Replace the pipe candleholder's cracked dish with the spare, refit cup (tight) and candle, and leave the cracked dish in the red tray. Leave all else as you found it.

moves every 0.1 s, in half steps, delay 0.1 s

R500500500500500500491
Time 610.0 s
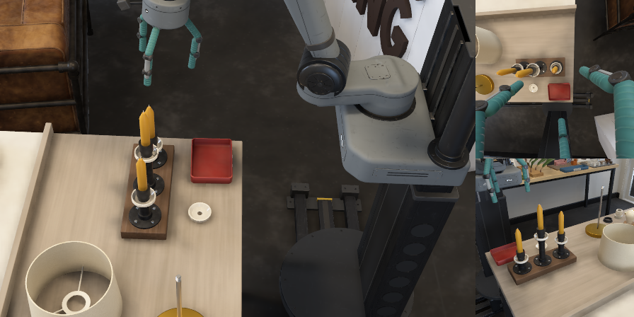C549 R470763545490599495435497576128e534678535

R501502496496506501500
R505508489487516502481
R507510483482524505500
R508512481479528506481
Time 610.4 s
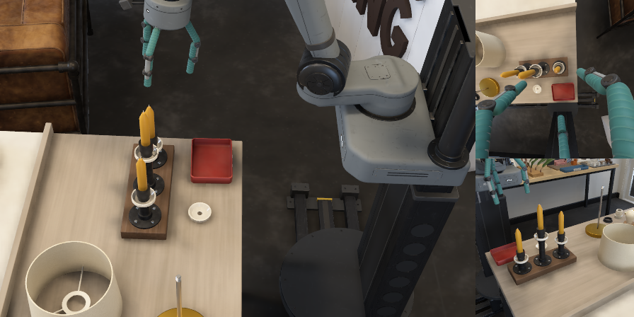C549 R471764543487598488444503583109e536677535

R508512480477528506500
R506514481477530506484
R505514483477528506500
R507514479477528506483
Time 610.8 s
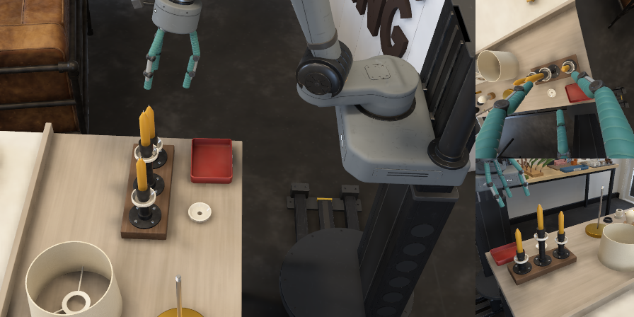C549 R472767539479594475462516591088e539676536

R504512480477528506500
R502514480477528506483
R502514482477528506500
R499514483477528506485
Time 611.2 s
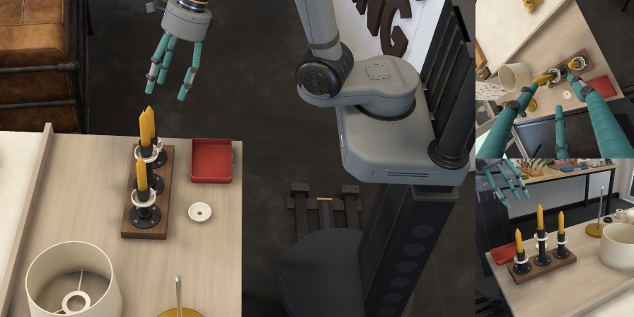C549 R473770534468588465481530593067e542675537

R499514483477528506500
R497516482477528506500
R495516482477530506500
R495516484477530506500
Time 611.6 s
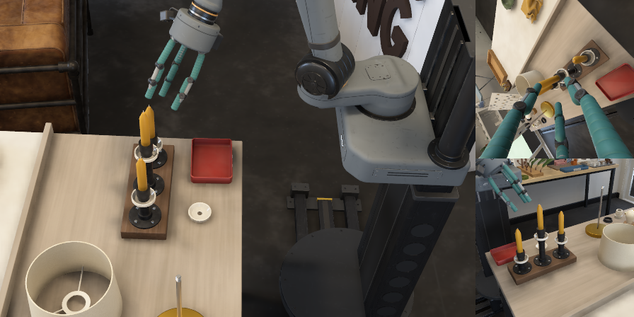C549 R472774530456580458499546589058e542676538

R492516485479528506500
R490516486479528506500
R488514490482524505500
R488514490485520502500
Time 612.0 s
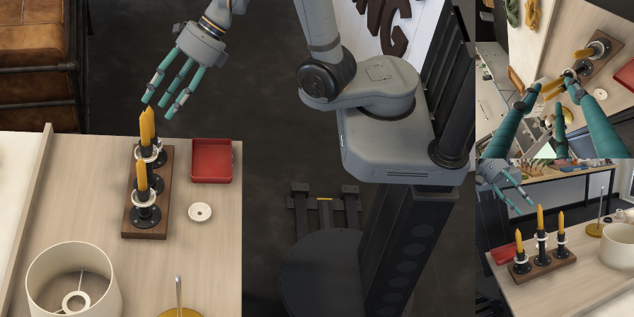C549 R470777527444571457514560579058e540677539

R492510493489512501500
R495506496496506501500
R498502499
hold
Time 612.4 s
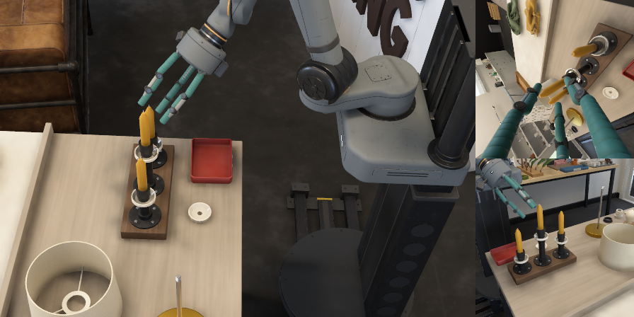C549 R469779527441568457518563575058e538679540

hold
R499502497500500500497
R490512491
R480524483500500500496
R474532477
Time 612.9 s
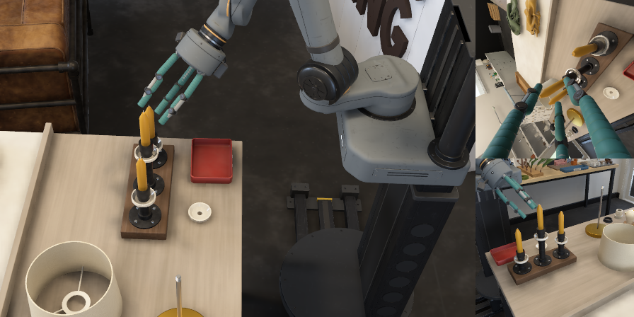C549 R468780525441568457518563575054e535680540

R473532479
R475530480
R478526483500500500497
R479524485
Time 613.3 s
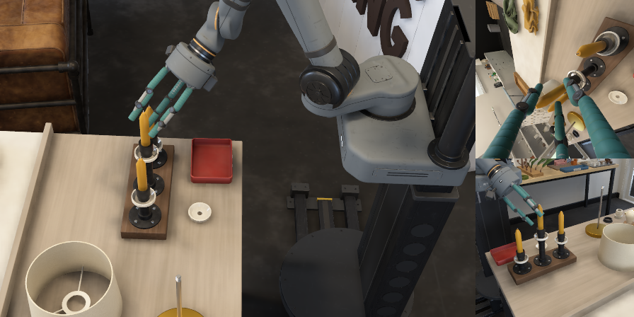C549 R462787521441568456518564575052e528685539

R481520486
R490512493
hold
hold
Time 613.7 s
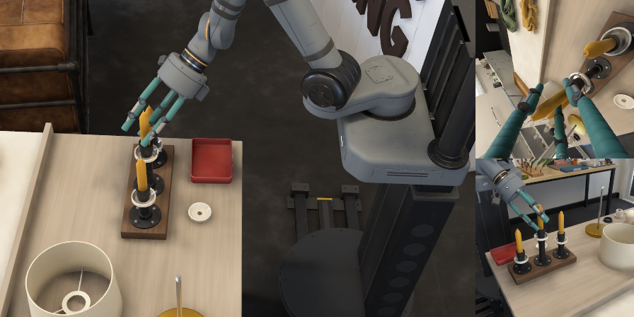C549 R459791518442568456518564575050e525687538

R500500500500500500476
hold
hold
hold
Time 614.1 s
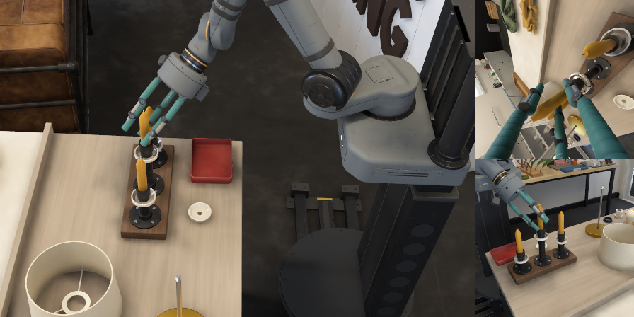C549 R459791519441568456518564575042e525687538

hold
hold
hold
R500500500501500503493
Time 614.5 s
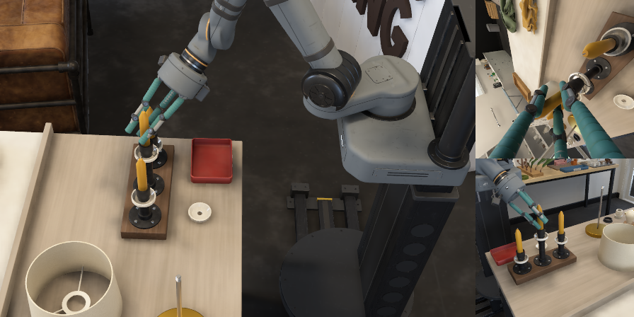C549 R459791518442568456518564575031e525687538

hold
R500500500500502500500
R498500499501500498504
R500500500500500500500
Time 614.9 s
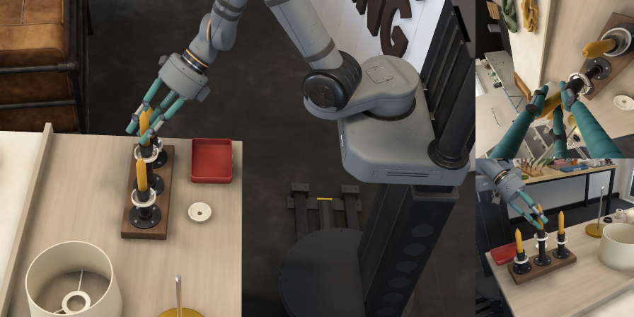C549 R459791518441568457518563575030e525687538

hold
hold
hold
R500476500
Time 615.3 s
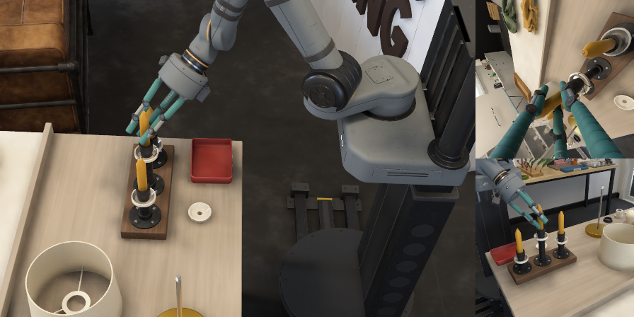C549 R459791518441568457518563575030e525687538

R501452498
R507434490500496500500
R515432478500494500500
R531456447498490499500
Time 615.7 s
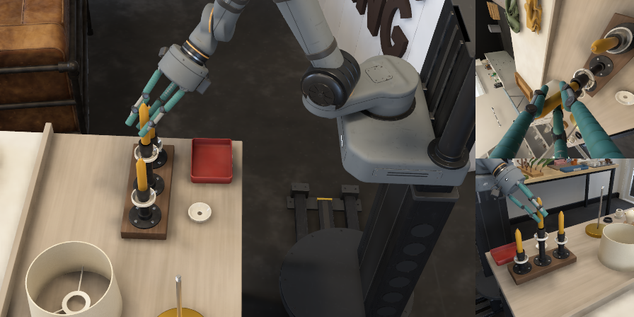C549 R460780517441568457517563576030e535680533

R546490420498486499500
R548520406499482502500
R545542407500482500500e491520453
R539560414499484497500e478534456
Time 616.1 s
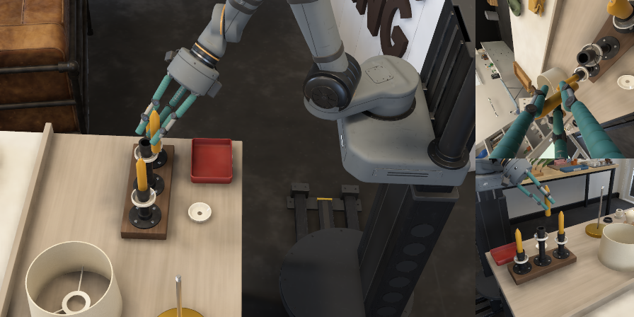C549 R469779500446568450509563577030e537680524

R536570417501484498500e469542463
R527576425502484501500e461552469
R523580432502484501500e456560472
R520586435500484500500
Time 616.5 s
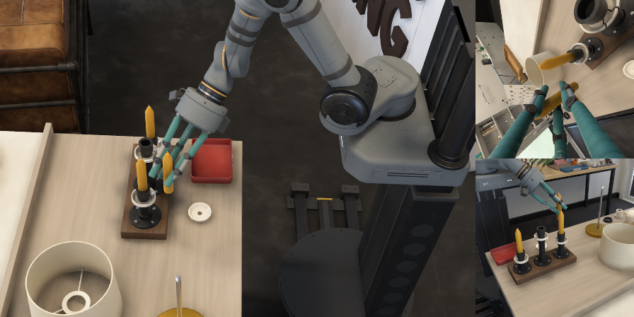C549 R476795483453568443499564577030e528691518

R517590438501486498500
R513594443503486499500
R512596449502486501500
R509592459500486500500
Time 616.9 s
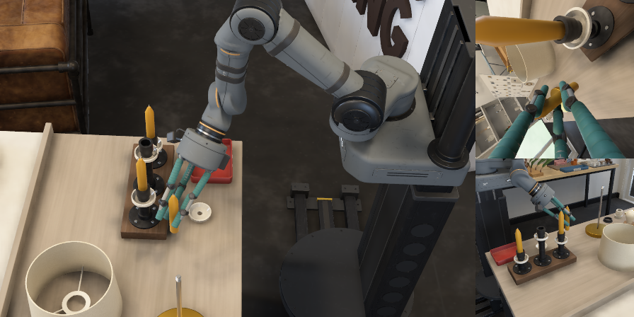C549 R479815470460568439491564577030e517709512

R504584472500488500500
R500564485502492501500
R499542496
R500526500
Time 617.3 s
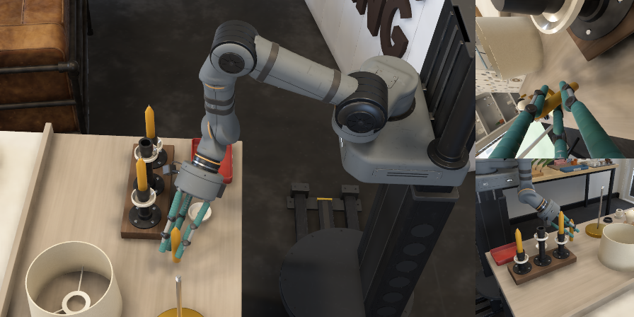C549 R480831464465568436484564576030e511723511

R501518503
R499510502
hold
hold
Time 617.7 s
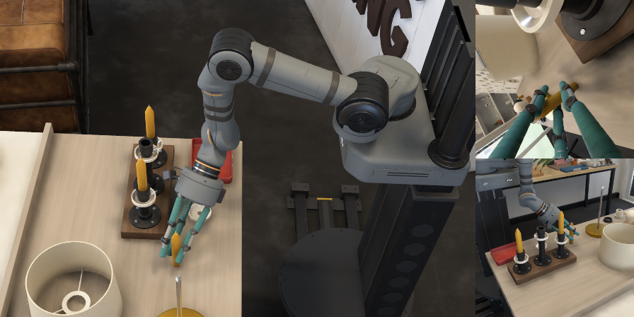C549 R480833464464568436484564576030e510725511

R499506502501500498521
hold
R498504499500500500500
hold
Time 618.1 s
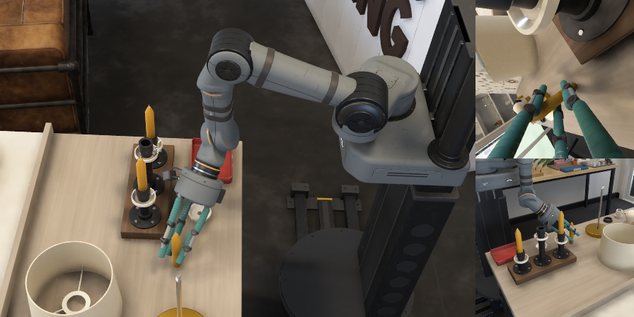C549 R480834464465568436485564576043e510725511

hold
hold
R504492508
R511480520
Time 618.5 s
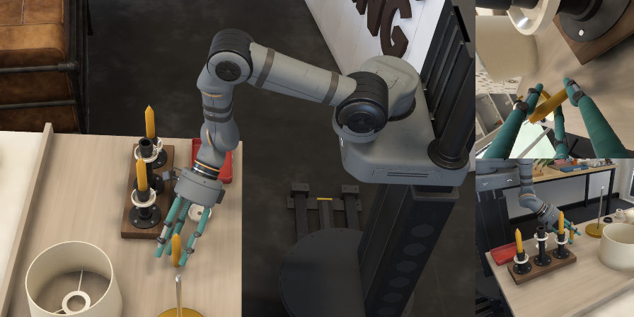C549 R480834464465568436485563576052e510725511

R519464533
R524454543
R521446548505496497500
R515438553516488495500
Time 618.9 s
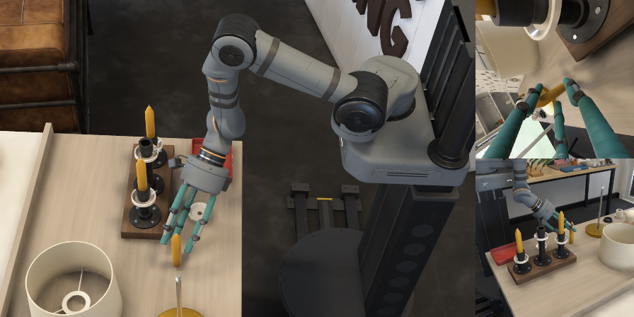C549 R484826472465569436485563576052e514714519

R508430555525482493500
R501426557530480492500
R495426557530480492500
R488428559530480492500
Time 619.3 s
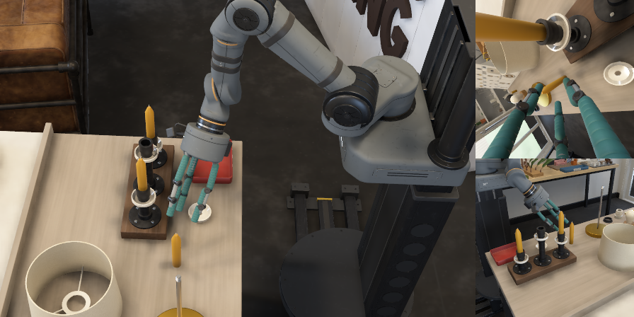C549 R486811484475581447478548585052e522692519

R481430561530480492500
R476432564528480492500e535456509
R469436566530482492500
R465440565530482490500
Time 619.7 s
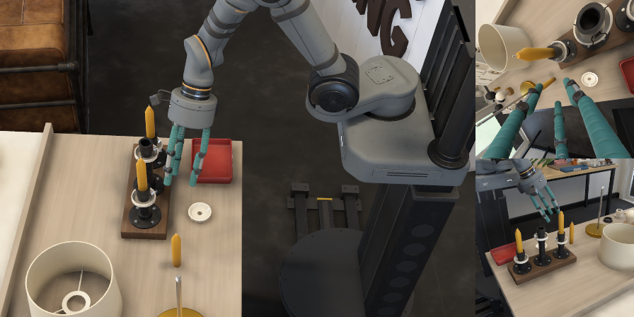C549 R482795497486592463467531589052e530681520

R457448566530482490500
R444456573531482493500
R438478567531482493500
R433504555530482492500
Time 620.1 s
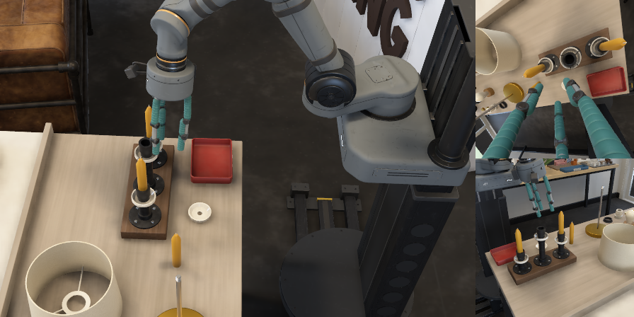C549 R472785512495598483457513589052e525683521

R444524539525484495500
R466534521518490497500
R487528509511494499500
R496514499
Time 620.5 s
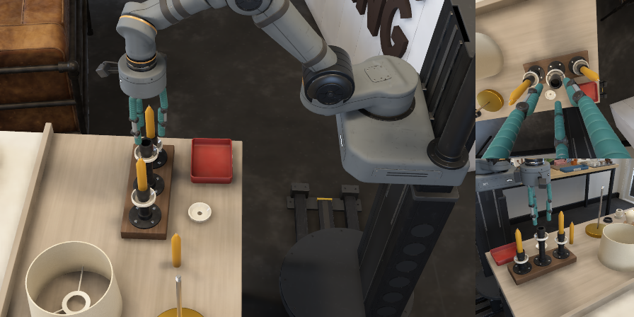C549 R463790519501600499449502586052e515691520

R498504499
hold
R499500502
hold
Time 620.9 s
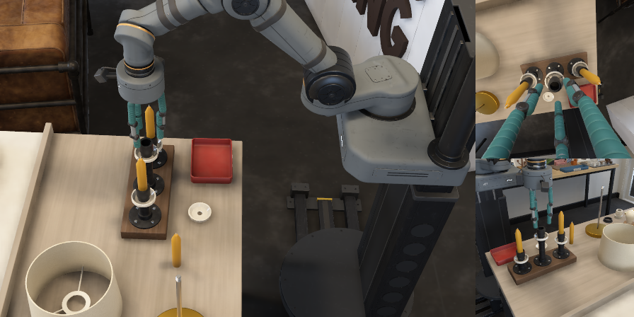C549 R462791519500600500448500586052e515691520

hold
R500514500500512500500
R498526499500526500496
R498534499500532500500
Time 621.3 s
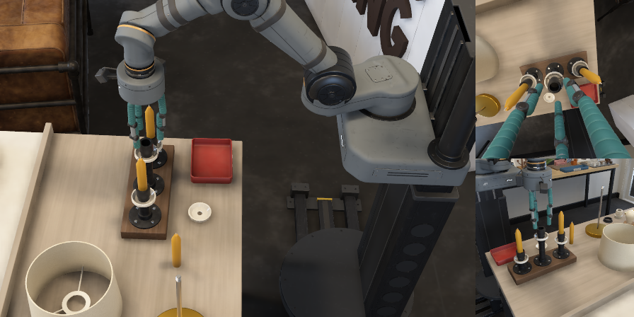C549 R462794519500600500456500590052e514692519

R498536499500534500494
R500534500502532501500
R500528500502532501500
R500514500500542500500
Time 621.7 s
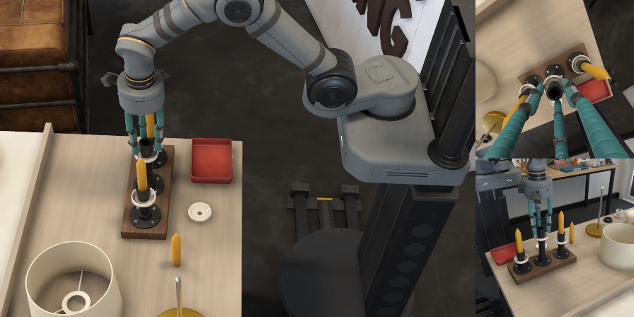C549 R462801519500600500480500598046e511695518

R500504500500552500500
R500500500500546500500
R501500498500536500500
R498500499500530500500e510514482
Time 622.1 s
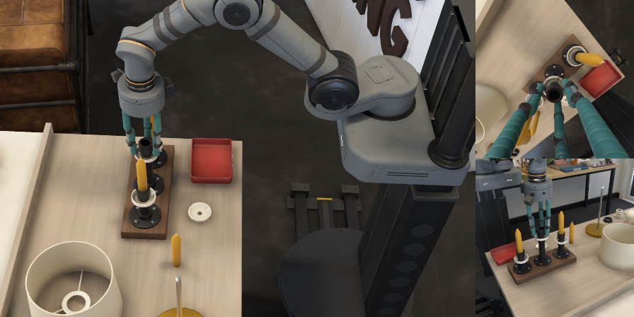C549 R462801519500600500513500599046e511696518

R498500499500528500500e518530470
R501500498502518501500e516526476
hold
hold
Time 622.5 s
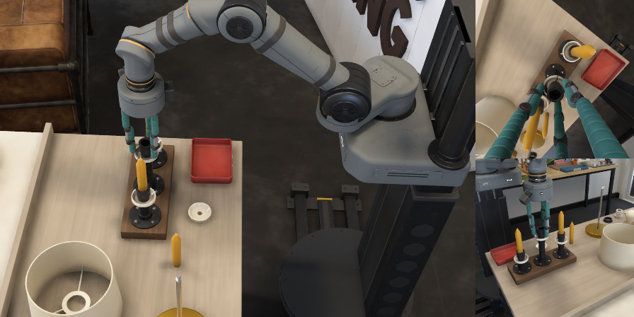C549 R462801519500600500527500596046e514700513

R499502504500500500478
hold
hold
hold
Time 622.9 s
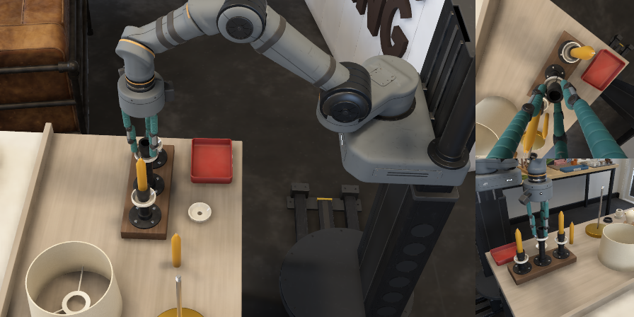C549 R462801519500600500527500596034e514700513

hold
hold
hold
hold
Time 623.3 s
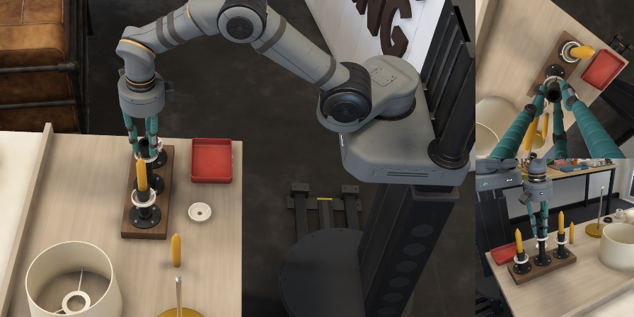C549 R462801519500600500527500596033e514700513

R500500500500470500500
R500500500500438500500
R500500500500412500500
R500500500500396500500
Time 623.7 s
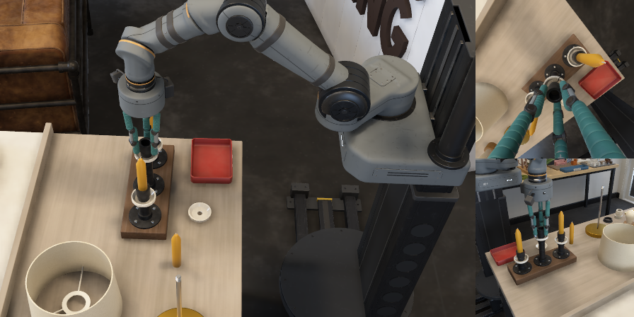C549 R462801519500600500487500599032e513699514

R500500500499388502500
R500500500497390501500
R500500500497388501500
R500500500497388501500
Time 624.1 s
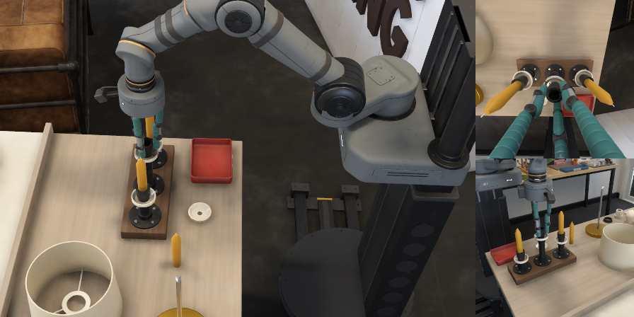C549 R462801519500600500418500557032e513697515

R500500500498388499500
R500500500498388499500
R500500500498390499500
R500500500498390499500
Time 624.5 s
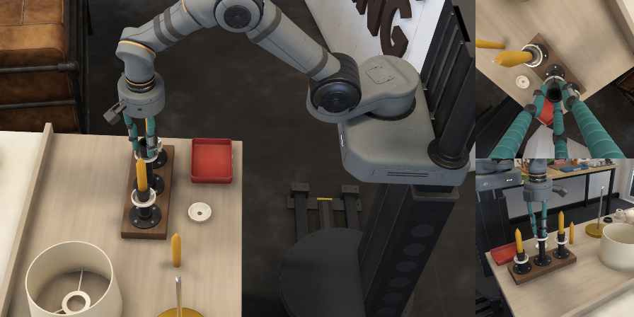C549 R462801519500600501402500478032e512696517

R500500500498388499500
R500500500498388499500
R500500500498388499500
R500500500498388499500
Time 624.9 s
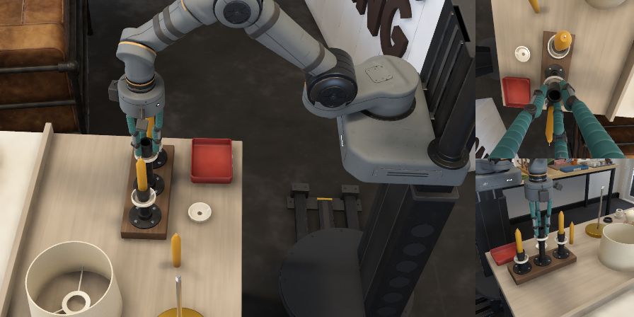C549 R462801519500600501451501413032e511695519

R502500501498388499500
R502500501498388499500
R502500501498390499500
R502500501498390499500
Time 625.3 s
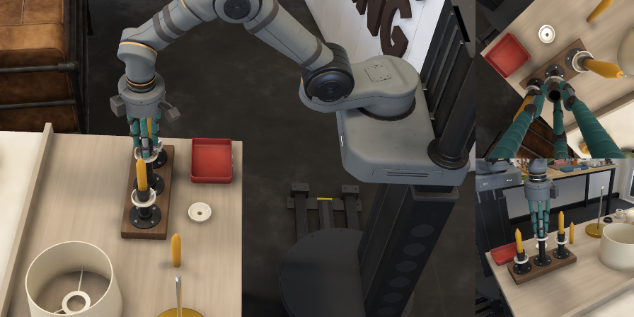C549 R462801519499600501532501405032e511694521

R502500501499390497500
R502500501499388497500
R502500501498388499500
R502500501498390499500
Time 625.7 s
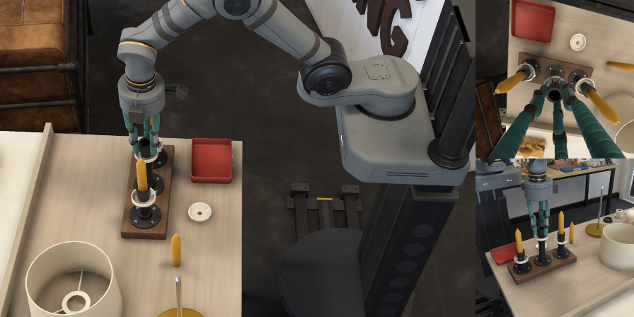C549 R462801519500600500592501460032e510693523

R502500501500390500500
R502500501500388500500e499502502
R502500501500388500500
R502500501500388500500
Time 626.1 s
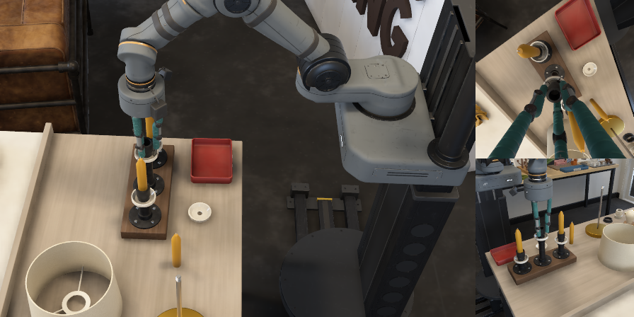C549 R462801519500600500591500541032e510694525

R501500503500388500500
R501500503498394499500
R502500501498424499500
R502500501500452500500
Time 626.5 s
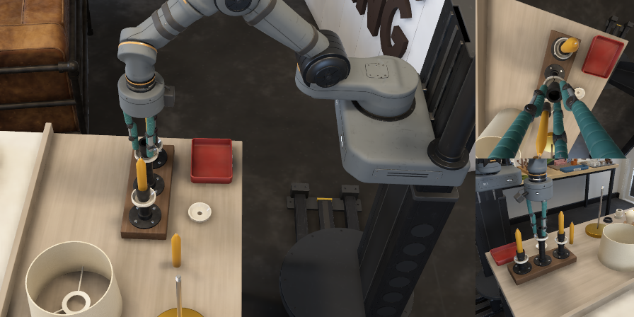C549 R462801519500600500541500591032e510694526

R502500501500468500500
R499500502500470500500
R499500502500474500500e500508521
R501500503500484500500
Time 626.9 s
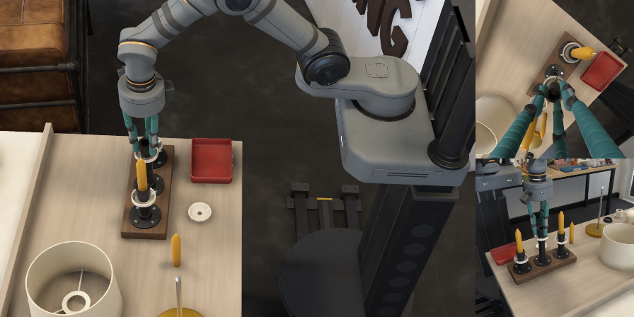C549 R462801519500600501519500598032e510695528

hold
hold
R502500501500502500510
hold
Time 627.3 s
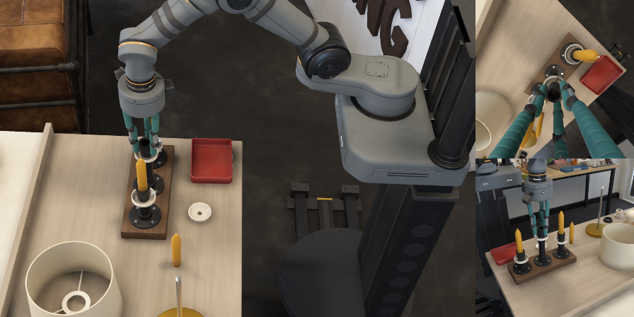C549 R462801519500600500516500599034e510695529

hold
R498500499
R498500499500508500500
R498500499500534500500
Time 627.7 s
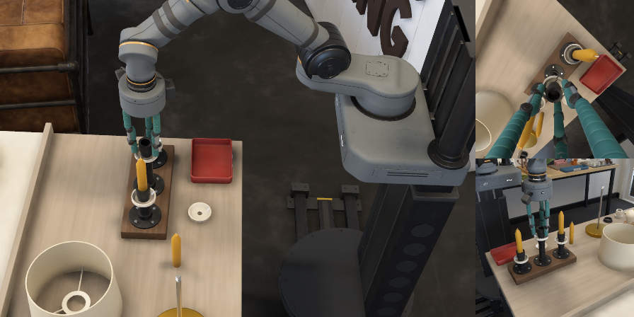C549 R462801519500600500519500598043e510695529

R498498499500564500500
R500498500500588500500
R501500498500602500500
R500500500500610500500
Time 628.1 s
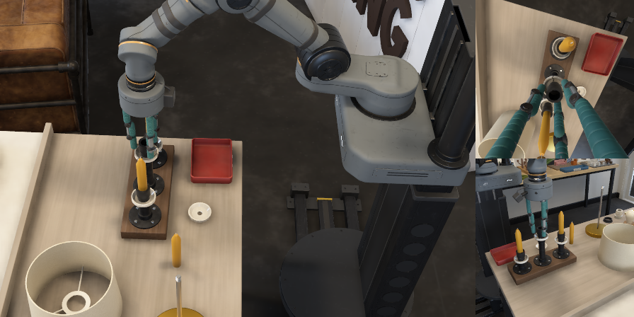C549 R462801519500600500571500570043e510694528

R500500500501612498500
R500500500501612498500
R500500500503612499500
R500500500502612501500
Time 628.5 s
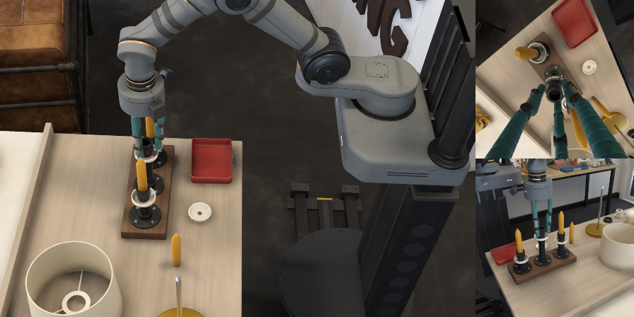C549 R462801519500600500600500493043e510694527

R500500500502610501500
R500500500500612500500
R500500500500612500500
R500500500500612500500
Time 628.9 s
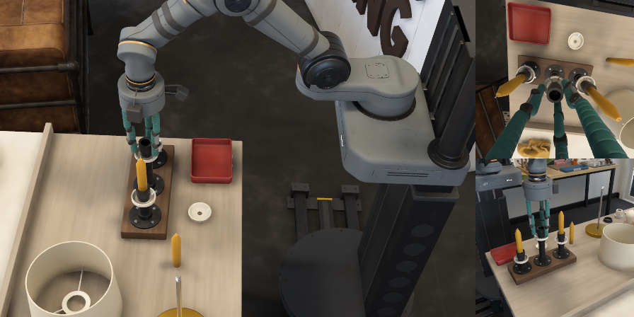C549 R462801519500600500562500421043e510693525

R501500498500610500500
R501500498501610498500
R500500500503610499500
R499500502502612501500
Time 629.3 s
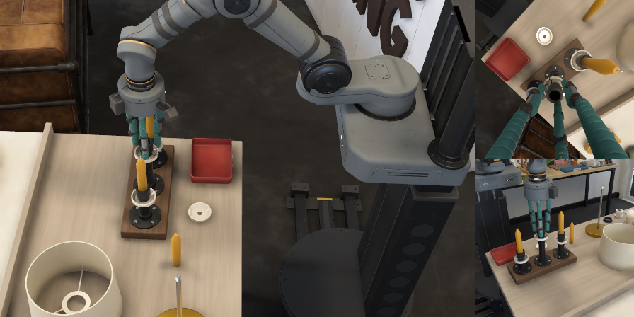C549 R462801519500600500484500401043e510694523

R500500500502612501500
R500500500500612500500
R498500499500610500500
R498500499502612501500
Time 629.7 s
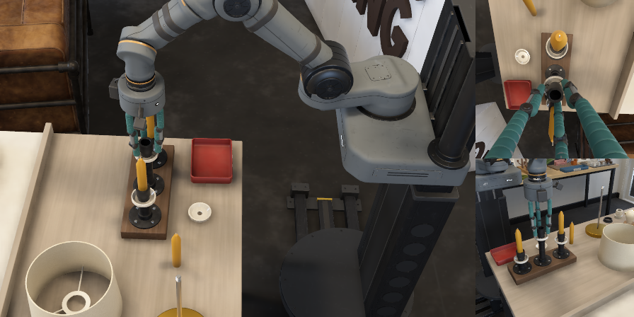C549 R462801519500600499416500445043e511694521

R501500498503612499500
R503500499501612498500
R500500500500612500500
R497500501502610501500
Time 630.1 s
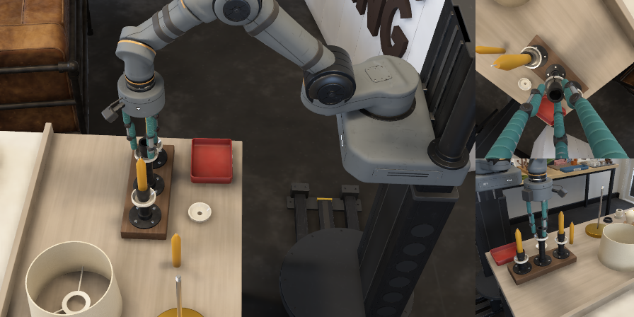C549 R462801519500600499403500526043e511695519

R500500500502612501500
R501500498502610501500
R500500500501610498500
R500500500501612498500
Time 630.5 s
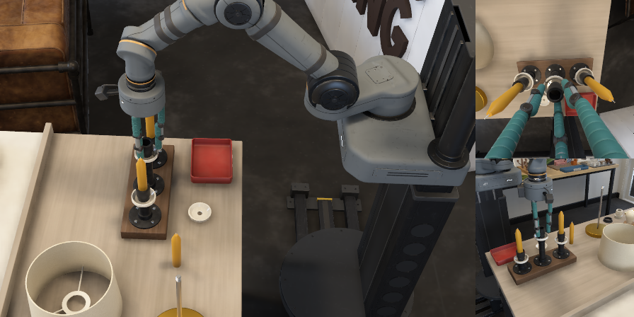C549 R462801519500600500454500589043e512696517

R500500500503604499500
R500500500502574501500
R500500500500544500500
R500500500500532500500
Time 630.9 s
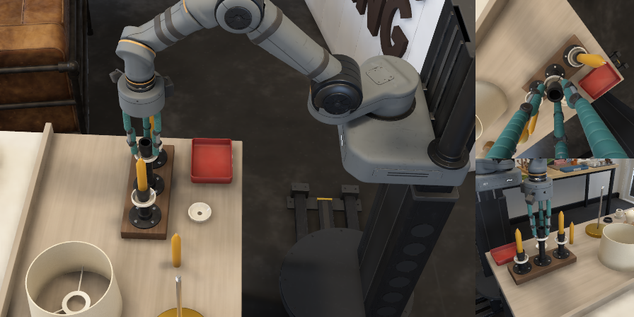C549 R462801519500600500510500600043e512697516

R498500499500530500500e506514487
R501500498500524500500e513526479
R503500499502514501500
hold
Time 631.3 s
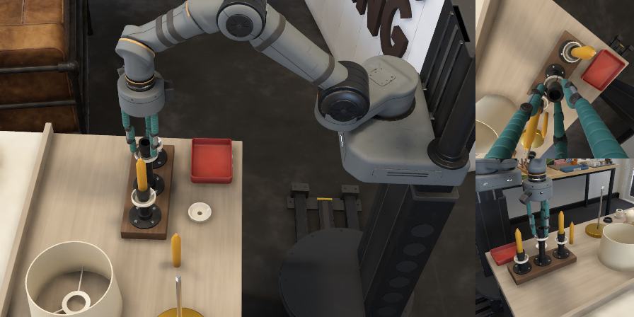C549 R462801518500600500527500596043e514700513

hold
R499502502500498500483
R501500498
hold
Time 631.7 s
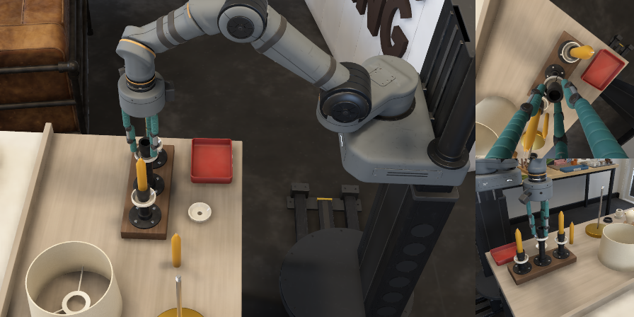C549 R462801519499600500527500596037e514700513

hold
hold
hold
hold
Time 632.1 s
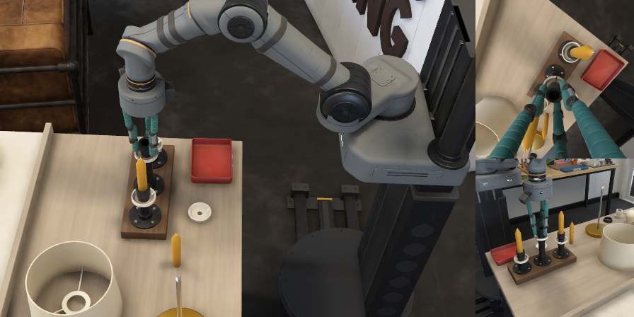C549 R462801519500600500527500596033e514700513

R499500497500500500490
hold
hold
hold
hold
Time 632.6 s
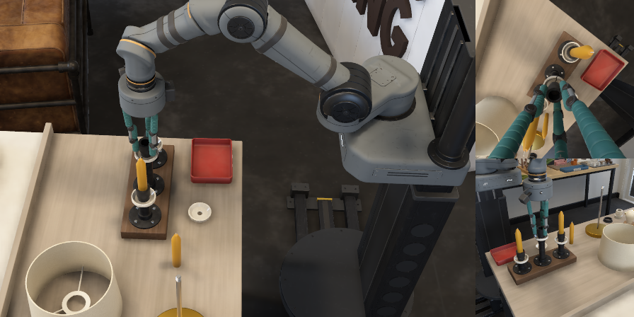C549 R462801519500600500527500596032e514700513

R499500497498470499500
R501500498498438499500
R501500498498412499500
R501500498498396499500
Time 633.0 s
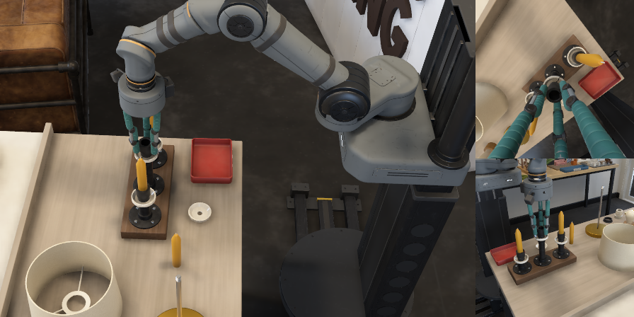C549 R462801519500600500487500599032e514699514

R501500498498390499500
R501500498498388499500
R501500498498388499500
R501500498498388499500
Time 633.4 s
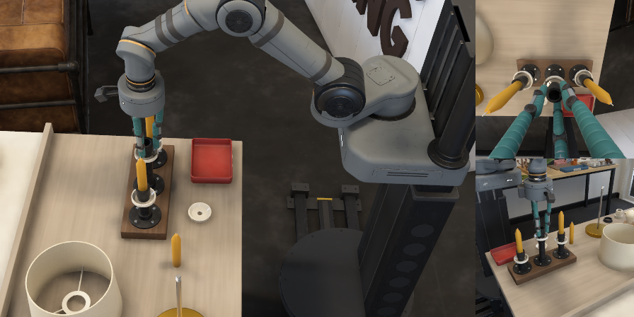C549 R462801519500600500418500557032e513697515

R501500498498388499500
R501500498498390499500
R500500500498388499500
R500500500498388499500
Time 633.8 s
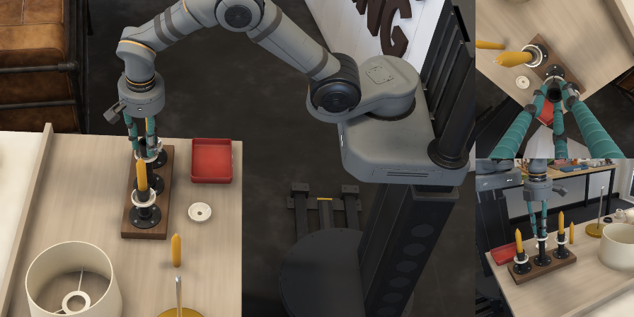C549 R462801519500600501403500478032e512696517

R500500500498390499500
R500500500498388499500
R500500500498390499500
R502500501498390499500
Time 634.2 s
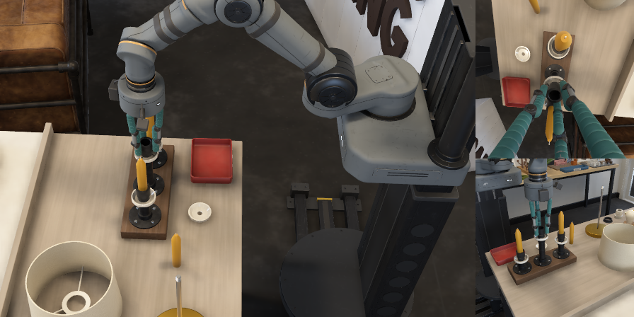C549 R462801519499600501451500413032e511694519

R502500501498388499500
R502500501499388497500
R500500500499388497500
R502500501498388499500
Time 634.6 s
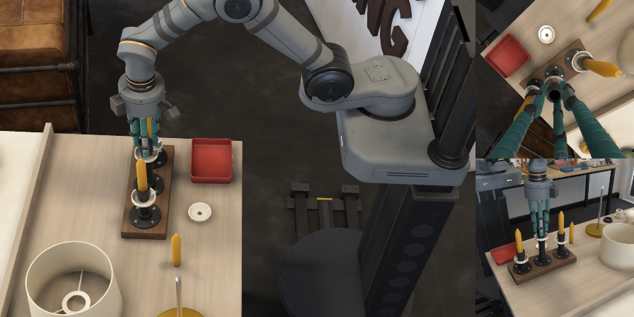C549 R462801519500600500532501405032e511694521

R502500501498388499500
R500500500498388499500
R500500500500388500500e497500503
R500500500500388500500
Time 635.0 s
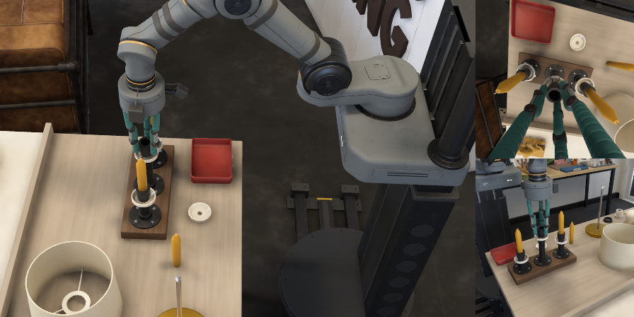C549 R462801519500600500591500460032e510693523

R500500500498388499500
R500500500498388499500
R500500500500390500500
R500500500500390500500
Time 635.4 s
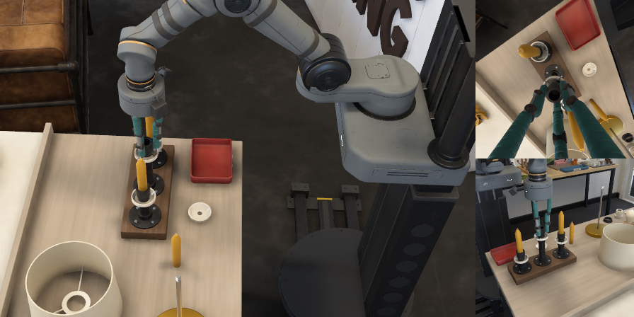C549 R462801519500600500591500540032e510693525

R500500500498388499500
R500500500498394499500
R500500500498422499500
R500500500498454499500
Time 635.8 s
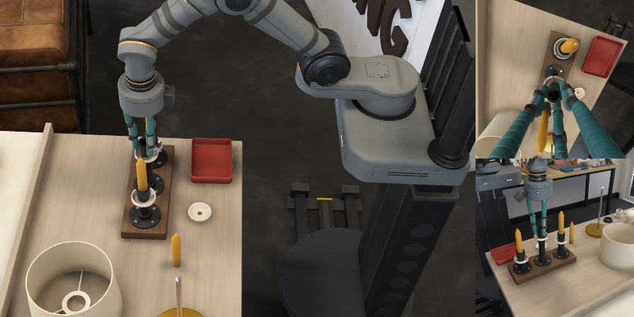C549 R462801519500600500541500591032e510694526

R500500500498468499500
R500500500498472499500
R500500500498474499500e500508519
R502500501498482499500
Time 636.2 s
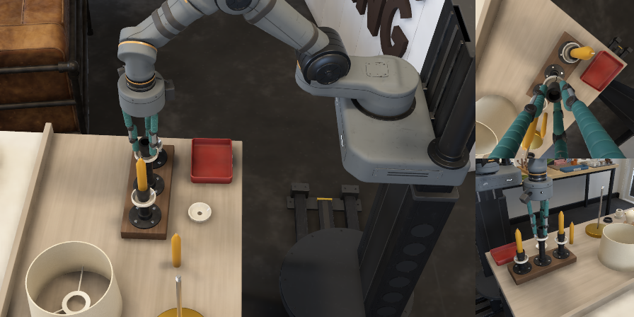C549 R462801519500600501520500598032e510694528

hold
hold
R502500501500502500510
hold
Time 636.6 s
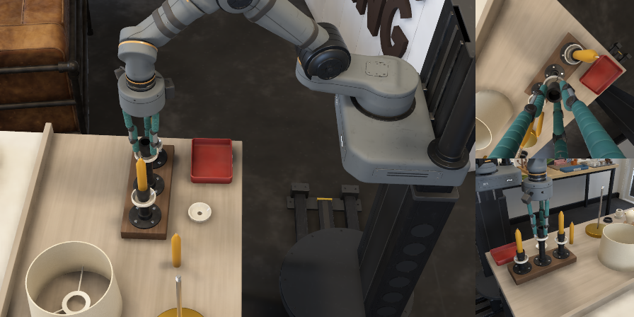C549 R462801519500600500517500599033e510694529

hold
hold
R498500499500502500500
R498500499500526500500
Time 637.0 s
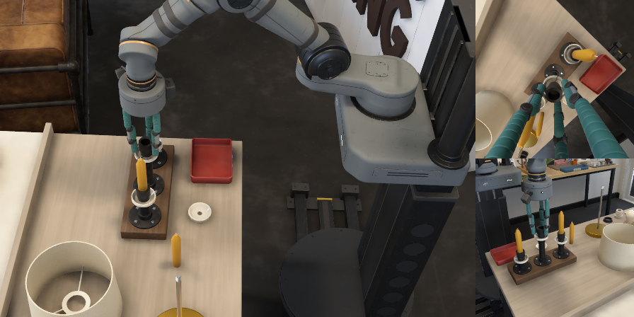C549 R462801519500600500518500598043e510694529

R500500500500558500500
R500500500500586500500
R500498500501602498500
R501500498501610498500
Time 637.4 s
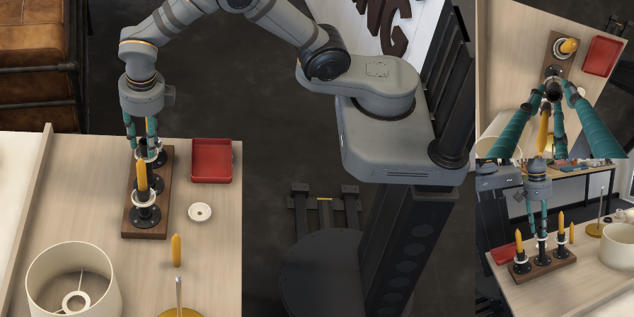C549 R462801519500600500569500573043e510694528

R500500500502612501500
R500500500502610501500
R500500500500612500500
R500500500500612500500
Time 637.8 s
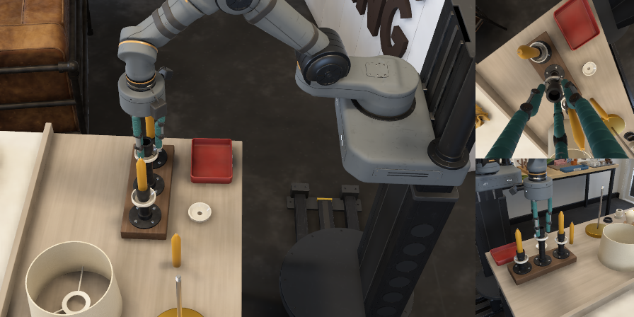C549 R462801519500600500600500498043e510694526

R500500500501612498500
R500500500501610498500
R500500500502612501500
R500500500502612501500
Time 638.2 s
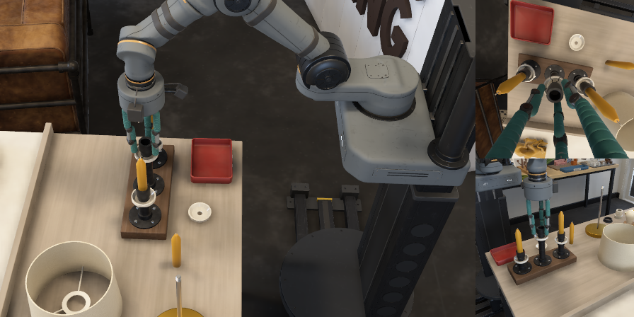C549 R462801519500600500565500424043e510693525

R500500500500610500500
R500500500500612500500
R500500500500610500500
R500500500503612499500
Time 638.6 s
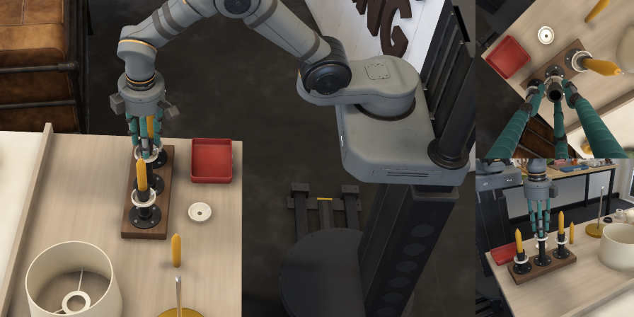C549 R462801519500600500488500401043e511693523

R500500500503612499500
R499500497500610500500
R500500500500610500500
R500500500502612501500
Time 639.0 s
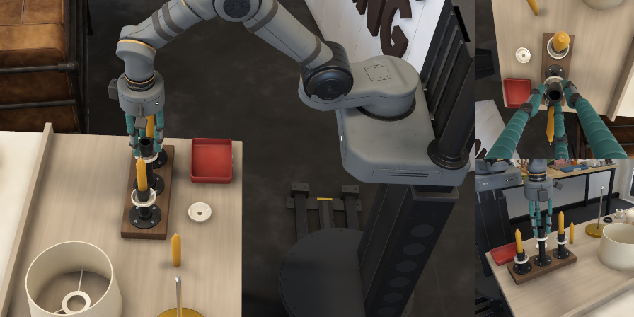C549 R462801519500600499418500442043e511694521

R500500500502610501500
R501500498502612501500
R500500500501612498500
R500500500501612498500
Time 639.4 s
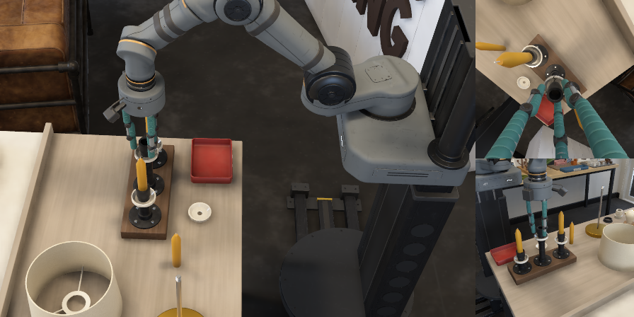C549 R462801519500600500402500521043e511695519

R498500499502612501500
R500500500502612501500
R500500500502610501500
R500500500501612498500
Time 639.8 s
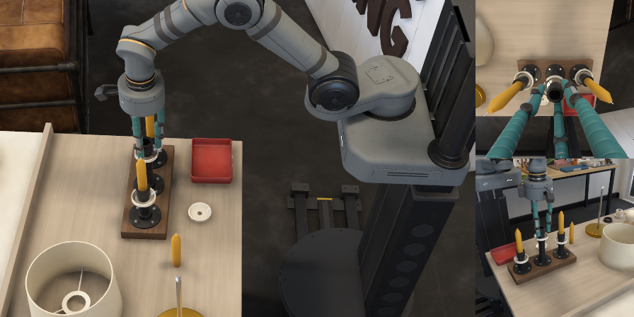C549 R462801519500600500450500587043e512696517

R500500500501608498500
R500500500502582501500
R501500498502550501500
R500500500500532500500
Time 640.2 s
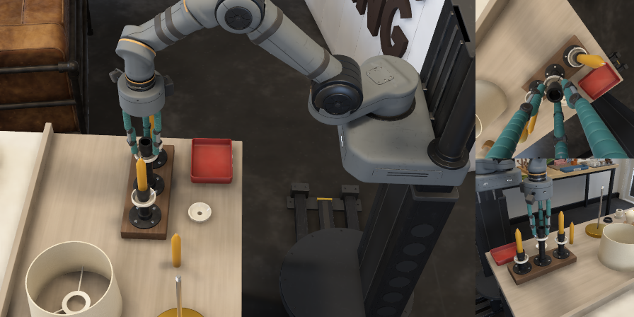C549 R462801519500600500509500600043e513697516

R497500501500528500500
R498500499500526500500e510522482
R501500498500516500500
hold
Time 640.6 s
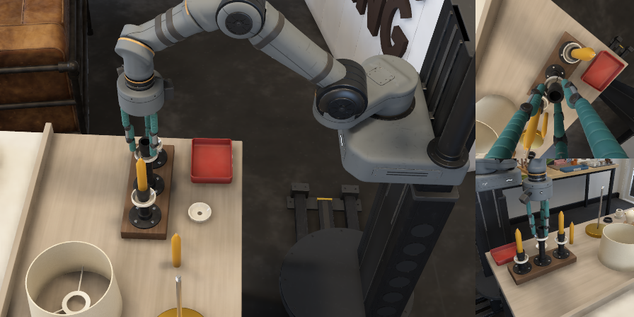C549 R462801519500600500527501596043e514700514

R499500502
R499502504500500500483
hold
hold
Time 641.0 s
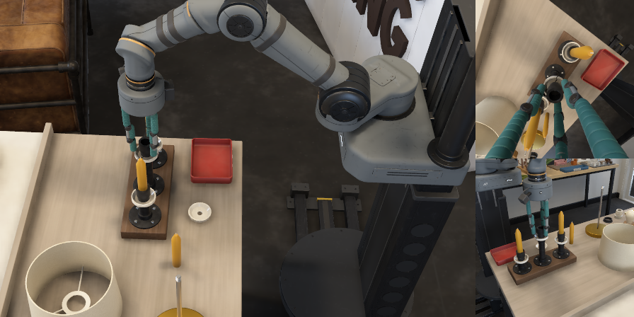C549 R462801519500600500527500596037e514699514

hold
hold
hold
hold
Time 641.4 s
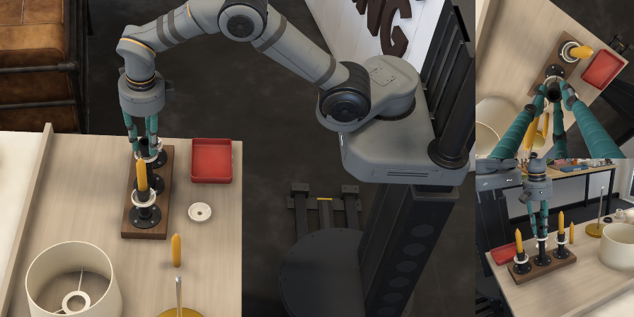C549 R462801519500600500527500596033e514699514

R501500498500500500490
hold
hold
hold
hold
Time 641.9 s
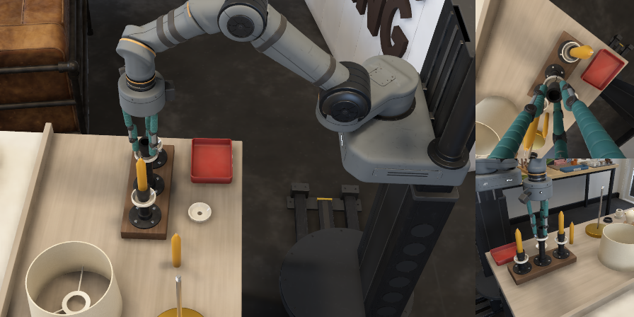C549 R462801519500600500527500596032e514699513

R501500498500470500500
R501500498500436500500
R501500498500410500500
R501500498500396500500
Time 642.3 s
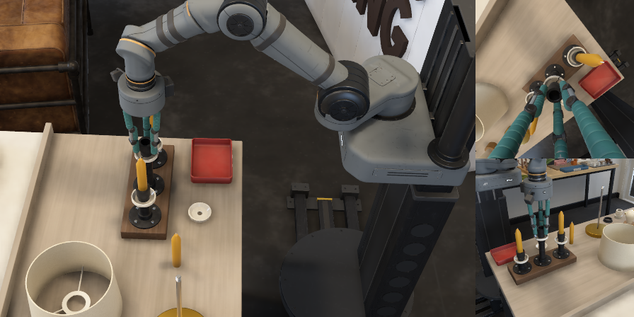C549 R462801519500600500487500599032e514699514

R501500498500390500500
R500500500500390500500
R500500500498388499500
R500500500498388499500
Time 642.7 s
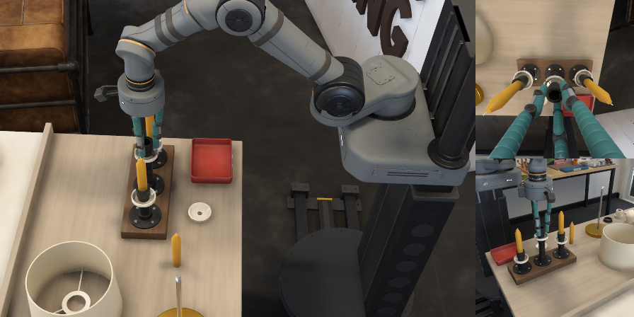C549 R462801519500600500418500557032e513697515

R500500500498388499500
R500500500498388499500
R500500500498390499500
R500500500498388499500
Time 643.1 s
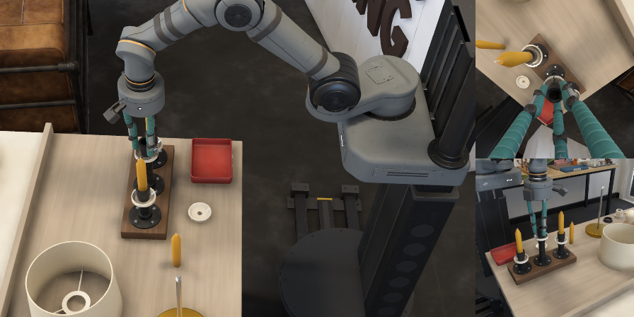C549 R462801519500600501403500477032e512695517

R500500500498390499500
R500500500498390499500
R500500500498388499500
R500500500498388499500e498500506
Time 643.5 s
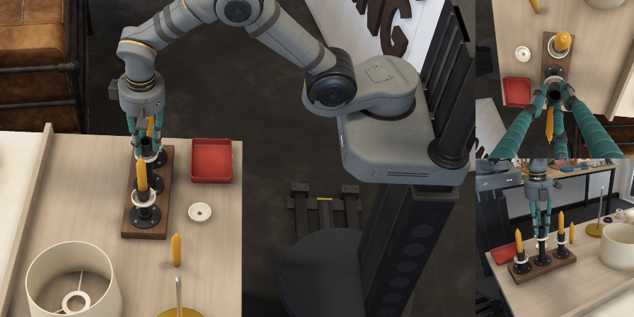C549 R462801519500600501451500413032e511694519

R500500500498390499500
R500500500498390499500
R500500500498388499500
R500500500498388499500
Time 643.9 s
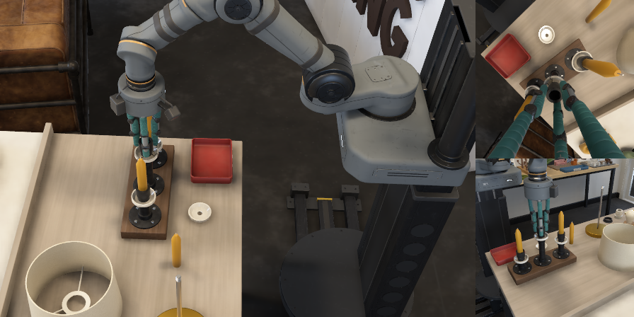C549 R462801519500600500531500405032e511694520

R500500500498388499500
R500500500500388500500
R500500500500390500500
R500500500498390499500
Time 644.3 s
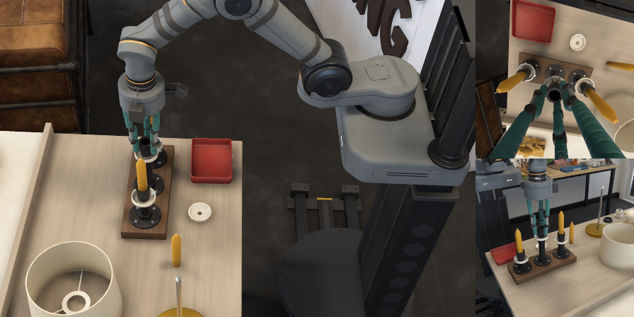C549 R462800519500600500591500459032e511693523

R500500500498388499500
R500500500498388499500
R500500500498388499500
R500500500498388499500
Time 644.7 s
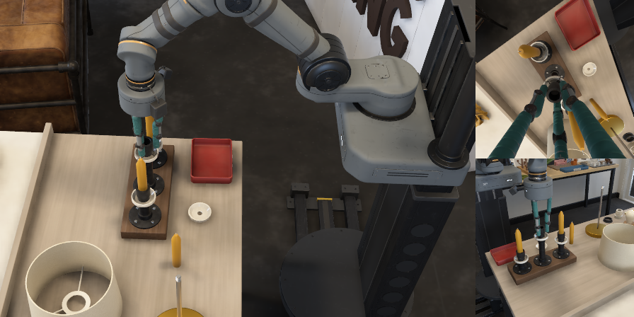C549 R462800519500600500592500540032e510693525

R502500501498388499500
R502500501498394499500
R502500501498424499500
R502500501498454499500
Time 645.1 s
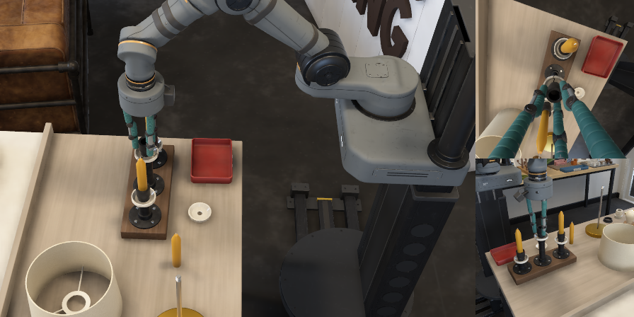C549 R462800519500600500541500591032e510694527

R502500501498470499500
R500500500500472500500
R500500500500474500500e499508516
R502500501498482499500
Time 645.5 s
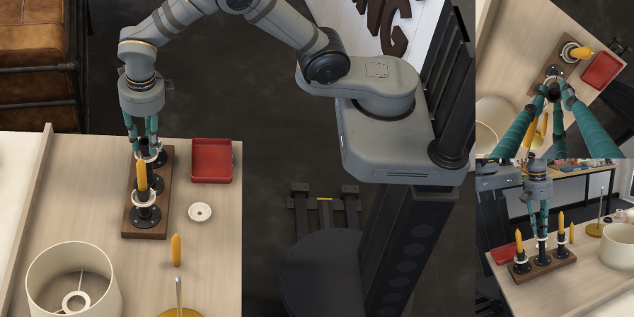C549 R462800519500600501520500598032e510694529

R502500501498492499500
hold
hold
R502500501500500500510
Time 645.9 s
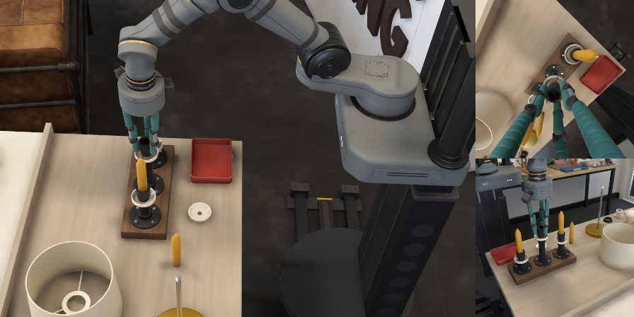C549 R462800519500600500517500599032e511695529

hold
hold
hold
R498500499500512500500
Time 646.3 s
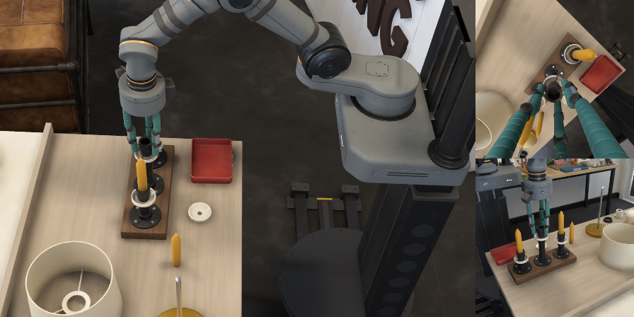C549 R462800519500600500516500599043e511694529

R498500499500540500500
R500498500500570500500
R500498500500594500500
R500500500501606498500
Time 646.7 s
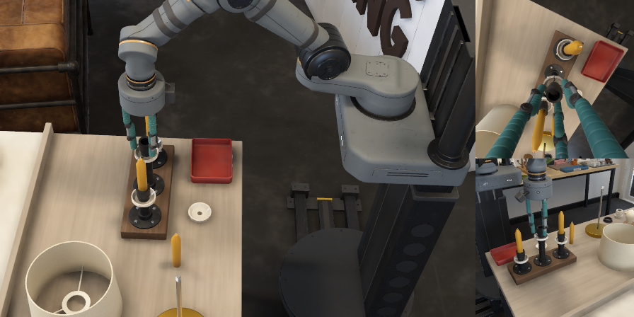C549 R462800519499600500560500580043e511694529

R500502500501610498500
R500500500500610500500
R500500500502612501500
R500500500503612499500
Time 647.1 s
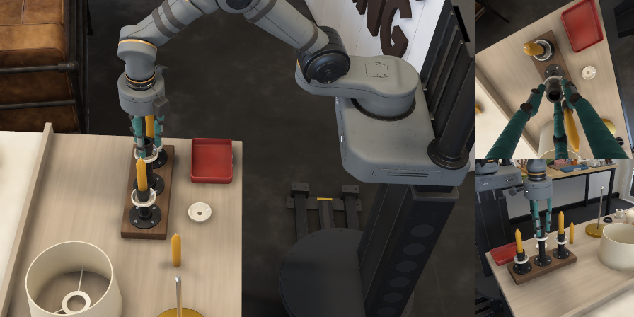C549 R462800519500600500599500510043e510694527

R501500498501612498500
R500500500500612500500
R500500500502612501500
R500500500502610501500
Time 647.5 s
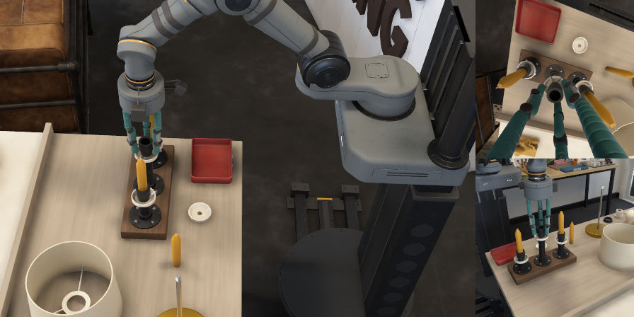C549 R462800519500600500574500433043e510693525

R501500498500610500500
R500500500500610500500
R500500500500612500500
R500500500500612500500
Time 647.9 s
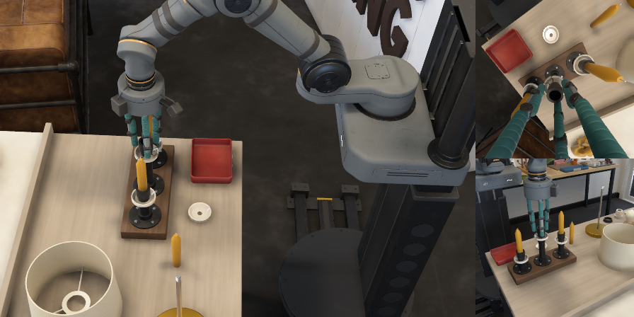C549 R462800519500600500500500400043e511693524

R500500500503610499500
R500500500503610499500
R500500500502612501500
R500500500500610500500
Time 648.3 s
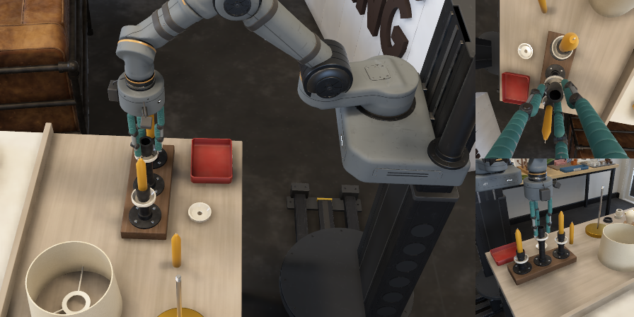C549 R462800519500600500426500432043e511693521

R500500500500612500500
R500500500502612501500
R501500498503610499500
R501500498501610498500
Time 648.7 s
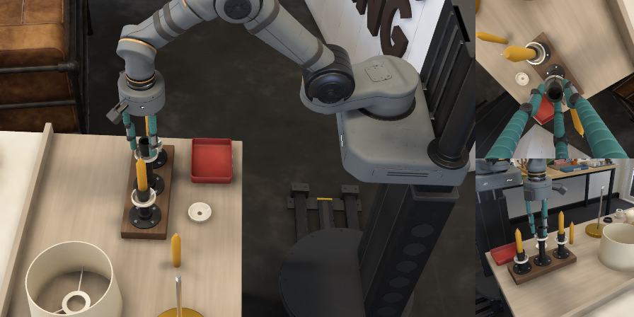C549 R462800519500600500400500510043e511694520

R498500499500610500500
R499500502502610501500
R500500500503612499500
R501500498503612499500
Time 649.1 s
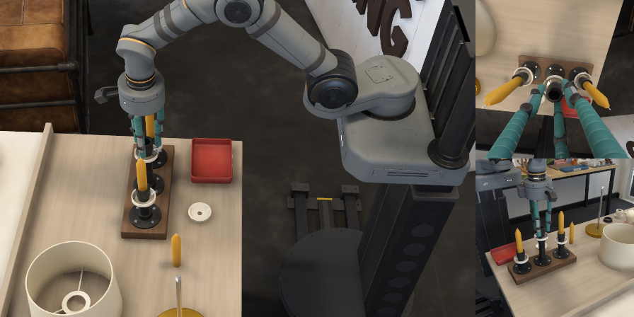C549 R462800519500600500440501580043e512695518

R500500500502610501500
R500500500502598501500
R500500500500568500500
R500500500500540500500
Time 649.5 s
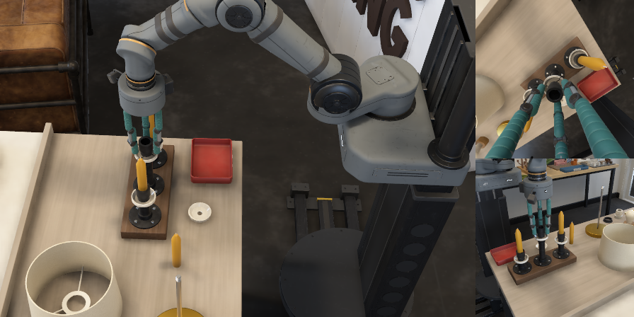C549 R462800519500600500505500600043e513696516

R499500502500530500500
R498500499500528500500e507518485
R499500497500524500500e511526478
hold
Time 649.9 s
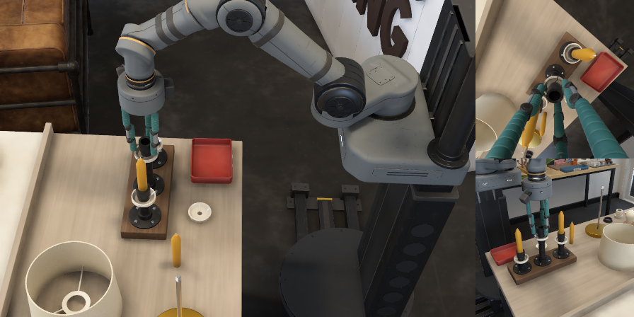C549 R462800519500600499526501597043e514699514

R502500501
hold
R499500502501500498483
hold
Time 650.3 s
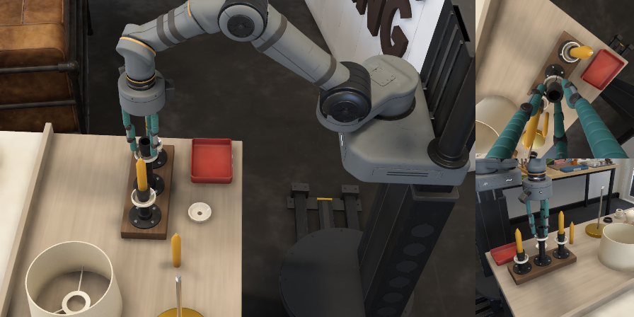C549 R462800519500600500527500596041e514700514

hold
hold
hold
hold
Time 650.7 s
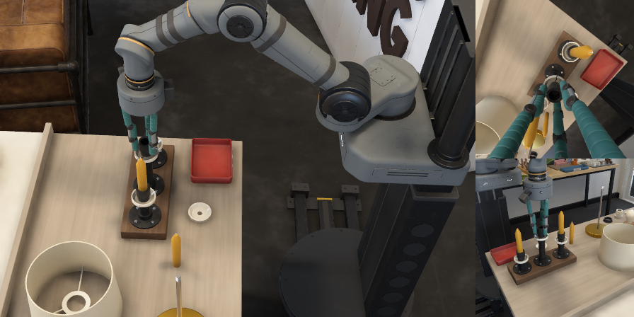C549 R462800519500600500527500596033e514700513

hold
R500500500499500502490
hold
hold
hold
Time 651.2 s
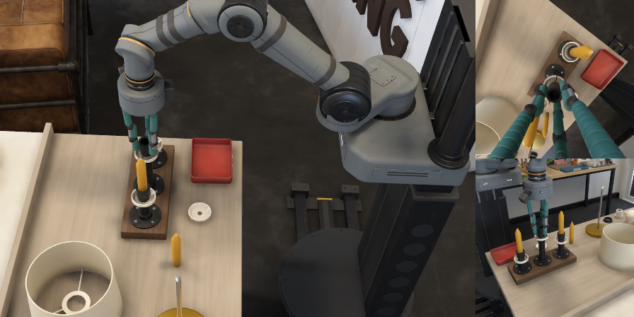C549 R462800519500600500527500596032e514700513

hold
R500500500500470500500
R500500500500436500500
R500500500499412502500
R500500500499398502500
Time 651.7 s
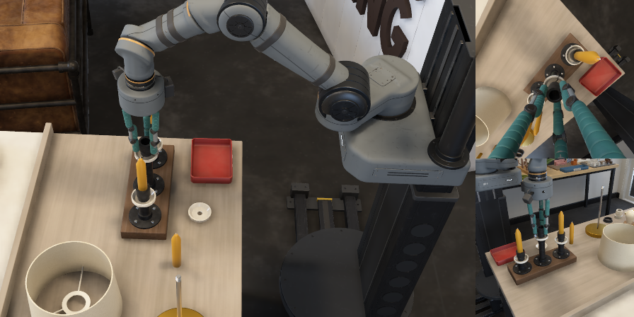C549 R462800519500600500496500600032e514699514

R500500500498390499500
R500498500498388499500
R500498500497390501500
R500498500497390501500
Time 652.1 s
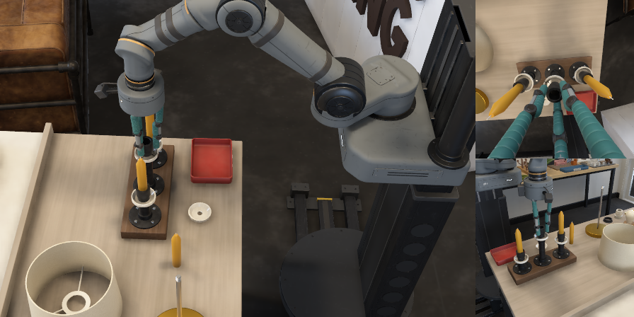C549 R462800519500600501424500565032e513697515

R500498500497388501500
R500498500498390499500
R500498500498388499500
R500498500498388499500
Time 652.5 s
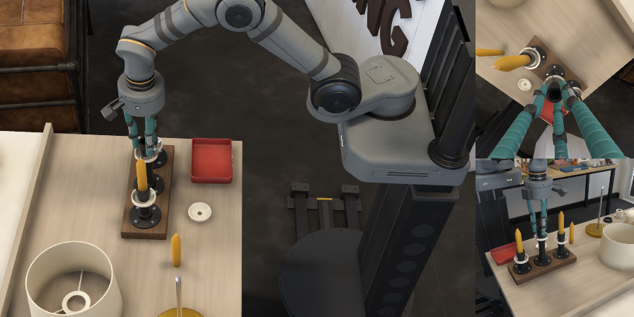C549 R462800519500600501401500488032e512695517

R500498500498390499500
R500496500498388499500
R500496500498388499500
R500496500498388499500
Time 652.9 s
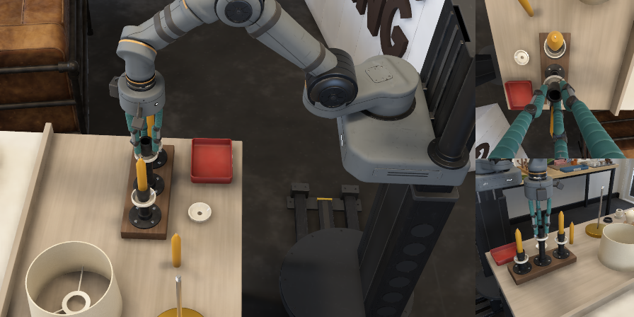C549 R462800519499600501443500418032e512694519

R500496500498390499500
R500496500499390497500
R500496500499388497500
R500496500498388499500
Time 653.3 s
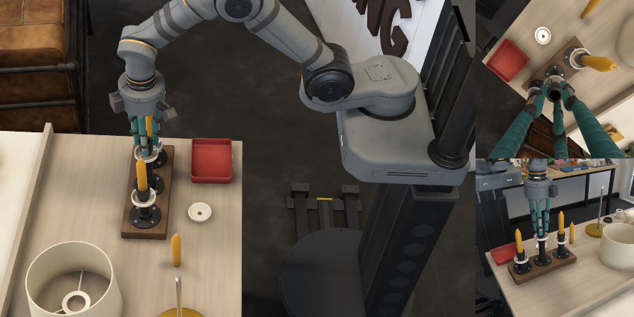C549 R462800519500600500521501402032e511693521

R500496500498388499500
R500496500500388500500
R500494500500390500500
R500494500498388499500
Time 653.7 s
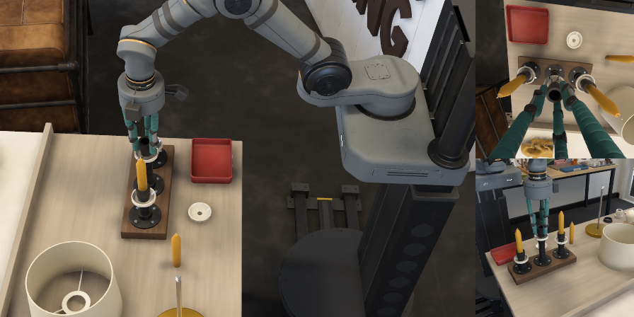C549 R462800519500600500587500450032e511693523

R502494501498388499500
R502494501498390499500
R502494501498390499500
R502494501498388499500
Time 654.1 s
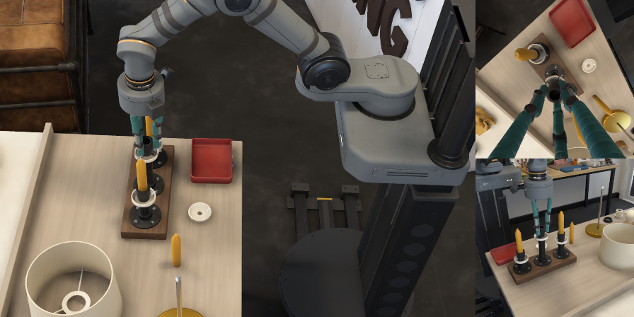C549 R462800519500600500595500531032e510693526

R502494501498388499500
R502494501498394499500e503498503
R502494501500424500500
R502494501500456500500
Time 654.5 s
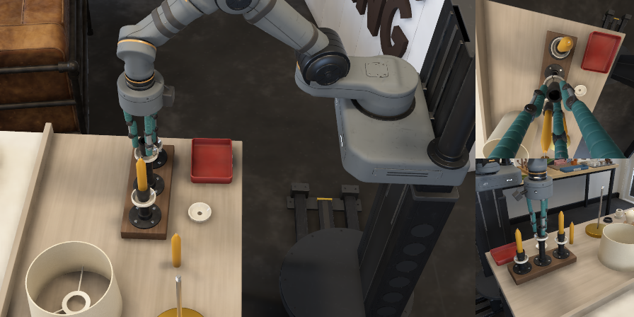C549 R462799519500600500545500589032e511693526

R500498500500470500500
R499500502498474499500
R499500502500474500500e501506517
R502500501500480500500e502510526
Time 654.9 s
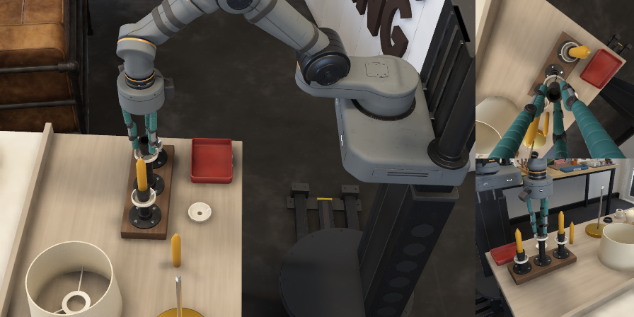C549 R462799519500600500524500597032e511694528

hold
R500500500497498501500
hold
hold
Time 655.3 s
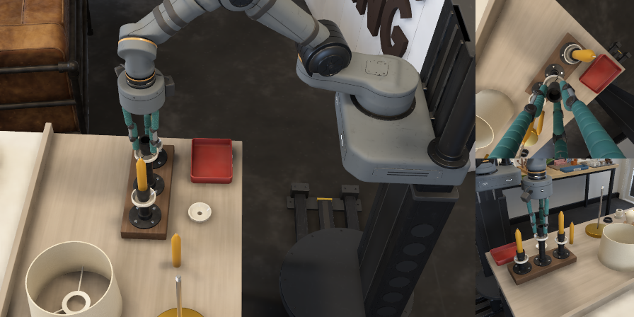C549 R462799519500600500517500599032e511694530

R503478499e508496507
R508458494e519492512
R529458473
R551474451
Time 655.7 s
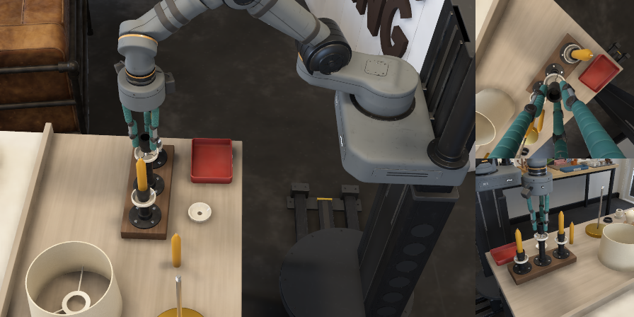C549 R463794518499600500517500599032e515692531

R564502436
R566528435
R565548438
R560558443501500498500
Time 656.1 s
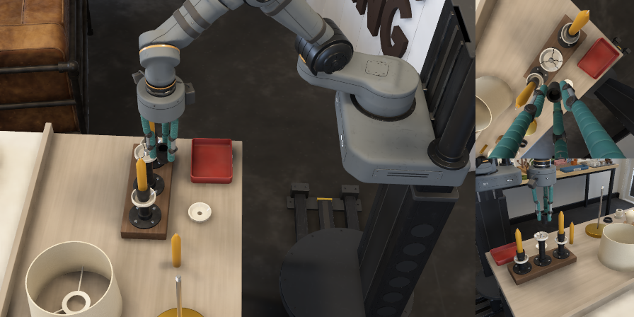C549 R477796504499600500517500599032e521689524

R559566445
R554568448
R551572451
R548576454
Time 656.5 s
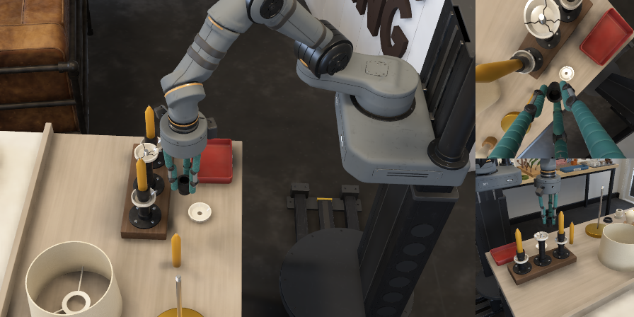C549 R488811492500600501517500599032e521693513

R544582459
R538584464
R527580475
R517572484
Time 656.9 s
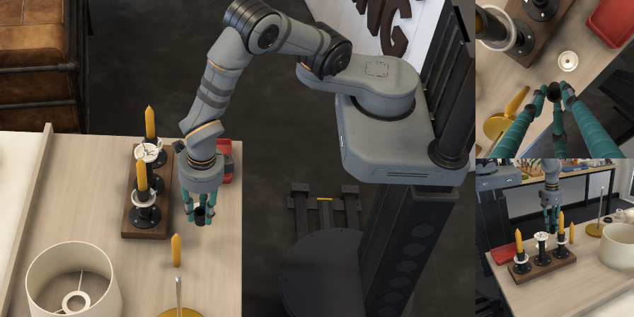C549 R498829484500600500517500599032e518704500

R507550492
R501532498
R500522500
R501516503
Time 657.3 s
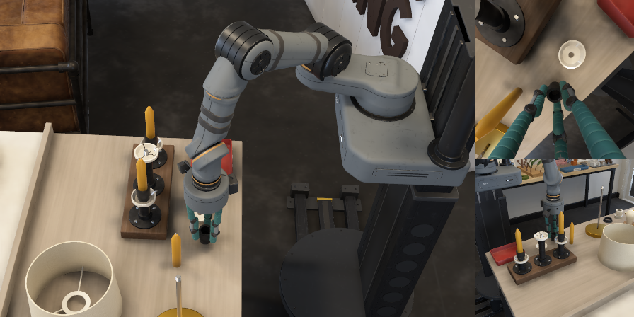C549 R499839482500600500517500599032e515711497

R500508500
hold
hold
R500506500500500500517
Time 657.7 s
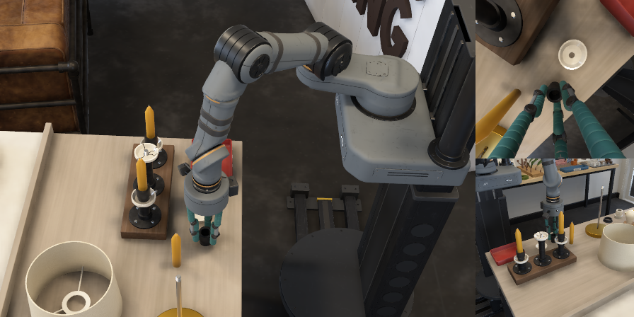C549 R499840482500600500517500599032e515712497

hold
hold
hold
hold
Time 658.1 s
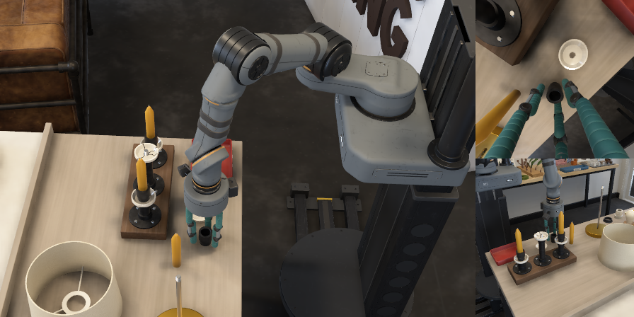C549 R499841482500600500517500599050e515712497

hold
R500490500
R500470500
R499446504500500500503
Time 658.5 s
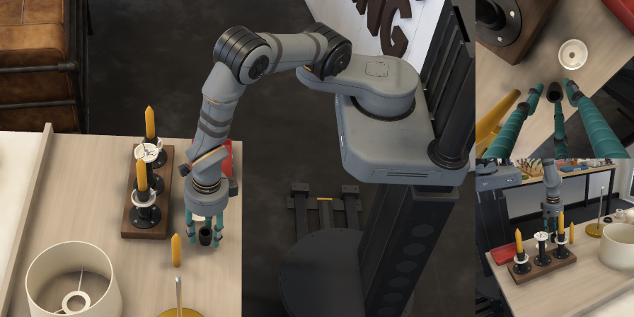C549 R499839482500600500517500599050e516710498

R499428510500502500500
R495420524500504500507
R488416538501506498500
R478418550501508498507
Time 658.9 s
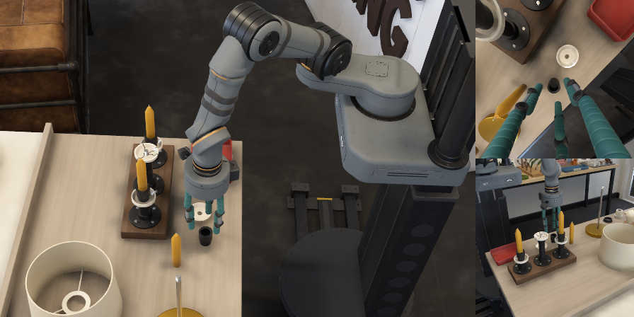C549 R498824486499600500519501598057e521697507

R466420554501508498500
R458428556501506498507
R449434555500508500500
R442438558502508501506
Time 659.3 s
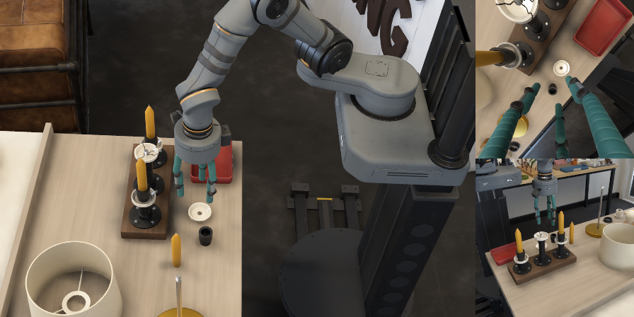C549 R491807497500600499524501597068e524688520

R436444558503508499500
R430454556501506498503
R422464555500506500500
R419480552502508501500
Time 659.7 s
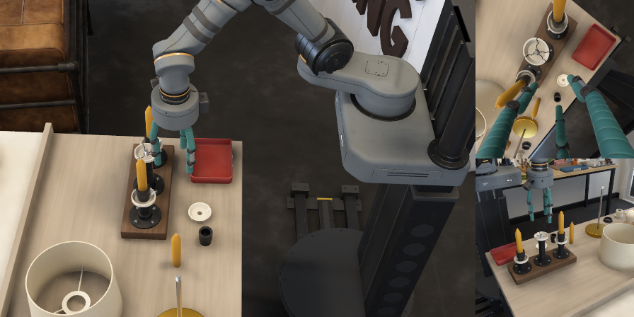C549 R477796509500600499529501596074e520688529

R423502547502508501500
R439520534
R466528517
R488524505499502502500
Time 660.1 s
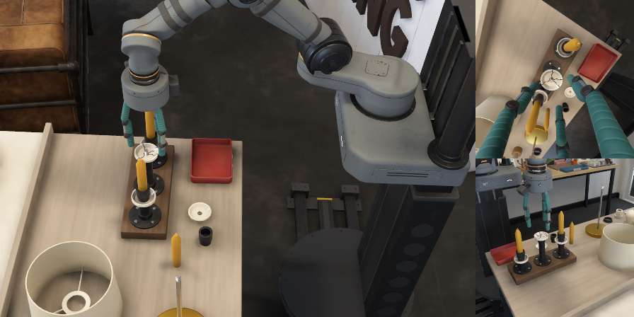C549 R463797518501600500533500594074e512695531

R497514501
R499506502
hold
hold
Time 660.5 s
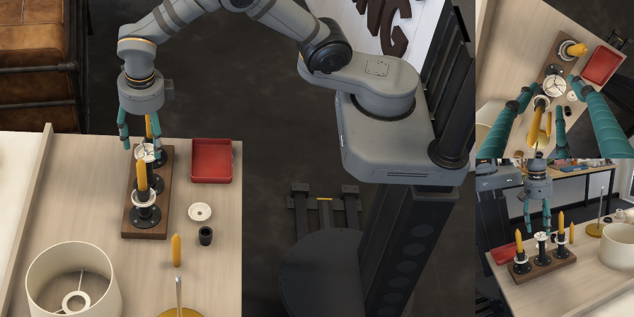C549 R462799519500600500534500594074e511696532

hold
R500516500
R500530500
R500534500
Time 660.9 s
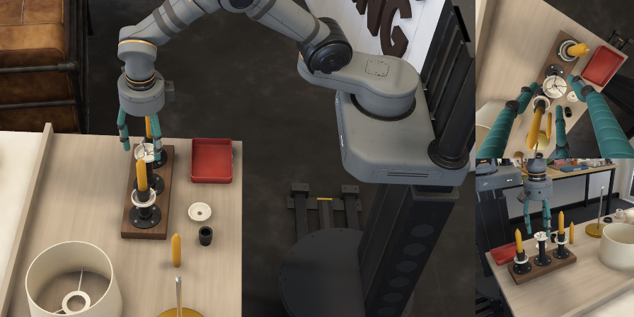C549 R462802519500600500534500594074e510697531

R500528500
R500516500
hold
hold
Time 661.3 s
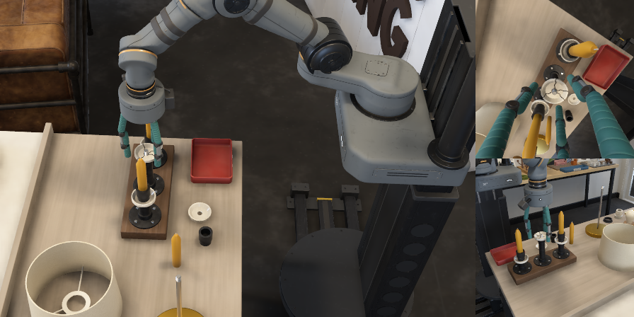C549 R462806519500600500534500594074e509699531

R500500500502500501479
hold
R501500498500500500500
hold
hold
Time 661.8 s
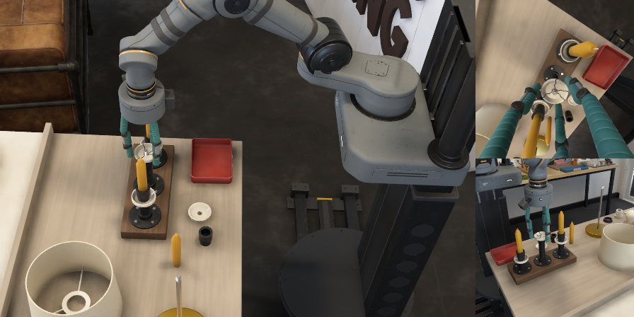C549 R462806519500600500534500594057e509699531

hold
hold
R500500500500500500496
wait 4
R500480500
R504458501
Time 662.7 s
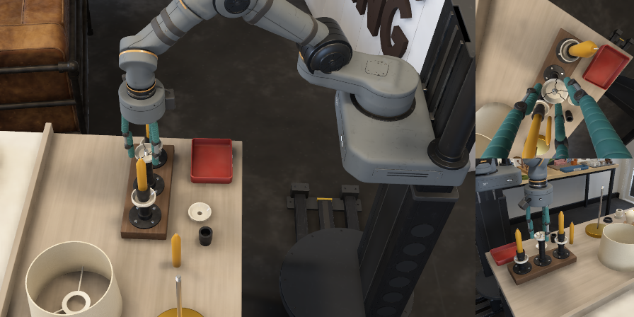C549 R462806519500600500534500594056e509698531

R523446513
R548454527
R569482542
R578516551
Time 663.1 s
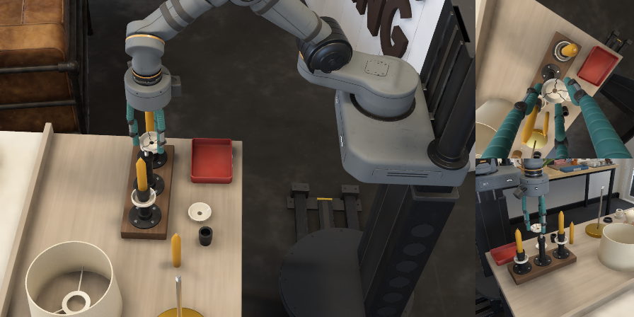C549 R469796522499600500534500594056e518689536

R578540553
R573552550
R567558546
R565564547
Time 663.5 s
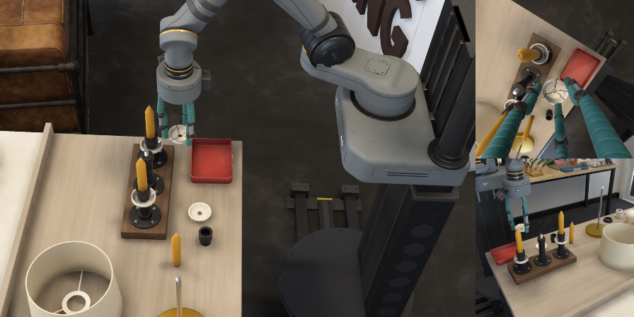C549 R485805533500600500534500594056e523687543

R561570546
R558574543
R551574539
R542572532e473548519
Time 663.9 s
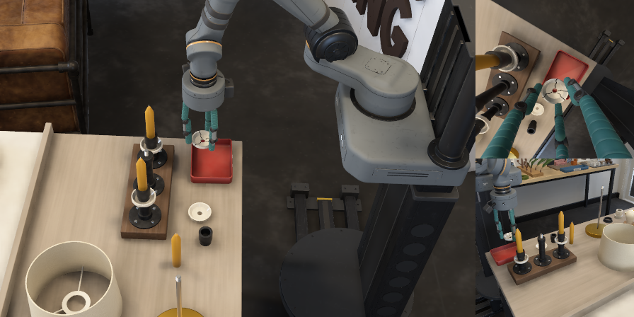C549 R498821543500600500534500594056e518693547

R527558521e483546516
R514540510e491532508
R505520504
R502508501
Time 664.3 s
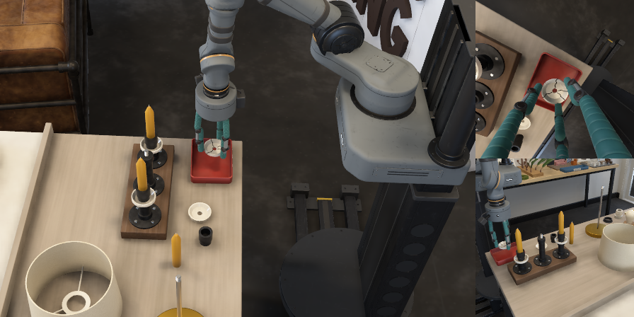C549 R503833547500600500534500594056e515701549

R500502500
hold
hold
hold
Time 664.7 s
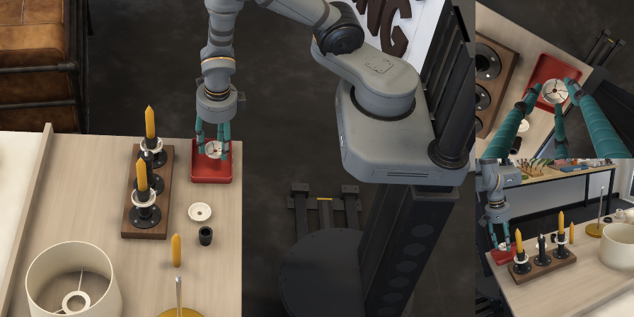C549 R503833547500600500534500594056e515701549

R499516496
R499534491
R498540493
R499536497
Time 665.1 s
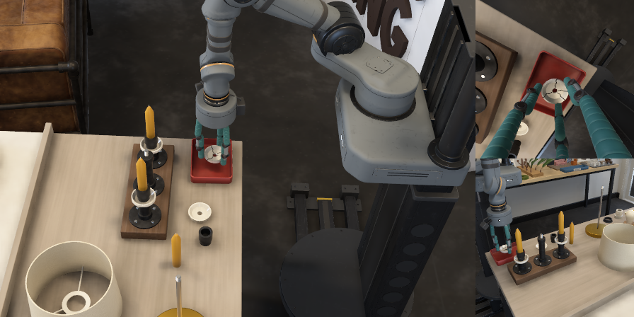C549 R503839546500600500534500594056e512707547

R500528500
R500518500499500502510
R500508500
Re522506509
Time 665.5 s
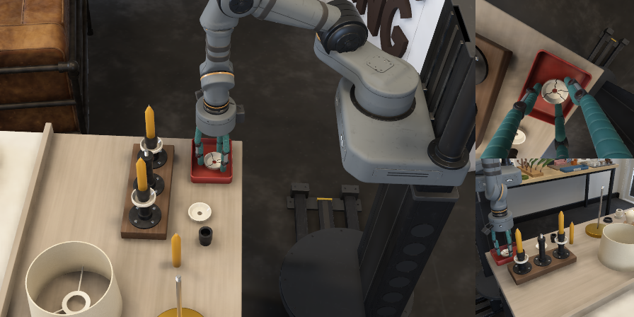C549 R503843545500600500533500594064e512711547

hold
Re517504507
hold
hold
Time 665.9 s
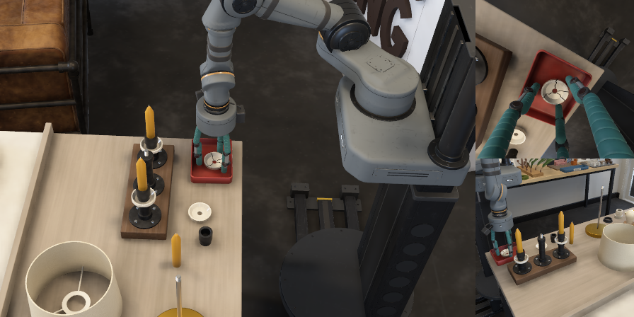C549 R503843546500600500534500594066e513711548

R500482500
R501460498500500500503
R496442486500496500500e539452502
R492434472501492498505
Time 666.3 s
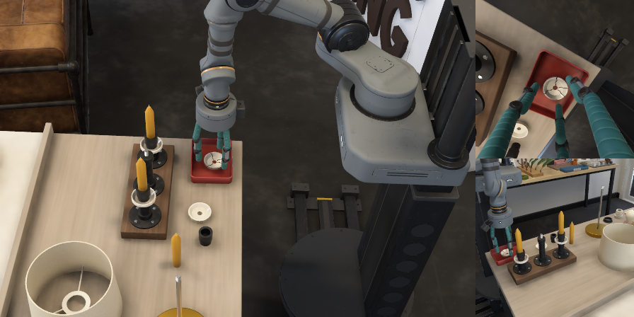C549 R502836544500600500532500595069e517705548

R486438450500490500500
R481452425500486500503
R480474410501484498500
R481490404501486498503
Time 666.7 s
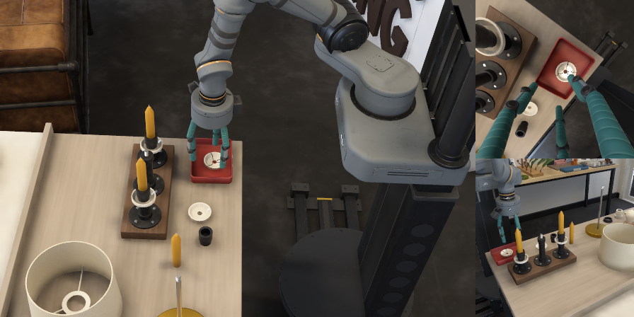C549 R499825530500600500523500597075e522698540

R483508405500486500500
R485522407500486500500
R487538419498486499500
R490546432498488499500
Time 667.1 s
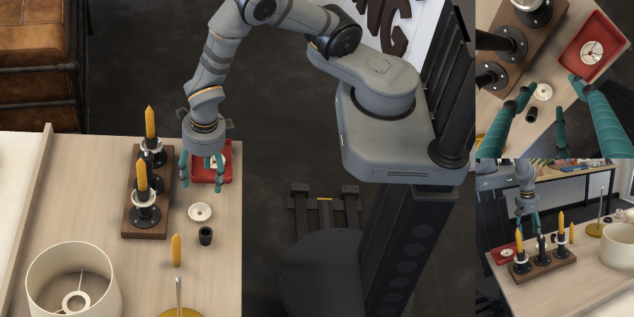C549 R496830511501600501513499599078e518703524

R492542458499490502500
R497532482
R499518496497498501500
R500508500
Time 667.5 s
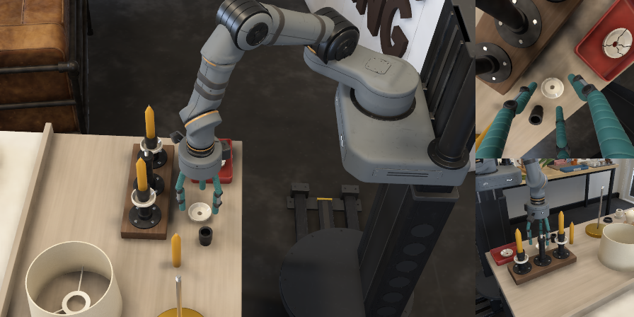C549 R495837505500600500508500600078e515709518

hold
hold
hold
R500514494
R499528489
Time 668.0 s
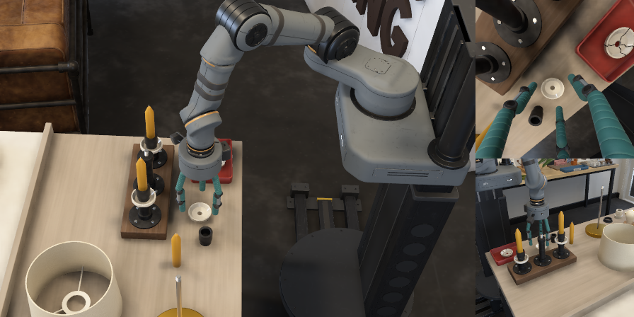C549 R495837505500600500508500600078e515710518

R499534491
R499530496
R499518497
hold
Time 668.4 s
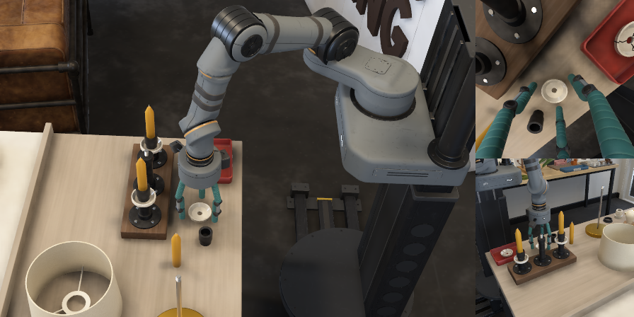C549 R495844503500600500508500600078e513716516

hold
R502498501500500500475
hold
hold
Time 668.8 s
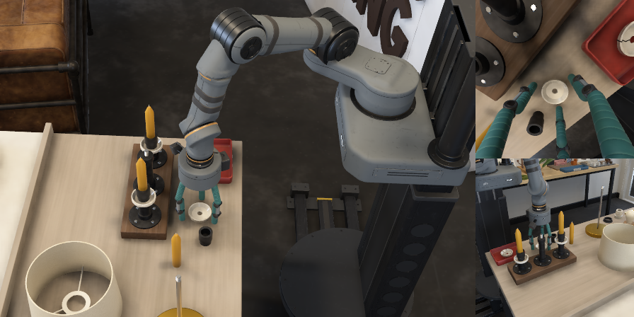C549 R495844503500600500508500600073e513715516

hold
hold
hold
hold
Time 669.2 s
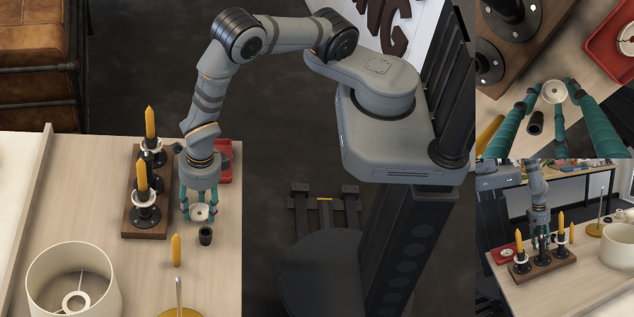C549 R495844503500600500508500600056e513715516

R500500500500500500495
hold
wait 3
R500482500
R497458501
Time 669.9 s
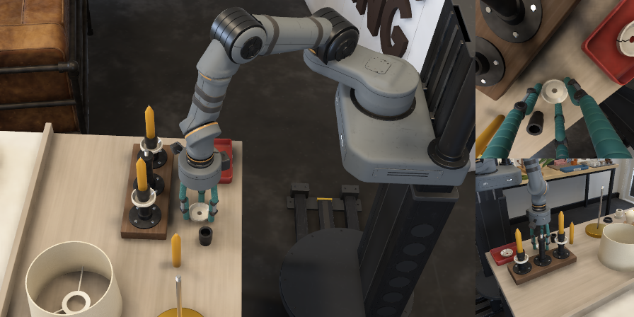C549 R495844503500600500508500600056e513714516

R494432506500504500500
R488416511500508500500
R481408515501512498500
R474406517501512498500
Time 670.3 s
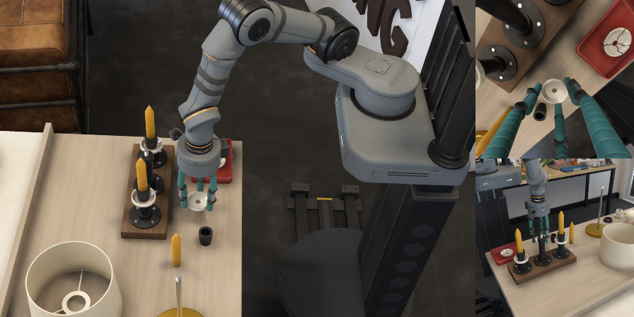C549 R493828505499600499512501599056e518701522

R467410519501510498500
R462412522502510501500
R455416524502512501500
R446422525501512498500
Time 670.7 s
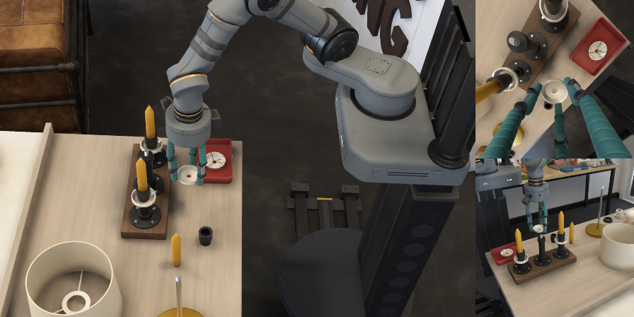C549 R486808509499600500521501598056e522691530

R433432527501512498500
R424446529500512500500
R420476530502510501500
R423504526502510501500
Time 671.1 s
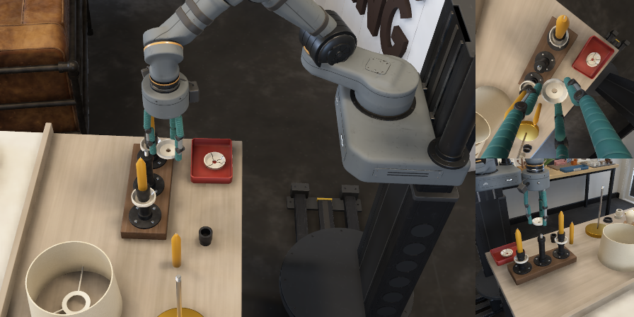C549 R471795515500600499529500596056e517692534

R447524517
R475528507499504502500
R493518502
R497508501
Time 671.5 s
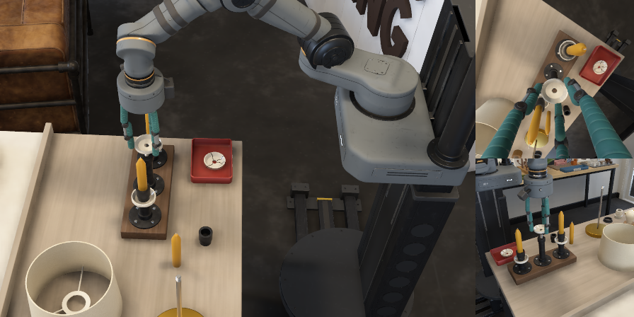C549 R462799519501600500533500594056e511698533

hold
hold
hold
hold
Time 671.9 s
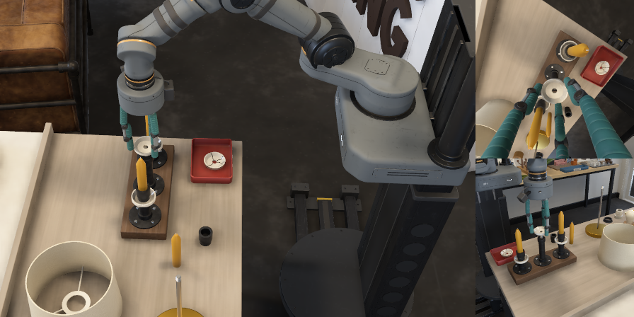C549 R462800519500600500533500594056e511698534

R500510500
R500520500
R500522500
R502522501
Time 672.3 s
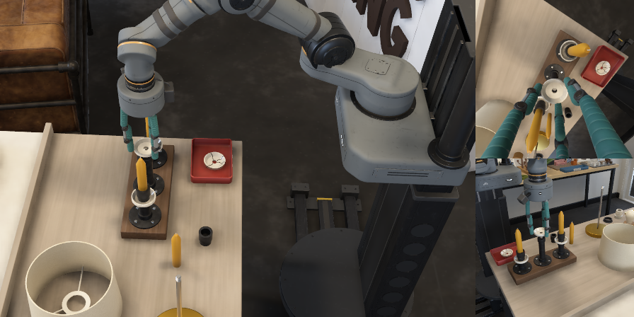C549 R462803519501600500534500594056e510699533

R500520500
R500520500
R500512500
hold
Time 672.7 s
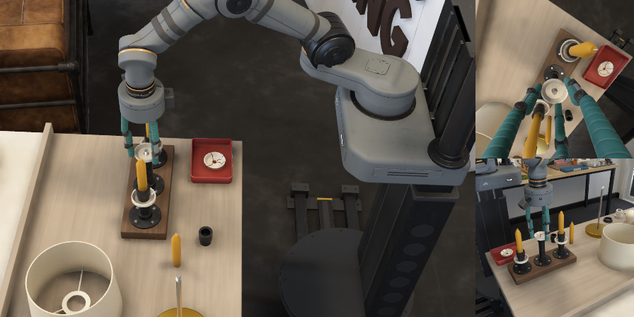C549 R462806519500600500533500594056e509701533

hold
R500504500500500500512
hold
hold
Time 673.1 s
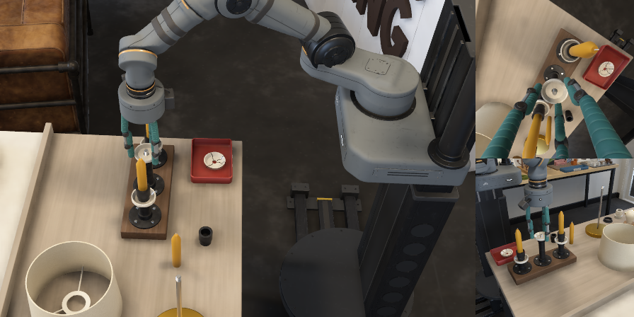C549 R462807519500600500533500594058e509701533

R500500500
hold
hold
R500488500
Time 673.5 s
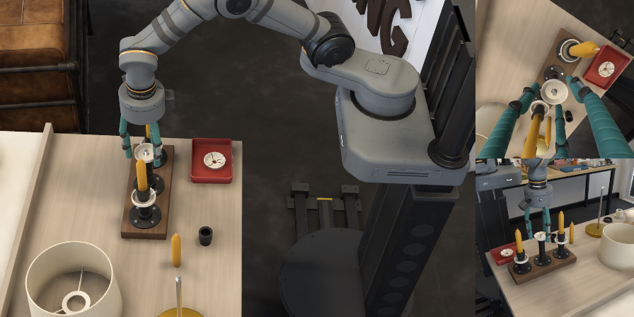C549 R462807519500600500533500594068e509701533

R500468500
R513450491500500500497
R534440479500496500500e540464500
R558456461502494501496
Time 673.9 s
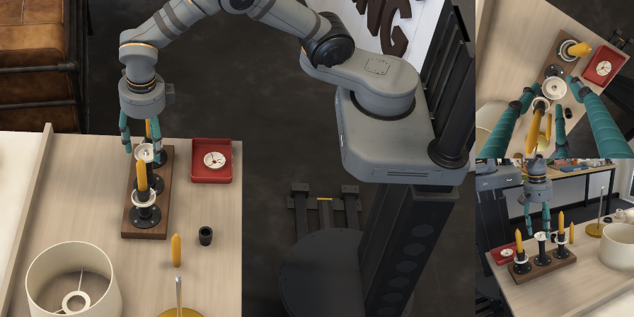C549 R464799517500600499533501594065e514695533

R575486448503494499500
R579514434501492498496
R574534431501492498500
R569546433501492498497
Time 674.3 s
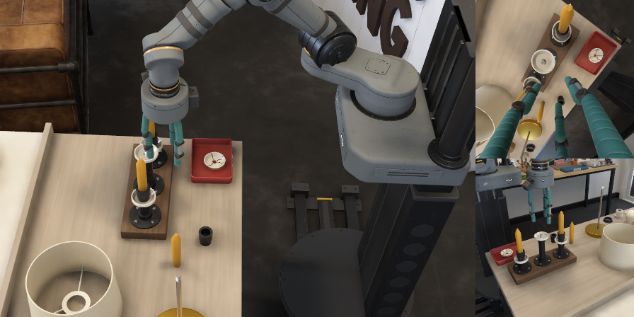C549 R479797505499600500528500596058e523690527

R564556436499492497500
R557564438498492499500
R550572440498494499500
R544578447500492500500
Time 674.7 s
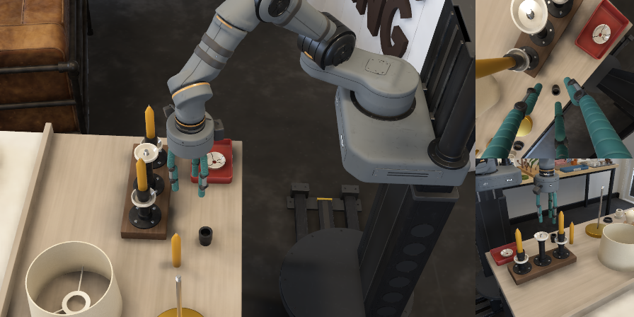C549 R492810491500600500522500598056e524695515

R535582454500492500500
R524572470498494499497
R511554485498496499500
R504534495
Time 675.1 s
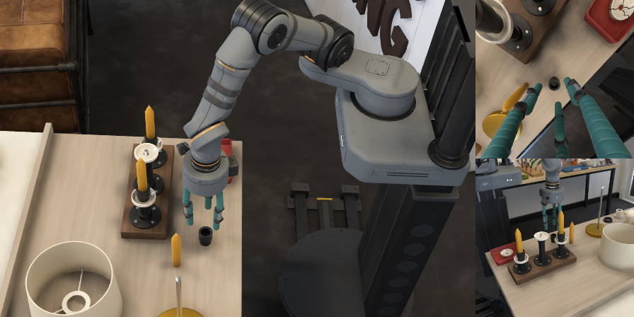C549 R499827483500600501517499598053e522705505

R501516498
hold
hold
hold
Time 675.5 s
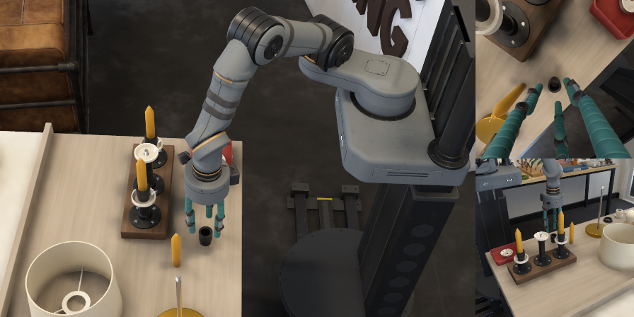C549 R499830482500600500517500599053e521706504

R500502500
hold
R500508500
R499520502
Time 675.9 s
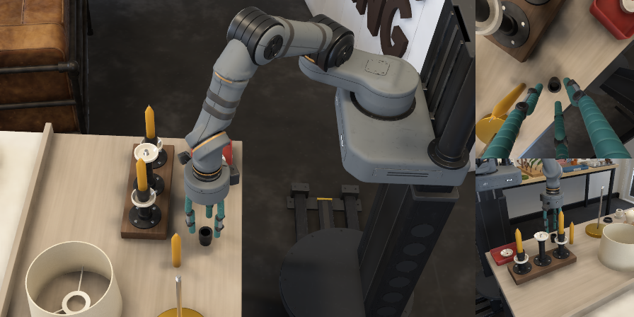C549 R499830482500600500517500599053e521707504

R497530501
R498534499
R500534500
R502530501
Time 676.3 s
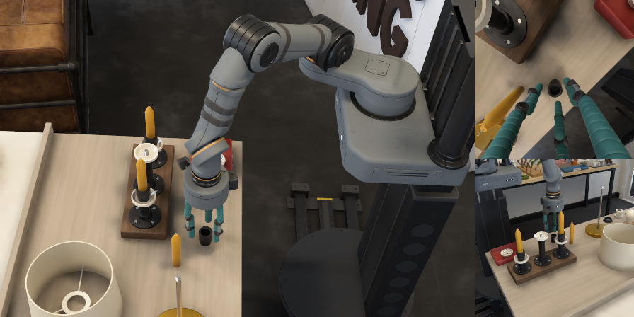C549 R499837482500600500517500599053e519712502

R500520500
hold
hold
R500500500500500500474
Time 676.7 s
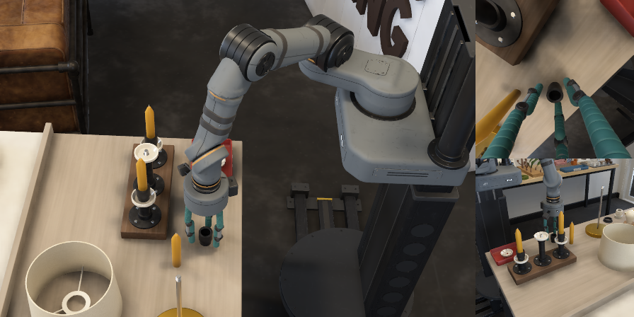C549 R499840482500600500517500599053e518714501

hold
R500500500
hold
hold
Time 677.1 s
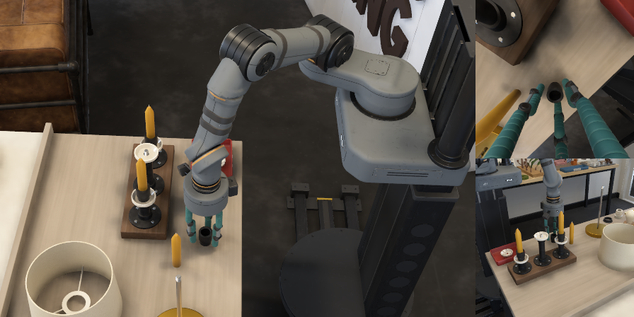C549 R499840482500600500517500599038e518714501

hold
hold
R500500500500500500492
hold
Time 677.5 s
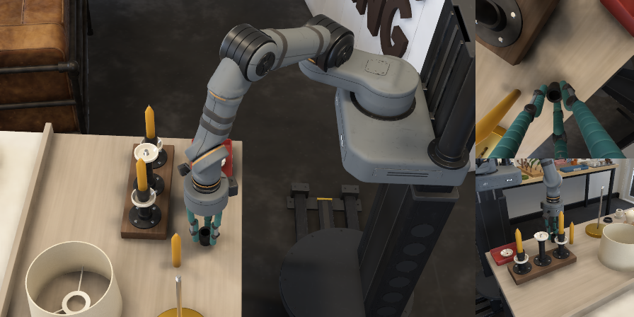C549 R499840482500600500517500599033e518714501

hold
hold
hold
R500480500
R497456501e515468519
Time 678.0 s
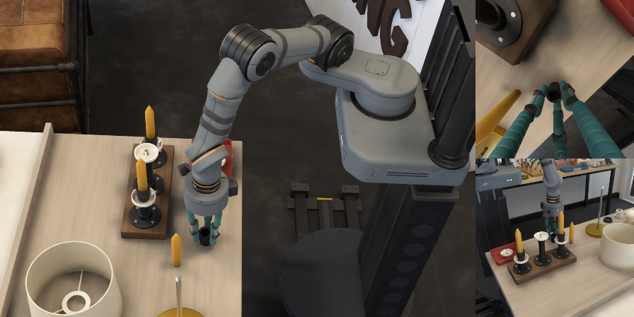C549 R499839482500600500517500599033e518713502

R491432510500502500500
R484418518500504500500
R473414527500504500500
R465414533501506498500
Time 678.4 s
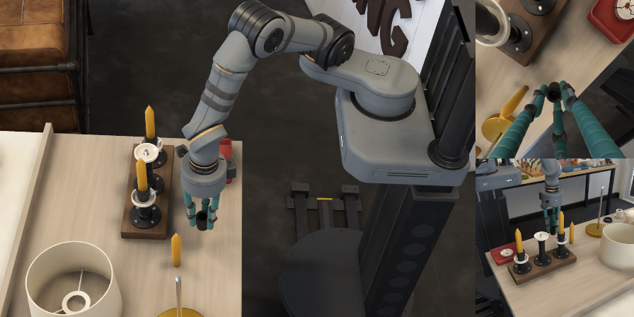C549 R495822486499600500519501598032e522701510

R459416538501506498500
R458420539500504500500
R455424543502504501500
R450426545502506501500
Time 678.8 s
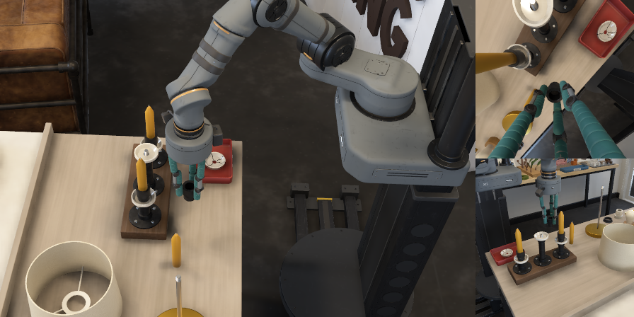C549 R487805495500600500523501597032e523693521

R445432550500506500500
R441442555500506500500
R437454562
R434468563502504501500
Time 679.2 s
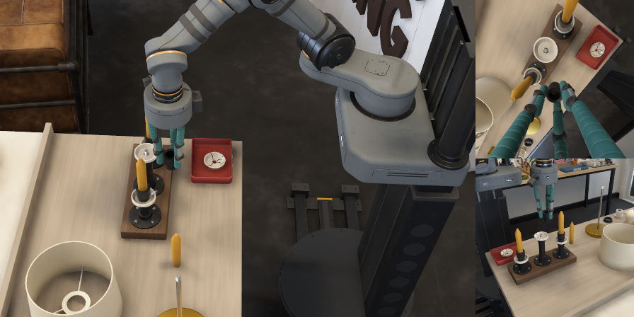C549 R474792507500600500527500596032e521690529

R435492562500506500500
R441516555500506500500
R462528536
R483530516501502503500
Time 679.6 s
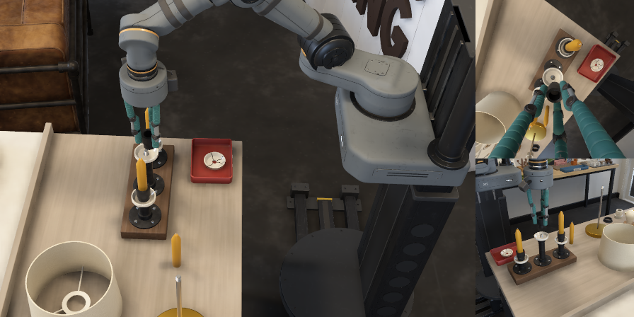C549 R463793518501600499530500595032e513695534

R495520503
R500508500
R500502500
hold
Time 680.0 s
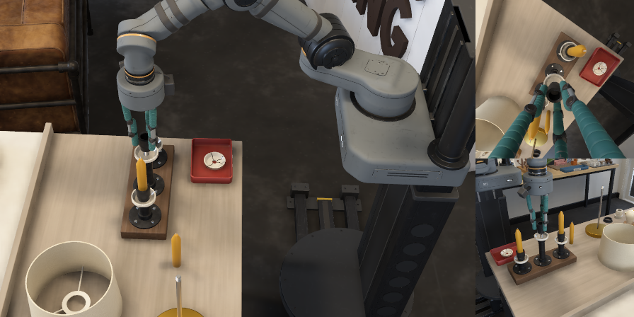C549 R462796519500600500531500595032e513697534

hold
hold
R500508500500492500500
R500516500500484500500
R500520500500482500500
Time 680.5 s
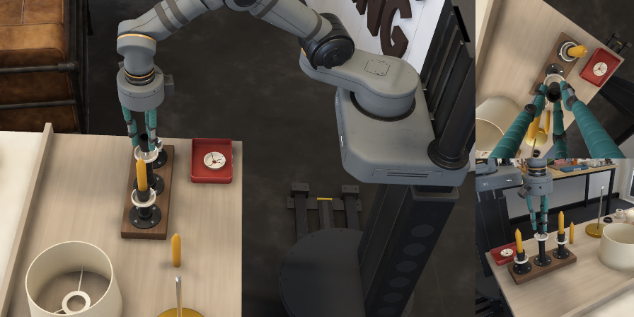C549 R462797519500600500527500596032e512697534

R500518500500482500500
hold
hold
hold
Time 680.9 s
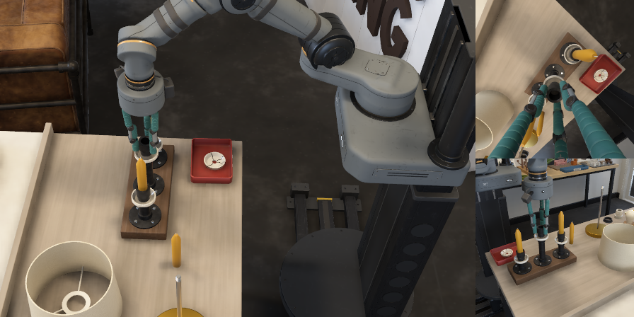C549 R462800519500600500517500599032e511698533

R500502500500530500500
R500502500500564500500
R500502500500588500500
R500502500500604500500
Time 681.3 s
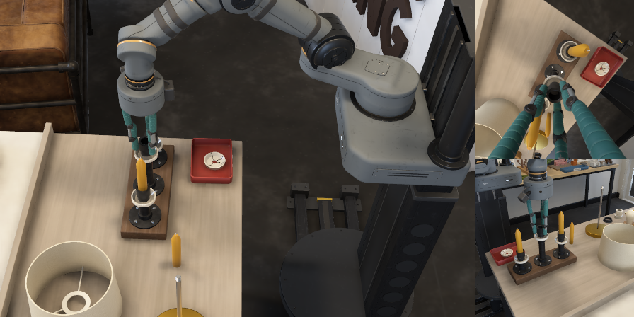C549 R462800519500600500546500589032e511698533

R500502500502610501500
R500502500502610501500
R500502500500612500500
R500502500501612498500e497502501
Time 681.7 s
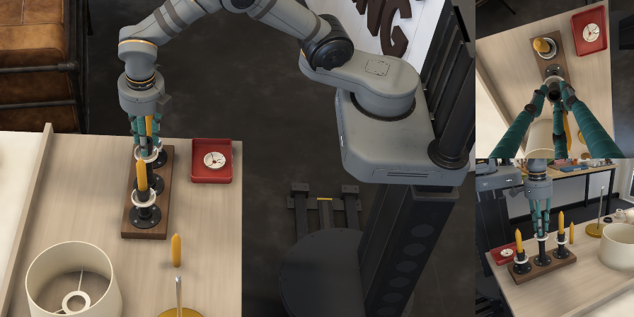C549 R462800519500600500596501527032e511697533

R500502500501612498500
R500502500501612498500
R500502500501612498500
R500502500501610498500
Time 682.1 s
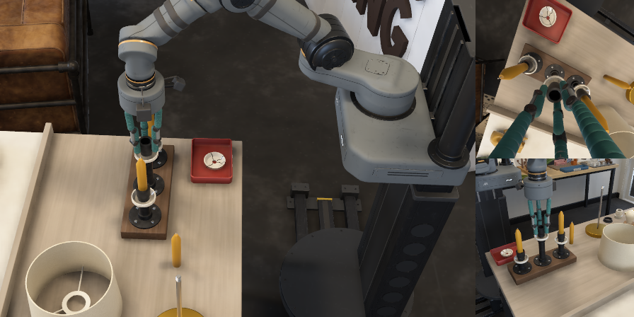C549 R462800519500600500585500447032e511697532

R500502500501612498500
R500502500501612498500
R500502500501610498500
R500502500501612498500
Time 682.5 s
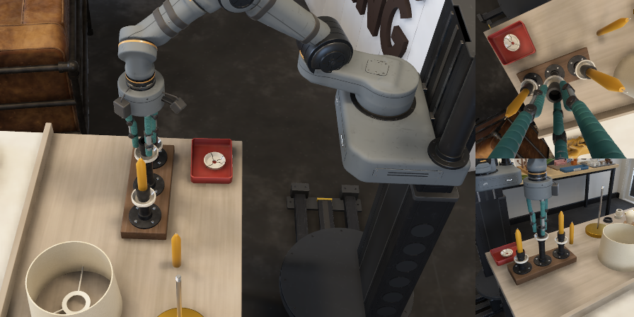C549 R462800519500600500517500402032e511696531

R500502500501612498500
R500502500501612498500
R500502500501610498500
R500502500501612498500e498502499
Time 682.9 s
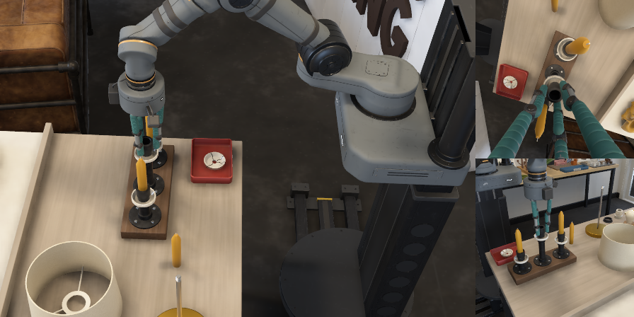C549 R462800519500600500438500421032e510695530

R500502500501612498500
R500502500501610498500
R500502500501612498500
R500502500501612498500
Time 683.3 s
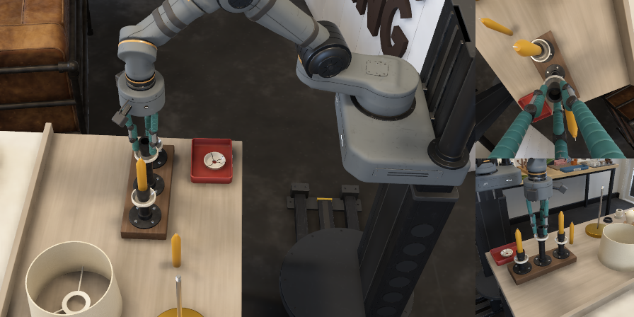C549 R462800519500600500400500492032e510695529

R500502500501612498500
R500502500503610499500
R500502500503612499500
R500502500501606498500
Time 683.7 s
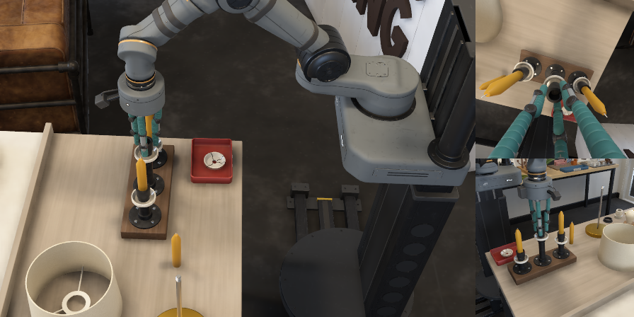C549 R462800519500600500427500568032e510694527

R500502500501582498500
R500502500501554498500
R500502500501540498500
R500502500501538498500
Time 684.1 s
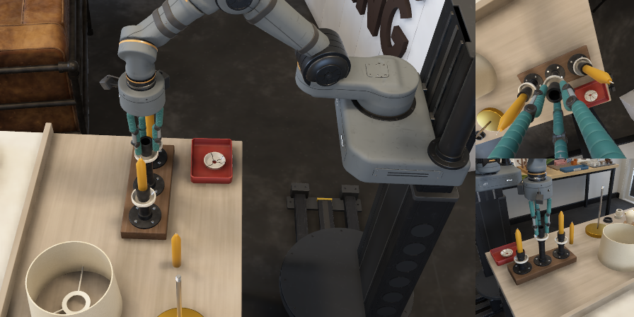C549 R462800519500600500474500597032e510693526

R500502500501538498500
R498502499501536498500e500500481
R498502499500532500500
R499502497500528500500
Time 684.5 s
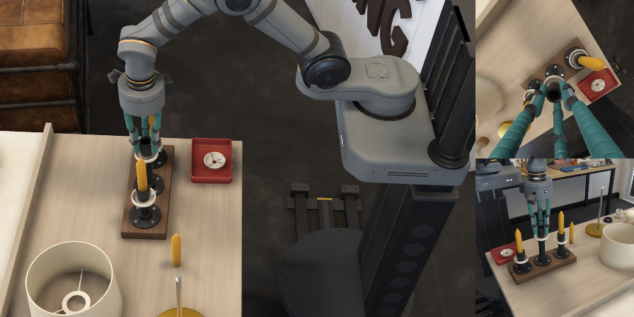C549 R462800519500600499501501600032e510693523

R497502497500526500500
R497502497502526501500e516530448
R499502497502526501500e519540453
R499502497502518501500e516534469
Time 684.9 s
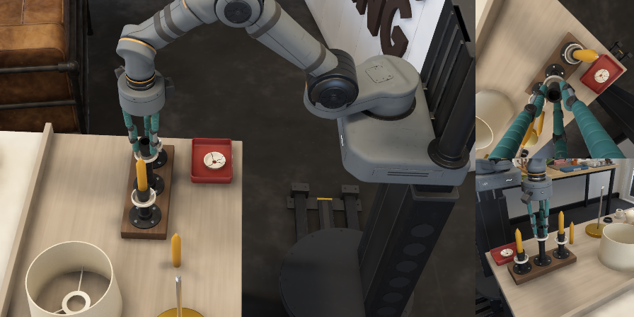C549 R462800519500600499522501598032e513698515

hold
hold
hold
R499502497500500500512
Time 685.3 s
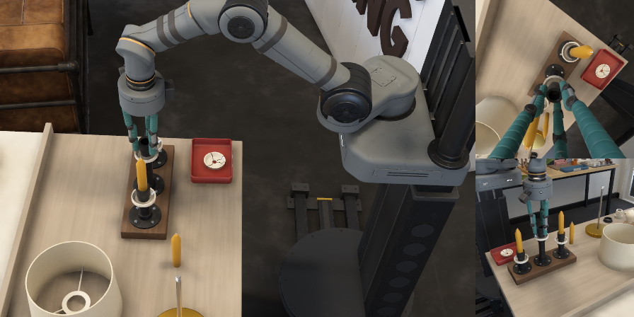C549 R462800519500600500527500596032e514700513

hold
R498502499500498500500
R500500500
R500498500500488500500
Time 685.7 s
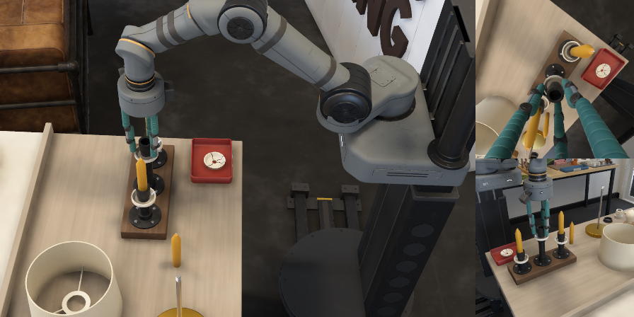C549 R462801519500600500527500596045e514700513

R500498500500460500500
R500498500500430500500
R499498502500408500500
R500498500499394502500
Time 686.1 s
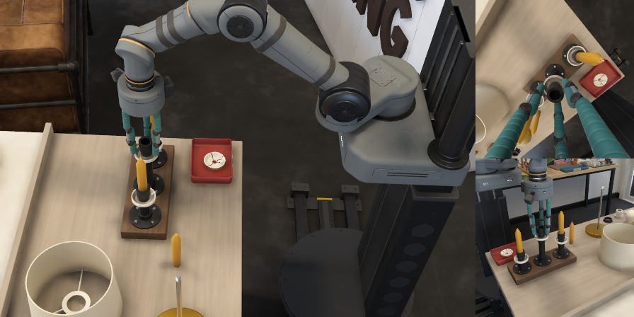C549 R462800519500600500491500600045e514699514

R500500500499390502500
R500500500498390499500
R500500500498390499500
R500500500500390500500
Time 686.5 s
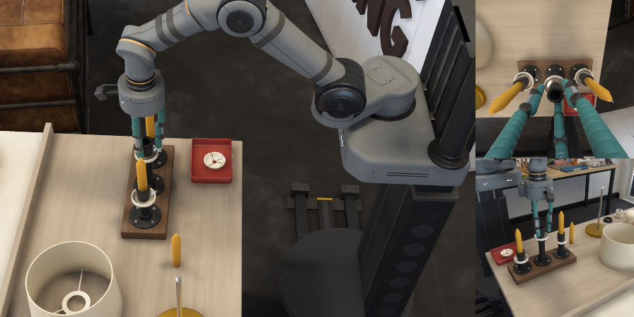C549 R462800519500600500420500560045e513697515

R502500501500390500500
R500500500498388499500
R500500500498388499500
R499500502497388501500
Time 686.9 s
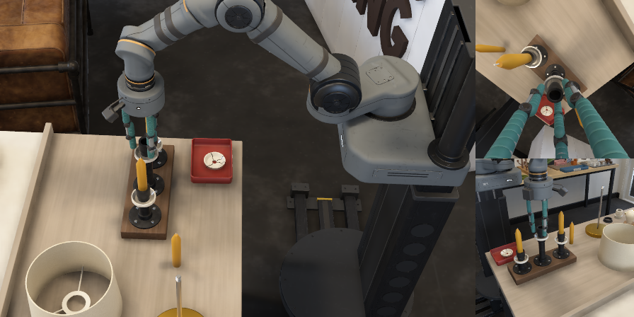C549 R462800519500600500402501482045e512696517

R500500500497388501500
R500500500500388500500
R500500500500390500500
R500500500498390499500
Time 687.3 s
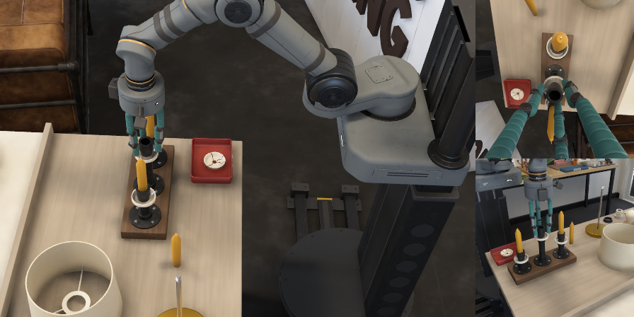C549 R462800519500600501447500415045e511694519

R500500500498388499500
R500500500498388499500
R500500500498388499500
R500500500500388500500
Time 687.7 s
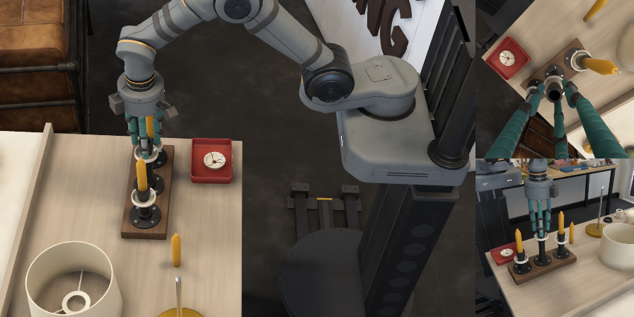C549 R462800519500600500528500404045e511694521

R500500500499390502500
R502500501498390499500
R499500502498388499500
R499500502498390499500
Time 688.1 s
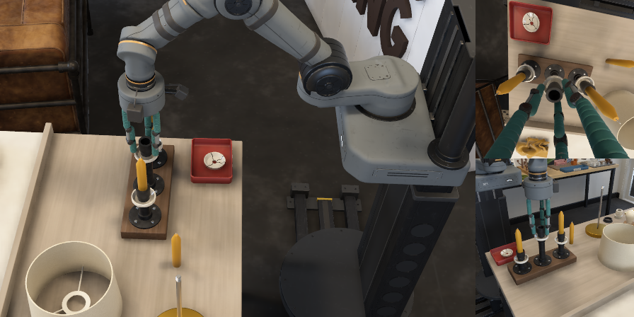C549 R462800519500600500590500456045e510693523

R500500500500390500500
R501500498500388500500
R500500500498388499500e499500502
R499500502498390499500
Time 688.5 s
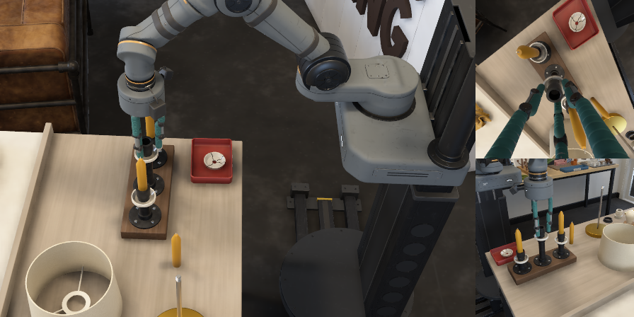C549 R462800519500600500593500537045e510693525

R500500500499388502500
R500500500499400502500
R500500500500432500500
R500500500500460500500
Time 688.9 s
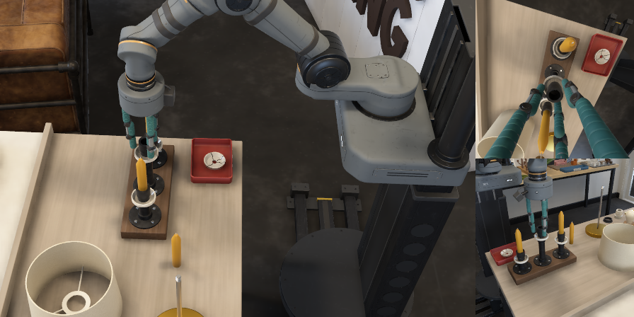C549 R462800519500600500542500591045e510693526

R501500498500472500500
R500500500498474499500e498504512
R499500502500476500500e499510525
R501500503500486500500
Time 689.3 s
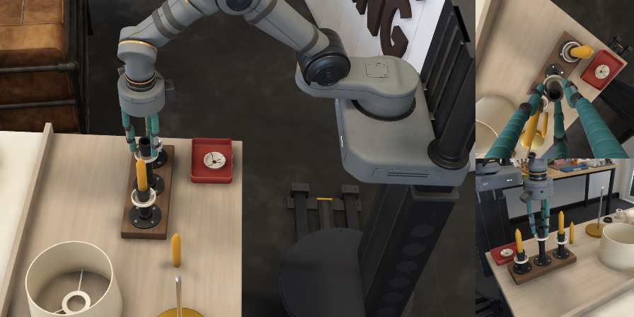C549 R462800519500600500521500598045e510694529

hold
hold
R499502497500500500481
hold
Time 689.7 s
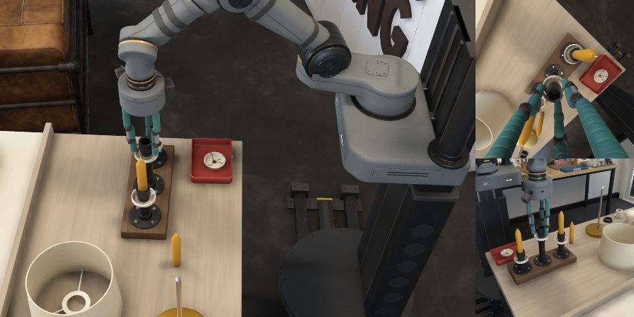C549 R462800518500600500517500599045e510695529

R499500502
hold
hold
hold
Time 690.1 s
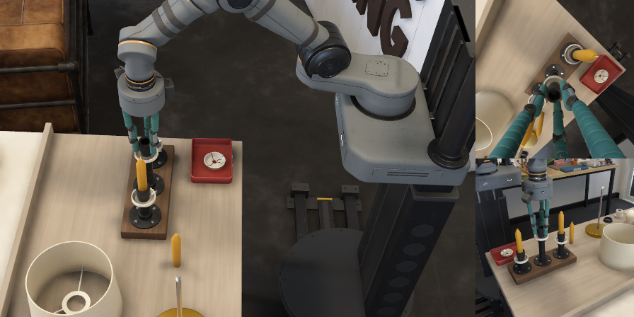C549 R462800519500600500517500599033e510695529

hold
R500500500500500500490
hold
hold
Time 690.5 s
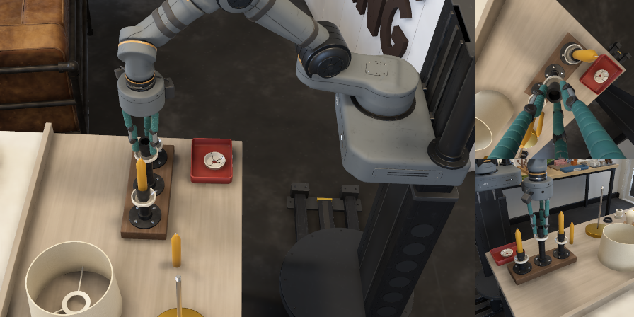C549 R462800519500600500517500599033e510695529

hold
hold
R500500500500530500500
R500500500500564500500
R500500500500590500500
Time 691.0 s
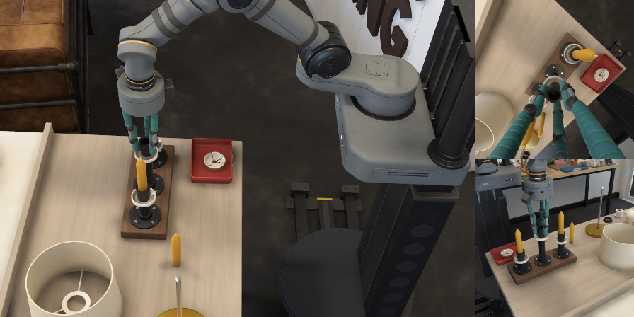C549 R462800519500600500532500595032e510695529

R500500500500602500500
R500500500500608500500
R500500500501612498500
R500500500501612498500
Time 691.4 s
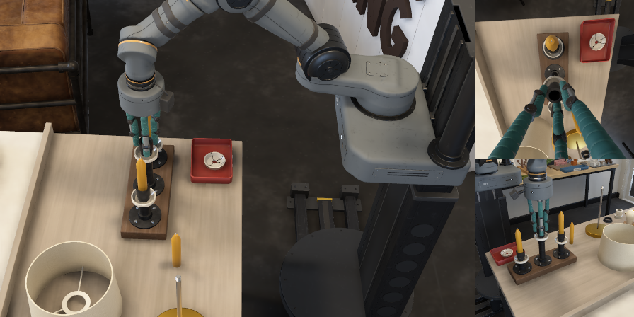C549 R462800519500600500589500546032e510694528

R500500500501612498500
R500500500501612498500
R500500500501612498500
R500500500501610498500
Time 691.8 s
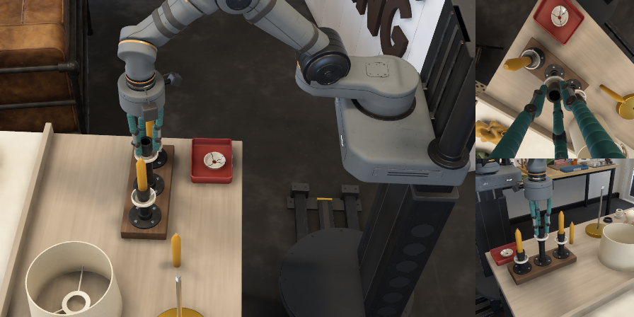C549 R462800519500600500594500465032e510693526

R500500500501612498500
R500500500501610498500
R500500500501612498500
R500500500501612498500
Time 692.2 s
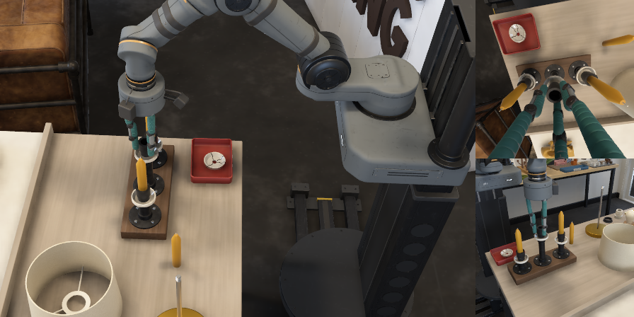C549 R462801519500600500537500407032e510693524

R500500500501610498500
R500500500501610498500
R500500500501612498500
R500500500501612498500
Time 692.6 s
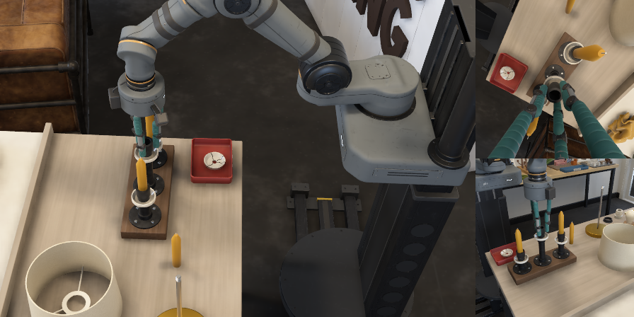C549 R462801519500600500456500410032e510693522

R500500500501610498500
R500500500501612498500
R500500500501612498500
R500500500501610498500
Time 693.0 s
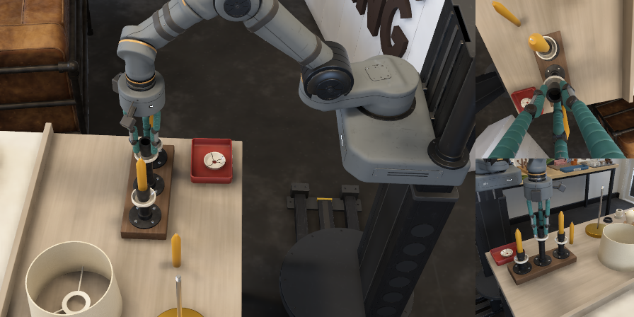C549 R462801519500600500404500472032e511694521

R500500500501612498500
R501500498501612498500
R501500498501612498500
R501500498501612498500
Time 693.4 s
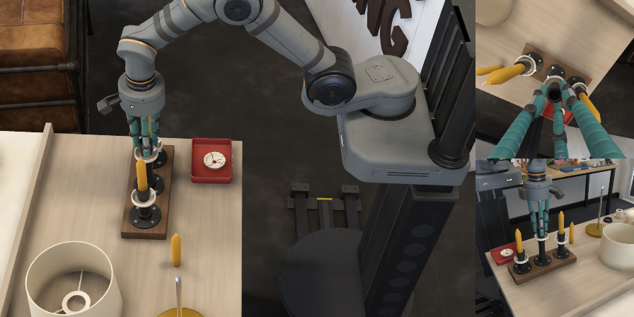C549 R462801519499600500415500552032e512694519

R501500498501612498500
R501500498501610498500
R501500498501606498500
R501500498501578498500
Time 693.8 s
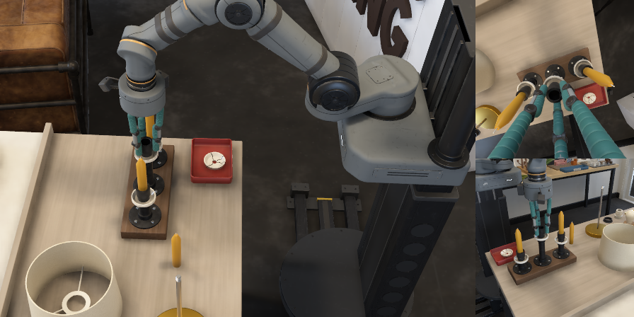C549 R462801519499600500481500598032e513696517

R501500498501546498500
R501500498499532497500
R499500497499530497500e503516490
R499500497499526497500e513530479
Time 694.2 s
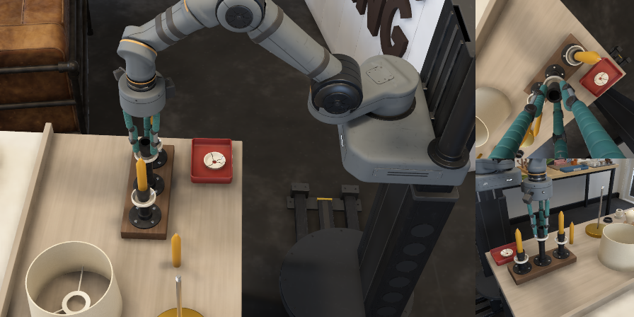C549 R462801519499600500518500598032e513697515

R499500497500516500500
hold
hold
R499500497500498500512
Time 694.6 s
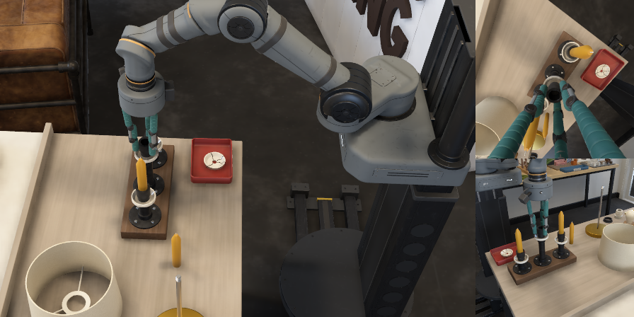C549 R462801519500600500528500596032e514700513

hold
hold
hold
R501500503500494500500
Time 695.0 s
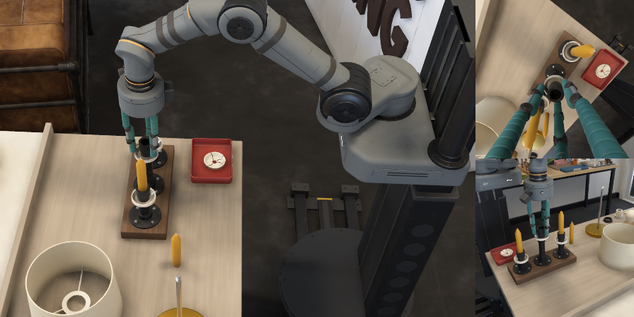C549 R462801518500600500527500596045e514700513

R500500500500466500500
R500500500500436500500
R500500500498412499500
R500498500498398499500
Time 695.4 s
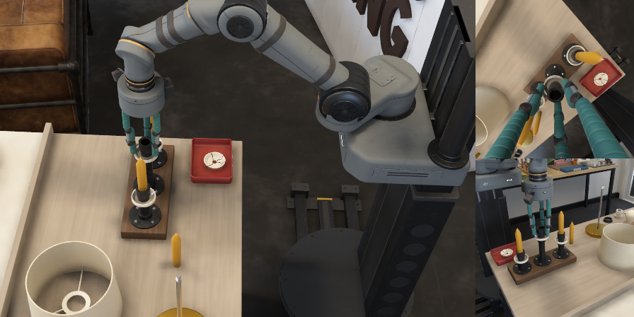C549 R462801519500600500494500600045e514699514

R500500500499390502500
R500500500499388502500
R500500500500388500500
R499500502498388499500
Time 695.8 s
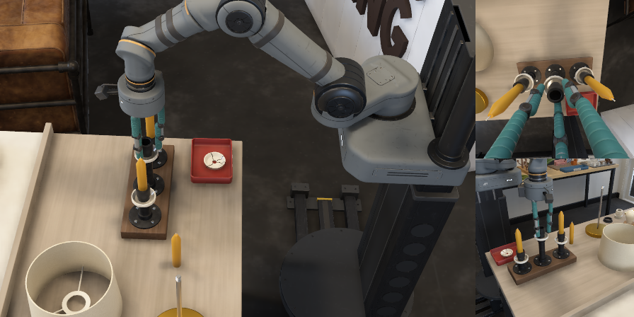C549 R462801519500600500423500564045e513697515

R502500501498390499500
R500500500498390499500
R500500500500388500500
R500500500499388502500
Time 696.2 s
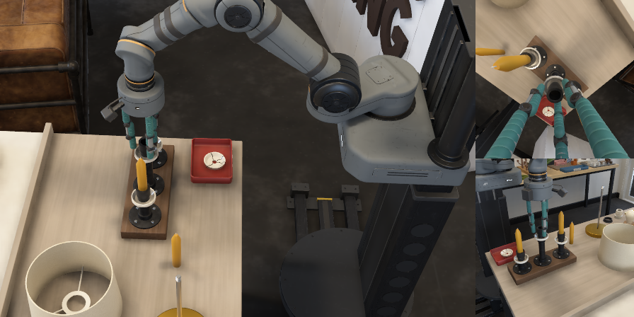C549 R462801519501600500401501486045e512696517

R500500500497390501500
R502500501498388499500
R499500502498390499500
R500500500500388500500
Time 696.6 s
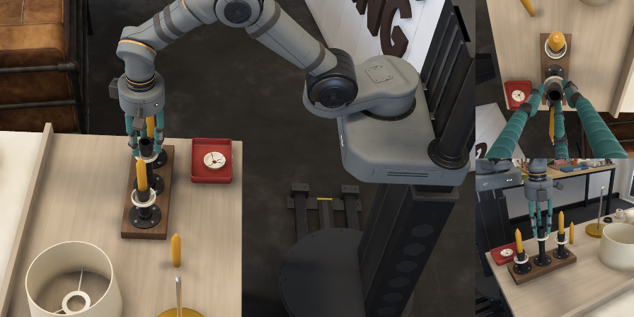C549 R462801519500600500444500417045e511694519

R500500500500390500500
R500500500498388499500
R500500500498388499500
R500500500498388499500
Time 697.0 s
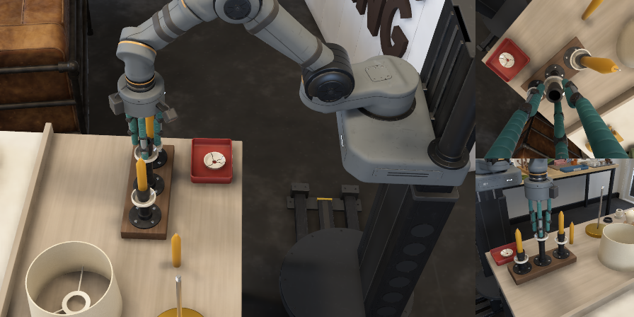C549 R462801519500600500524500403045e511694521

R500500500498390499500
R500500500500388500500
R500500500499390502500
R500500500498390499500
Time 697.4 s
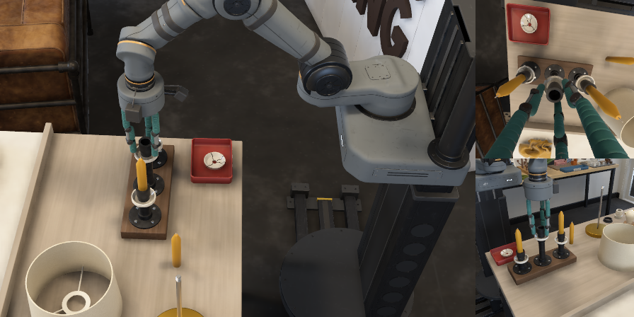C549 R462801519500600501588500453045e510693523

R500500500498390499500e499502504
R499500502500388500500
R500500500500390500500
R500500500500388500500
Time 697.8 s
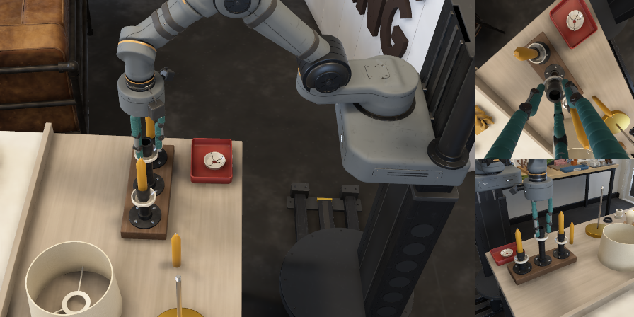C549 R462801519500600500594500533045e510694524

R500500500498388499500
R500500500498396499500
R500500500498428499500
R500500500500458500500
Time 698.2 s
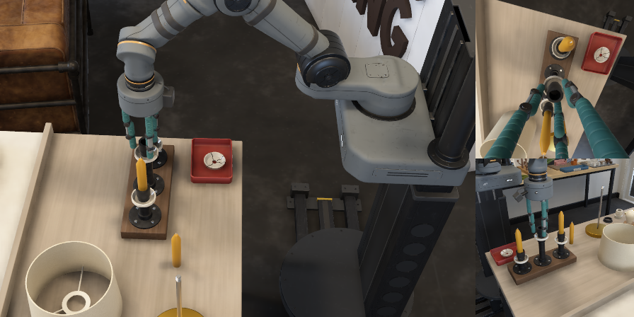C549 R462801519500600500544500590045e510694526

R500500500499470502500
R500500500499472502500
R502500501500474500500e500506519
R500500500500484500500
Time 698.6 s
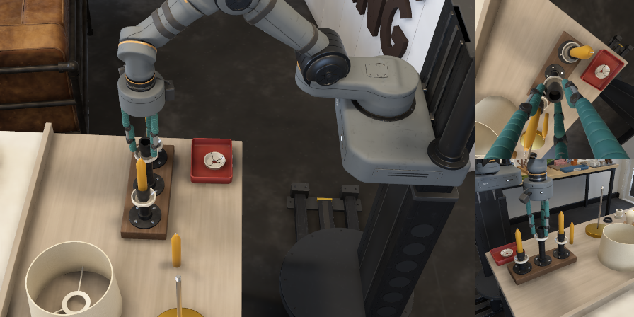C549 R462801519500600500522500598045e510694528

hold
hold
R501500498500500500481
hold
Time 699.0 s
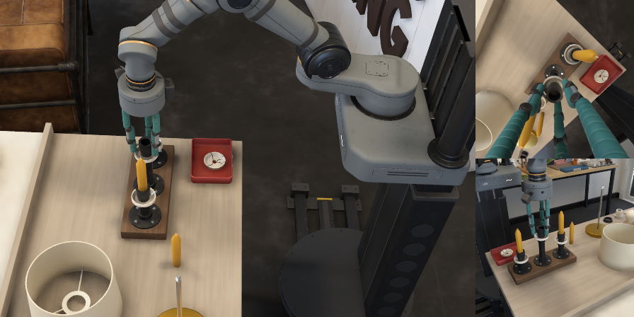C549 R462801519500600500517500599045e510695529

hold
hold
hold
hold
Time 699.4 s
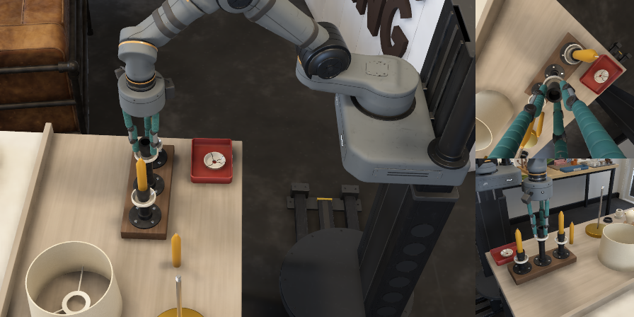C549 R462801519500600500517500599033e510694529

hold
R500500500500500500490
hold
hold
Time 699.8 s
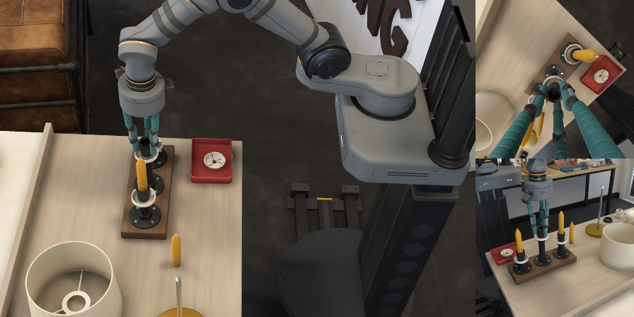C549 R462801519500600500517500599032e510694529

hold
hold
R500500500500530500500
R500500500500564500500
R500500500501588498500
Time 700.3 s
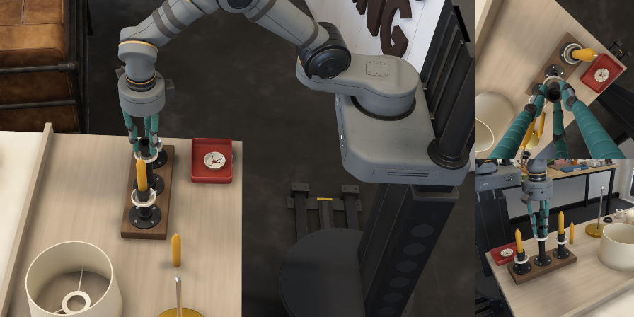C549 R462801519500600500532500595032e510694529

R500500500501604498500
R500500500500610500500
R500500500501612498500
R500500500501610498500
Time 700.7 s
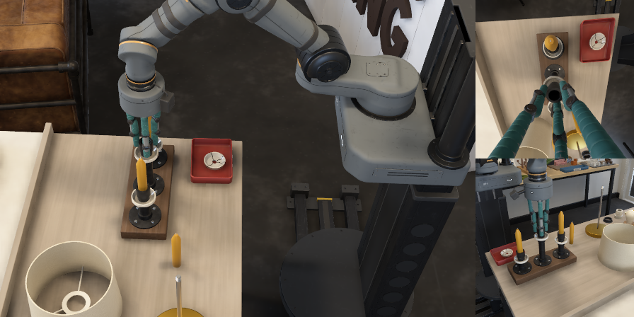C549 R462801519500600500589500546032e510694527

R500500500501612498500
R500500500501612498500
R500500500501610498500
R500500500501612498500
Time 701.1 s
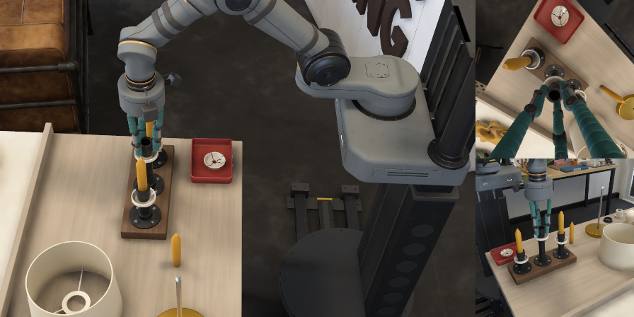C549 R462801519500600500594500465032e510693526

R500500500501612498500
R500500500501612498500
R500500500501610498500
R500500500501610498500
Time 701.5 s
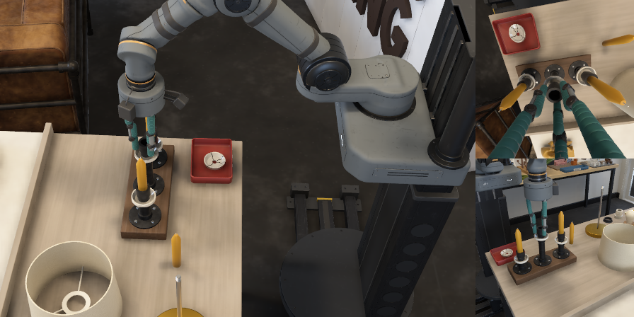C549 R462801519500600500537500407032e510693524

R500500500501612498500
R500500500501612498500
R500500500501610498500
R500500500501612498500
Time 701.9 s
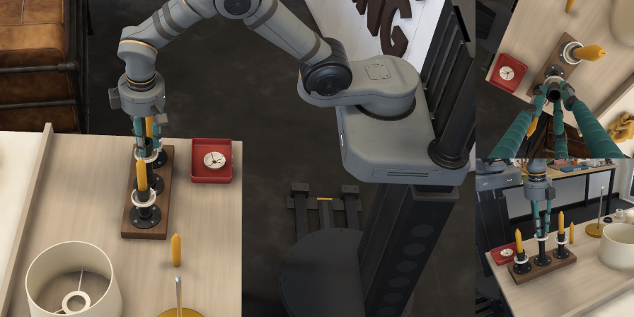C549 R462801519499600500456500410032e511693522

R501500498501612498500
R501500498501612498500
R501500498501610498500
R501500498501612498500
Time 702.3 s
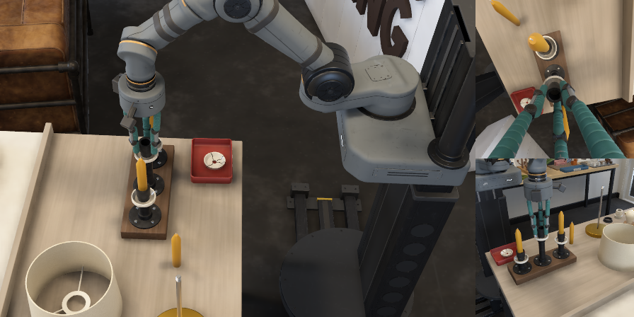C549 R462801519499600500404499472032e511694520

R501500498501612498500
R501500498501612498500
R501500498501612498500
R501500498501610498500
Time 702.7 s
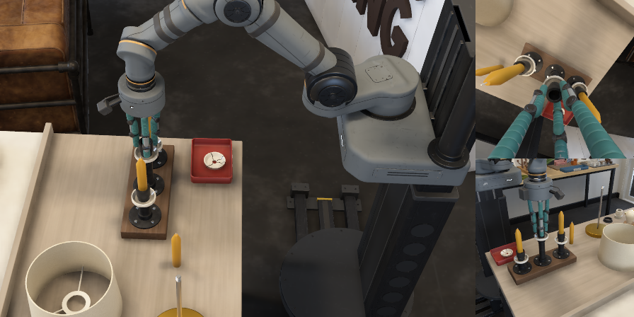C549 R462801519500600500415500553032e512695518

R501500498501610498500
R499500497501610498500
R499500497501606498500
R499500497500578500500
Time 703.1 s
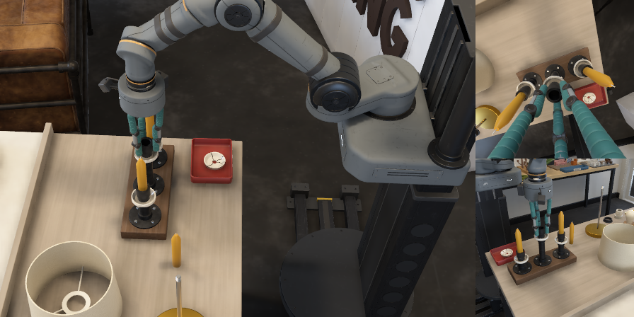C549 R462801519500600500481500598032e512696516

R499500497500548500500
R499500497500532500500
R497500497500528500500e503512490
R499500497500526500500e510526480
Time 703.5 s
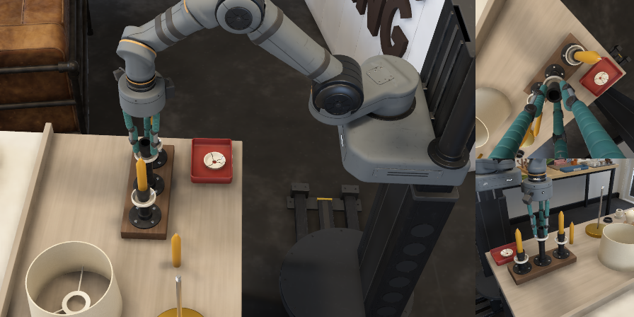C549 R462801519500600500518500598032e513697515

R499500497500516500500
hold
hold
R499500497500498500512
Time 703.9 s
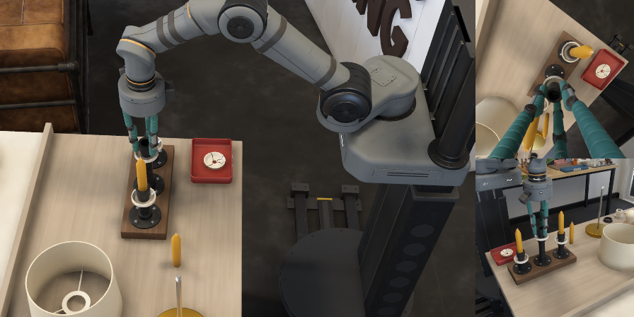C549 R462801519500600500528500596032e514700513

hold
hold
hold
R499500502500492500500
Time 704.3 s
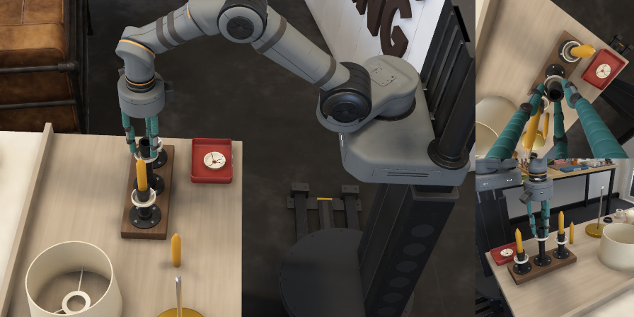C549 R462801518500600500527500596045e514700513

R500500500500466500500
R500500500500438500500
R500500500500412500500
R500500500500396500500
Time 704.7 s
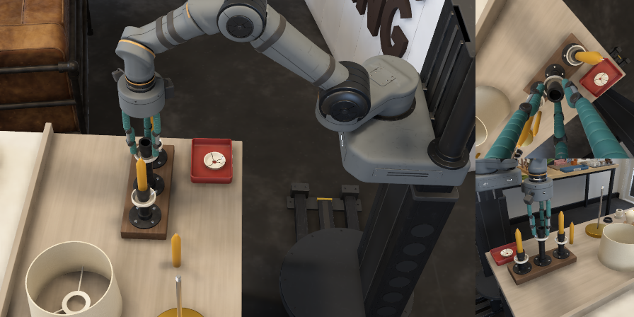C549 R462801519500600500495500600045e514699514

R500500500498388499500
R500500500498390499500
R500500500497390501500
R500500500499388502500
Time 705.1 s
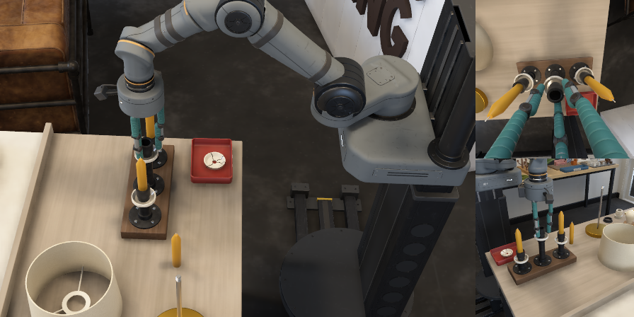C549 R462801519500600500423500564045e513697515

R502500501500388500500
R500500500500390500500
R499500502498390499500
R499498502498390499500
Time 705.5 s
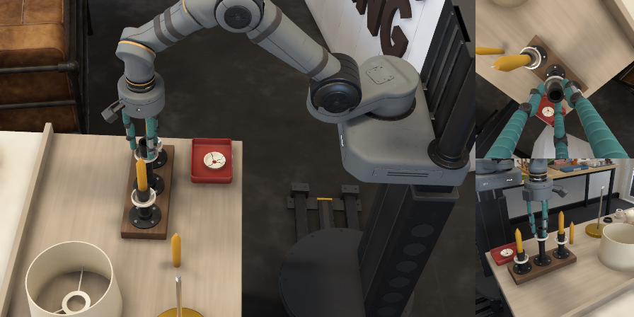C549 R462801519500600501401500486045e512696517

R500500500498388499500
R500500500497388501500
R500500500497388501500
R500500500500390500500
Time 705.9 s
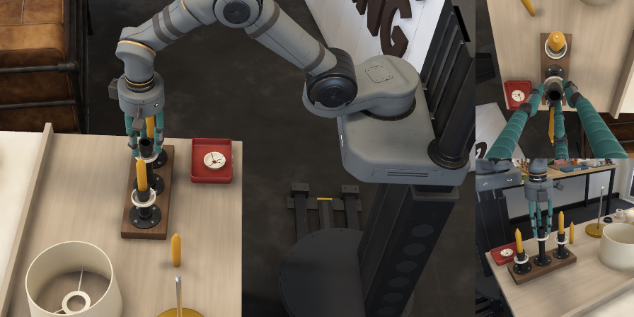C549 R462801519500600500444500417045e511694519

R500500500500390500500
R500500500498388499500
R500500500498388499500e499500504
R500500500500390500500
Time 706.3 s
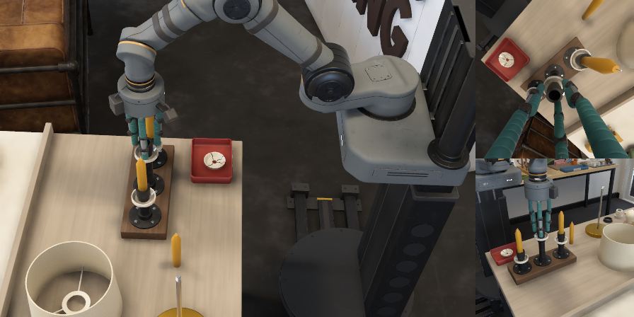C549 R462801519500600500524500403045e511694521

R501500498500390500500
R500500500500388500500
R499500504498388499500
R499500502498388499500
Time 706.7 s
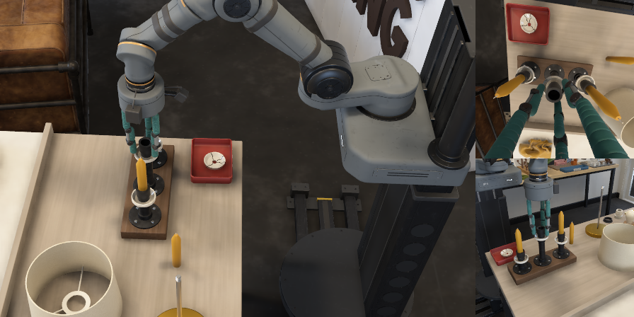C549 R462801519500600501588500452045e510694522

R500500500498390499500
R501500498500390500500
R500500500499390502500
R502500501497388501500
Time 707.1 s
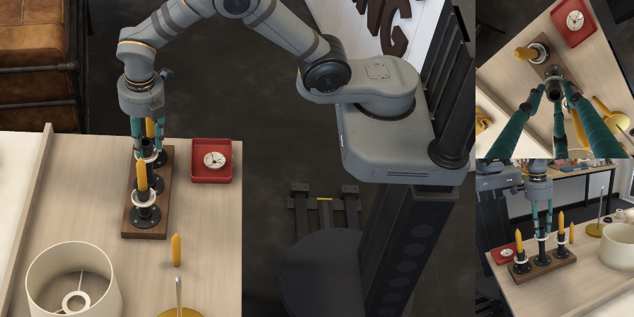C549 R462801519500600501594500533045e510693524

R502500501498388499500
R500500500500396500500
R498500499500428500500
R500500500500456500500
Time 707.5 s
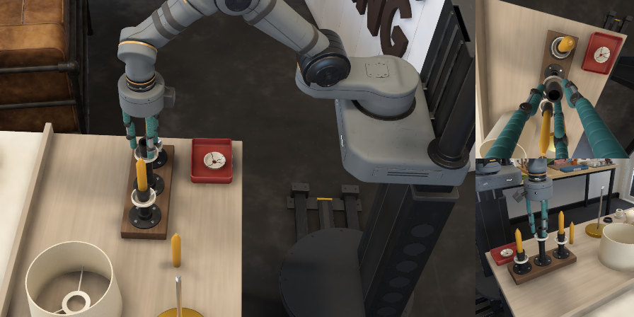C549 R462801519500600500544500590045e510694526

R500500500500470500500
R500500500500472500500
R500500500500474500500e500508519
R500500500498484499500
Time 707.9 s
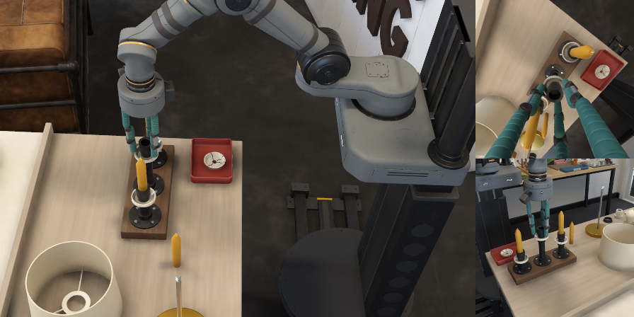C549 R462801518500600501521500598045e510695528

R501500504498496499500
hold
R501500498500500500479
hold
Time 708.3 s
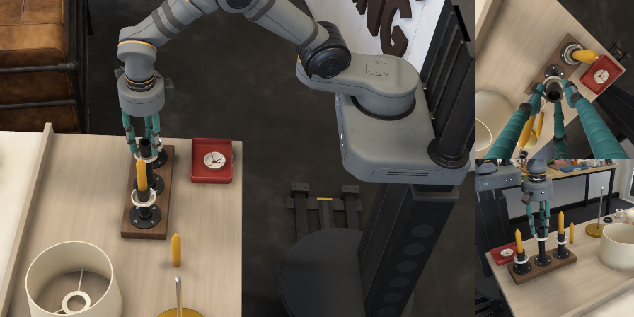C549 R462801519500600500517500599045e510695529

hold
R500500500
hold
hold
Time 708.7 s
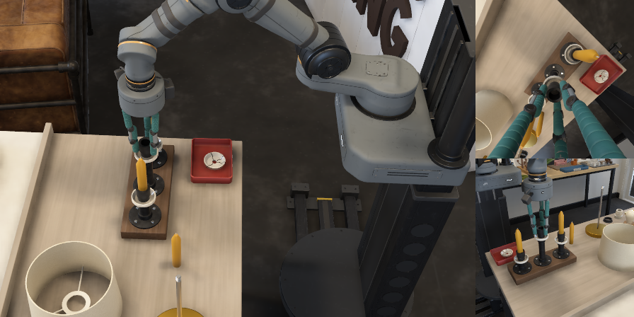C549 R462801519500600500516500599033e510695529

hold
hold
R500502500500528500500
R500502500500560500500
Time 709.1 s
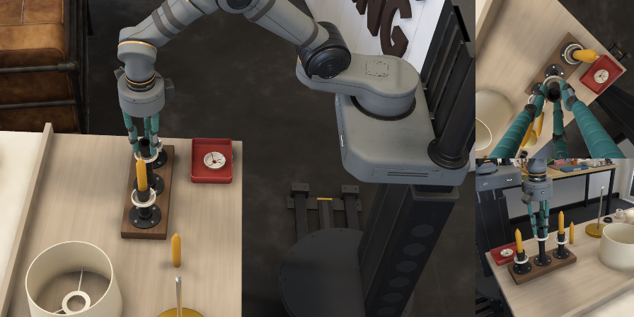C549 R462801519500600500518500598032e510695529

R500502500500586500500
R500502500500602500500
R500502500503610499500
R500502500503610499500
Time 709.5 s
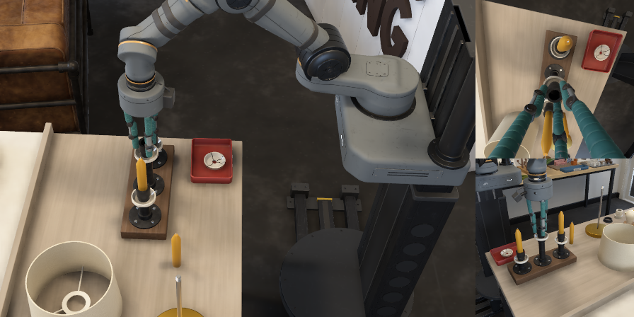C549 R462801519500600500575501566032e510694528

R500502500501612498500
R500502500500612500500
R500502500500610500500
R500502500501612498500
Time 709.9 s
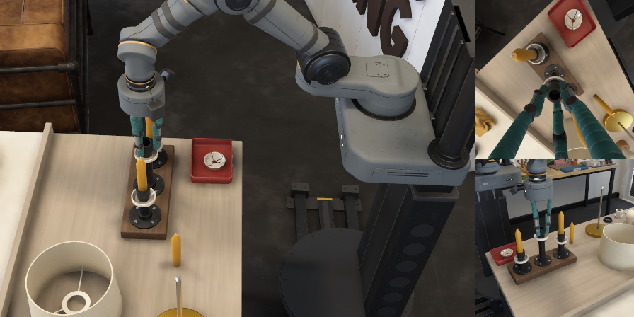C549 R462801519500600500599500489032e510694526

R500502500501612498500
R500502500501612498500
R500502500501612498500
R500502500501612498500
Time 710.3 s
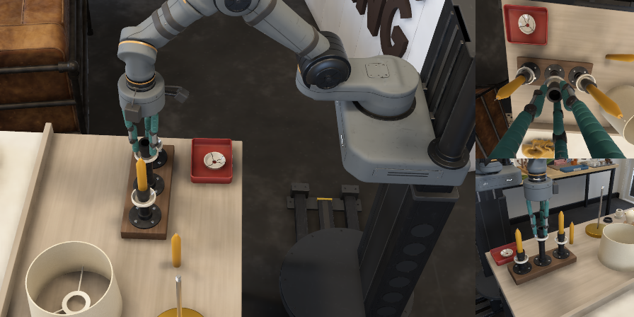C549 R462801519500600500558500418032e510693525

R501500498501612498500
R501500498501610498500
R501502498501610498500
R501502498501610498500
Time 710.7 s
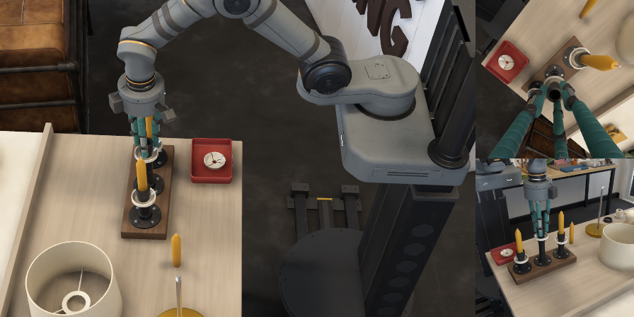C549 R462801519500600500479500402032e510693523

R501502498501612498500
R501502498501612498500
R501502498501612498500
R501502498501612498500
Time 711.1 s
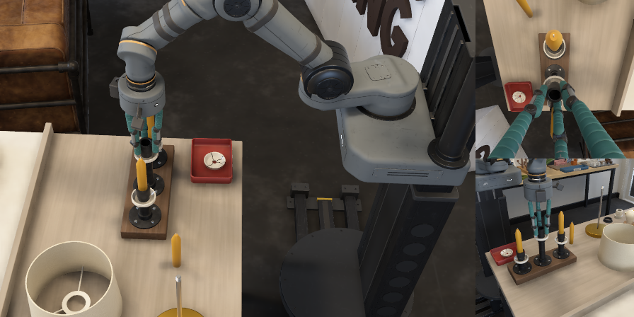C549 R462801519499600500413499450032e511694521

R501502498501612498500
R499500497501610498500
R499500497501610498500
R499500497501610498500
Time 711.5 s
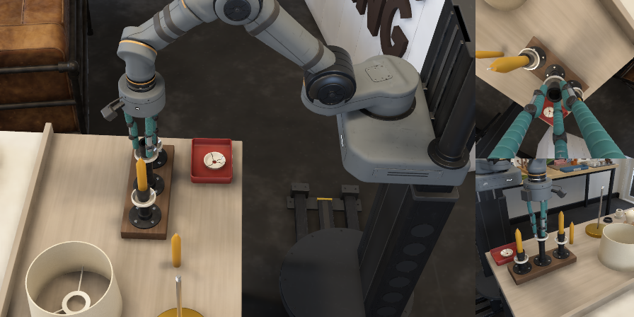C549 R462801519500600500405500531032e511695519

R499500497501612498500
R499500497501612498500
R499500497501610498500
R499500497501608498500
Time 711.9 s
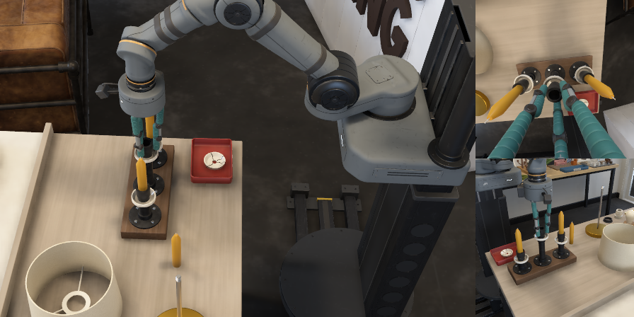C549 R462801519500600500459500591033e512696517

R499500497501592498500
R499500497501570498500e504512489
R500500500501542498500
hold
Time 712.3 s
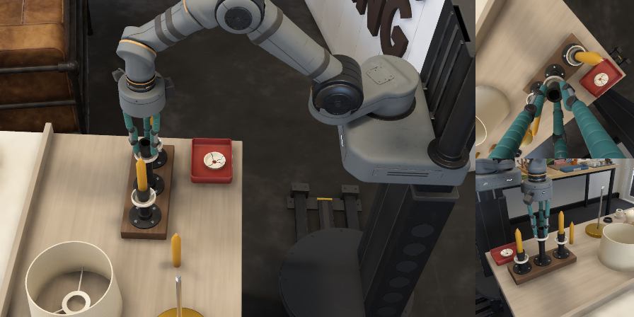C549 R462801519500600500518500598033e513698515

hold
hold
R501500498500502500517
hold
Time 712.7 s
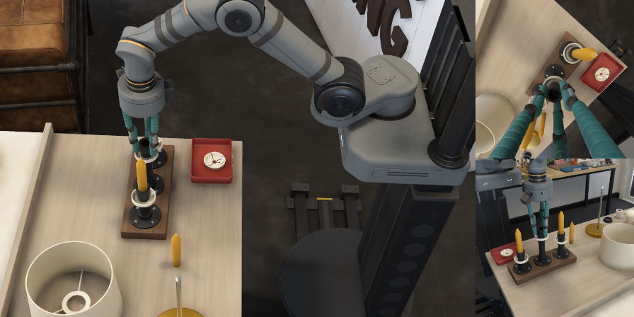C549 R462801519500600500521500598033e513698515

hold
hold
R497500501
hold
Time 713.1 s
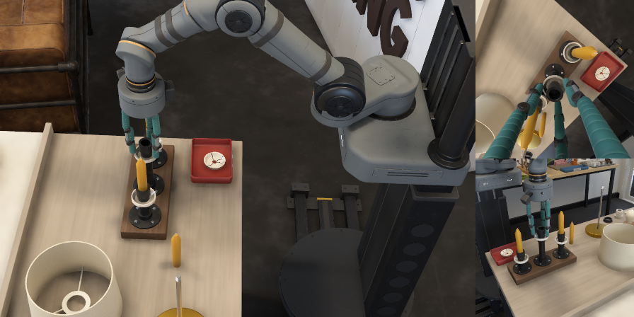C549 R462801519500600500522500598050e513698515

R500488500
R500468500
R501450498496504501500
R504446495487510500500
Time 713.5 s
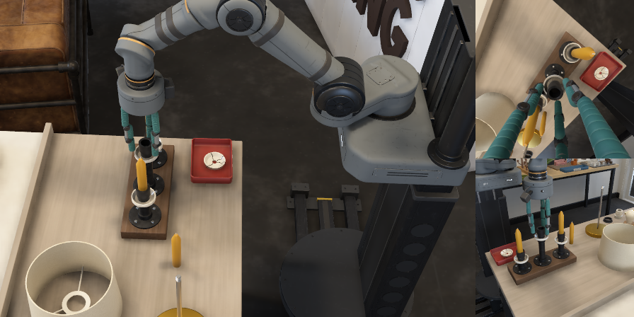C549 R462797519500600500522500598050e515695515

R512454489481516500500
R523466480475520501500
R531480468473524500503
R535492461471526499500
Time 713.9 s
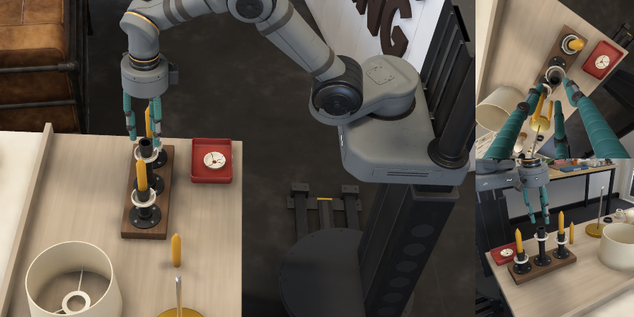C549 R465788515498599485534515593050e521689519

R536504459473526500500
R536512459473528500500
R536516459475528499500
R535518461475528499500
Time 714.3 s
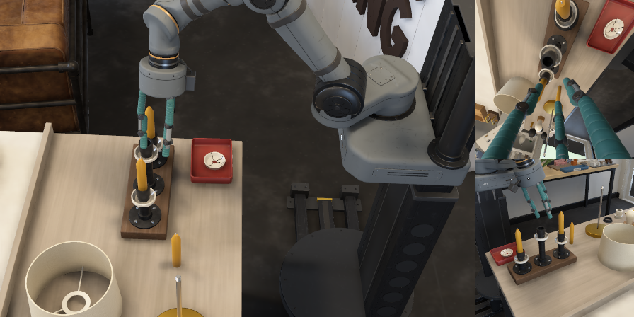C549 R473789506492594466552533579053e527687520

R534522458477530499500
R534526458477530499503
R534528456479532500500
R533528456481532500500
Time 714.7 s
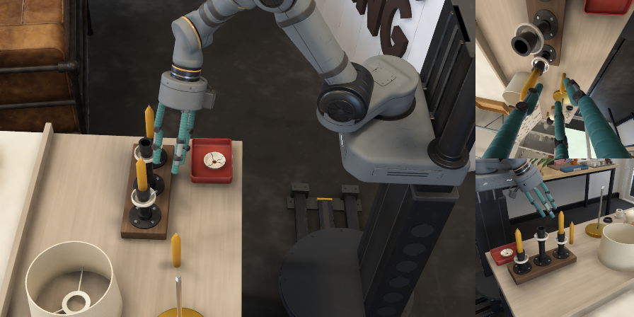C549 R481794497483586453568545558054e531687520

R533532456483532501500
R533536456482534503500
R530536457484536504500e530528478
R529540454489536503500
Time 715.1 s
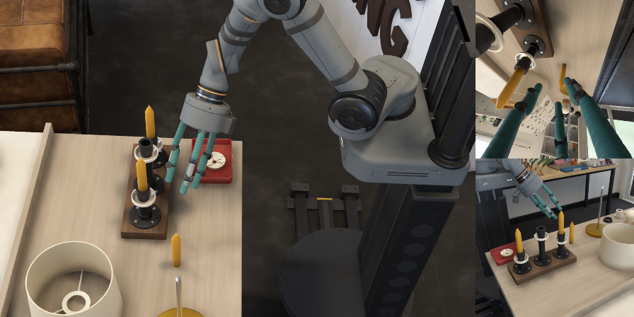C549 R487802487469579447578553533056e536691516

R527542454490536505503
R525546453492536506500
R518548455493536508500
R512550455495538509500
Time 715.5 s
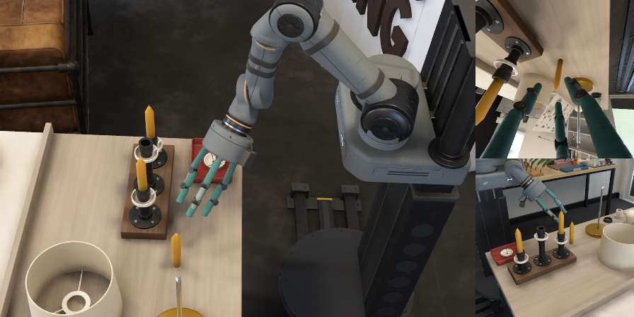C549 R493811477453573451581558507059e542701509

R503548463499534510500e507556437
R491540474501524509500e487546448
R484526485501514504500e480530464
R488510492501508503500e486514479
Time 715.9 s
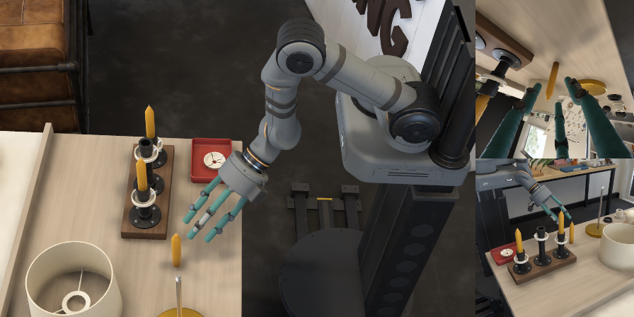C549 R493821470439569461577563490059e540711498

R497502497e493504489
Re497502495
hold
hold
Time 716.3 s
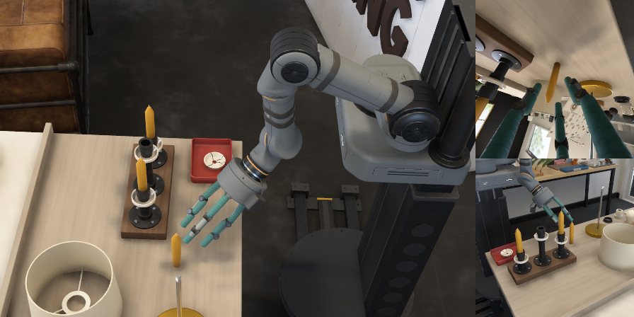C549 R492822470437568462576563488059e540712497

hold
R488510490498500499497
R476522482500500500495
R469532480500500500500
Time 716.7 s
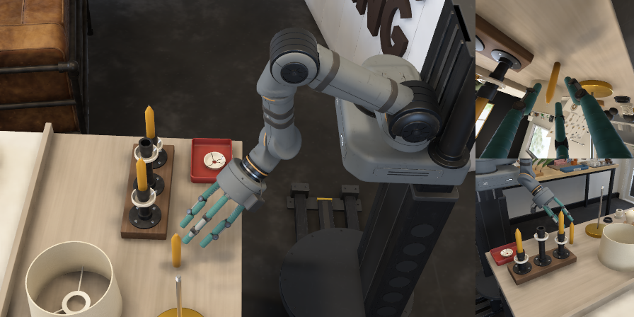C549 R491823468438568462577563488058e538714495

R470532480500500500496
R474530483
R476526484
R477524487
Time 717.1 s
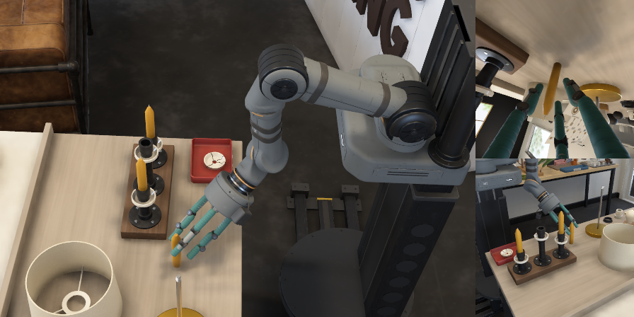C549 R484830464438568462577563488051e533721492

R481520488
R490512493
hold
hold
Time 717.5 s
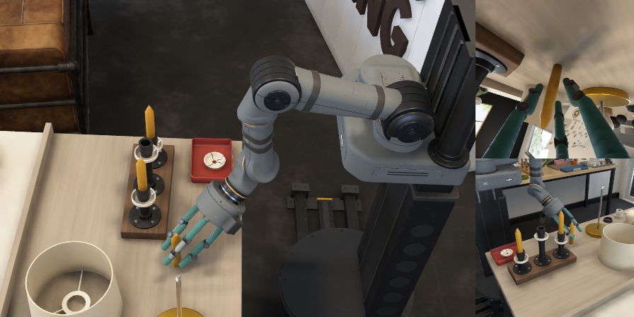C549 R481833462438568462577563488051e531724490

R499500502500500500475
hold
R500500500
hold
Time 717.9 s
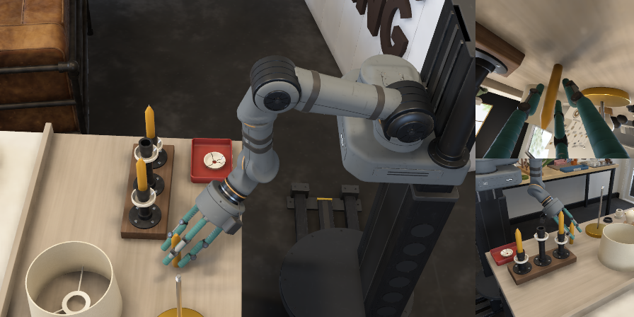C549 R481833462438568462577563488041e531724490

hold
hold
hold
R500500500500500500493
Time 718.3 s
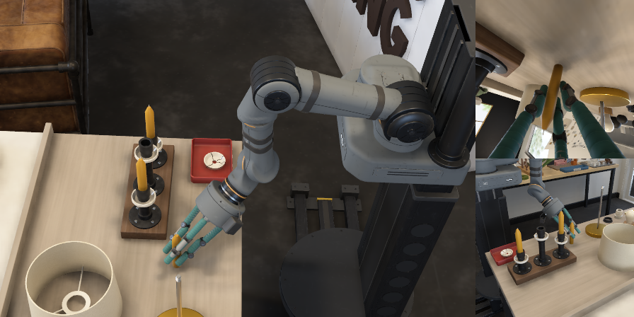C549 R481833462438568462577563488031e531724490

hold
R500500500500500500504
hold
hold
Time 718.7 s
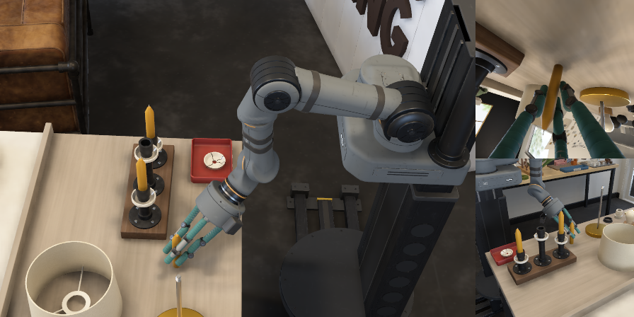C549 R481833462438568462577563488030e531724490

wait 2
R500476500
R499452504500502500500
R498428518500506500500
R496414532500512500500
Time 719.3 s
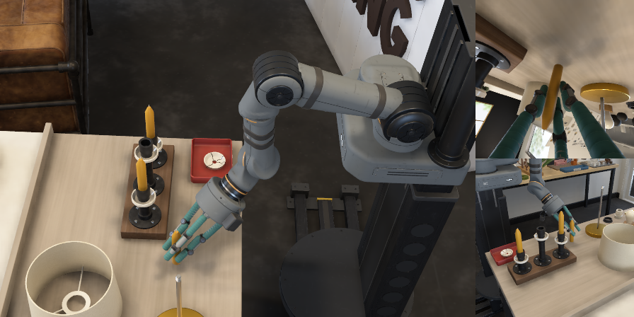C549 R481826463437568463576563487031e534715491

R493408548500514500500e547418523
R490410558500516500500
R486410565499516502500
R483416568500516500500
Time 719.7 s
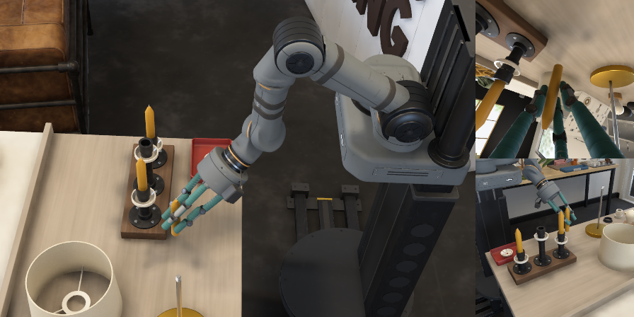C549 R480807474433568470574563479031e544697496

R478418571500516500500
R476422572500516500500
R472426577500516500500
R467432580500516500500e535462523
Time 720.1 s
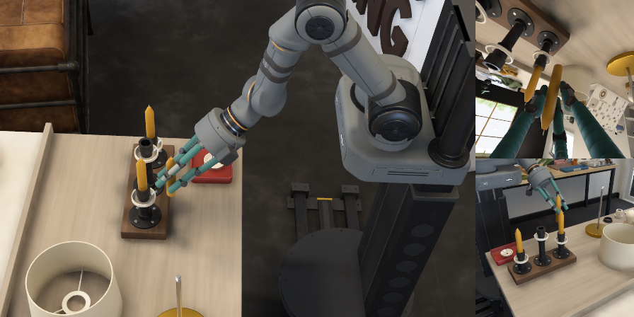C549 R475789489430568478571563470031e552684502

R459440586499516502500e516472528
R453450586499516502500e497480529
R445476583500516500500e474498530
R445498577500514500500
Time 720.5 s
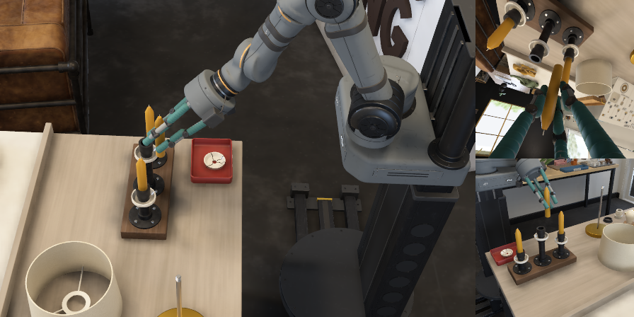C549 R466777507428568487567563462031e552680508

R462518549499510502500
R480528523499508502500
R494520506
R500508500
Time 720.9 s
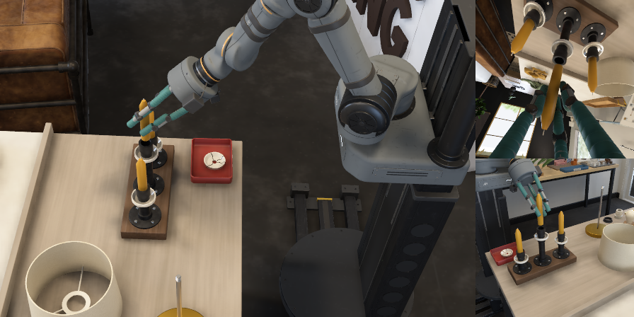C549 R459782517427568491565563457030e545684512

hold
hold
hold
R501500498
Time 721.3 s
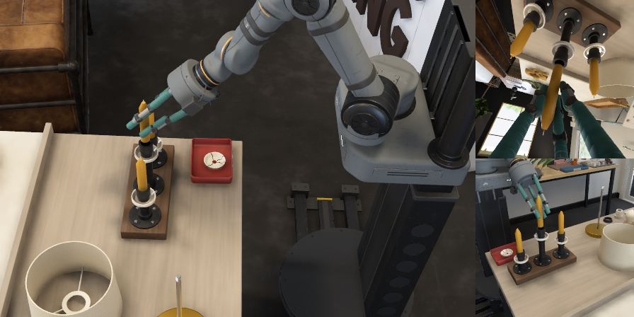C549 R459782517427568492564563457030e545684512

hold
hold
R498508499501500498500
R498516499499500496500
R498520499
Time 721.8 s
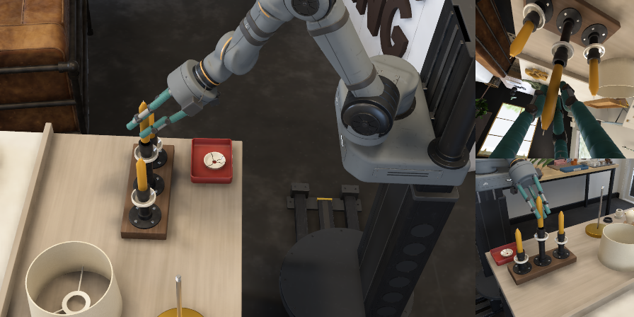C549 R459783517428569492565563457030e544685512

R500520500
R502520501
R502522501
R500522500
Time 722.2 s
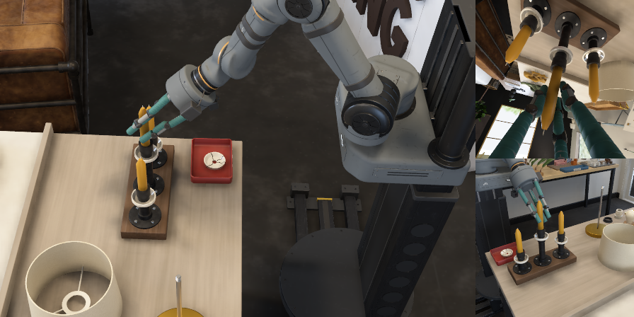C549 R459788517429569491565562457030e542687513

R500520500
R500514500
hold
hold
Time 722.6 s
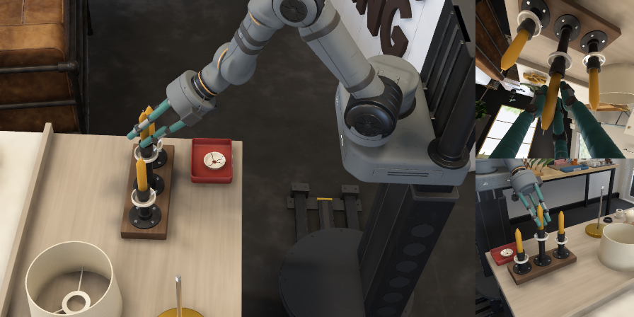C549 R459791517428569491565563457030e540689513

R500506500499500497521
hold
hold
hold
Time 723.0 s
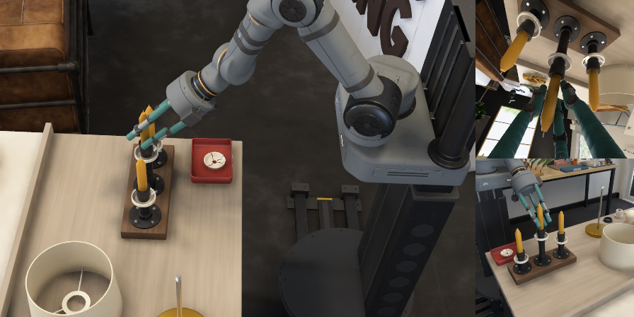C549 R459791517429570491566562456042e540689513

R502502501
hold
R502498501
R512482502
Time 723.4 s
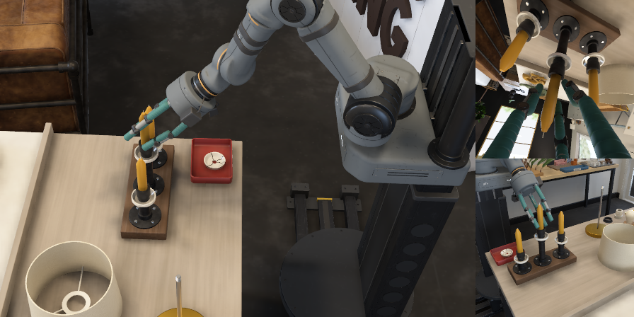C549 R459791516429569491566562456051e540689513

R522462503500500500507
R534442504
R541430504500500500511
R542426505
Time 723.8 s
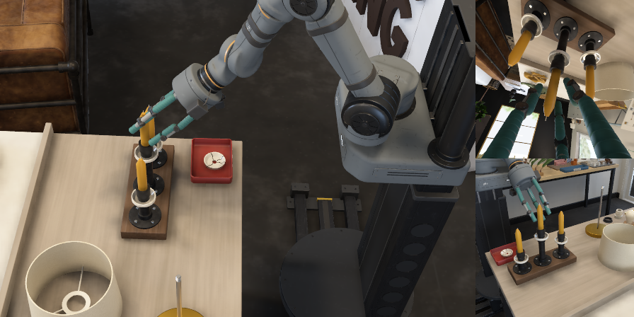C549 R465782517429569491565562456059e550680511

R542430507500500500503
R534446506
R524464503
R510480501
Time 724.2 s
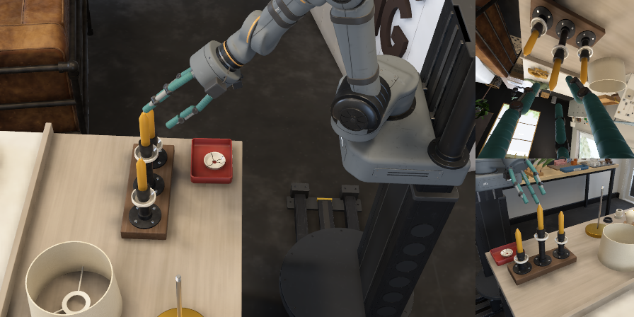C549 R473768518428569492565562456066e563673508

R504492501
R500498500
hold
hold
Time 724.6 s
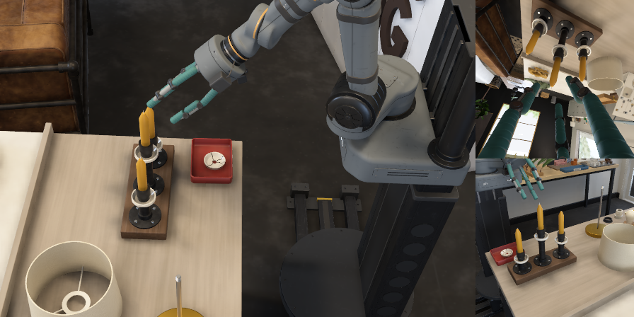C549 R474767518429569491565562456066e564673508

hold
hold
hold
hold
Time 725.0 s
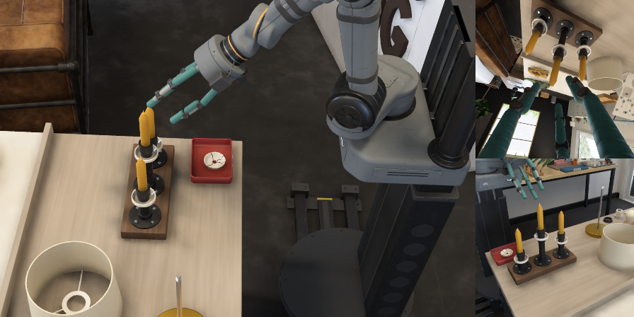C549 R474767518429569491565562456066e564673508

hold
hold
hold
hold
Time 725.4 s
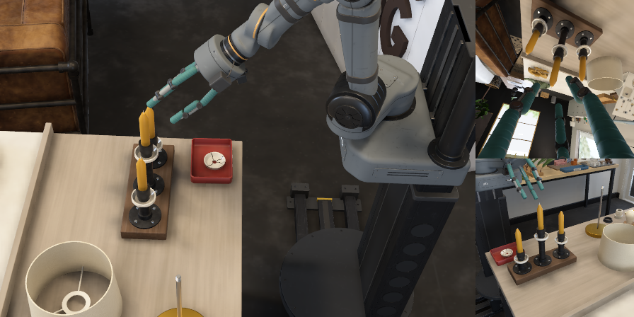C549 R474767518429569491565562456066e564673508

done
